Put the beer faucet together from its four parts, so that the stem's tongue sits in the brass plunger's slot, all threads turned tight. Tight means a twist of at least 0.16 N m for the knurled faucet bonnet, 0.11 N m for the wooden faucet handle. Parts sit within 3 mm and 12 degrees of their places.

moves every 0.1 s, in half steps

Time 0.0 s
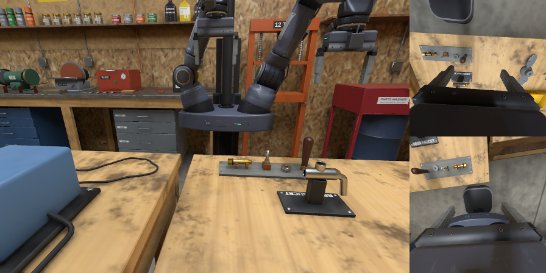C519 R512494426500600500401500512110e511428504 L598507398500600500599500488110e605430474

R499498503 L499498503
B501496500
B505486500
R494500502 B510472500
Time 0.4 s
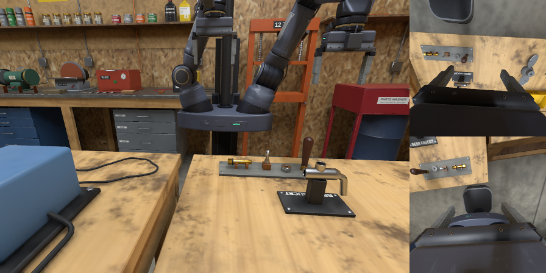C519 R509493426499600500401499512110e509428504 L596507397499600500599501488110e603430473

B515460500
B518450499
B521443499
B521441500
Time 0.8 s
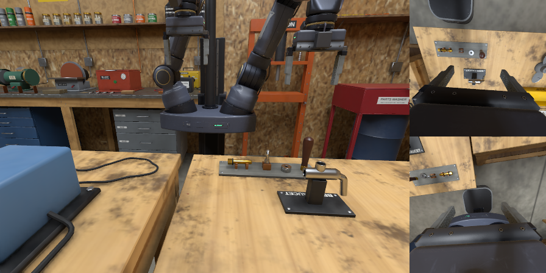C519 R485494420500600500401500512110e489428499 L572507392500600500599500488110e582430468

B521442500
B519448500
B516458499
B511470500
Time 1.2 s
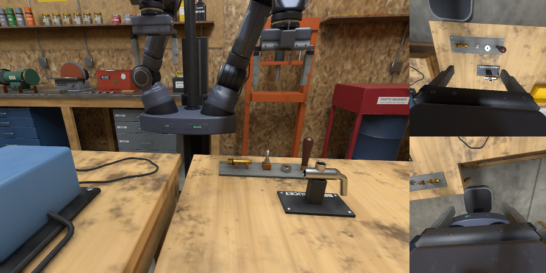C519 R464494415500600500401500512110e466428494 L551507387500600500599500488110e560430463

B506483500
hold
hold
hold
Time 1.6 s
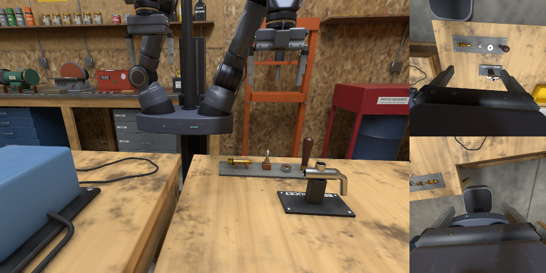C519 R462493415500600500401500512110e462428493 L549507387500600500599500488110e555429462

hold
hold
hold
hold
hold
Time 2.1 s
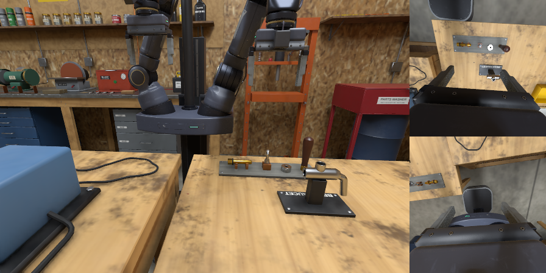C519 R462494415500600500401500512110e462428493 L549507386500600500599500488110e555430462

L485516507500482500460
L470538512500462500460
L455562517500442500460
L448576520500428500500
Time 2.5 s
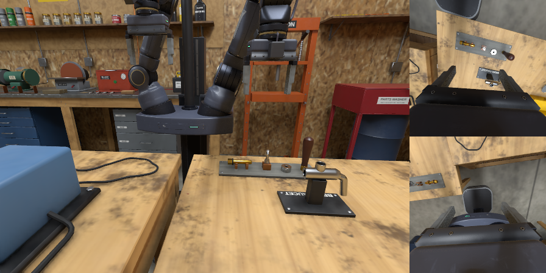C519 R462494415500600500401500512110e462428493 L544515388500600500599500513094e554430461

L440584522500418500460
L439586525500416500460
L439590525500414500500
L442590522498412501500
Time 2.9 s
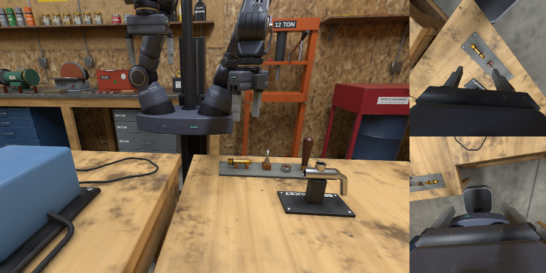C519 R462493415500600500401500512110e462428493 L531533392500600501575500566062e549431454

L451588518498416501500
L461582517500424500500
L472572511500436500500
L482562508500446500500
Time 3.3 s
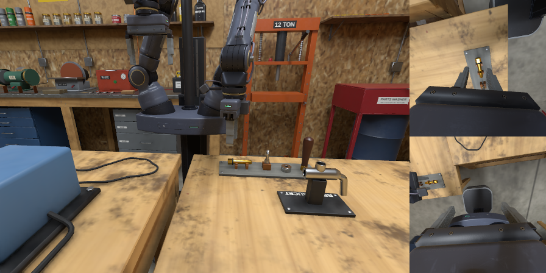C519 R462494415500600500401500512110e462428493 L524549395500600500535500594040e541434444

L489548506500458500500
L493530504500474500500
L495514504498486501500
L499504503
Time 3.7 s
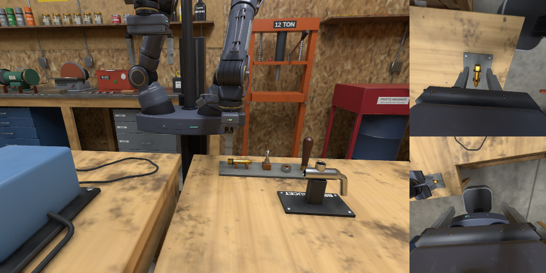C519 R462494415500600500401500512110e462428493 L521559396500600500508500600040e536436439

hold
hold
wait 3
L497496503
hold
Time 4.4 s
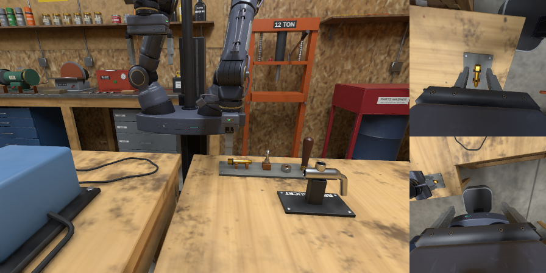C519 R462494415500600500401500512110e462428493 L521559396500600500508500600040e536436439

hold
hold
L501514502
L501530502
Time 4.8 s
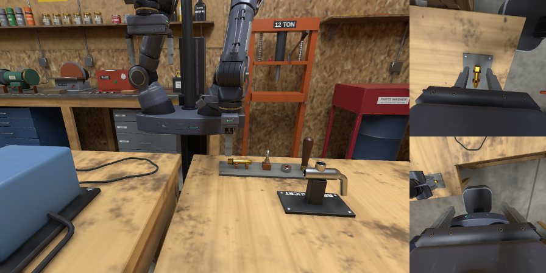C519 R462493415500600500401500512110e462428493 L521560396500600500508500600040e536437439

L501542502
L498540501
L499532503
L501522502
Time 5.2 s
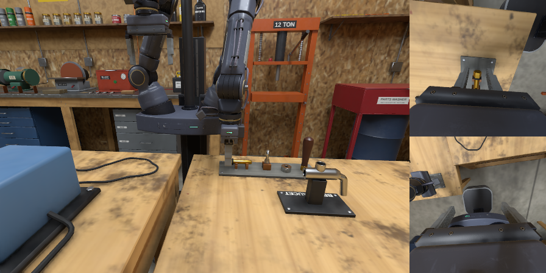C519 R462494415500600500401500512110e462428493 L521568396500600500508500600040e534441433

L501510502
hold
L498498501
hold
L499500503500500500460
hold
L499498503
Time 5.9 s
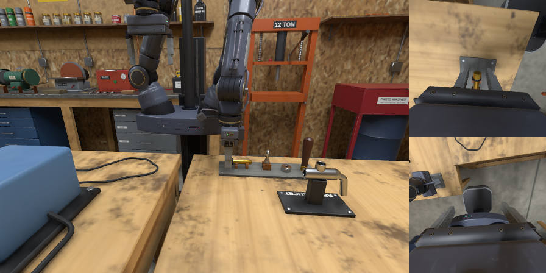C519 R462494415500600500401500512110e462428493 L521569396500600500508500600040e534442431

hold
hold
hold
L500494500
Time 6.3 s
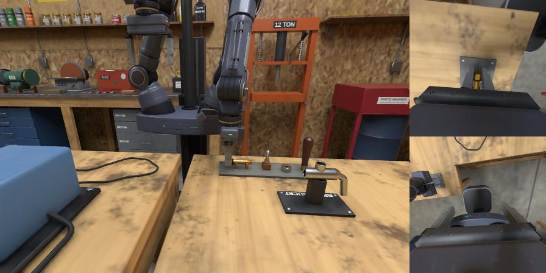C519 R462494415500600500401500512110e462428493 L521569396500600500508500600018e534442432

L500474500
L502454493
L510452461
L521462425
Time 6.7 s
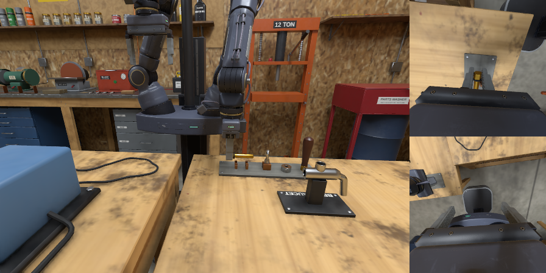C519 R462493415500600500401500512110e462428493 L522562392499600499508501600017e536439435

L530472399
L533476390e516538459
L532478388e514544453
L536480393e510548454
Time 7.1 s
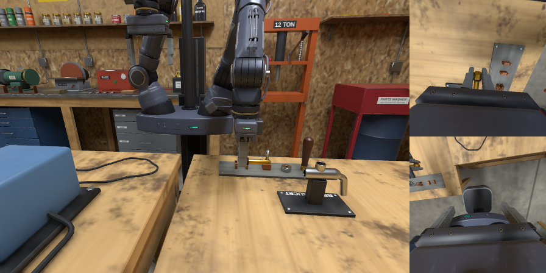C519 R462494415500600500401500512110e462428493 L529557370499600501508500600017e539446428

L540484413e510544461
L540490438e513536470
L537492460
L528496478
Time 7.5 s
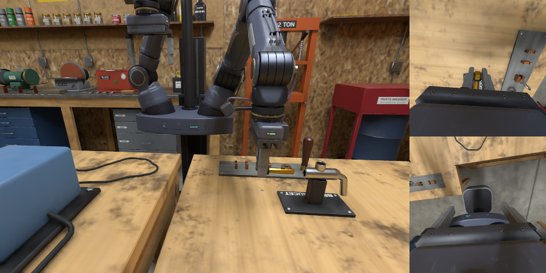C519 R462493415500600500401500512110e462428493 L538555356499600500508500600017e542453421

L516498492
hold
L499496503499500498500
hold
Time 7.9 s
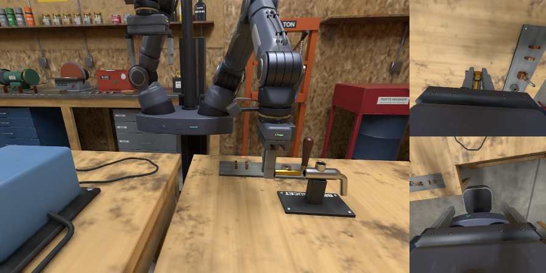C519 R462494415500600500401500512110e462428493 L540555354500600500508500600017e542454421

L501496502
L506498500
L515498499500498500500
L519498500
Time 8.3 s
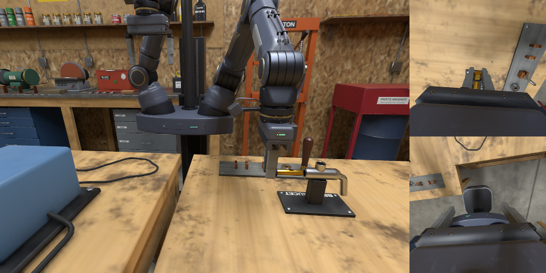C519 R462494415500600500401500512110e462428493 L541555354500600500508500600017e543455421

L523496501
L527496499
L539498497
L546498497
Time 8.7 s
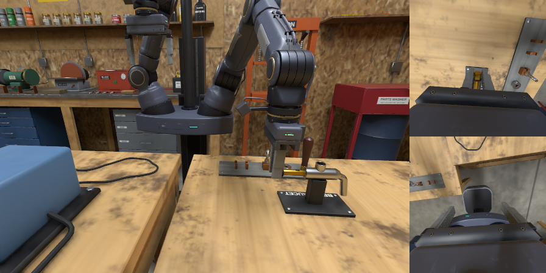C519 R461494415500600500401500513110e462428493 L545555354498600500508500600017e545455421

L552498497
L552498499
L554500499
L550498498
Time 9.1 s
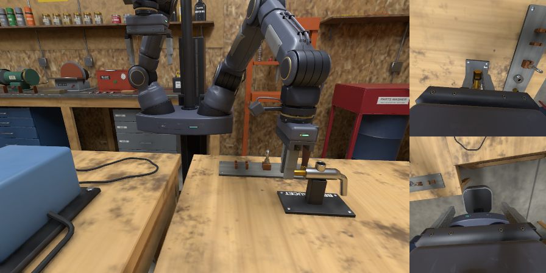C519 R461494415500600500401500512110e461428493 L552555353498600500508500600018e548456421

L544498500
L534498501
hold
L513498502
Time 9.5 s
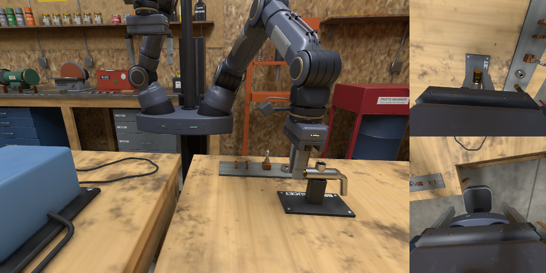C519 R461494415500600500401500512110e462428493 L555555353498600500508500600018e550457421

L505498503
hold
L505498503
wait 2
L511498503
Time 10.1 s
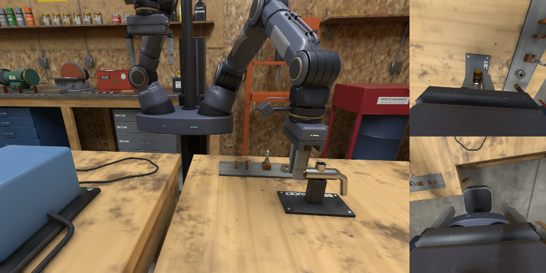C519 R462494415500600500401500512110e462428493 L555555353499600500508500600018e550457421

L517498501
L522498501
L525498500
hold
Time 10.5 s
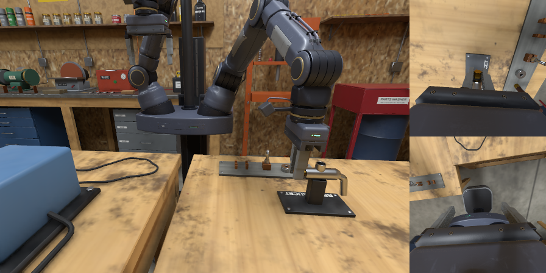C519 R461494415500600500401500512110e462428493 L556555353498600500508500600018e550457421

hold
L507498502
L497498503
L495498504
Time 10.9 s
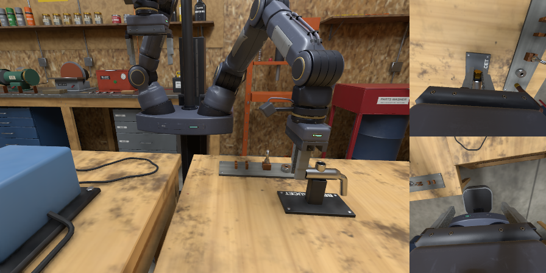C519 R462494415500600500401500512110e462428493 L557555353499600500508500600018e550457421

hold
hold
L497498505499498498518
hold
hold
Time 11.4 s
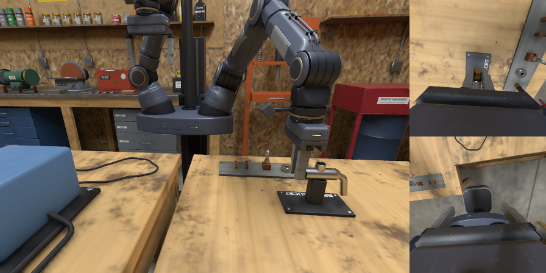C519 R462494415500600500401500512110e462428493 L557555353500600499507501600022e549457421

hold
L496498501500500500500
hold
L496494501
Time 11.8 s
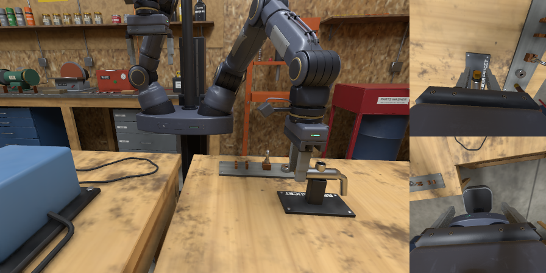C519 R462494415500600500401500512110e462428493 L556555353500600500507500600036e549457421

L492476503
L488456508
L485450530
L486458558
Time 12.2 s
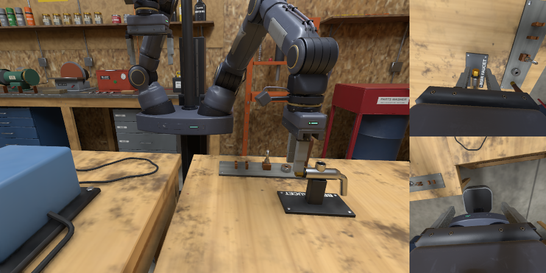C519 R462494415500600500401500512110e462428493 L554548355500600499507501600036e548452424

L489478588
L494500608
L498510613502502499500
L496514607
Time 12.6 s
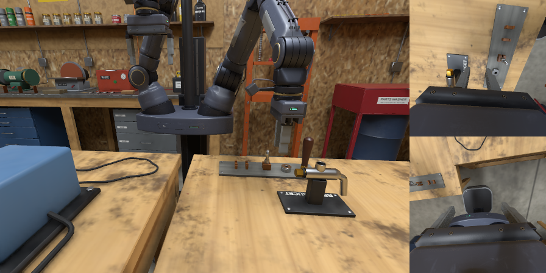C519 R462493415500600500401500512110e462428493 L553547375500600499507501600036e550440438

L495516592
L494516576
L495514554e510490524
L495510535
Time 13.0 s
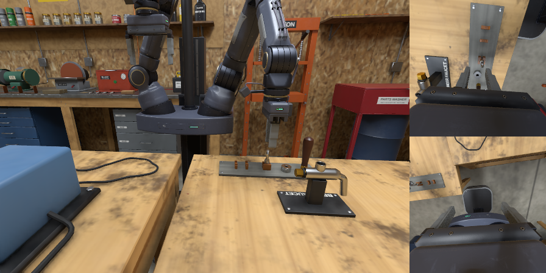C519 R462494415500600500401500512110e462428493 L552550391500600500508500600036e551436446

L496506520
hold
hold
hold
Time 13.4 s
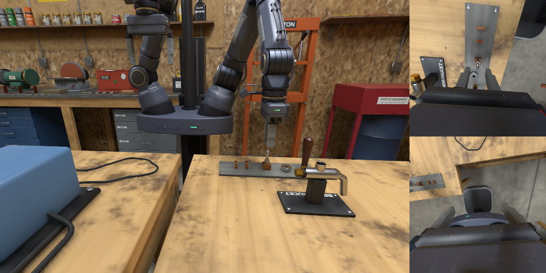C519 R462494415500600500401500512110e462429493 L552551393500600500508500600036e552435447

L501512502500500500494
L501528502
L499538503
L498538501
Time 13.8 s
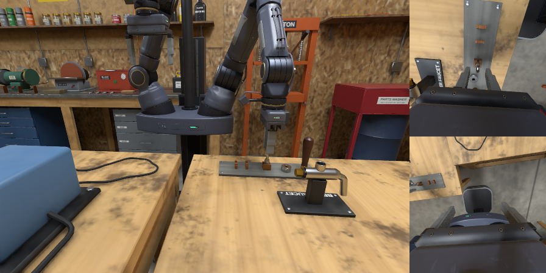C519 R462494415500600500401500512110e462429493 L552556393500600500508500600036e552437443

L499532503
L499520503
L499510503
hold
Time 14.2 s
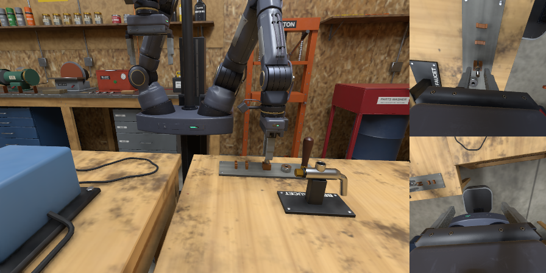C519 R462494415500600500401500512110e462429493 L552562393500600500508500600030e552440439

hold
hold
L499498503500500500470
hold
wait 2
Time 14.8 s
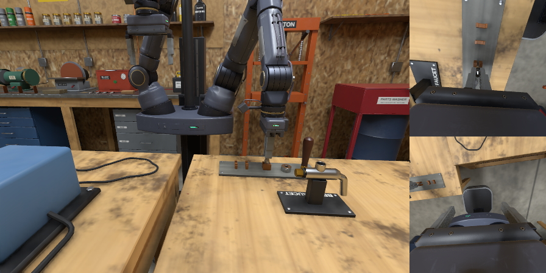C519 R462494415500600500401500512110e462429493 L552562393500600500508500600007e552440439

hold
hold
L498486501
L498462501
L501438496
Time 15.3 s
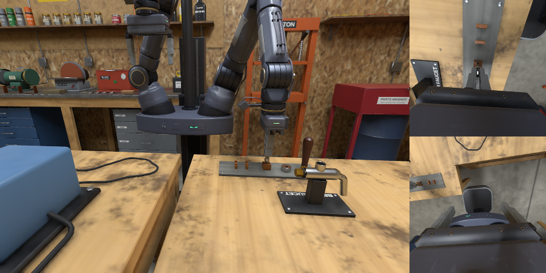C519 R462494415500600500401500512110e462429493 L552559393500600500508500600007e552438442

L504424486
L513422464
L525432435
L535444415
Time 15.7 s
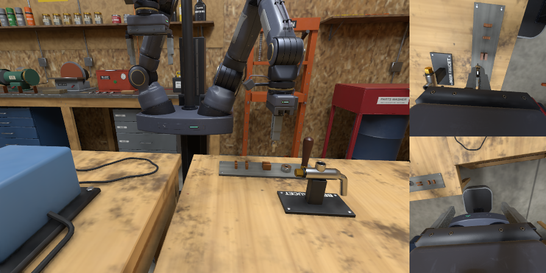C519 R462493415500600500401500512110e462429493 L555544386500600500508500600007e552436446

L537452408
L537458408
L535464408
L532472413
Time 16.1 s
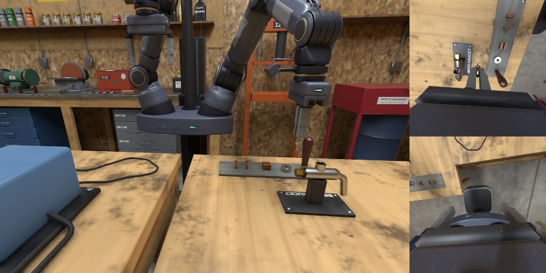C519 R462494415500600500401500512110e462429493 L562536368500600501508499600007e552443436

L528486427
L521496444
L515502463
L509502478
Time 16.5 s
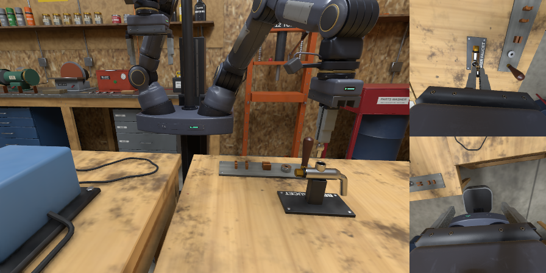C519 R462494415500600500401500512110e462429493 L568534353500600501508499600007e553452426

hold
hold
hold
hold
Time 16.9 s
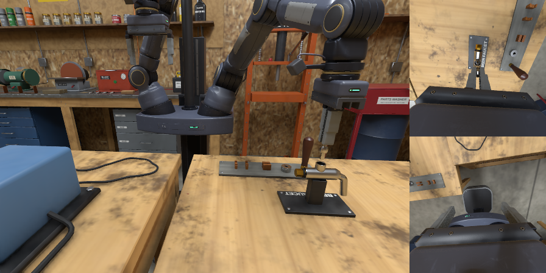C519 R462493415500600500401500512110e461429493 L569534352500600500508500600007e553453425

hold
L499502503498500501500
L499506503
L499508503
L498508501
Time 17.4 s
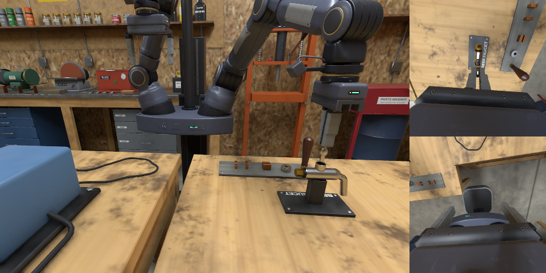C519 R462494415500600500401500512110e462429493 L569536352500600500508500600007e553453425

L499508503
L499508503
L499510503
L499510503
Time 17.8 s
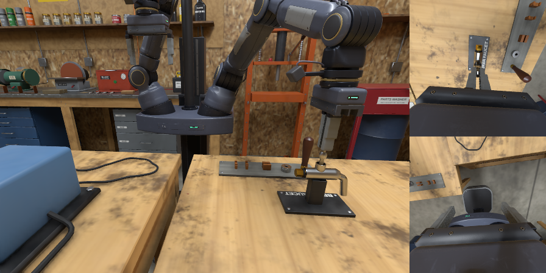C519 R462494415500600500401500512110e462429493 L569538352500600500508500600007e553454425

L499510503
L499508503
L499508503
L499508503
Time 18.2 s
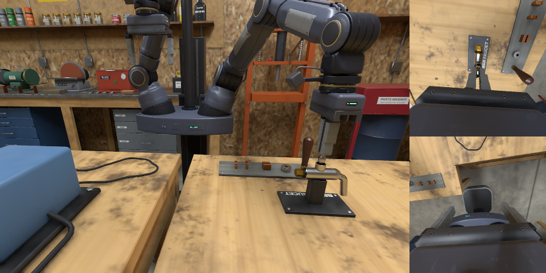C519 R462494415500600500401500512110e462429493 L569540352500600500508500600007e553454424

L499508503
L498508501
L498508501
L498514501
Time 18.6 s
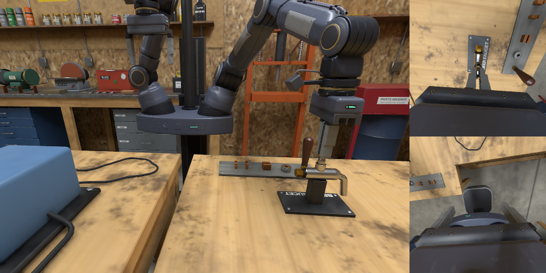C519 R462493415500600500401500512110e462428493 L569541352500600500508500600007e553455424

L499518503
L499498503
hold
hold
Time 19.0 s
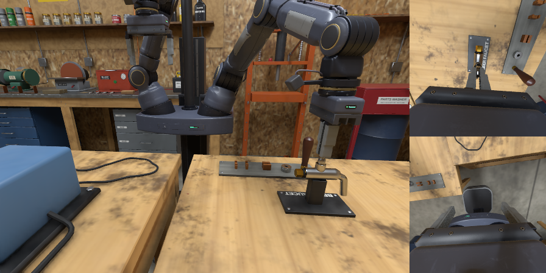C519 R462494415500600500401500512110e462429493 L569542352500600500508500600007e553455424

hold
L499498503
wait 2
L499500503
L499502503
L499504503
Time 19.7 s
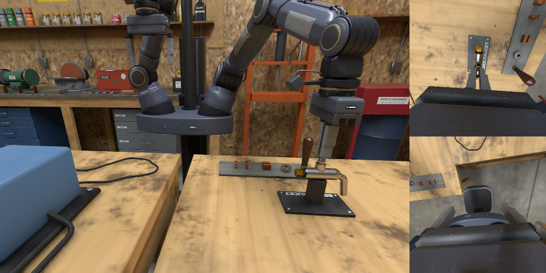C519 R462493415500600500401500512110e462429493 L569542352500600499508501600007e553455424

hold
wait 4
L498504501
hold
L497504503
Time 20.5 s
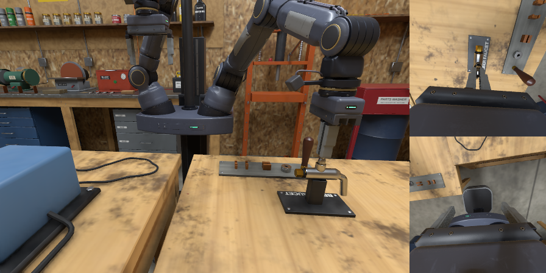C519 R462494415500600500401500512110e462429493 L569542352500600500508500600007e553455424

L496504506
L497504505
L499504504
hold
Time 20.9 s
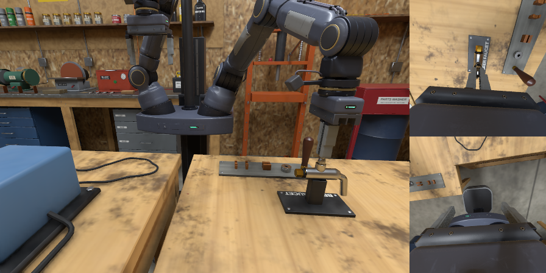C519 R462494415500600500401500512110e462429493 L569542352500600499508501600007e553455424

L500504506
L501504504
L503504503
L503504501
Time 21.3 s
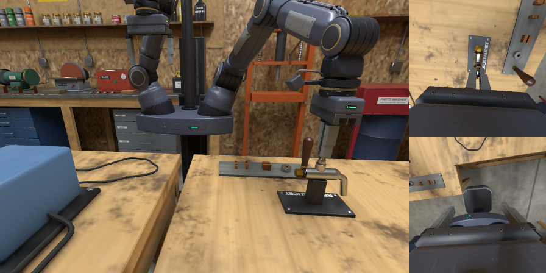C519 R462494415500600500401500512110e462429493 L569542352499600499508501600007e553455424

hold
L500504500
L499504498
hold
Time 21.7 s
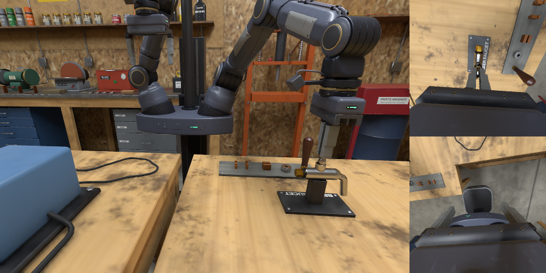C519 R462493415500600500401500512110e462429493 L569542352499600500508500600007e553455423

L497504499
L496504501
L494504502
hold
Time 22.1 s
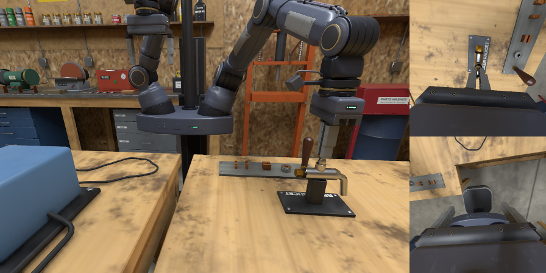C519 R462494415500600500401500512110e462429493 L569542352500600500508500600007e553455423

L493504504
L492504507
hold
L496504506
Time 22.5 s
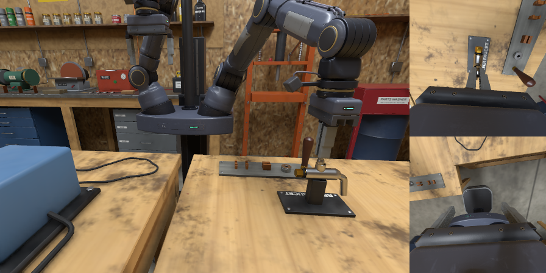C519 R462494415500600500401500512110e462429493 L568542352500600499508501600007e553455424

L497500505
L497500505
L497502505
L497504505
L499504503
L499506503
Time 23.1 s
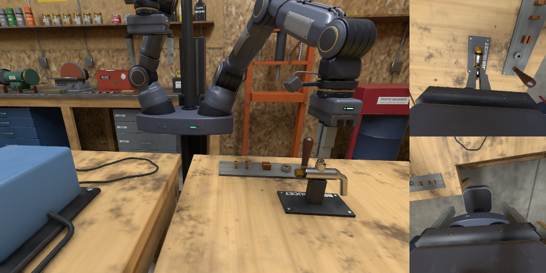C519 R462493415500600500401500512110e462429493 L568542352500600499508501600007e553455424

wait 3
L497504503500500500500
hold
L499504503
L497504503
L494502502
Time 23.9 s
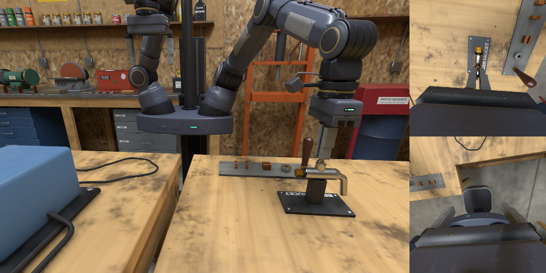C519 R462494415500600500401500512110e462429493 L568543352499600499508501600007e553455424

L497502503
L499504503
hold
L499506503
hold
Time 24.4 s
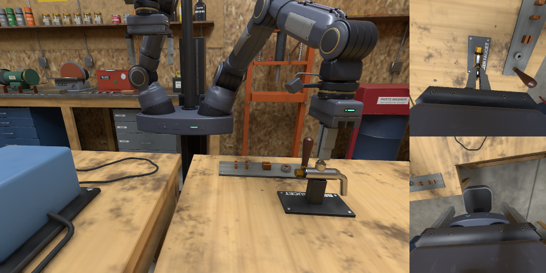C519 R462493415500600500401500512110e462429493 L568543352499600499508501600007e553455424

L497504503500500500500
hold
L499500503
L499502503
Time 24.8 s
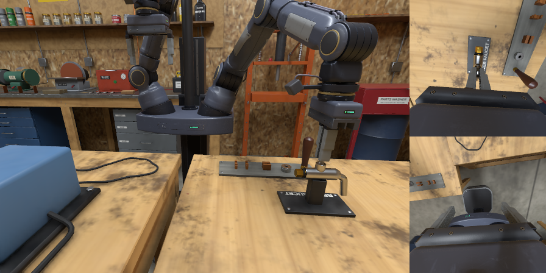C519 R462494415500600500401500512110e462429493 L568544352499600499508501600007e553455424

hold
L499502503
L499502503
L499504503
L499504503
L499506503
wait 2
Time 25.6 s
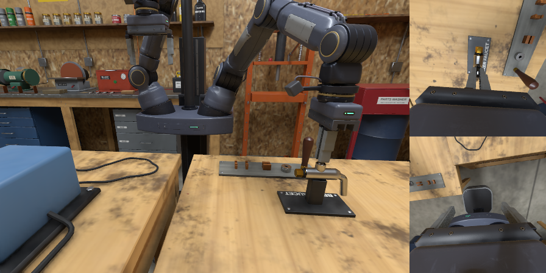C519 R462494415500600500401500512110e462429493 L568544352499600499508501600007e554456423

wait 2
L499504503503500501500
hold
L497504503500500500500
hold
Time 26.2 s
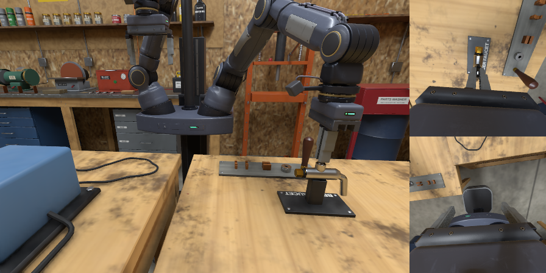C519 R462494415500600500401500512110e462429493 L568544352498600500508500600007e554456423

hold
L499498503
hold
hold
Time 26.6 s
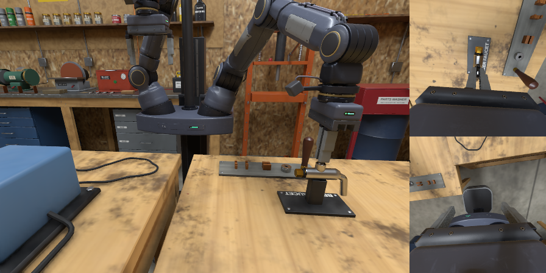C519 R462494415500600500401500512110e462429493 L568544352498600500508500600007e554456423

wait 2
L499498503500500500540
L499498503500500500540
L498498501500500500540
L498498501500500500540
L499498503500500500537
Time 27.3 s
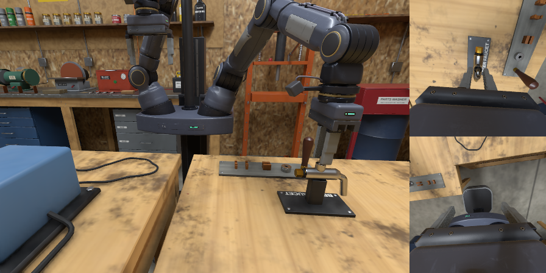C519 R462493415500600500401500512110e462429493 L568545352498600500508500600032e554456423

hold
hold
hold
L498486501499518498500
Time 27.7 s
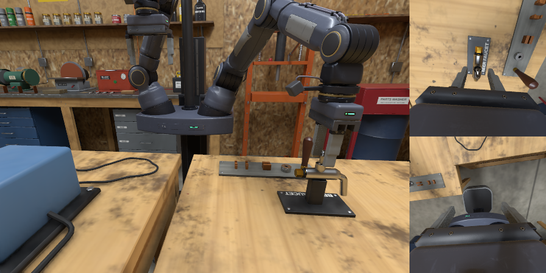C519 R462493415500600500401500512110e462429493 L569544352498600500509500600048e554456423

L498462501499554498500
L496448508500586500500
L497448518500604500500
L498464532500610500500
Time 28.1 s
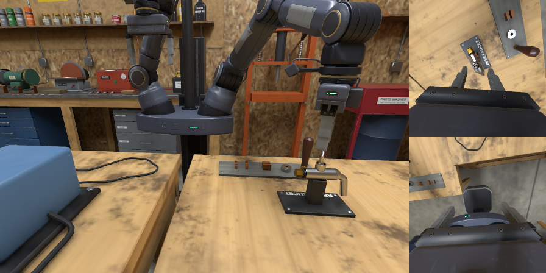C519 R462494415500600500401500512110e462429493 L568535354499600500566500575048e556453427

L496484552500614500500
L495502567500616500500
L494508571500614500500
L495510573498616501500
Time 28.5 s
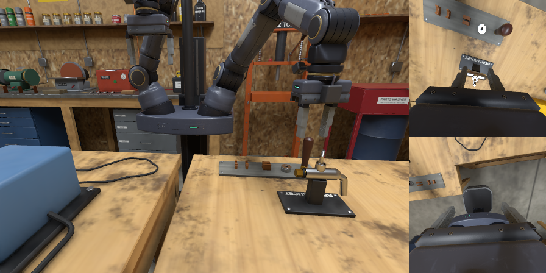C519 R462493415500600500401500512110e462429493 L568536367500600501600500503048e561446437

L494510571498614501500
L494514570499614498500
L494520563499616498500
L496532556500594500500
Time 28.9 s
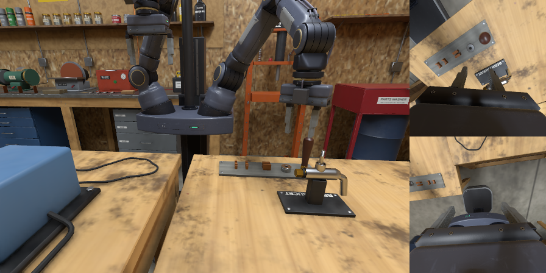C519 R462493415500600500401500512110e462429493 L567540380500600499570499429048e565441447

L496550550500556500500
L495564542500522500500
L497574535
L497570524
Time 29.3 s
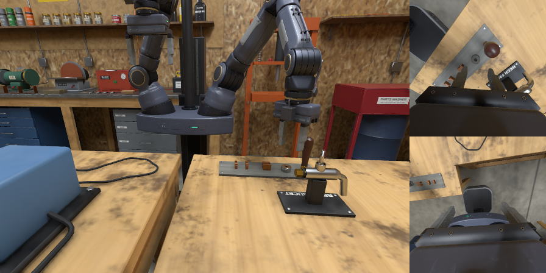C519 R462493415500600500401500512110e462429493 L566552388500600500557499418048e568442448

L497552516500500500500
L497532511
hold
L499502503
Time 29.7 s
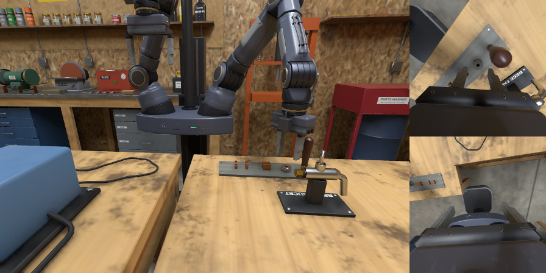C519 R462493415500600500401500512110e462429493 L566560390500600500557500418048e569445445

hold
hold
L499514503
L499532503
L499544503e513528477
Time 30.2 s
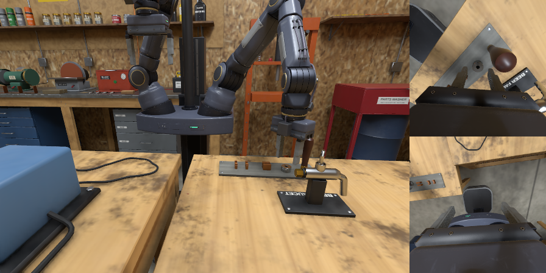C519 R462494415500600500401500512110e462429493 L566564390500600500557500418048e569446443

L500544500e513528477
L500534500
L499524503
L497512503
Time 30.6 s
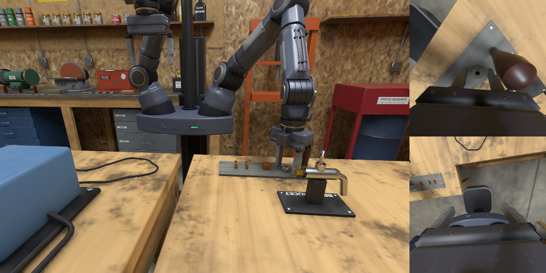C519 R462494415500600500401500512110e462429493 L566571390500600500557500418048e571451439

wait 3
L499498503500500500460
L499498503500500500460
L501498502500500500460
hold
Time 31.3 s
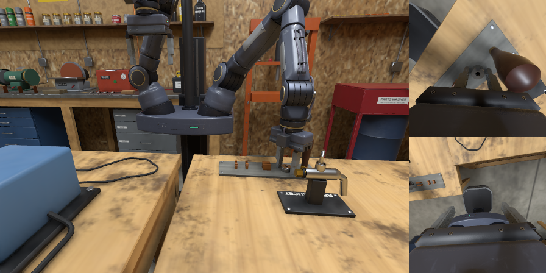C519 R462494415500600500401500512110e462429493 L566572390500600500557500418032e571451438

L498498501500500500468
hold
L498482501
L499456503
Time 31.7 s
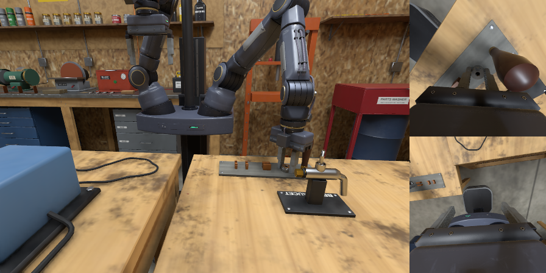C519 R462494415500600500401500512110e462429493 L566571390500600500557500418030e571451439

L498434501
L499424496
L501430489500482500500
L499448485500452500500
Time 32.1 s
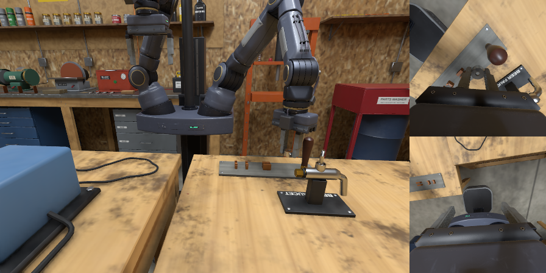C519 R462493415500600500401500512110e462429493 L566557389500600500561500421030e569444446

L500462481500424500500
L499470477500402500500
L500472475500390500500
L499474473500386500500
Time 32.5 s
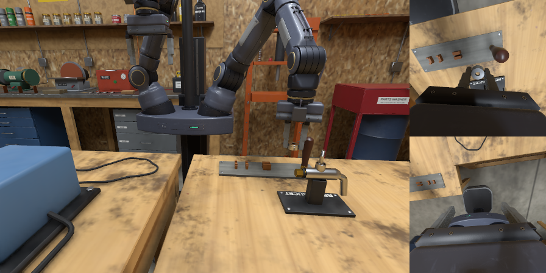C519 R462494415500600500401500512110e462429493 L567550384500600500597500475030e564442445

L501476470500388500500
L500476468500388500500
L500476468500388500500
L500476468500386500500
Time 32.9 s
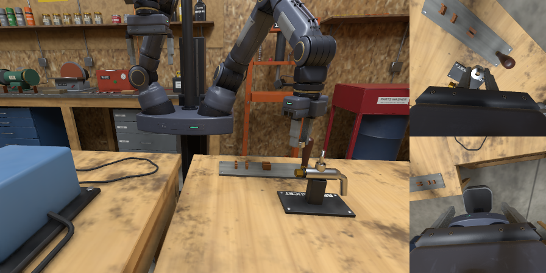C519 R462494415500600500401500512110e462429493 L567545377500600500584500554030e559442441

L501476470500386500500
L501474470499386498500
L501476470499388498500
L500476468497386499500
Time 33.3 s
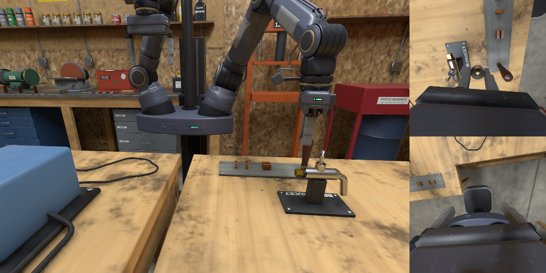C519 R462494415500600500401500512110e462429493 L567540370500600500519500598030e553442436

L502478468498384501500e477512476
L501478466500384500500e478514473
L501484466500388500500
L499488466499388498500
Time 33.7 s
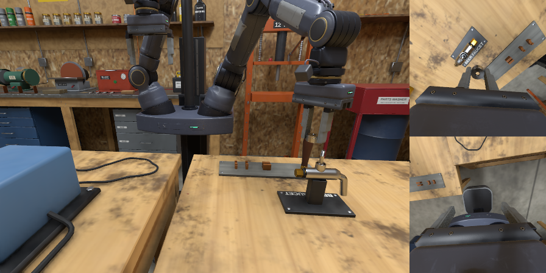C519 R462493415500600500401500512110e462428493 L568537363500600500440500580030e548445431

L499492466500388500500
L501494466500384500500
L501500466500390500500
L501502470499402498500
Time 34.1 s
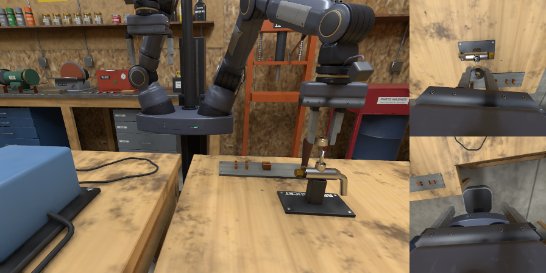C519 R462494415500600500401500512110e462428493 L569536355500600500401499513030e542451424

L499502477499426498500
L499498490497466499500
hold
L499496504500500500500
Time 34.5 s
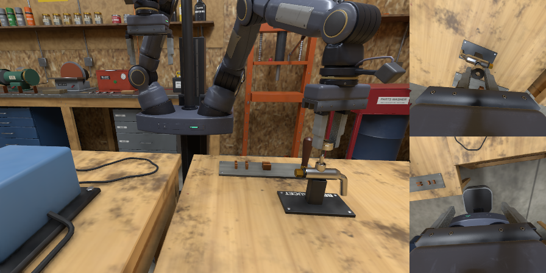C519 R462494415500600500401500512110e462428493 L569536352500600499402500480030e540453421

hold
hold
L497500503
L497504505500498500500
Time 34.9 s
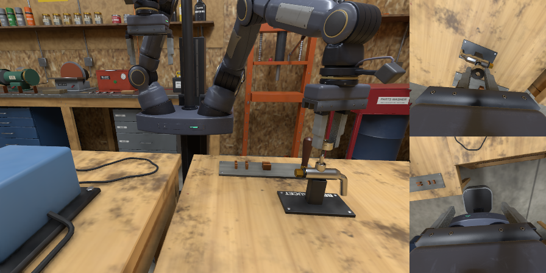C519 R462494415500600500401500512110e462428493 L569537352500600500402500480030e540453421

L496508506
L497508503
L499508503
L499508503
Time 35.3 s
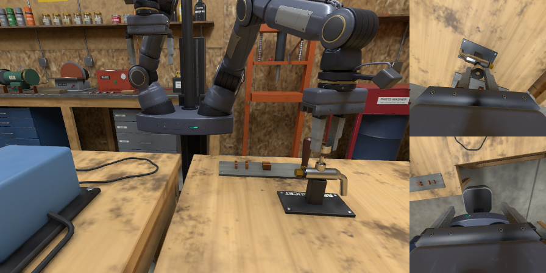C519 R462494415500600500401500512110e462428493 L568538352500600500402500479030e540454421

L499510503
L498508501
L499508503
L499508503
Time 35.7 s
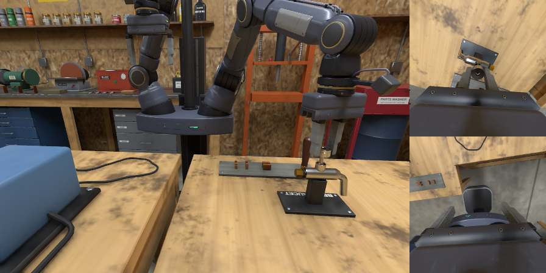C519 R462494415500600500401500512110e462428493 L568541352500600500402500479030e540455420

L497510503
L499510503
L499510503
L499508503
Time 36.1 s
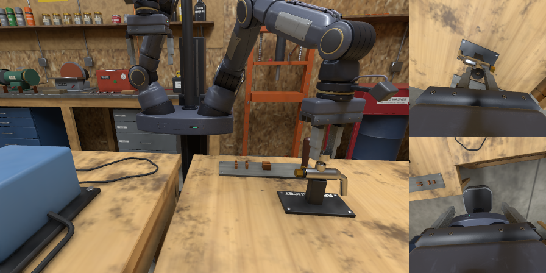C519 R462494415500600500401500512110e462428493 L568543352500600500402500479030e540455419

L497508503
L499508503
L499508503
L499508503
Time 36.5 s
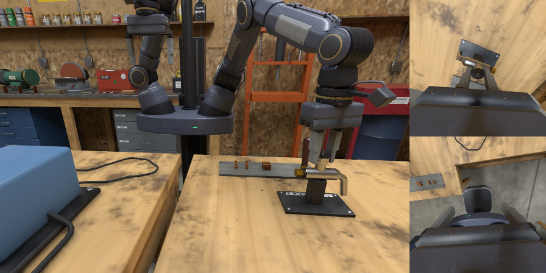C519 R462494415500600500401500512110e462428493 L568546352500600500402500479030e540456419

L499508503
L499514503
L499516503
hold
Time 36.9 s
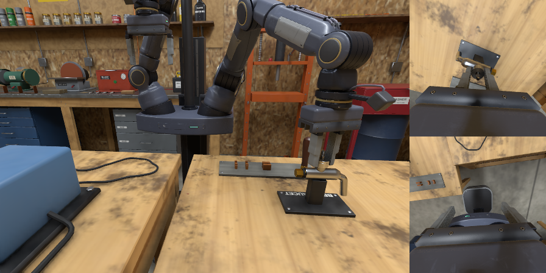C519 R462494415500600500401500512110e462428493 L568547352500600500402500479030e540457418

L499498503500500500500
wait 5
L497498505
L497500505
L497502505
L497504505
hold
hold
hold
L499504503
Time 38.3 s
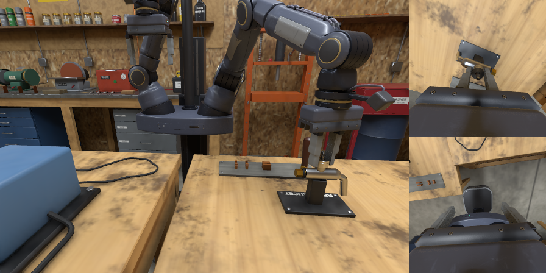C519 R462494415500600500401500512110e462428493 L568547352500600500402500479029e540457418

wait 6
L498504501
hold
L497504503500502500500
hold
L497504505
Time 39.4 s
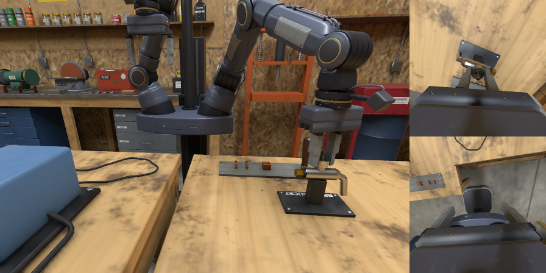C519 R462494415500600500401500512110e462428493 L568547352500600499402500480029e540457418

hold
hold
L500504506
L501504504
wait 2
L503504501
L502504499
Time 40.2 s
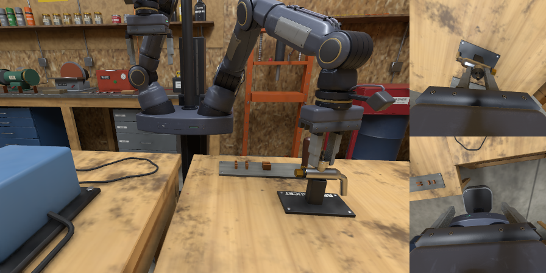C519 R462493415500600500401500512110e462428493 L568547352500600500402500480029e540457418

L500504500
hold
L499504498
L499504496
L497504499
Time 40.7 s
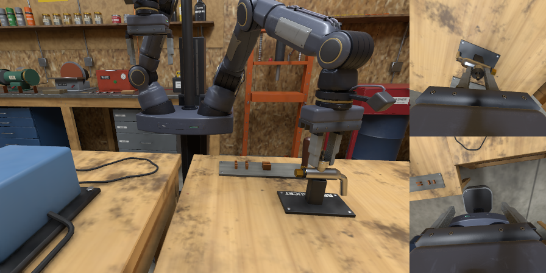C519 R462493415500600500401500512110e462428493 L568547352500600500402500480029e540458418

L496504499
L494504500
hold
L494502502
L492502503
L493504504
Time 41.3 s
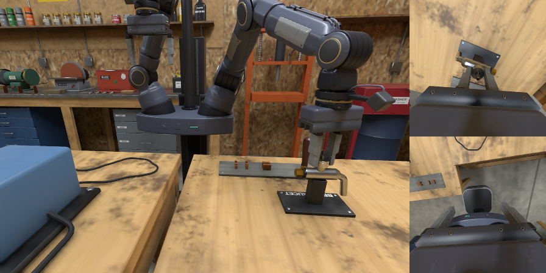C519 R462494415500600500401500512110e462429493 L568547352500600500402500480029e540457418

hold
L494502506
L494504508
L496504508
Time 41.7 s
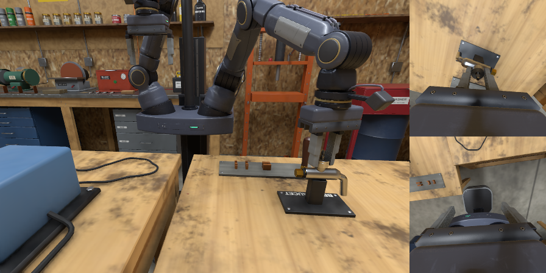C519 R462494415500600500401500512110e462428493 L568547352501600499402500480029e540456419

hold
L498504507
hold
L500504506
L502504506
L501506504
L501504502
hold
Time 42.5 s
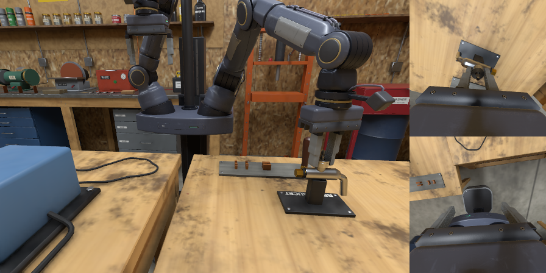C519 R462493415500600500401500512110e462428493 L568547352500600499402500480029e540457418

L503504501
L500506500
L499504498
L497504499
hold
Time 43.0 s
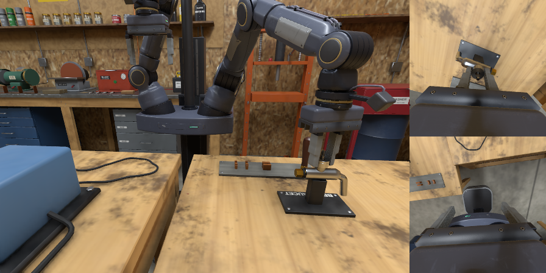C519 R462493415500600500401500512110e462428493 L568547352500600500402500480029e540457418

L496504499
hold
L494504502
hold
L496504501
hold
L494502502
hold
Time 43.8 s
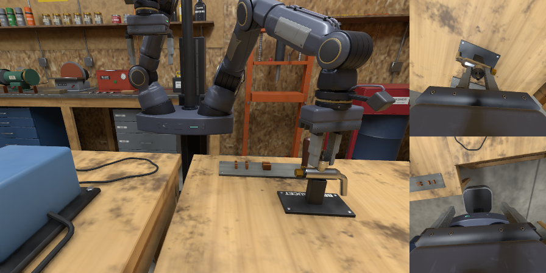C519 R462493415500600500401500512110e462428493 L568547352500600500402500480029e540457418

L496504501
L496504501500504500500
L494504502
L494504502500498500500
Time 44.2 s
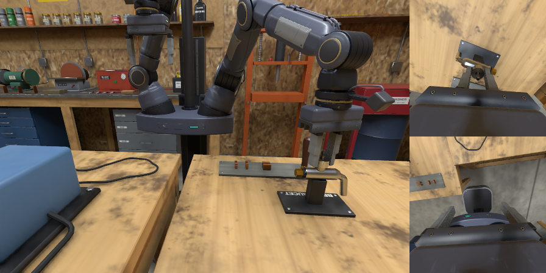C519 R462493415500600500401500512110e462428493 L568547352500600500402500481029e540457418

L496504501500492500500
hold
L494504502500502500500
L494502500500508500500
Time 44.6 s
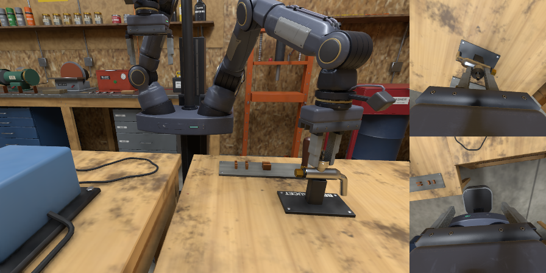C519 R462493415500600500401500512110e462428493 L568547352500600500402500479029e540457418

L494504502
L494504502501500502500
L494504502501494502500
L494504502500494500500
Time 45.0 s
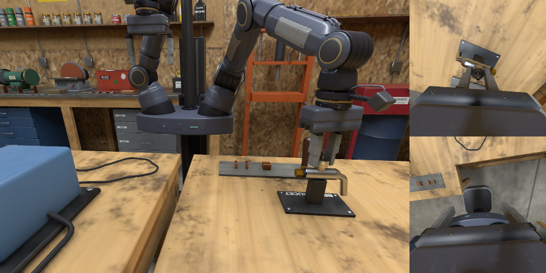C519 R462493415500600500401500512110e462428493 L568547352500600500402500479029e540457418

L492504503500500500500
L492504503500506500500
L495504504501506502500
L495504504501502502500
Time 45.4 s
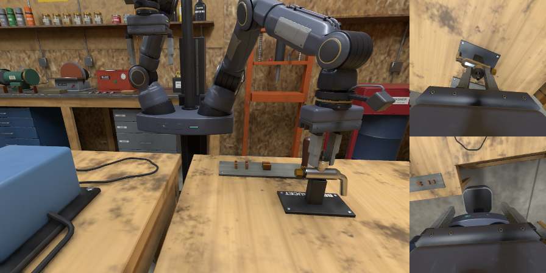C519 R462494415500600500401500512110e462428493 L568547352500600500402500481029e540457418

L493504504500496500500
L495504504500494500500
L497504503501498502500
L495504504501504502500
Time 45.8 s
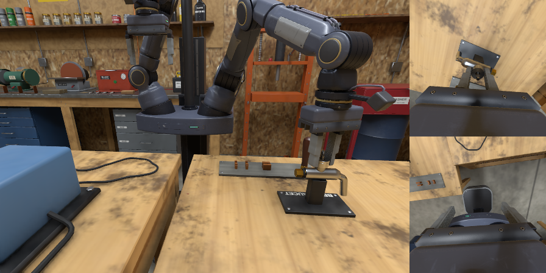C519 R462494415500600500401500512110e462428493 L568547352500600500402500479029e540457418

L497504503500506500500
L496504501
L496504501501498502500
L496504501501494502500
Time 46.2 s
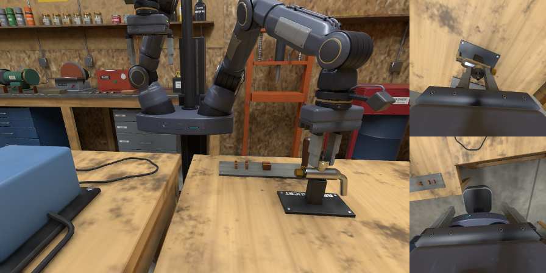C519 R462493415500600500401500512110e462428493 L568547352500600500402500480029e540457418

hold
L494504500500502500500
L494504500500506500500
L494504502
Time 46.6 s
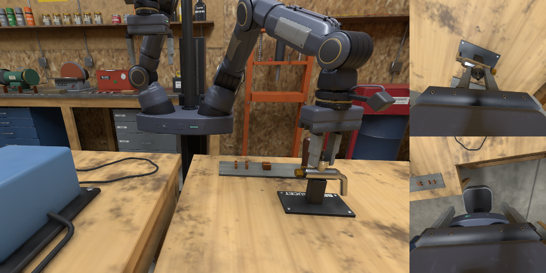C519 R462493415500600500401500512110e462428493 L568547352500600500402500481029e540457418

L492504503500500500500
L492504503500494500500
hold
L493502504501502502500
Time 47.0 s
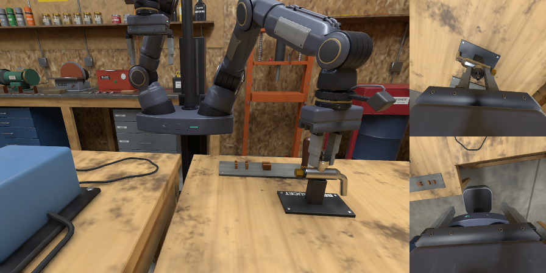C519 R462494415500600500401500512110e462428493 L568547352500600500402500478029e539457418

L494504506501508502500
hold
L493504504501500502500
L496504506501494502500
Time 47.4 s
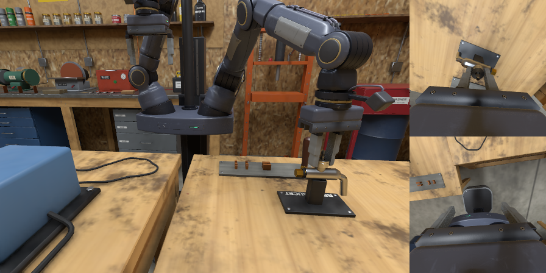C519 R462493415500600500401500512110e462428493 L568547352500600500402500480029e540457418

L496504506501494502500
L497504505501500502500
L497504503501506502500
L499504503
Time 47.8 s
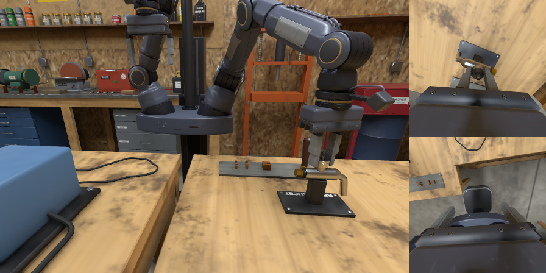C519 R462493415500600500401500512110e462428493 L568547352500600499402500481029e540457418

hold
L498504501500496500500
L498504501500492500500
L497504499500496500500
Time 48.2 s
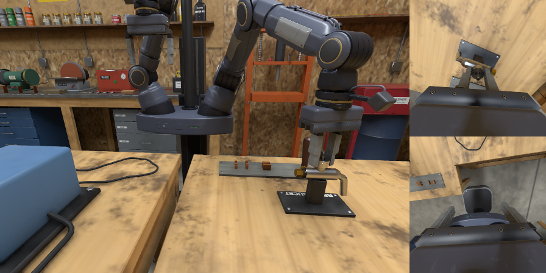C519 R462493415500600500401500512110e462428493 L568547352500600500402500478029e540457418

L497504499500504500500
L497504497500508500500
L495504497500504500500
L493504498500498500500
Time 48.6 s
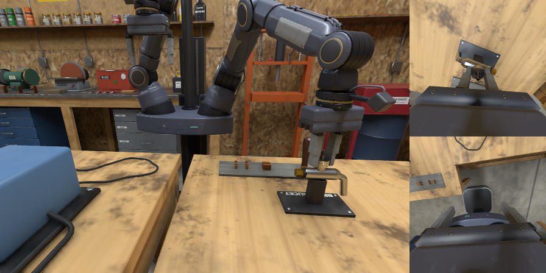C519 R462493415500600500401500512110e462428493 L568547352500600500402500481029e540458418

L493504498500494500500
hold
L492504501498500501500
L490502501498502501500
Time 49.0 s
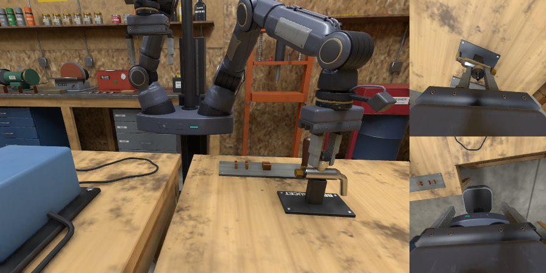C519 R462494415500600500401500512110e462428493 L568547352500600500402500479029e540458418

hold
L489502504500504500500
L489504506
L489504506501500502500
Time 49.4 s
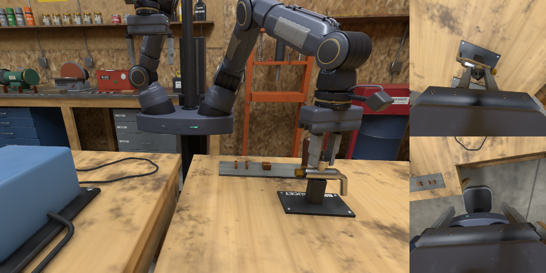C519 R462494415500600500401500512110e462428493 L568547352501600500402501481029e539457418

L489504506501494502500
L491504505
L493504504501498502500
L497504503501504502500
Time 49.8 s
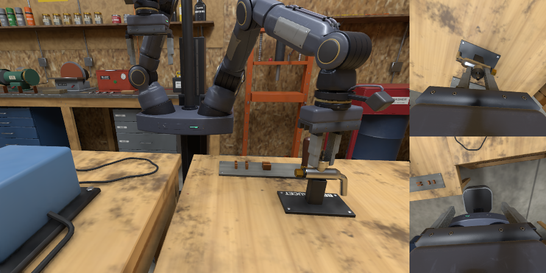C519 R462493415500600500401500512110e462428493 L568547352501600499402501480029e539457418

L499504503501508502500
L501504502501508502500
hold
L500504500
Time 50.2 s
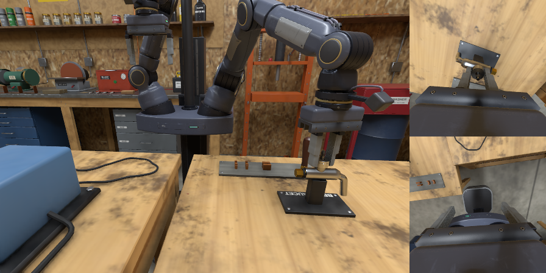C519 R461493415500600500401500512110e462428493 L568547352500600500401500484029e540457418

hold
L501504502
L503504501500502500500
L503504501500506500500
L504504501499506498500
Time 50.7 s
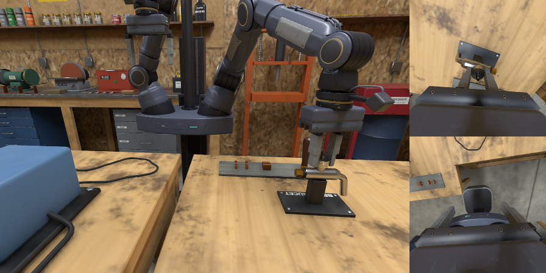C519 R461494415500600500401500512110e462428493 L568547352499600500401499486029e541457418

L504504501
L506504498499496498500
L506504498499492498500
L506504498499496498500
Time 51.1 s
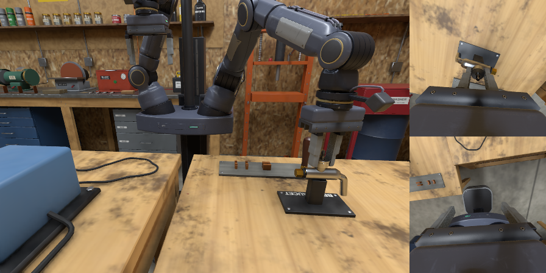C519 R461493415500600500401500512110e462428493 L568547352499600500401499485029e541458418

L501498502500502500500
hold
L501498502500500500500
hold
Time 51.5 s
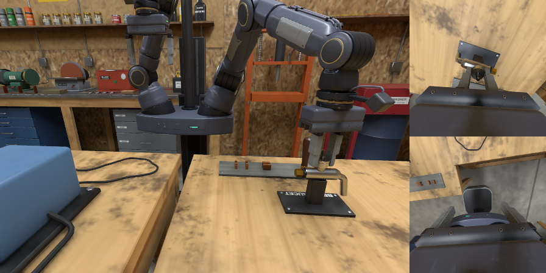C519 R462494415500600500401500512110e462429493 L568547352499600500401499485029e541457418

hold
L501498502500546500500
L501500502498592501500
L501500502498612501500
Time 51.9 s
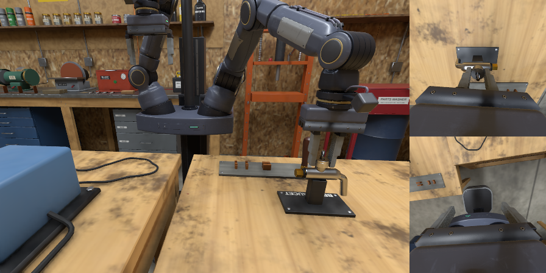C519 R462493415500600500401500512110e462428493 L568547352499600500404499527029e543457419

L501500502498614501500
L501500502498612501500
L500500500498616501500
L501500502498614501500
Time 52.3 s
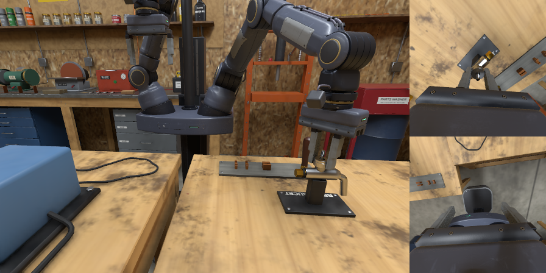C519 R462493415500600500401500512110e462428493 L569547352499600500454499589029e548457420

L501500502498614501500
L499500503498614501500
L499498503498614501500
L499498503498614501500
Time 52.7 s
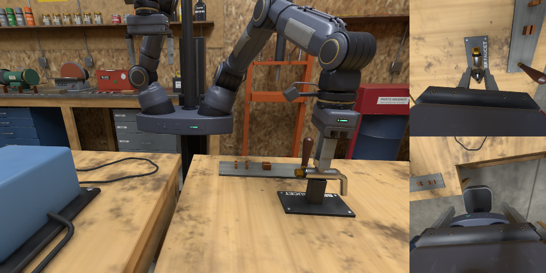C519 R462494415500600500401500512110e462428493 L569548352499600500533500594029e553457422

L499498503498614501500
L499498503498616501500
L499498503498614501500
L499498503498612501500
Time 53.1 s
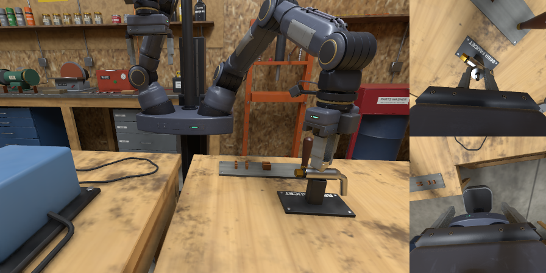C519 R462494415500600500401500512110e462428493 L568548352499600501592500540029e557458423

L499498503498616501500
L501498502498614501500
L501498502499614503500
L501498502499614503500
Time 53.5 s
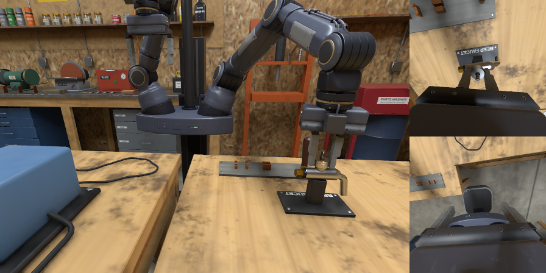C519 R462493415500600500401500512110e462428493 L568548352500600501595500469029e561459424

L501498502499614503500
L501498502499612503500
L501498502498612501500e527514506
L501498502498614501500
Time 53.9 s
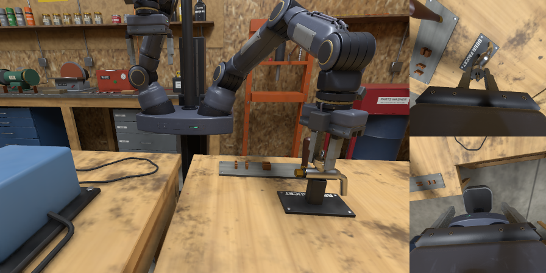C519 R462494415500600500401500512110e462428493 L568548352499600500532500405029e566461425

L501498502498614501500
L501498502498614501500
L501498502498612501500
L501498502498612501500
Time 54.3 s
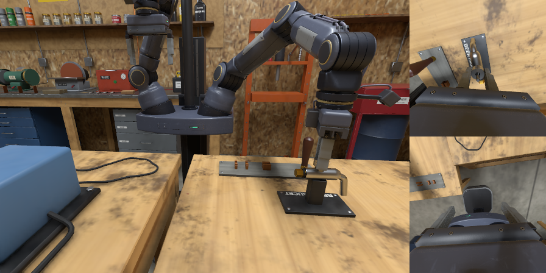C519 R462494415500600500401500512110e462428493 L568548352499600501453500412029e570464426

L501498502498614501500
L501498502498614501500
L501498502496608501500
L500498500498568501500
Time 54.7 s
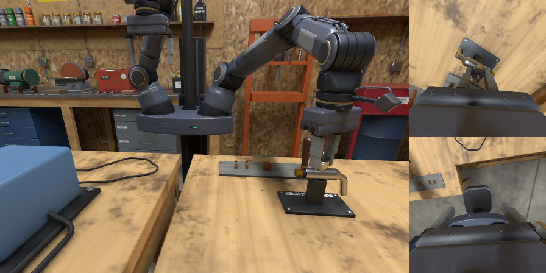C519 R462494415500600500401500512110e462428493 L568548352500600500405500470029e573466427

hold
L500498500498504501500
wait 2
L501498502498498501510
hold
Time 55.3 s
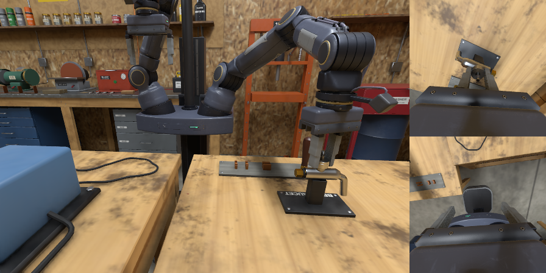C519 R462494415500600500401500512110e462428493 L568548352500600500403500475029e574466427

hold
hold
hold
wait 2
L498498501
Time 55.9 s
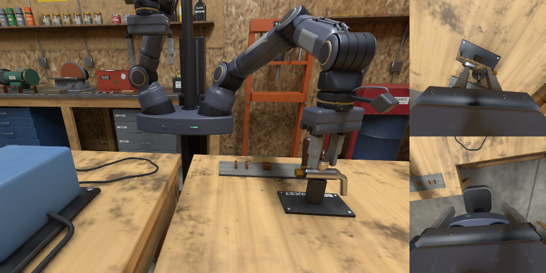C519 R462494415500600500401500512110e462428493 L569548352499600500403499475039e574466427

L496498501500492500500
L496498501500454500500
L496498501500410500500
L499496503500386500500
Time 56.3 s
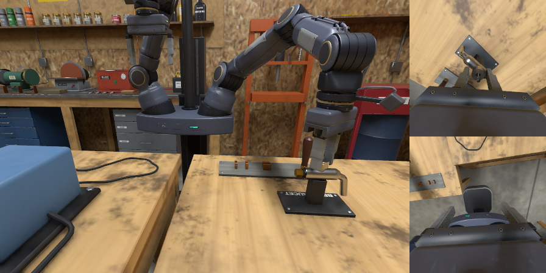C519 R462494415500600500401500512110e462428493 L569548352499600500422499437039e572465427

L499496503500386500500
L499498503502384499500
L496498501502382499500e487496494
L498498501500382500500
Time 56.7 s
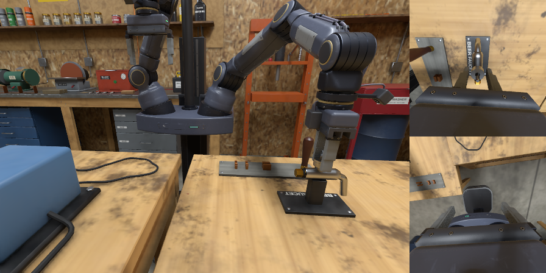C519 R462493415500600500401500512110e462428493 L569548352499600500495500400039e569463426

L499498503500382500500
L499498503502384499500
L497496503502384499500
L499496503500386500500
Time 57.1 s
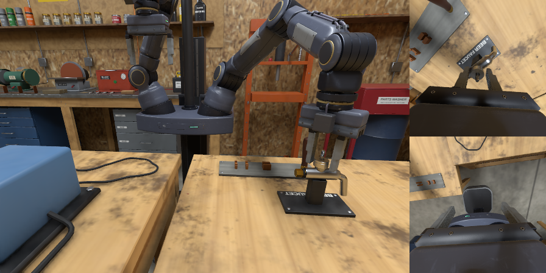C519 R462494415500600500401500512110e462428493 L569548352499600500571501429039e565461425

L499496503500386500500
L499498503500384500500
L499498503502382499500
L499498503502384499500
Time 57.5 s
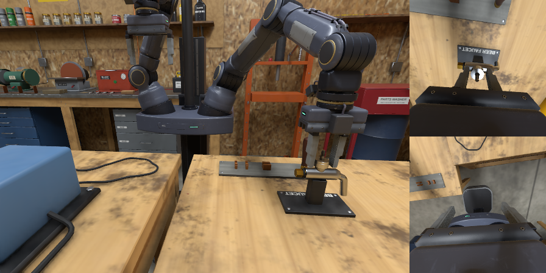C519 R462494415500600500401500512110e462428493 L569548352499600500600501506039e561459424

L498498501502384499500
L498496501500384500500
L499496503500384500500
L499496503500382500500
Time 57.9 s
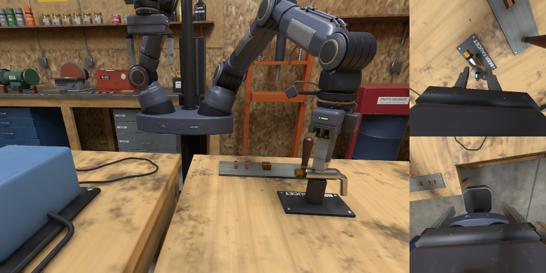C519 R462494415500600500401500512110e462428493 L569548352499600500563501578039e556457423

L499498503502382499500
L497498503502382499500
L499498503502382499500
L499498503500384500500
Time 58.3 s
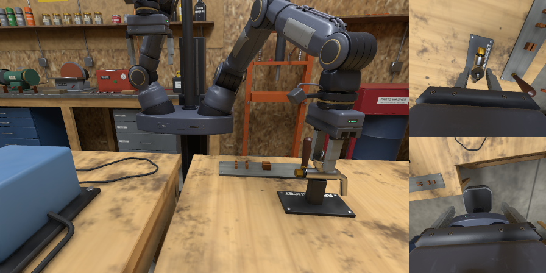C519 R462494415500600500401500512110e462428493 L569548352499600500484499599039e551457421

L499498503500384500500
L499498503500384500500
L499498503502384499500
L498498501502384499500
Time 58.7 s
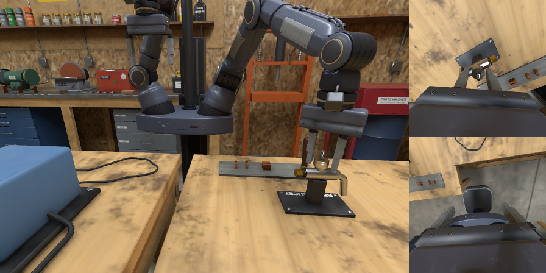C519 R462494415500600500401500512110e462428493 L569548352499600500422499562039e545457419

L499498503502384499500e478506492
L497496503499382498500
L499496503499390498500
L496496501500428500500
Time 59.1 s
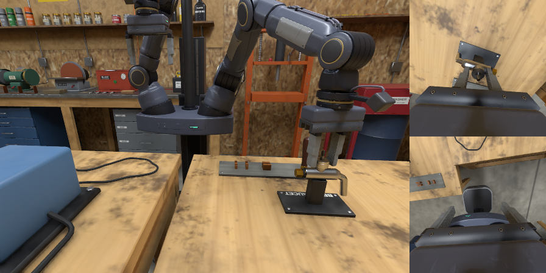C519 R462493415500600500401500512110e462428493 L569547352499600500401499484039e540457418

hold
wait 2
L499498503500500500461
hold
hold
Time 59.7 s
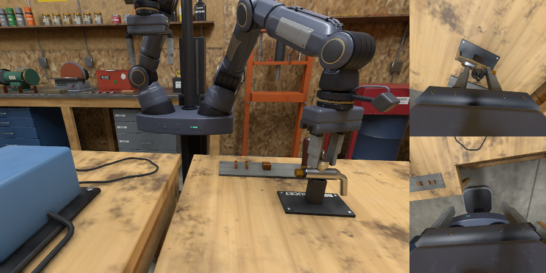C519 R462494415500600500401500512110e462428493 L569547352499600500404499473039e540458418

hold
hold
hold
L501498502499524498500
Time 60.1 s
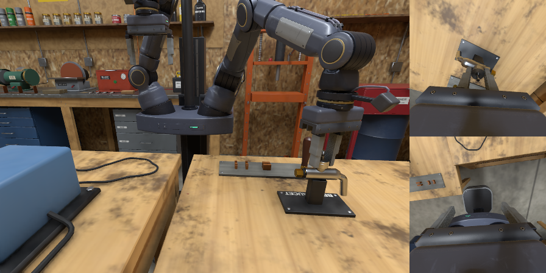C519 R462494415500600500401500512110e462428493 L568547352499600500404499473029e540458418

L501498502499568498500
L501498502500600500500
L501498502498610501500
L501498502498612501500
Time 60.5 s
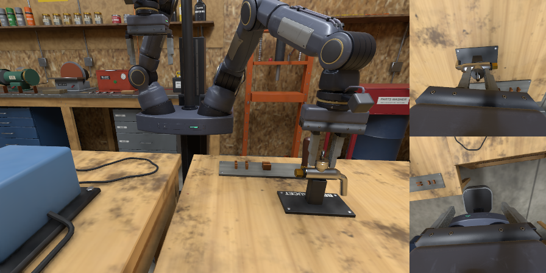C519 R462494415500600500401500512110e462428493 L568548352499600500406499533029e543457419

L501498502498614501500
L501498502498614501500
L501498502498612501500
L501498502498612501500
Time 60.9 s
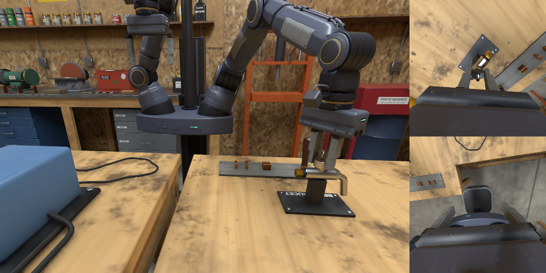C519 R462494415500600500401500512110e462428493 L568548352499600500460499592029e548457420

L501498502498612501500
L501498502498614501500
L501498502498612501500
L501498502497612499500
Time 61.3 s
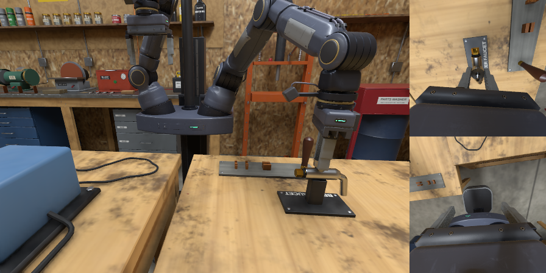C519 R462494415500600500401500512110e462428493 L568548352499600501538500593029e553457422

L501498502497612499500
L501498502498612501500
L501498502498612501500e532508506
L501498502496612501500
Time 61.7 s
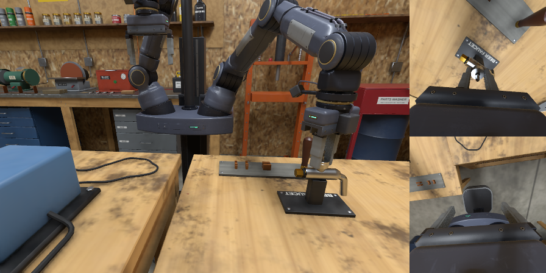C519 R462493415500600500401500512110e462428493 L568548352500600501594500535029e558458423

L501498502496610501500
L501498502498614501500
L501498502498612501500
L500498500498612501500
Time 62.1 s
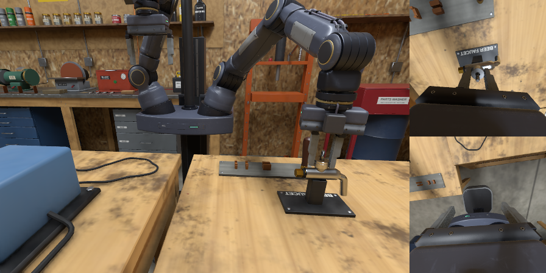C519 R462494415500600500401500512110e462428493 L568548352500600500594500466029e563460425

L501498502500610500500
L501498502500614500500
L501498502498614501500
L501498502498612501500
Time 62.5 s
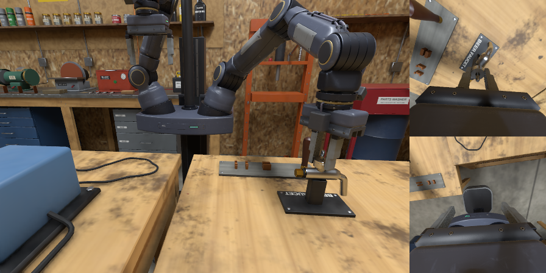C519 R462494415500600500401500512110e462428493 L569548352499600500532500405029e567461425

L501498502498614501500
L501498502498610501500
L501498502498612501500
L501498502498612501500
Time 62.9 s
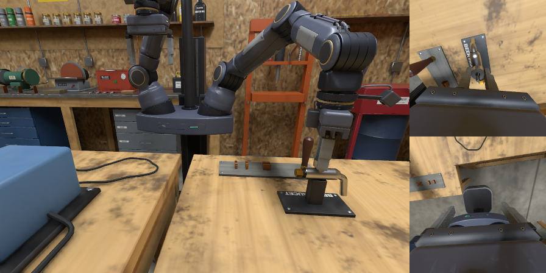C519 R462494415500600500401500512110e462428493 L568548352499600500453500412029e570464426

L501498502498612501500
L501498502498596501500
L501498502498568501500
L501498502498544501500
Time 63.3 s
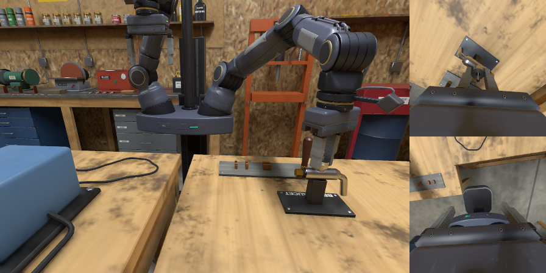C519 R462494415500600500401500512110e462428493 L568548352499600501408500460029e573466426

L501498502498538501500
L501498502498536501500
L501498502498538501500e512510504
L501498502498528501500
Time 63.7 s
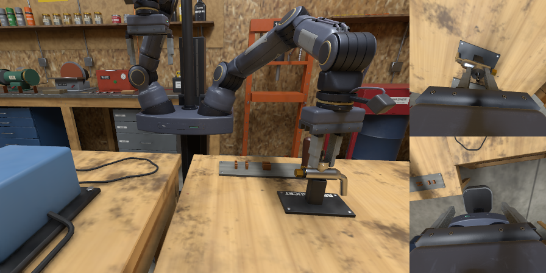C519 R462494415500600500401500512110e462428493 L568548352499600501401500483029e574467427

L501498502498514501500
hold
hold
L499498503500500500500
hold
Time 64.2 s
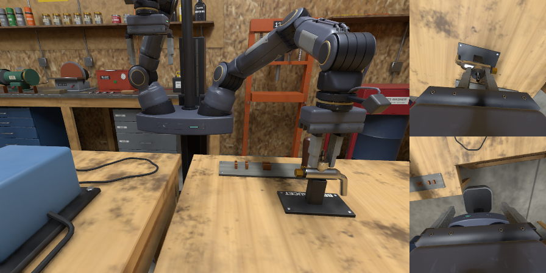C519 R462494415500600500401500512110e462428493 L568548352499600500400500493029e575468427

hold
hold
L499498503500500500500
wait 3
L499498503500500500510
hold
hold
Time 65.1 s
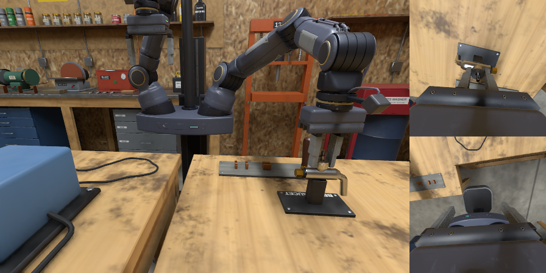C519 R462494415500600500401500512110e462428493 L569548352500600501400500494034e575468427

hold
L496498501500498500500
L496498501498468501500
L499498503498422501500
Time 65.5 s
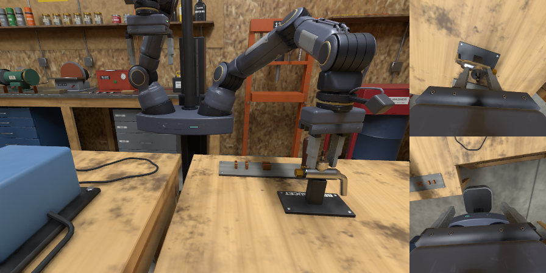C519 R462494415500600500401500512110e462428493 L568548352499600500401499486039e575467427

L501496504500390500500
L499496503502382499500
L498498501502382499500
L496498501500380500500
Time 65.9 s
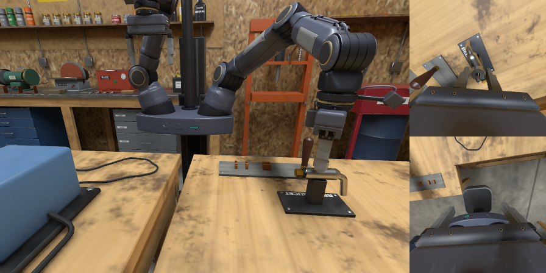C519 R462494415500600500401500512110e462428493 L569548352499600500452500412039e571464426

L499498503500380500500
L499496503502380499500
L499498503502380499500
L497498503500382500500
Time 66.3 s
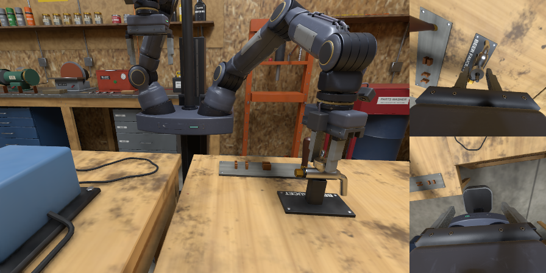C519 R462494415500600500401500512110e462428493 L569548352499600500536500407039e567462425

L499498503500382500500
L499496503502382499500e485496494
L499498503502378499500
L497498503500378500500
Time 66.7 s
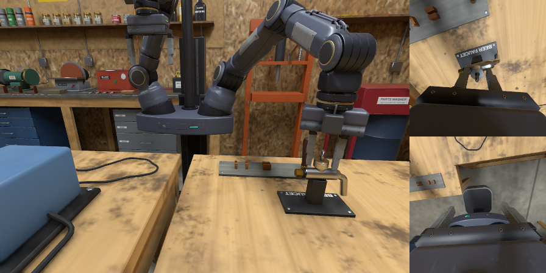C519 R462494415500600500401500512110e462428493 L569548352499600500594501466039e563460424

L499498503500378500500
L498496501500380500500
L498498501502382499500
L499498503502382499500
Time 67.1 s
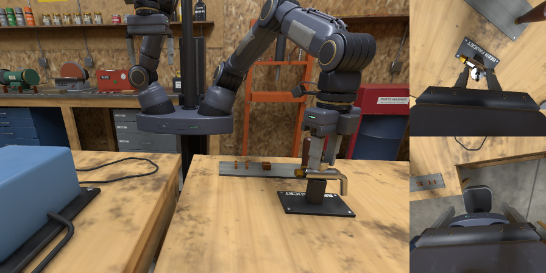C519 R462494415500600500401500512110e462428493 L569548352499600500587501549039e558458423

L499498503500380500500
L499498503500378500500
L499498503500382500500
L499498503502382499500
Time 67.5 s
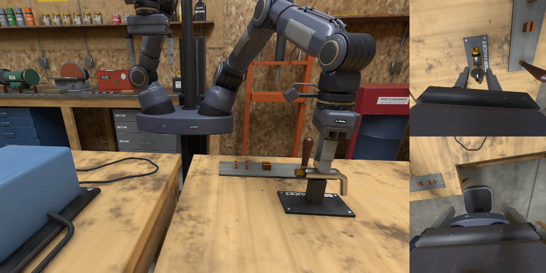C519 R462494415500600500401500512110e462428493 L569548352499600500519500598039e553457422

L497498503502382499500
L497498503500378500500
L499496503500378500500
L499496503500380500500
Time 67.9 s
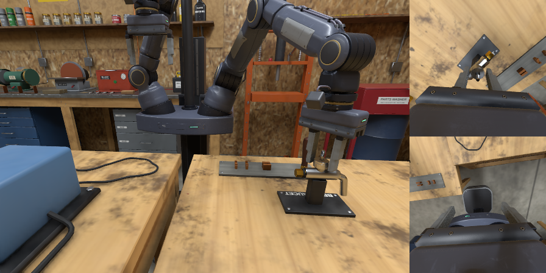C519 R462494415500600500401500512110e462428493 L569548352499600500445499584039e548457420

L498498501502380499500
L498498501502380499500
L499498503500382500500
L499498503499380498500e479504494
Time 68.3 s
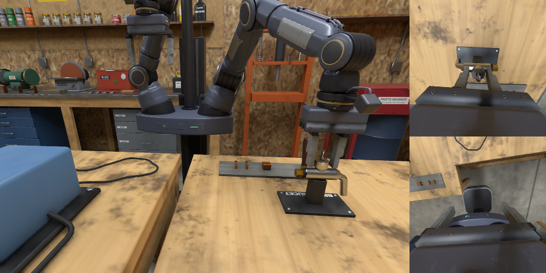C519 R462494415500600500401500512110e462428493 L569548352499600500400499502039e542457418

L497498503502412499500
L499498503502456499500
hold
hold
hold
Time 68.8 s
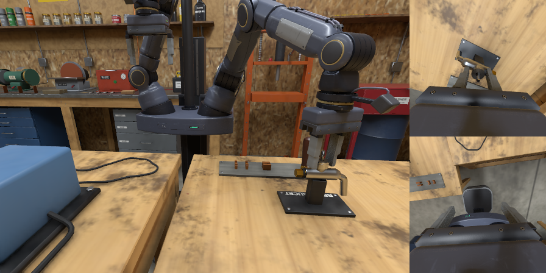C519 R462493415500600500401500512110e462429493 L569548352499600500404499473039e540458418

L499498503498500501461
hold
L499498503500500500500
hold
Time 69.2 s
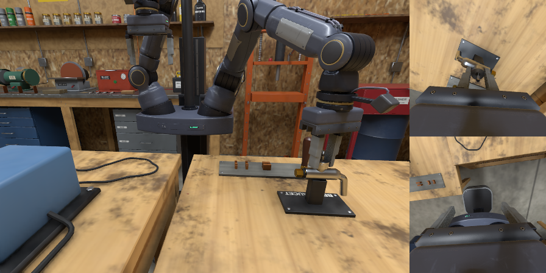C519 R462494415500600500401500512110e462429493 L568548352499600500404499473030e540458418

hold
L499498503499528498500
L499498503499574498500
L499498503500606500500
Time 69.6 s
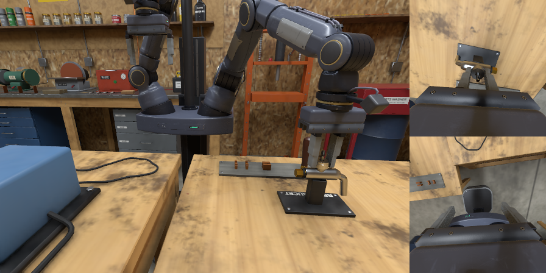C519 R462494415500600500401500512110e462429493 L568548352499600500400499507030e542458418

L501498502498612501500
L501498502498614501500
L501498502498616501500
L501498502498616501500
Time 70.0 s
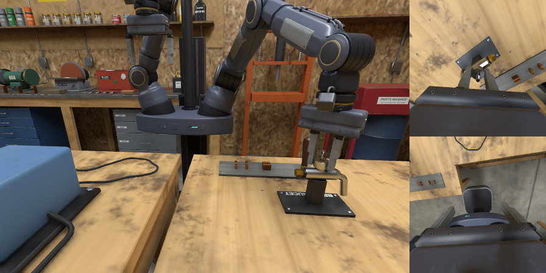C519 R462494415500600500401500512110e462429493 L568548352499600500437499578030e547457420

L501498502498614501500
L501498502498614501500
L501498502498614501500
L501498502498614501500
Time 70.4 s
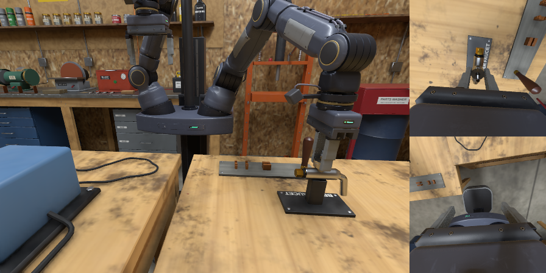C519 R462494415500600500401500512110e462429493 L568548352499600501514500599030e552457421

L501498502497614499500
L501498502497614499500
L501498502498614501500
L501498502498616501500
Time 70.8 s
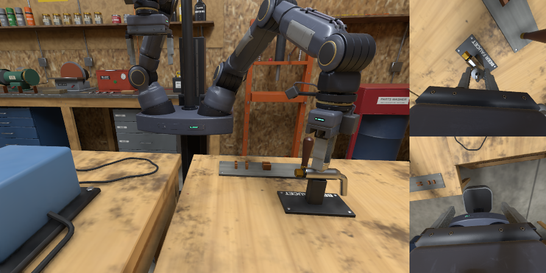C519 R462494415500600500401500512110e462429493 L568548352499600501583500556030e556458423

L501498502498614501500
L501498502498614501500
L501498502498616501500
L501498502498616501500
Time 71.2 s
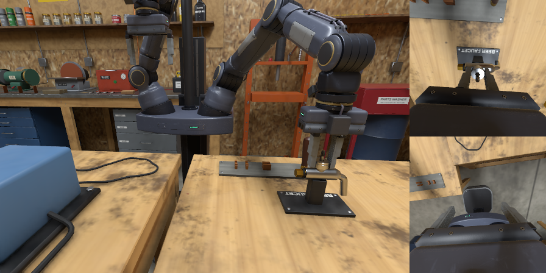C519 R462494415500600500401500512110e462429493 L568548352500600500597500477030e561459424

L501498502499616503500
L501498502499614503500
L501498502498614501500
L501498502498614501500e527514504
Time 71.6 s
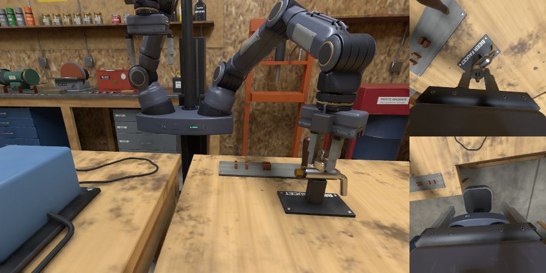C519 R462494415500600500401500512110e462429493 L568548352499600500550501413030e565461425

L501498502498616501500
L501498502498616501500
L501498502497614499500
L501498502497616499500
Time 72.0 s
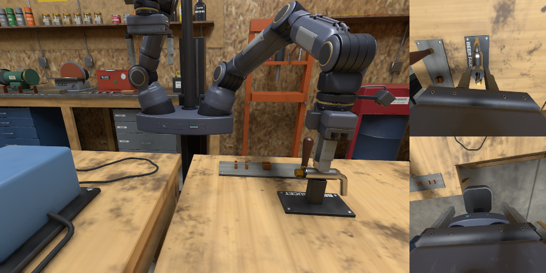C519 R462494415500600500401500512110e462428493 L568548352499600500468500405030e570464426

L501498502498614501500
L501498502498592501500
L501498502498560501500
L501496502498538501500
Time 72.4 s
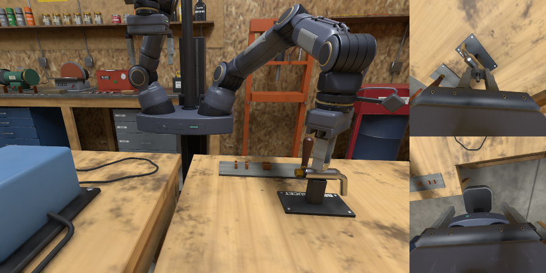C519 R462494415500600500401500512110e462428493 L568548352499600501424500435030e572466426

L501496502498530501500
L501496502498528501500
L501496502498528501500
L499496503497524499500
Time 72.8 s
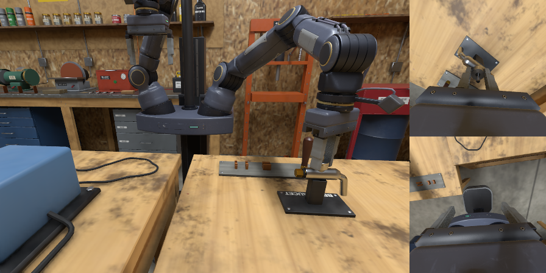C519 R462494415500600500401500512110e462428493 L569548352499600500411499455030e573466426

L499496503499516498500
L499496504500512500500
L499496504500510500500
L499496504500508500500
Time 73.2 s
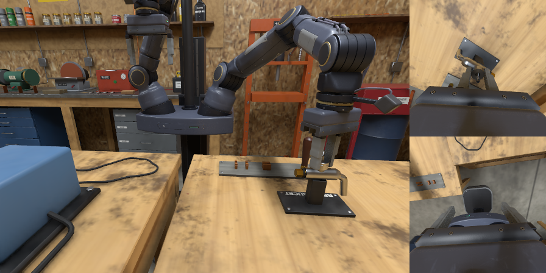C519 R462494415500600500401500512110e462428493 L568548352499600500407499463029e574466427

L499496503500508500500
L499498503500514500500
L499498503500522500500
L499498503500522500500
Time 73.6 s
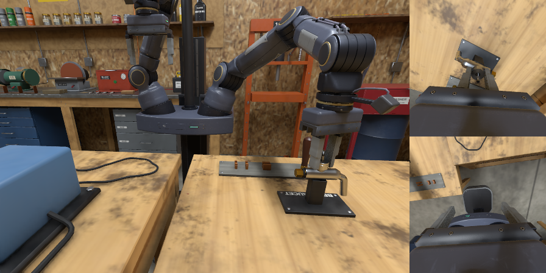C519 R462493415500600500401500512110e462428493 L568548352499600500403499474029e574467427

L499498504500516500500
L499498503500494500500
L499498503500490500500
hold
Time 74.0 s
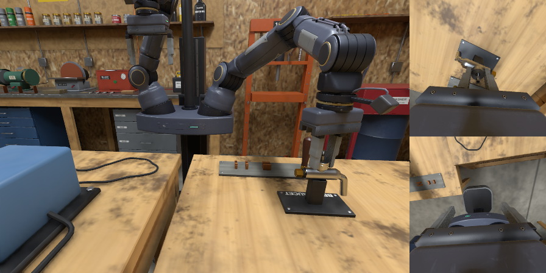C519 R462494415500600500401500512110e462428493 L568548352499600500403499474029e574467427

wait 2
L499498503500504500500
L499498503500510500500
L499498503500510500500
hold
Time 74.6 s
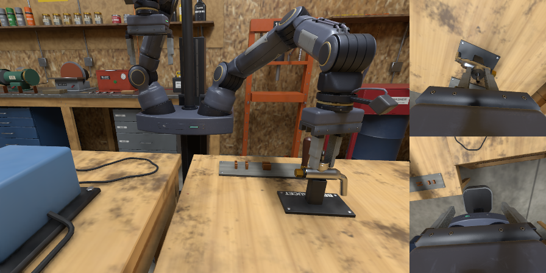C519 R462494415500600500401500512110e462428493 L568548352499600500403499478029e574467427

hold
L499498503500502500519
hold
hold
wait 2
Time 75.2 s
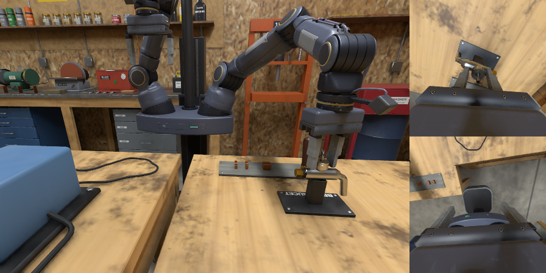C519 R462494415500600500401500512110e462428493 L569548352499600500402499478047e574467427

hold
L496494501500496500500
L496474501500466500500
L499452503500434500500
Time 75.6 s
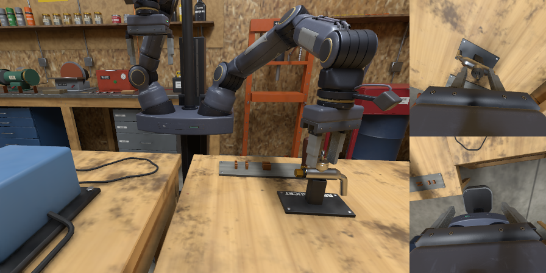C519 R462494415500600500401500512110e462428493 L568546352499600500407499464048e573466427

L499440504500412500500
L500438506499400498500
L504452520499396498500
L507466534500396500500
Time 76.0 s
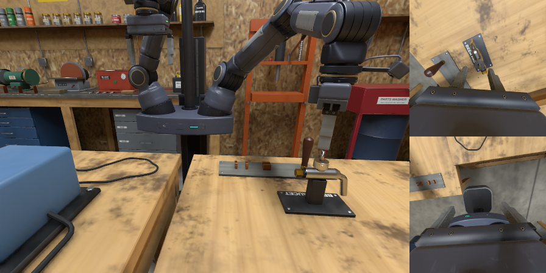C519 R462494415500600500401500512110e462428493 L569535354500600499454499411048e570458430

L512486549500396500500
L515500558500398500500
L518506566500396500500
L518506568500394500500
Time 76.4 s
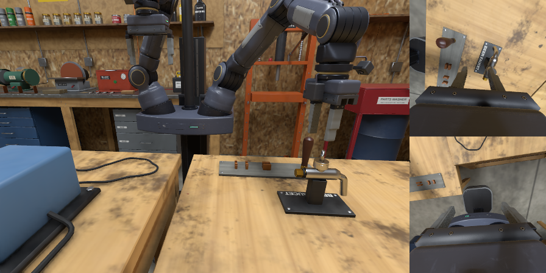C519 R462494415500600500401500512110e462428493 L573535366500600499526499403048e569449439

L518506566500394500500
L518506566501396502500
L515508564503398501500
L517512564503398501500
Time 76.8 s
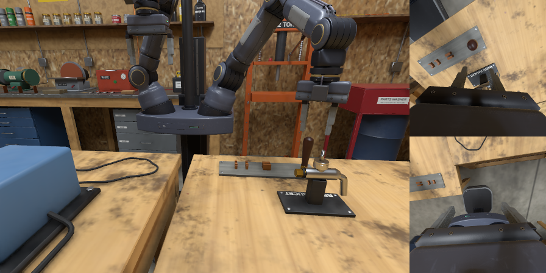C519 R462494415500600500401500512110e462428493 L577537379500600500585500448048e567442447

L517516562500400500500
L516518560500404500500
L511514545500422500500
L508510529500446500500
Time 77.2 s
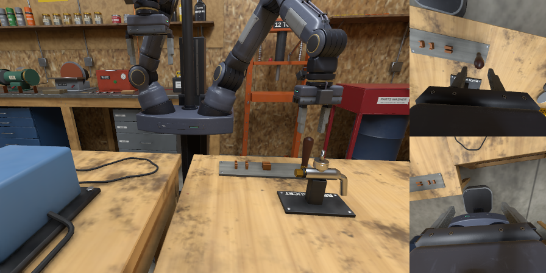C519 R462493415500600500401500512110e462428493 L580541390500600499600500508048e565437453

L501506516500472500500e504500505
hold
hold
L499496503500500500500
L499500503
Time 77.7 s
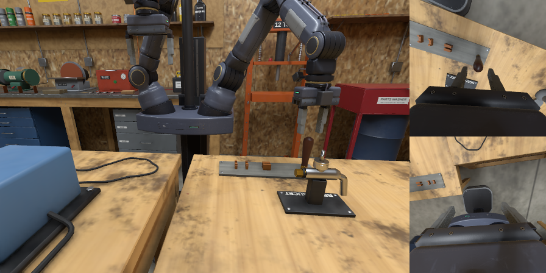C519 R462494415500600500401500512110e462428493 L580541391500600499599500516048e565437454

L499516503
L499532503
L501542502
L501544502
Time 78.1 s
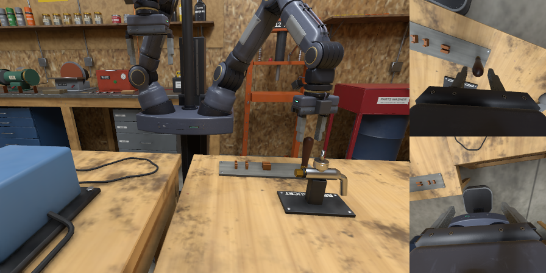C519 R462494415500600500401500512110e462428493 L580549391500600499599500516048e566439451

L501534502
L499524503
L499512503
hold
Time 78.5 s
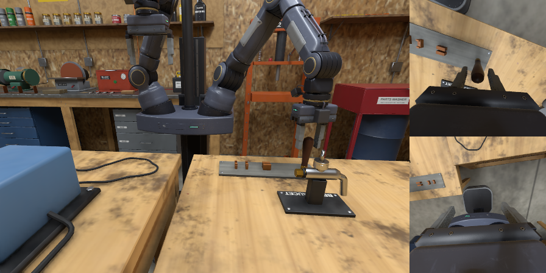C519 R462494415500600500401500512110e462428493 L580554391500600500599500516048e567442448

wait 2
L498498501500500500460
L496498501500500500460
L497498503500500500460
L499496503
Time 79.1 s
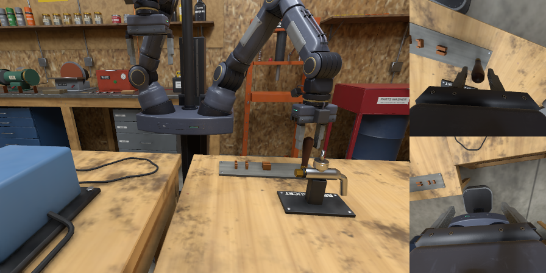C519 R462494415500600500401500512110e462428493 L580553391500600500599500516040e567442448

L499496503500500500460
L498498501
L498484501
L498458501
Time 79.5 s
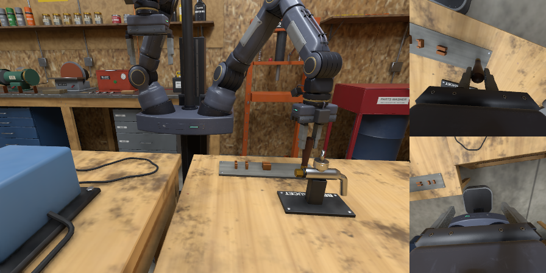C519 R462494415500600500401500512110e462428493 L580553391500600500599500516028e567441448

L497436499500498500500
L496426493500496500500
L492432482500470500500
L489446474500430500500
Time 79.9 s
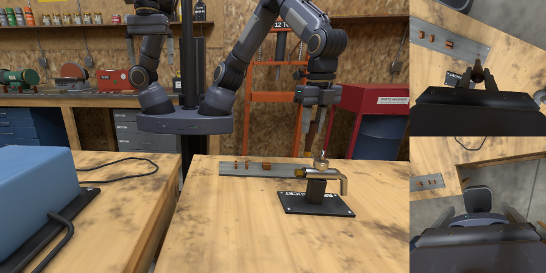C519 R462493415500600500401500512110e462428493 L580539389500600500597500524028e565437453

L489456466502402499500
L487460460500390500500
L486464458499390498500
L484464457499390498500
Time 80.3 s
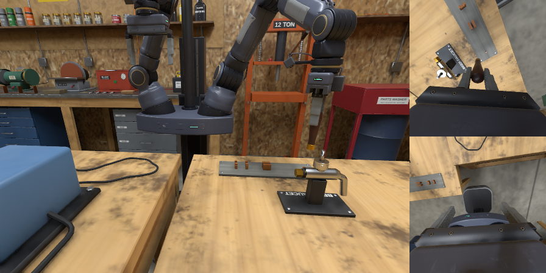C519 R462494415500600500401500512110e462428493 L577531381500600500555500583028e560437449

L483462455500388500500
L482464453500388500500
L485464454500388500500
L485464454499388498500e478514467
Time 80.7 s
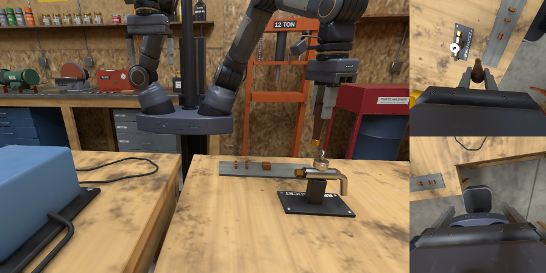C519 R462494415500600500401500512110e462428493 L574524371500600501478499598028e554439442

L483466455497390499500
L482472453498388501500
L482480453500390500500
L483488449500388500500
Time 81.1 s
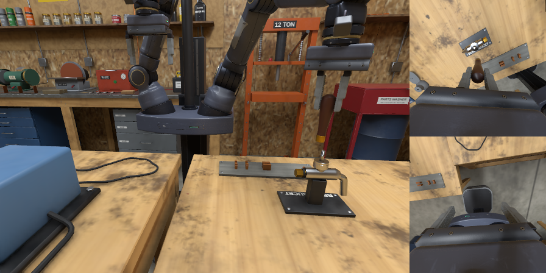C519 R462493415500600500401500512110e462428493 L571518360500600500415499552028e549443434

L485496454499400498500
L485500463499418498500
L490502476500446500500
L495500491498476501500
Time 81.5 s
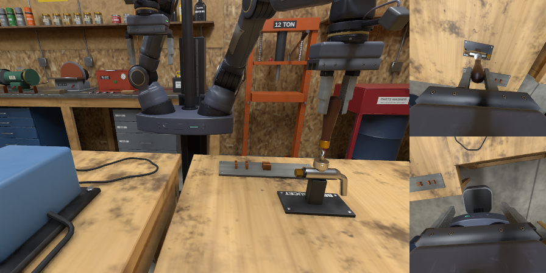C519 R462494415500600500401500512110e462428493 L569518352500600500400500496028e544449426

hold
hold
hold
hold
hold
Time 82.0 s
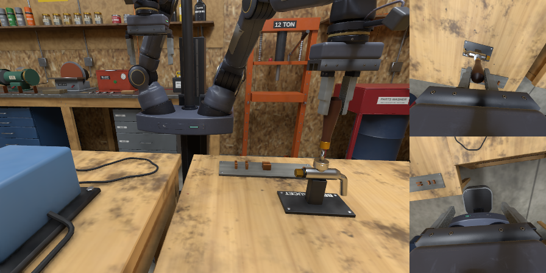C519 R462494415500600500401500512110e462428493 L569518352500600500400500493028e544449426

L499502503
L499506503
L499508503
L499508503
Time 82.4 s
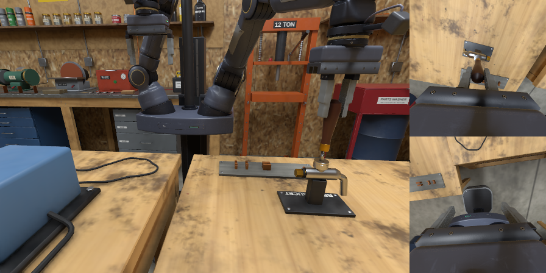C519 R462494415500600500401500512110e462428493 L569520352500600500400500493028e544449426

L499510503
L499510503
L499508503
L499508503
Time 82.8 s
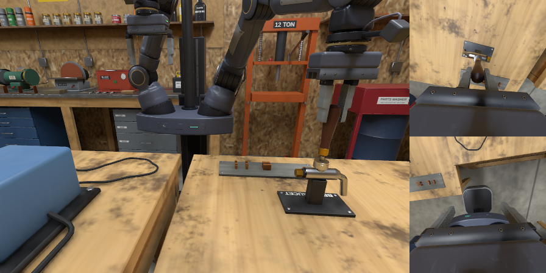C519 R462494415500600500401500512110e462428493 L569522352500600500400500493028e544450425

hold
L499498503
hold
hold
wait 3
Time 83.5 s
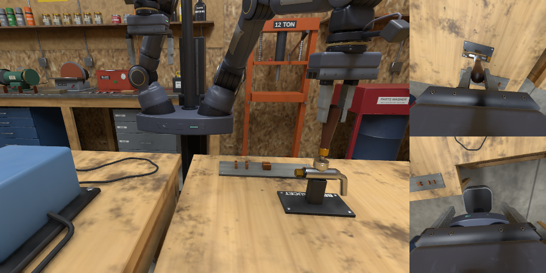C519 R462494415500600500401500512110e462428493 L569522352500600500400500493028e544450425

L499498503499508498500
L499498503499546498500
L499498503500588500500
L499498503500612500500
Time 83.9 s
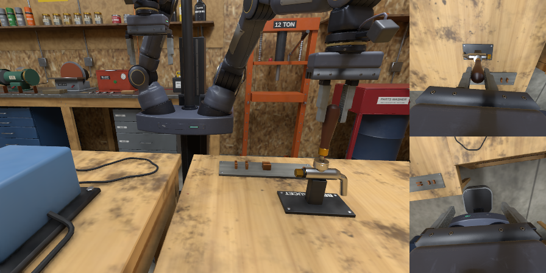C519 R462494415500600500401500512110e462428493 L569522352500600500403500525028e546449426

L499498503500614500500
L499498503500616500500
L499498503500618500500
L497498503500616500500
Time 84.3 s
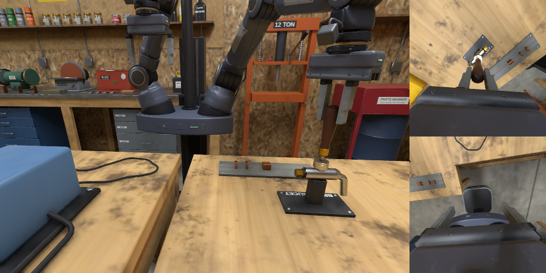C519 R462494415500600500401500512110e462428493 L569522352500600500454500589028e550450427

L497498503500610500500
L497498503500586500500
L497498503502558499500
L497498503502542499500
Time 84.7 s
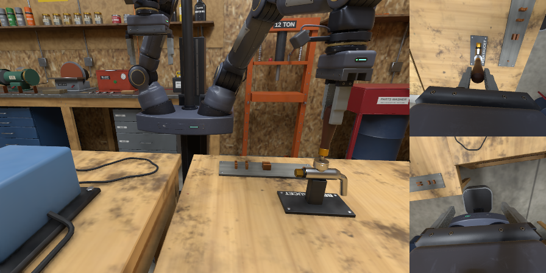C519 R462494415500600500401500512110e462428493 L569522352500600499515501599028e552450428

L497498505502538499500
L499498504502538499500
L499498504502542499500
L499498504502568499500
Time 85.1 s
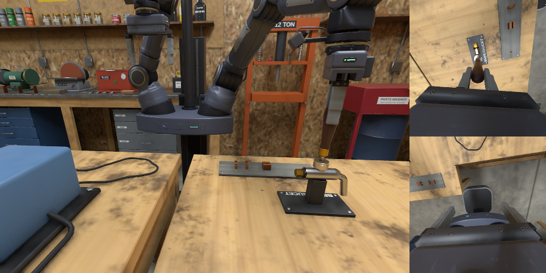C519 R462494415500600500401500512110e462428493 L569522352500600499542501591028e554450428

L497498505502598499500
L497498505502612499500
L499498504502616499500
L499498504501616497500
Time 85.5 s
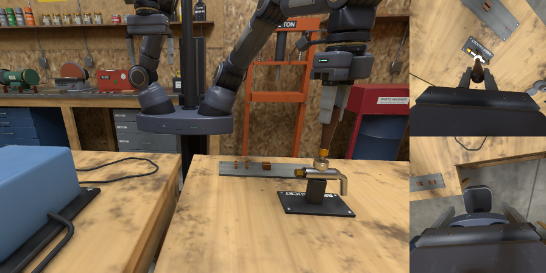C519 R462494415500600500401500512110e462428493 L568522352499600500593501537028e557451429

L499498503501610497500
L499498503501586497500
L499498503499558498500
L499498503499542498500
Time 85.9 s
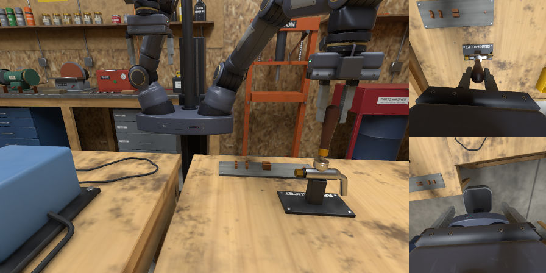C519 R462494415500600500401500512110e462428493 L568522352499600500598501479028e559452429

L499498503499538498500
L499498503499538498500
L499498503499544498500
L498498501499570498500
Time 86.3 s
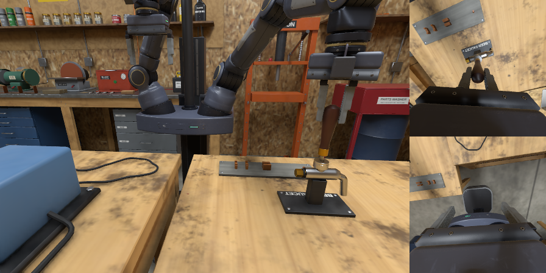C519 R462494415500600500401500512110e462428493 L569522352500600500586500449028e560452429

L498498501499598498500
L499498503500612500500e522512501
L499498503500616500500
L497498503500614500500
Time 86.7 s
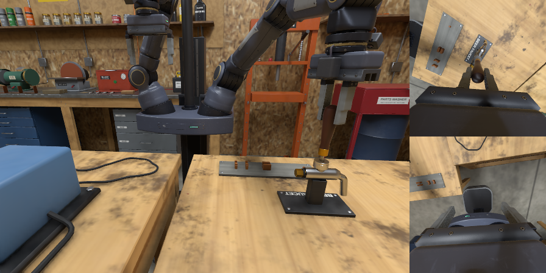C519 R462494415500600500401500512110e462428493 L569522352500600500527500404028e564454430

L497498503500616500500
L497498503500616500500
L497498503503616501500
L497498503502618499500
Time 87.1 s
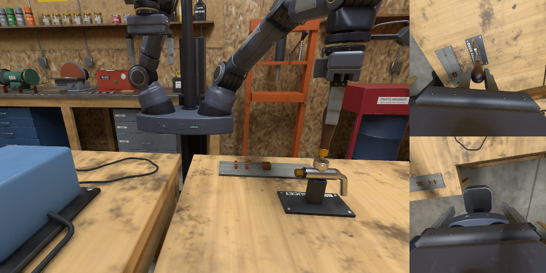C519 R462494415500600500401500512110e462428493 L569522352500600500447500415028e567456430

L497498505502608499500
L497498505500568500500
L497498505502528499500
hold
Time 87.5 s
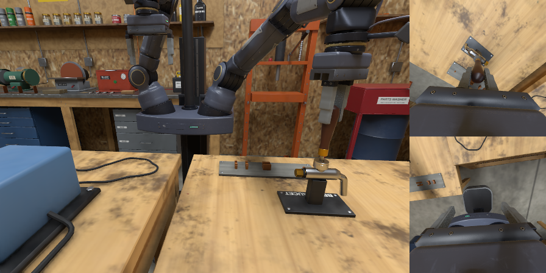C519 R462493415500600500401500512110e462428493 L568522352500600500412500453028e569457430

hold
L499498503500500500511
hold
hold
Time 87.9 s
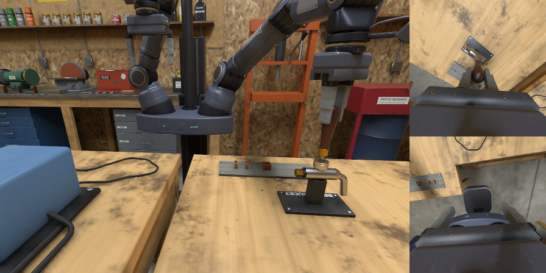C519 R462494415500600500401500512110e462428493 L568522352500600500412500453028e569457430

hold
hold
hold
L499498503500492500500
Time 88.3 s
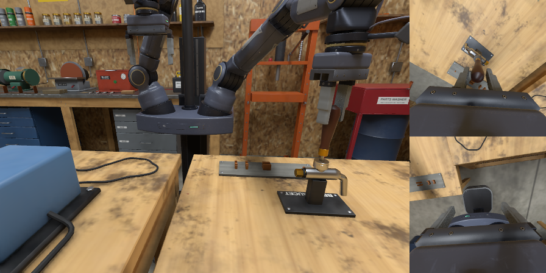C519 R462494415500600500401500512110e462428493 L568522352500600500412500453039e568457430

L499498503500450500500
L499498503500404500500
L497496503499380498500
L497498503499378498500
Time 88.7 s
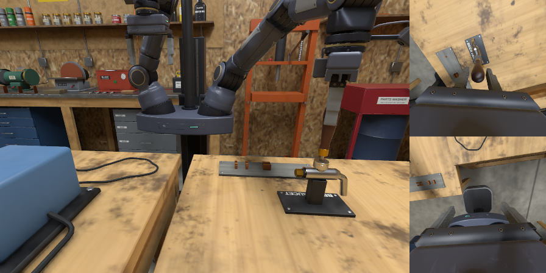C519 R462494415500600500401500512110e462428493 L568523352500600500451500413039e566455430

L497498503500376500500
L499498503500376500500
L498496501500378500500e490498495
L499496503500376500500
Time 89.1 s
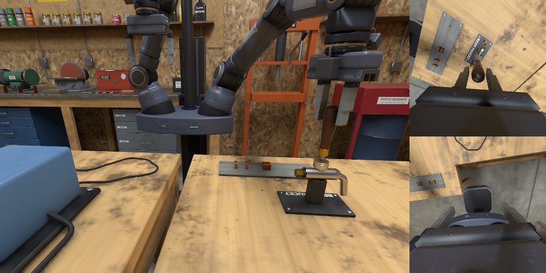C519 R462493415500600500401500512110e462428493 L568522352500600500547500412039e563454430

L499498503500374500500
L497498503500376500500
L499498503500378500500
L499498503500378500500
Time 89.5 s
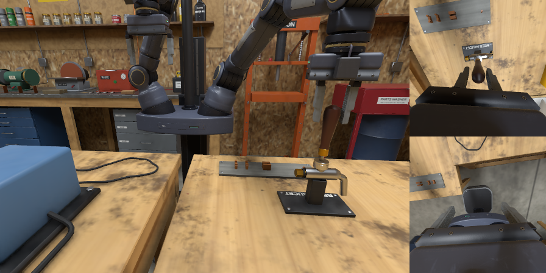C519 R462494415500600500401500512110e462428493 L569523352500600500598500482039e560452429

L499498503499376498500
L499498503499376498500
L497496503500376500500
L499498503500376500500
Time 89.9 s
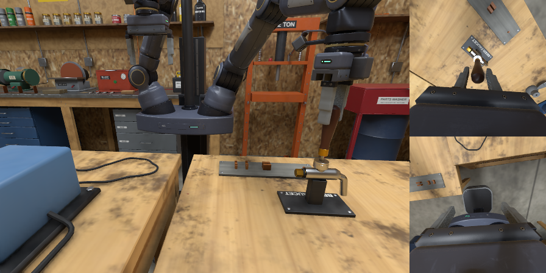C519 R462494415500600500401500512110e462428493 L568522352500600500576500565039e556450429

L498498501500374500500
L498498501500374500500
L499496503500376500500
L497498503500376500500
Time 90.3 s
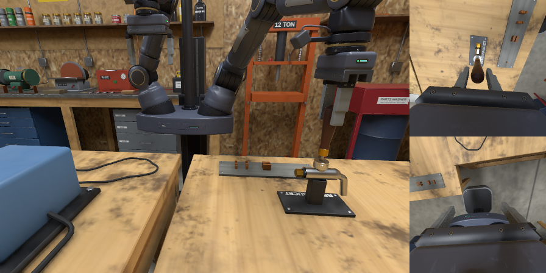C519 R462494415500600500401500512110e462428493 L569522352500600501496499600039e552450427

L497498503499378498500
L499498503499374498500
L499498503497376499500
L499498503498384501500e488502496
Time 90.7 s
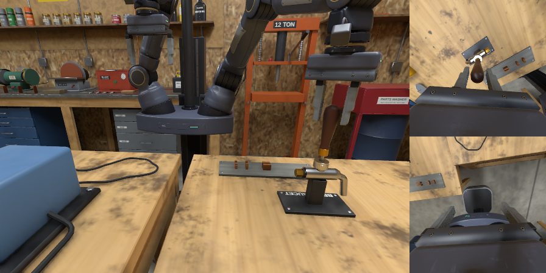C519 R462494415500600500401500512110e462428493 L568523352500600500420500559039e547449426

L497498503500424500500
L499498503
hold
L499496503500500500500
hold
L499498503500500500461
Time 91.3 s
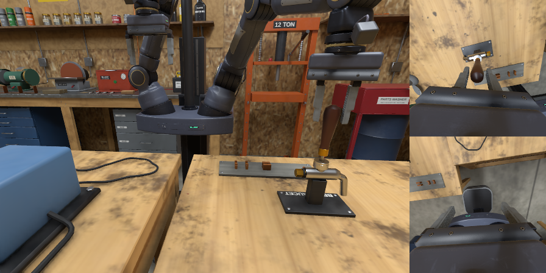C519 R462494415500600500401500512110e462429493 L568522352500600500408500540039e546450426

hold
hold
hold
hold
hold
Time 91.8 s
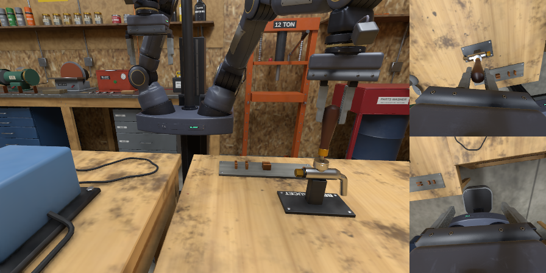C519 R462494415500600500401500512110e462429493 L568523352500600500408500540028e546450426

L499498503500508500500
L499498503500546500500
L497498503498588501500
L497498503498610501500
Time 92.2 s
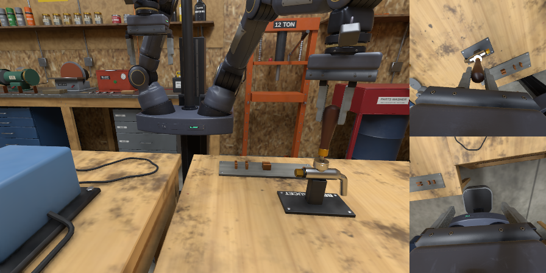C519 R462494415500600500401500512110e462429493 L569523352500600500419500559028e548450426

L496498501500614500500
L496498501500618500500
L497498503500612500500
L497498503500584500500
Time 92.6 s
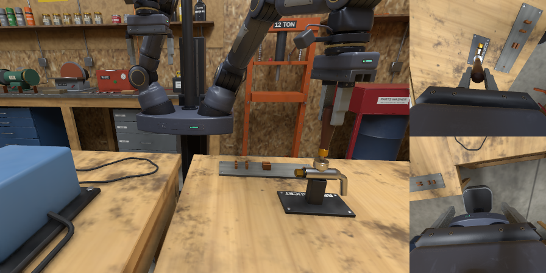C519 R462494415500600500401500512110e462429493 L568523352500600500498500600028e551450428

L497498503500556500500
L497498503500542500500
L499498503501538502500
L499498503503538501500
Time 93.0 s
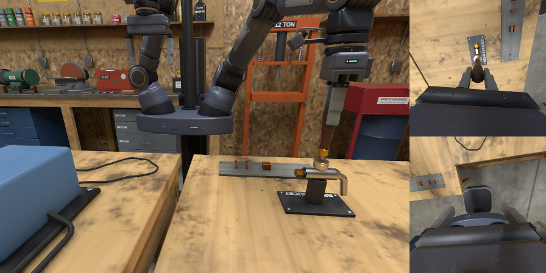C519 R462494415500600500401500512110e461429493 L568523352500600499533501594028e553450428

L497498503502544499500
L497498503500570500500
L497498505500596500500
L499498504500610500500
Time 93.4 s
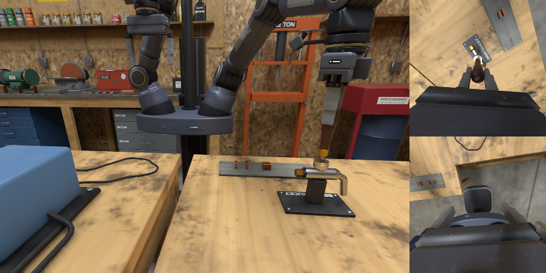C519 R462494415500600500401500512110e461429493 L568523352500600500574500567028e555451428

L499498503500614500500
L499498503502616499500
L497498503501616497500
L499498503499616498500
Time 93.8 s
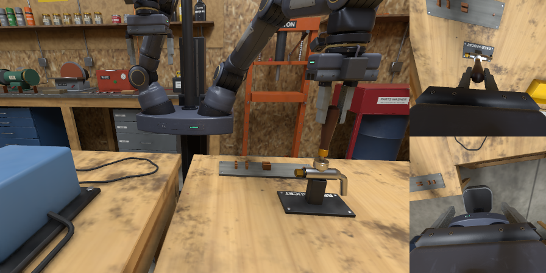C519 R462494415500600500401500512110e461429493 L568523352500600500600500491028e559452429

L499498503500616500500
L499498503500614500500
L499498503499610498500e522508501
L499498503500586500500
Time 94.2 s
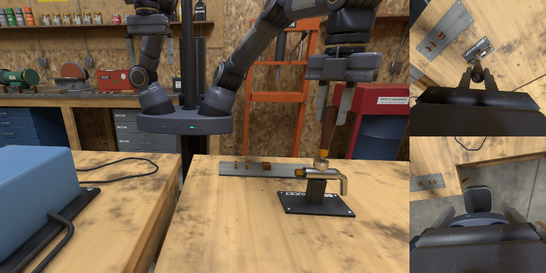C519 R462494415500600500401500512110e462428493 L568523352500600500567500426028e562453429

L499498503500554500500
L497498503500540500500
L497498503500538500500
L497498503500540500500
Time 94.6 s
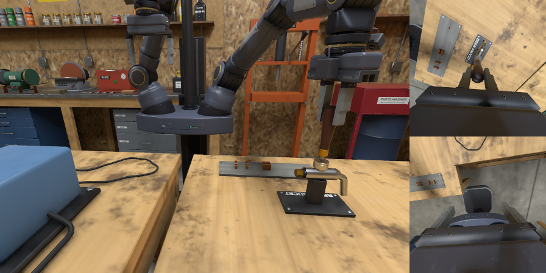C519 R462494415500600500401500512110e462428493 L568523352500600500528500404028e564454430

L499498503500544500500
L499498503500570500500
L499498503500596500500
L497498503500612500500
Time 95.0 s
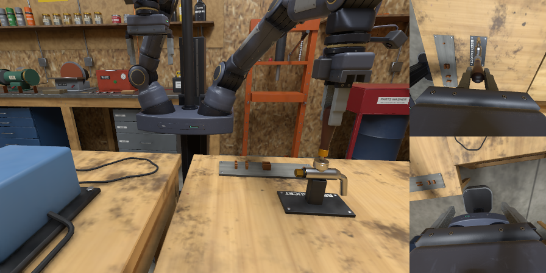C519 R462494415500600500401500512110e462428493 L568523352500600500479500402028e566455430

L497498503500608500500
L497498503500586500500
L499498503501558502500
L499498503502542499500
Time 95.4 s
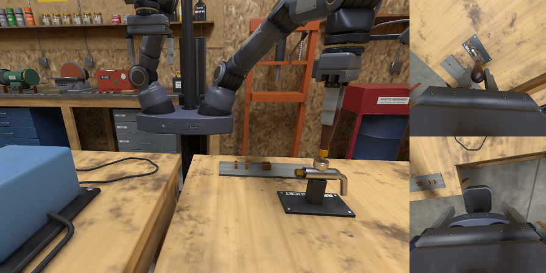C519 R462494415500600500401500512110e462428493 L568523352500600499426500432028e568456430

L499498503502538499500
L499498503500538500500
L499498504500536500500
L499498503500522500500
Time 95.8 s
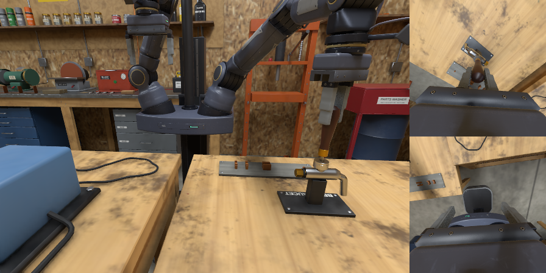C519 R462494415500600500401500512110e462428493 L568523352500600500411500455028e569457430

hold
hold
L497498503499500498511
hold
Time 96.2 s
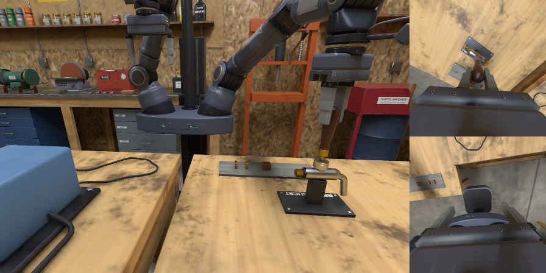C519 R462494415500600500401500512110e462428493 L568523352500600500409500458028e569457430

hold
hold
hold
hold
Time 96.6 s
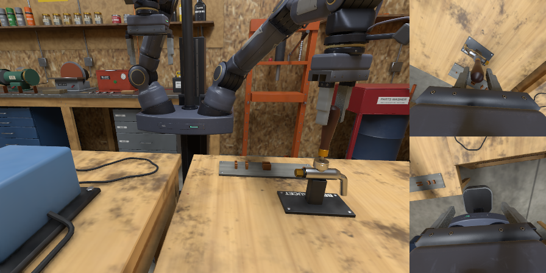C519 R462494415500600500401500512110e462428493 L568523352500600500409500458039e569457430

L499498503500492500500
L499498503500452500500
L499496503500406500500
L499496503500380500500
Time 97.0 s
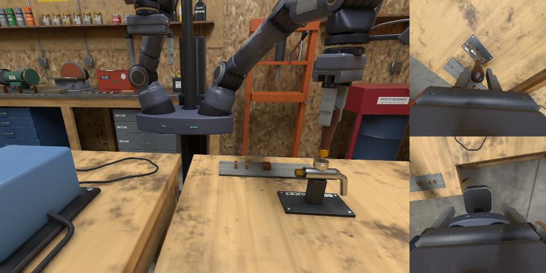C519 R462494415500600500401500512110e462428493 L568523352500600500428500430039e568456430

L499496503500376500500
L499498503500374500500
L496498501500374500500e489496497
L497498503500376500500
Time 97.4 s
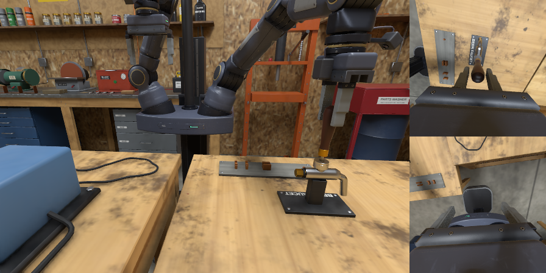C519 R462494415500600500401500512110e462428493 L568523352500600500510500401039e565454430

L499498503500378500500
L499496503500376500500
L499496503500378500500
L499498503500374500500
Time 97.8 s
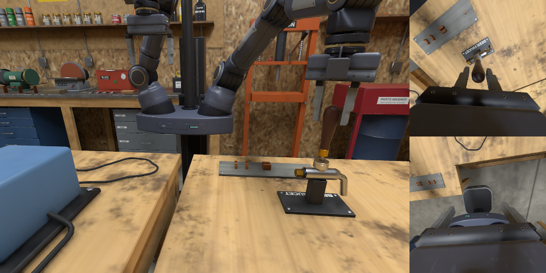C519 R462494415500600500401500512110e462428493 L568523352500600500583500445039e561452430

L499498503502374499500
L499498503502376499500
L497498503500376500500
L497498503499378498500
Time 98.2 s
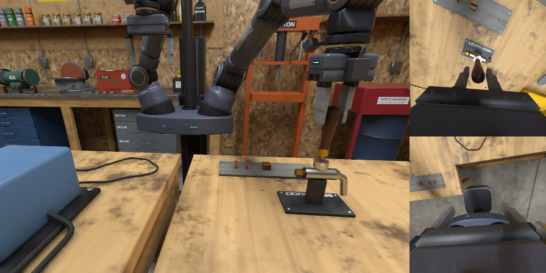C519 R462494415500600500401500512110e462428493 L568523352500600500595500532039e557451429

L499498503499376498500
L498498501500374500500
L499498503500376500500
L499498503500376500500
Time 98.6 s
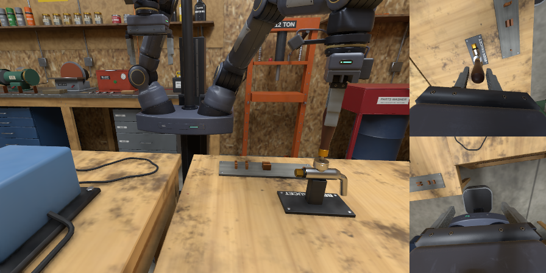C519 R462494415500600500401500512110e462428493 L569523352500600500534500594039e553450427

L497498503499376498500
L499498503499378498500e486500496
L499498503498386501500
L499498503498426501500
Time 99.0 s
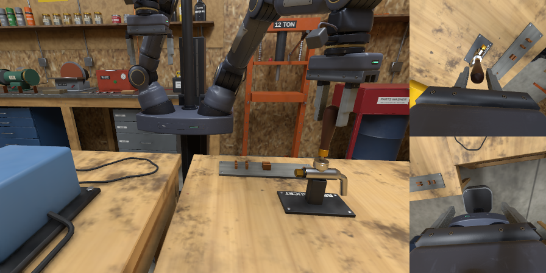C519 R462494415500600500401500512110e462428493 L568523352500600500459500591039e550450427

L497496503500470500500
hold
hold
hold
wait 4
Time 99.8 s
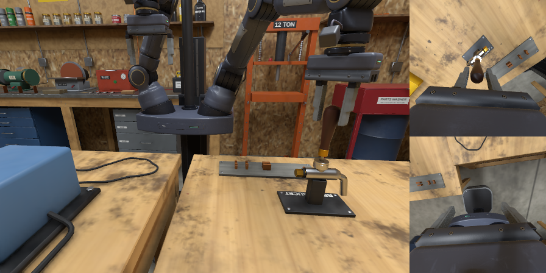C519 R462494415500600500401500512110e462428493 L568523352500600500439500579039e549449427

L499498503500500500461
hold
hold
hold
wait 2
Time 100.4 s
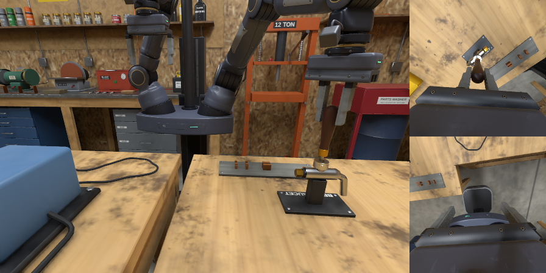C519 R462494415500600500401500512110e462428493 L568523352500600500439500579028e549450427

hold
hold
L499498503499524498500
L499498503500570500500
L499498503500602500500
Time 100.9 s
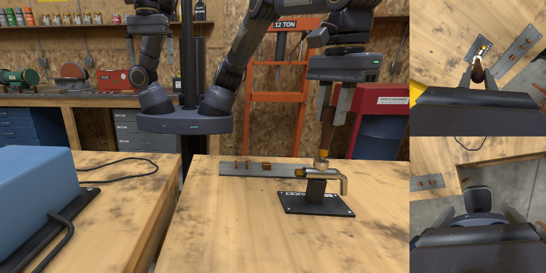C519 R462494415500600500401500512110e462428493 L568523352500600500458500591028e550450427

L499498503500616500500
L497498503500616500500
L497498503500614500500
L497498503501618502500
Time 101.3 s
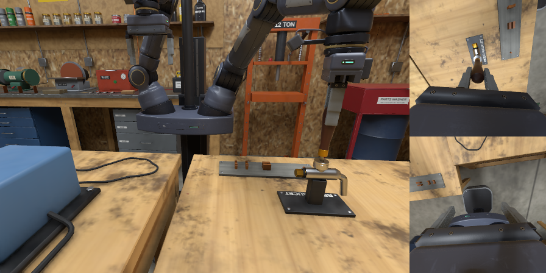C519 R462494415500600500401500512110e462428493 L568523352501600500547500588028e554450428

L499498503501618502500
L499498503500618500500
L497498503500618500500
L497498503500598500500
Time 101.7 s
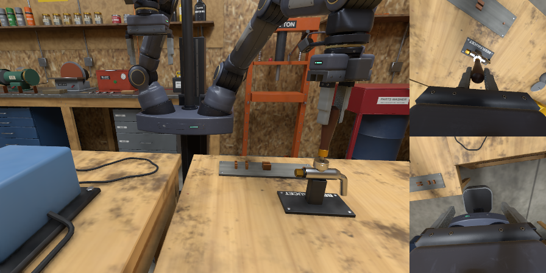C519 R462494415500600500401500512110e462428493 L568523352500600500597500524028e557451429

L499498503500572500500
L499498503500548500500
L497498503500540500500
L497498503500538500500
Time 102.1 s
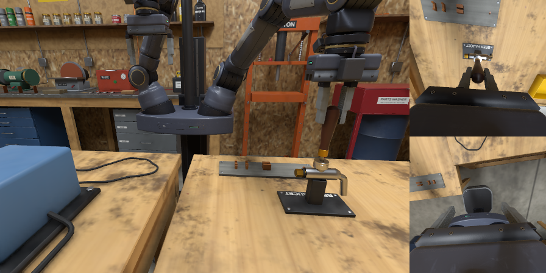C519 R462494415500600500401500512110e462428493 L568523352500600499599500488028e559451429

L497498503500538500500
L499498503502554499500
L497498503502584499500
L497498503500606500500
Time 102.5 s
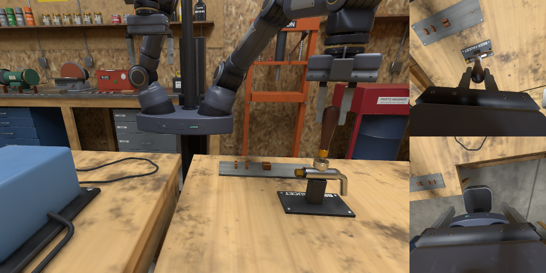C519 R462494415500600500401500512110e462428493 L568523352501600500582499443028e560452429

L497498503501614502500
L497498503501618502500
L497498505500616500500
L497498505500616500500e521514499
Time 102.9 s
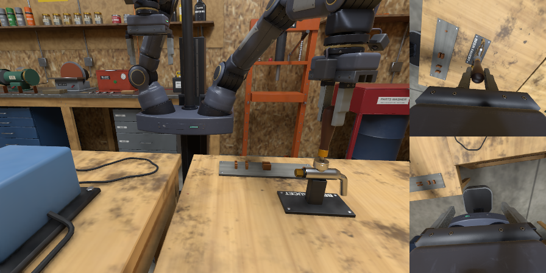C519 R462494415500600500401500512110e462428493 L568523352500600499513499401028e564453430

L497498505503614501500
L497498505503600501500
L497498505502570499500
L497498505502548499500
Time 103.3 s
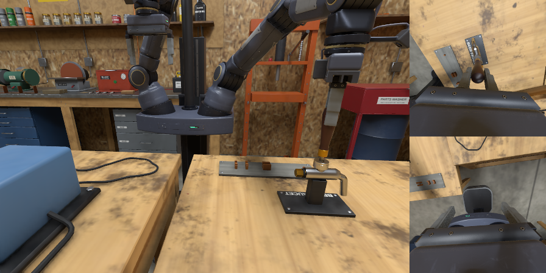C519 R462493415500600500401500512110e461428493 L568523352500600499456499410028e567455431

L499498504502540499500
L499498504502538499500
L499498504502538499500
L499498504501554497500
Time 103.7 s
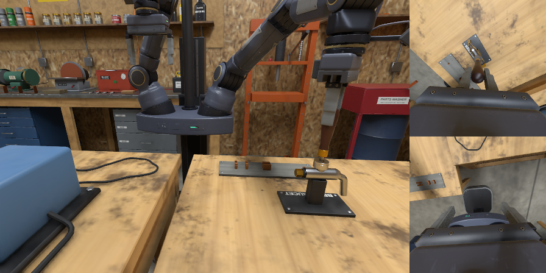C519 R462494415500600500401500512110e461428493 L568523352499600499432499427028e568456431

L499498503501584497500
L499498504501580497500
L499498504502548499500
hold
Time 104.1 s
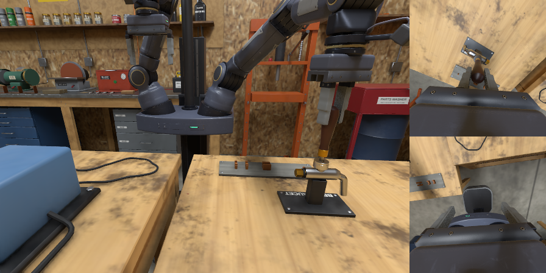C519 R462494415500600500401500512110e461428493 L568523352499600500406499467028e569457430

hold
hold
L499498503499500498511
hold
hold
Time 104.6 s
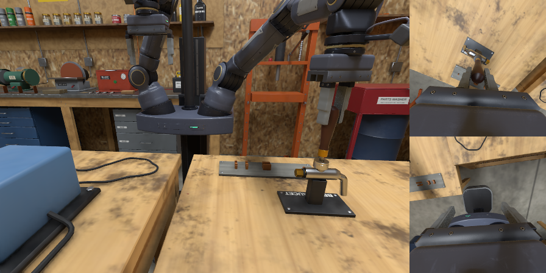C519 R462494415500600500401500512110e462428493 L568523352500600500406499467028e569457430

hold
hold
hold
L497498503500472500500
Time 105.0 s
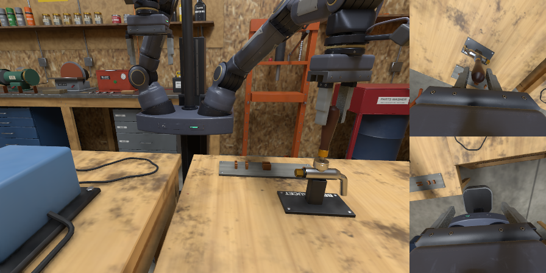C519 R462494415500600500401500512110e462428493 L569523352500600500406500465039e569457430

L497498503500424500500
L499496503500390500500
L499496503500378500500
L498498501499378498500
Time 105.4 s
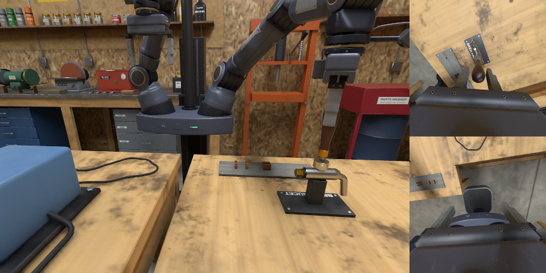C519 R462494415500600500401500512110e462428493 L568523352500600500458500409039e567456430

L499498503499374498500
L497496503500376500500e491496497
L499496503500374500500
L499498503500376500500
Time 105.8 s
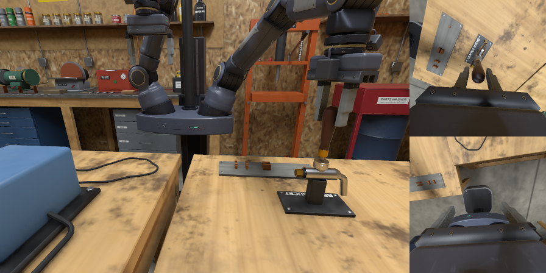C519 R462493415500600500401500512110e462428493 L569523352500600500544500410039e564454430

L499498503500378500500
L497498503500374500500
L498498501500376500500
L498498501500378500500
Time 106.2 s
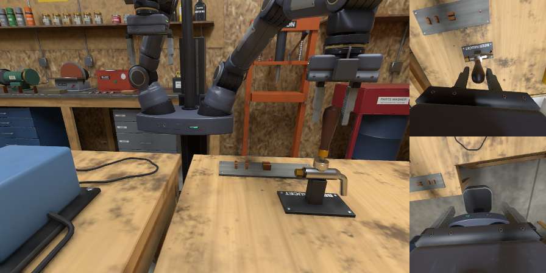C519 R462494415500600500401500512110e462428493 L568523352500600500595500468039e560452429

L499498503500376500500
L497498503500376500500
L497498503500376500500
L499498503500374500500
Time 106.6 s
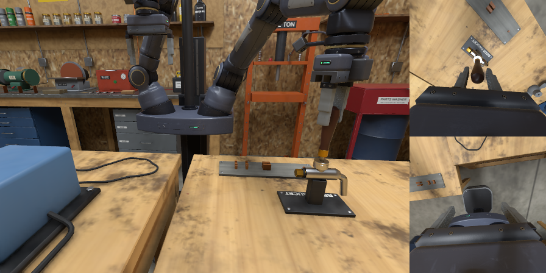C519 R462494415500600500401500512110e462428493 L568523352500600500584500554039e556451429

L499498503500378500500
L499498503499376498500
L497498503499374498500
L497496503500374500500
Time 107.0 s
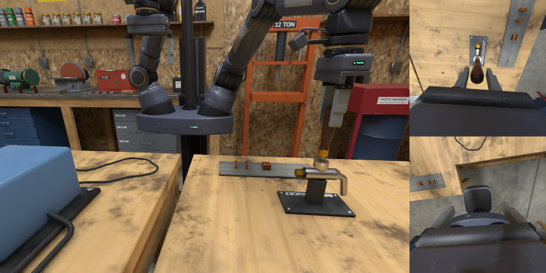C519 R462494415500600500401500512110e462428493 L568523352500600500510500600039e552450428

L499496503500376500500
L499498503500402500500
L499498503500450500500
hold
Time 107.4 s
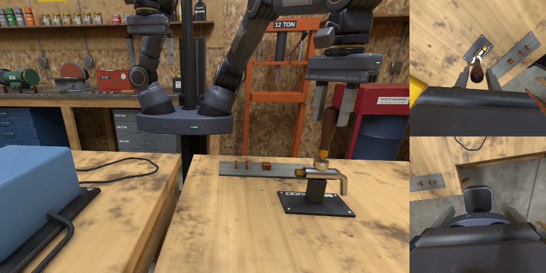C519 R462494415500600500401500512110e462428493 L568523352500600500446500584039e549450427

hold
hold
L497498503500500500461
hold
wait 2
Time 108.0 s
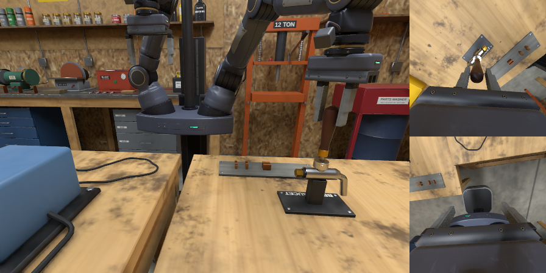C519 R462494415500600500401500512110e462428493 L568523352500600500446500584029e549450427

hold
hold
L498498501499526498500
L498498501499570498500e518502504
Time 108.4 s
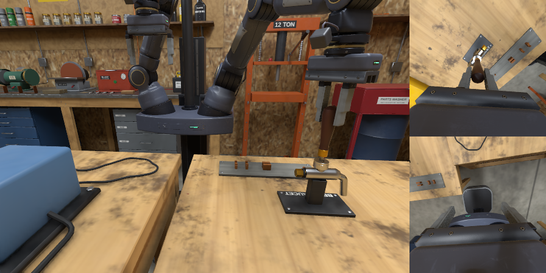C519 R462494415500600500401500512110e462428493 L568523352500600500451500587028e549450427

L499498503498604501500
L499498503499614503500
L499498503500616500500
L498498501500616500500
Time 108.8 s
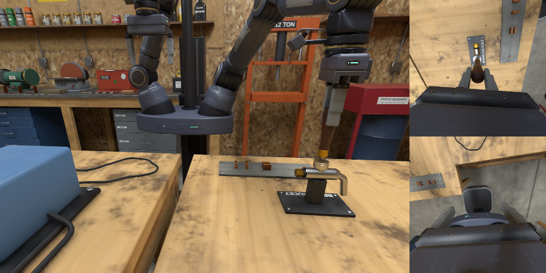C519 R462494415500600500401500512110e462428493 L568523352500600500537500593028e554450428

L499498503500618500500
L497498503500614500500
L497498503500614500500
L497498503501616502500
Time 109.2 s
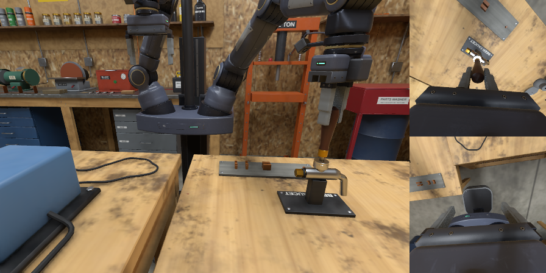C519 R462494415500600500401500512110e462428493 L568523352501600500594499535028e557451429

L499498503501616502500
L497498503501618502500
L497498503500616500500
L497498503500616500500
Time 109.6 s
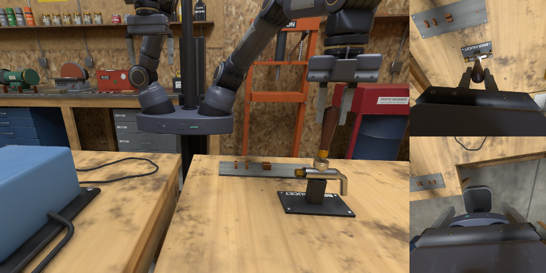C519 R462494415500600500401500512110e462428493 L569523352501600500588499453028e560452429

L497498503501616502500
L497498503503616501500
L497498503503618501500
L497498505503614501500
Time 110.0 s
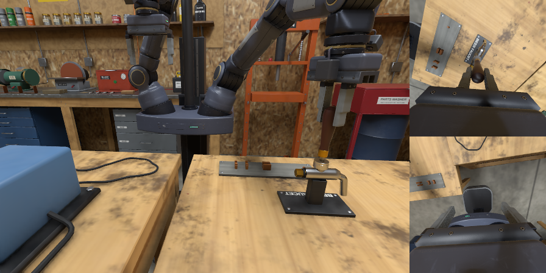C519 R462494415500600500401500512110e462428493 L569523352501600499524499403028e564453430

L497498505503614501500
L497498505502616499500
L497498505502618499500
L497498505502616499500
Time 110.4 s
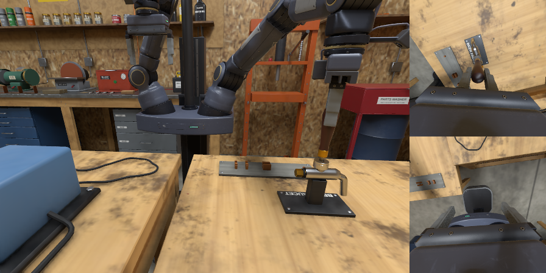C519 R462494415500600500401500512110e462428493 L568523352500600499444499417028e567455430

L499498504502598499500e516516497
L499498504502570499500
L499498504502548499500
L499498504502538499500
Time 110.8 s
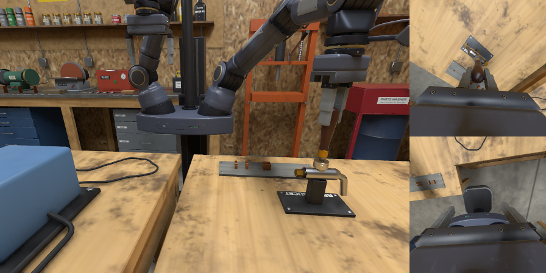C519 R462494415500600500401500512110e462428493 L568523352499600500412499452028e569457430

L499498504499538498500
L499498503499538498500
L499498503501530497500
hold
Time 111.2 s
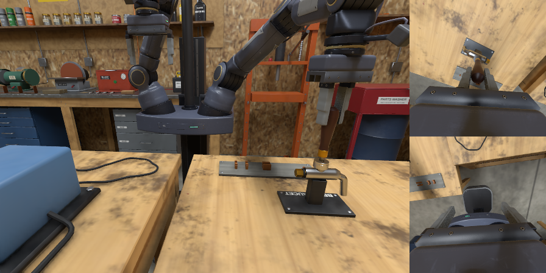C519 R462494415500600500401500512110e462428493 L568523352500600500403500474028e570458430

L499498503499504498500
hold
hold
L499498503500500500511
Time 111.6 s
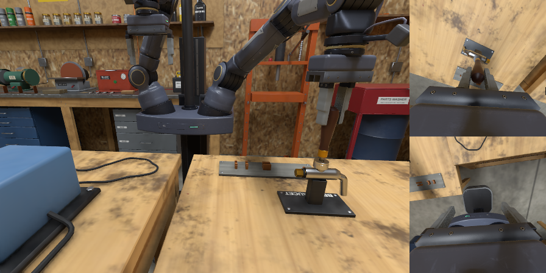C519 R462494415500600500401500512110e462428493 L568523352500600500403500475028e570458430

hold
hold
hold
hold
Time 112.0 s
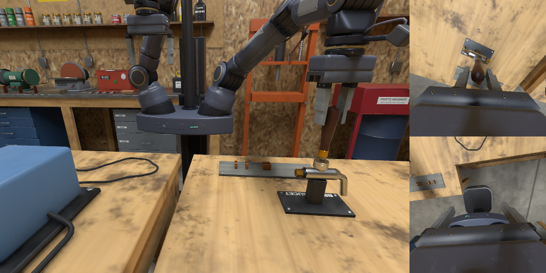C519 R462494415500600500401500512110e462428493 L568523352499600500403499475039e570458430

hold
L499498503499472498500
L499498503499424498500
L497496503500390500500
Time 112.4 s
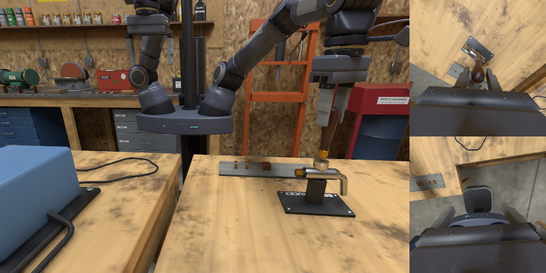C519 R462494415500600500401500512110e462428493 L569524352500600500412500453039e569457430

L497496503500378500500
L499498503500378500500
L498498501500374500500
L499498503500374500500
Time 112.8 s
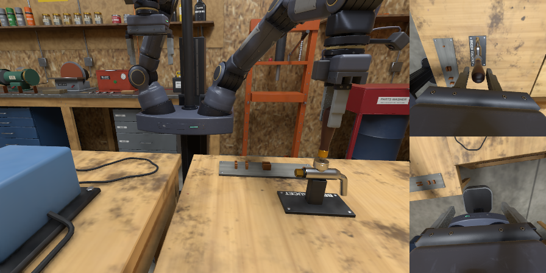C519 R462494415500600500401500512110e462428493 L568523352500600500492500400039e566455430

L499498503500374500500
L499498503500376500500
L499496503500378500500e488498496
L497496503500378500500
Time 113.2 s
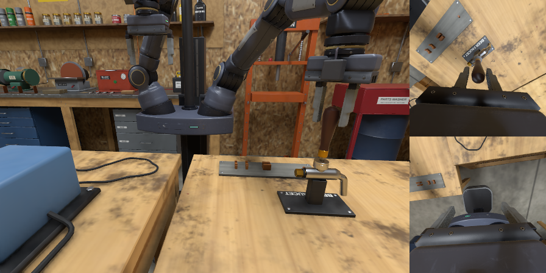C519 R462494415500600500401500512110e462428493 L568523352500600500573500431039e562453430

L499498503500376500500
L496498501500374500500
L499498503500374500500
L499498503500376500500
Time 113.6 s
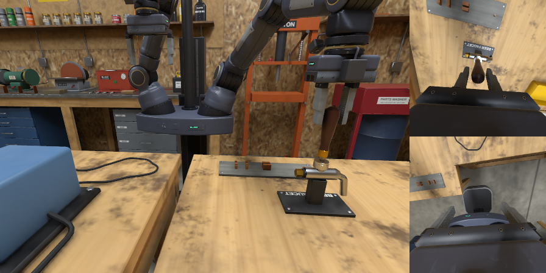C519 R462494415500600500401500512110e462429493 L569523352500600500599500514039e559452429

L499498503500376500500
L496498501500374500500
L499498503500378500500
L499498503500376500500
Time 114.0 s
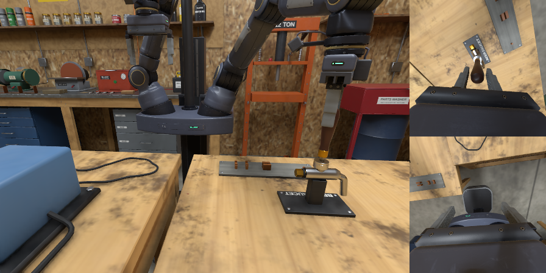C519 R462494415500600500401500512110e462429493 L569523352500600500550500587039e555450428

L499498503500374500500
L499498503500404500500
L499496503500452500500
hold
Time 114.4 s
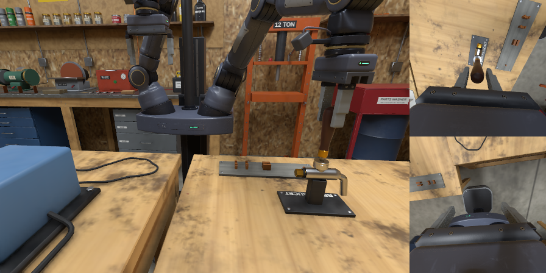C519 R462494415500600500401500512110e462429493 L568523352500600500497500600039e551450427

hold
hold
L499498503500500500461
hold
hold
L497498503
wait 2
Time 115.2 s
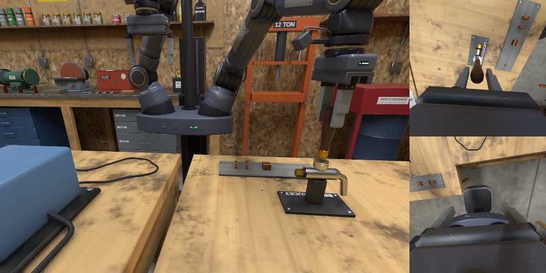C519 R462494415500600500401500512110e462429493 L568523352500600500497500600039e551450427

hold
hold
hold
hold
L499498503499524498500
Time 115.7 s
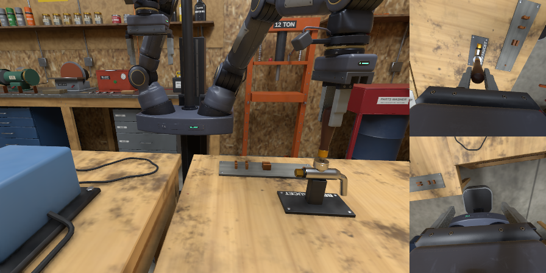C519 R462494415500600500401500512110e462429493 L568523352500600500497500600028e551450427

L499498503499566498500
L499498503500598500500e522504503
L499498503500610500500
L499498503500612500500
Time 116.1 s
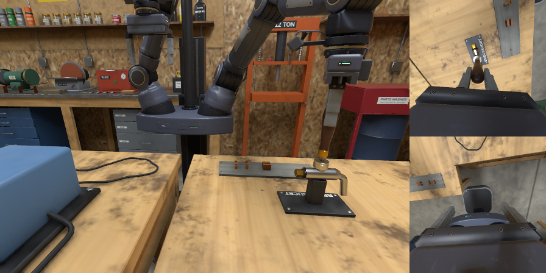C519 R462493415500600500401500512110e462428493 L568523352500600500554500584028e555450428

L499498503500612500500
L499498503500610500500
L497498503500612500500
L497498503500610500500
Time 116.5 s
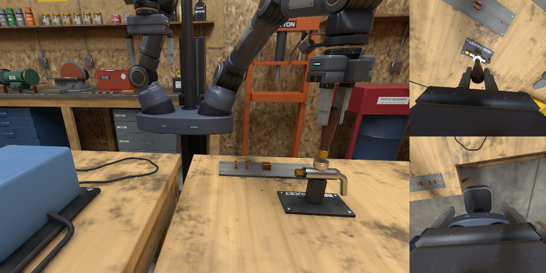C519 R462494415500600500401500512110e462428493 L569523352500600499598500520028e558451429

L497498503502612499500
L497498503503614501500
L497498503501610502500
L497498503501610502500
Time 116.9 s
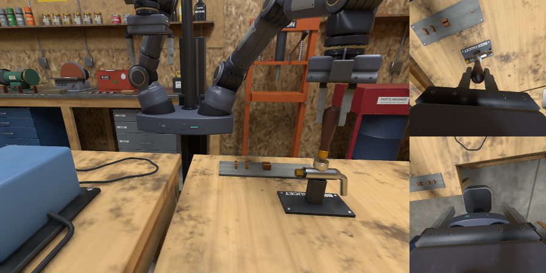C519 R462494415500600500401500512110e462428493 L569524352501600500582499443028e561452430

L497498503501612502500
L497498503503610501500
L495498504503612501500
L496498506502612499500
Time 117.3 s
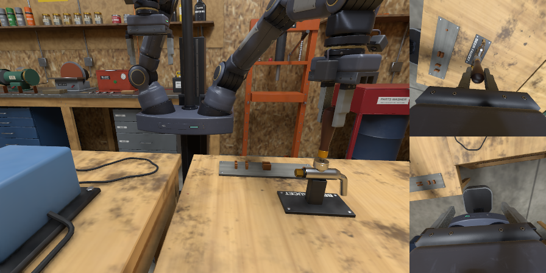C519 R462494415500600500401500512110e462428493 L569524352500600500516499401028e564454430

L497498505500612500500e519514500
L497498505503594501500
L497498505503562501500
L497498505502538499500
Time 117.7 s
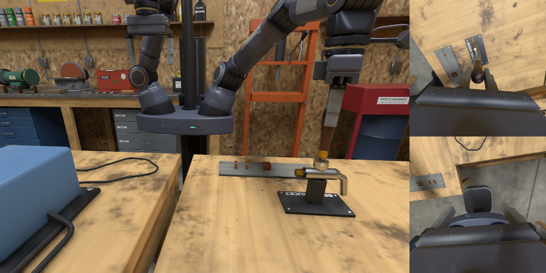C519 R462494415500600500401500512110e461428493 L568524352500600499453499412028e567456430

L497498505502532499500
L497498505502526499500
L497498505502520499500
L497498505502514499500
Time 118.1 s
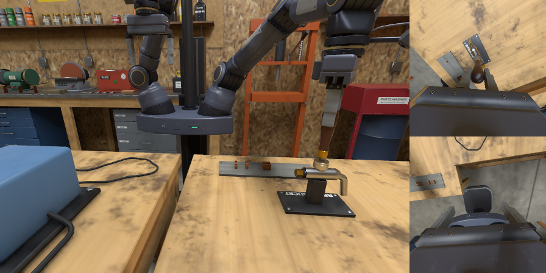C519 R462494415500600500401500512110e461428493 L568524352500600499437499422028e568456430

L499498503500500500500
hold
hold
hold
hold
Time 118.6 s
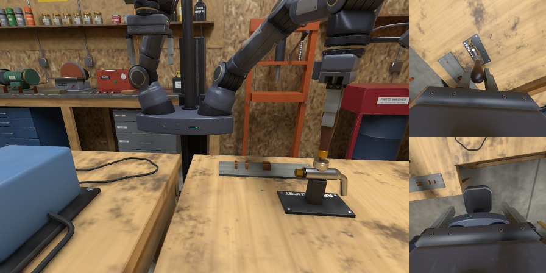C519 R462494415500600500401500512110e462428493 L568524352499600499437499423028e568456430

L499498503500506500500
L499498503499512498500
hold
hold
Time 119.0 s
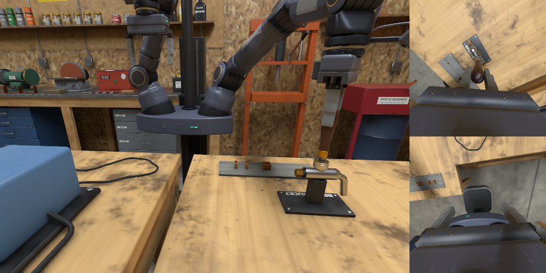C519 R462494415500600500401500512110e462428493 L568524352500600499433499426028e568456430

L497498503500492500500
L497498503500482500500
L497498503500476500500
L499498503500478500500
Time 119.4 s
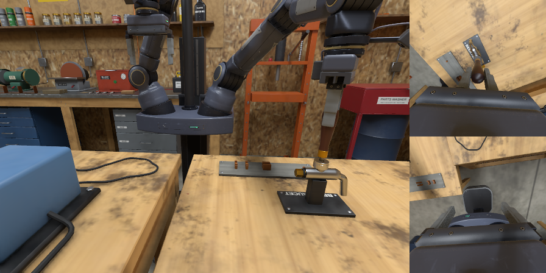C519 R462494415500600500401500512110e462428493 L568524352500600499441499419028e568456431

L499498503500486500500
hold
hold
L499498503500500500528
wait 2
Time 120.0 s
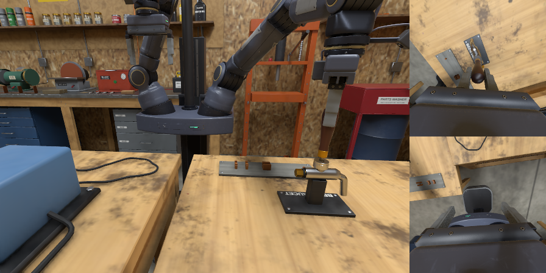C519 R462494415500600500401500512110e462428493 L568524352500600499446499416028e567456430

hold
hold
hold
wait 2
L497494503
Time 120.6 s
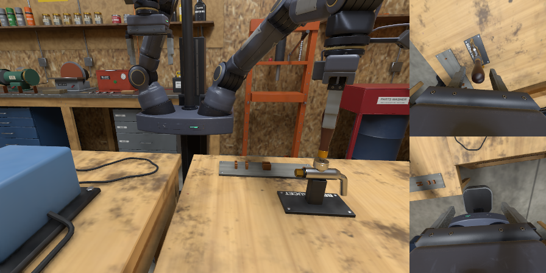C519 R462494415500600500401500512110e462428493 L569524352500600499446499416056e567456430

L497474503
L497452503
L493430511
L487420523
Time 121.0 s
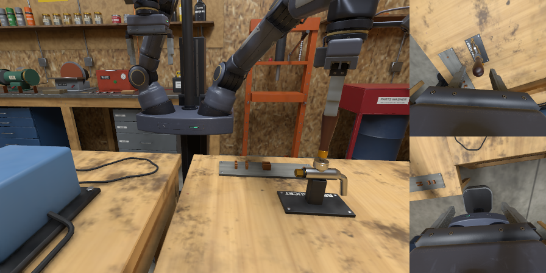C519 R462494415500600500401500512110e462428493 L568515353500600499446499416056e566454432

L470434550
L458462571
L460480575
L465486565
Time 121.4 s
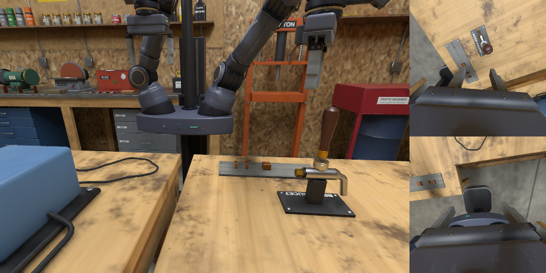C519 R462494415500600500401500512110e462428493 L562506363500600499446499416056e565443444

L475492544
L480494530
L489496516
hold
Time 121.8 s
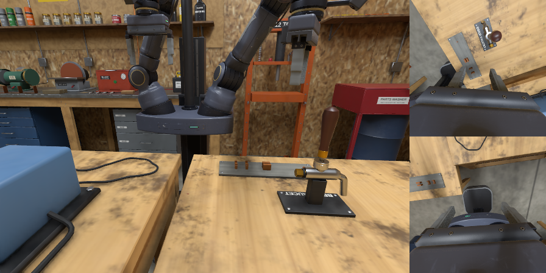C519 R462494415500600500401500512110e462428493 L557505371500600499446499416056e565439450

L499498503
hold
hold
hold
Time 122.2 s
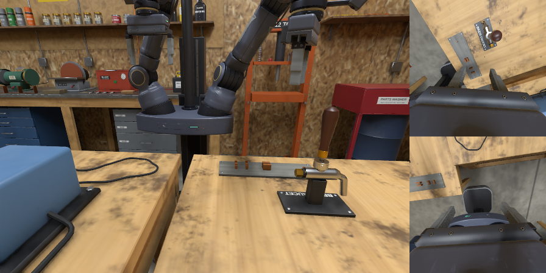C519 R462494415500600500401500512110e462428493 L557505372500600499446499416056e565439450

hold
hold
hold
hold
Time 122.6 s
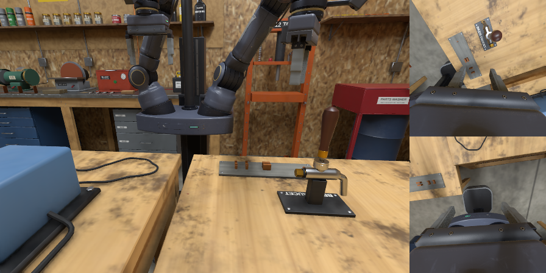C519 R462494415500600500401500512110e462428493 L557505372500600499446499416056e565439450

done
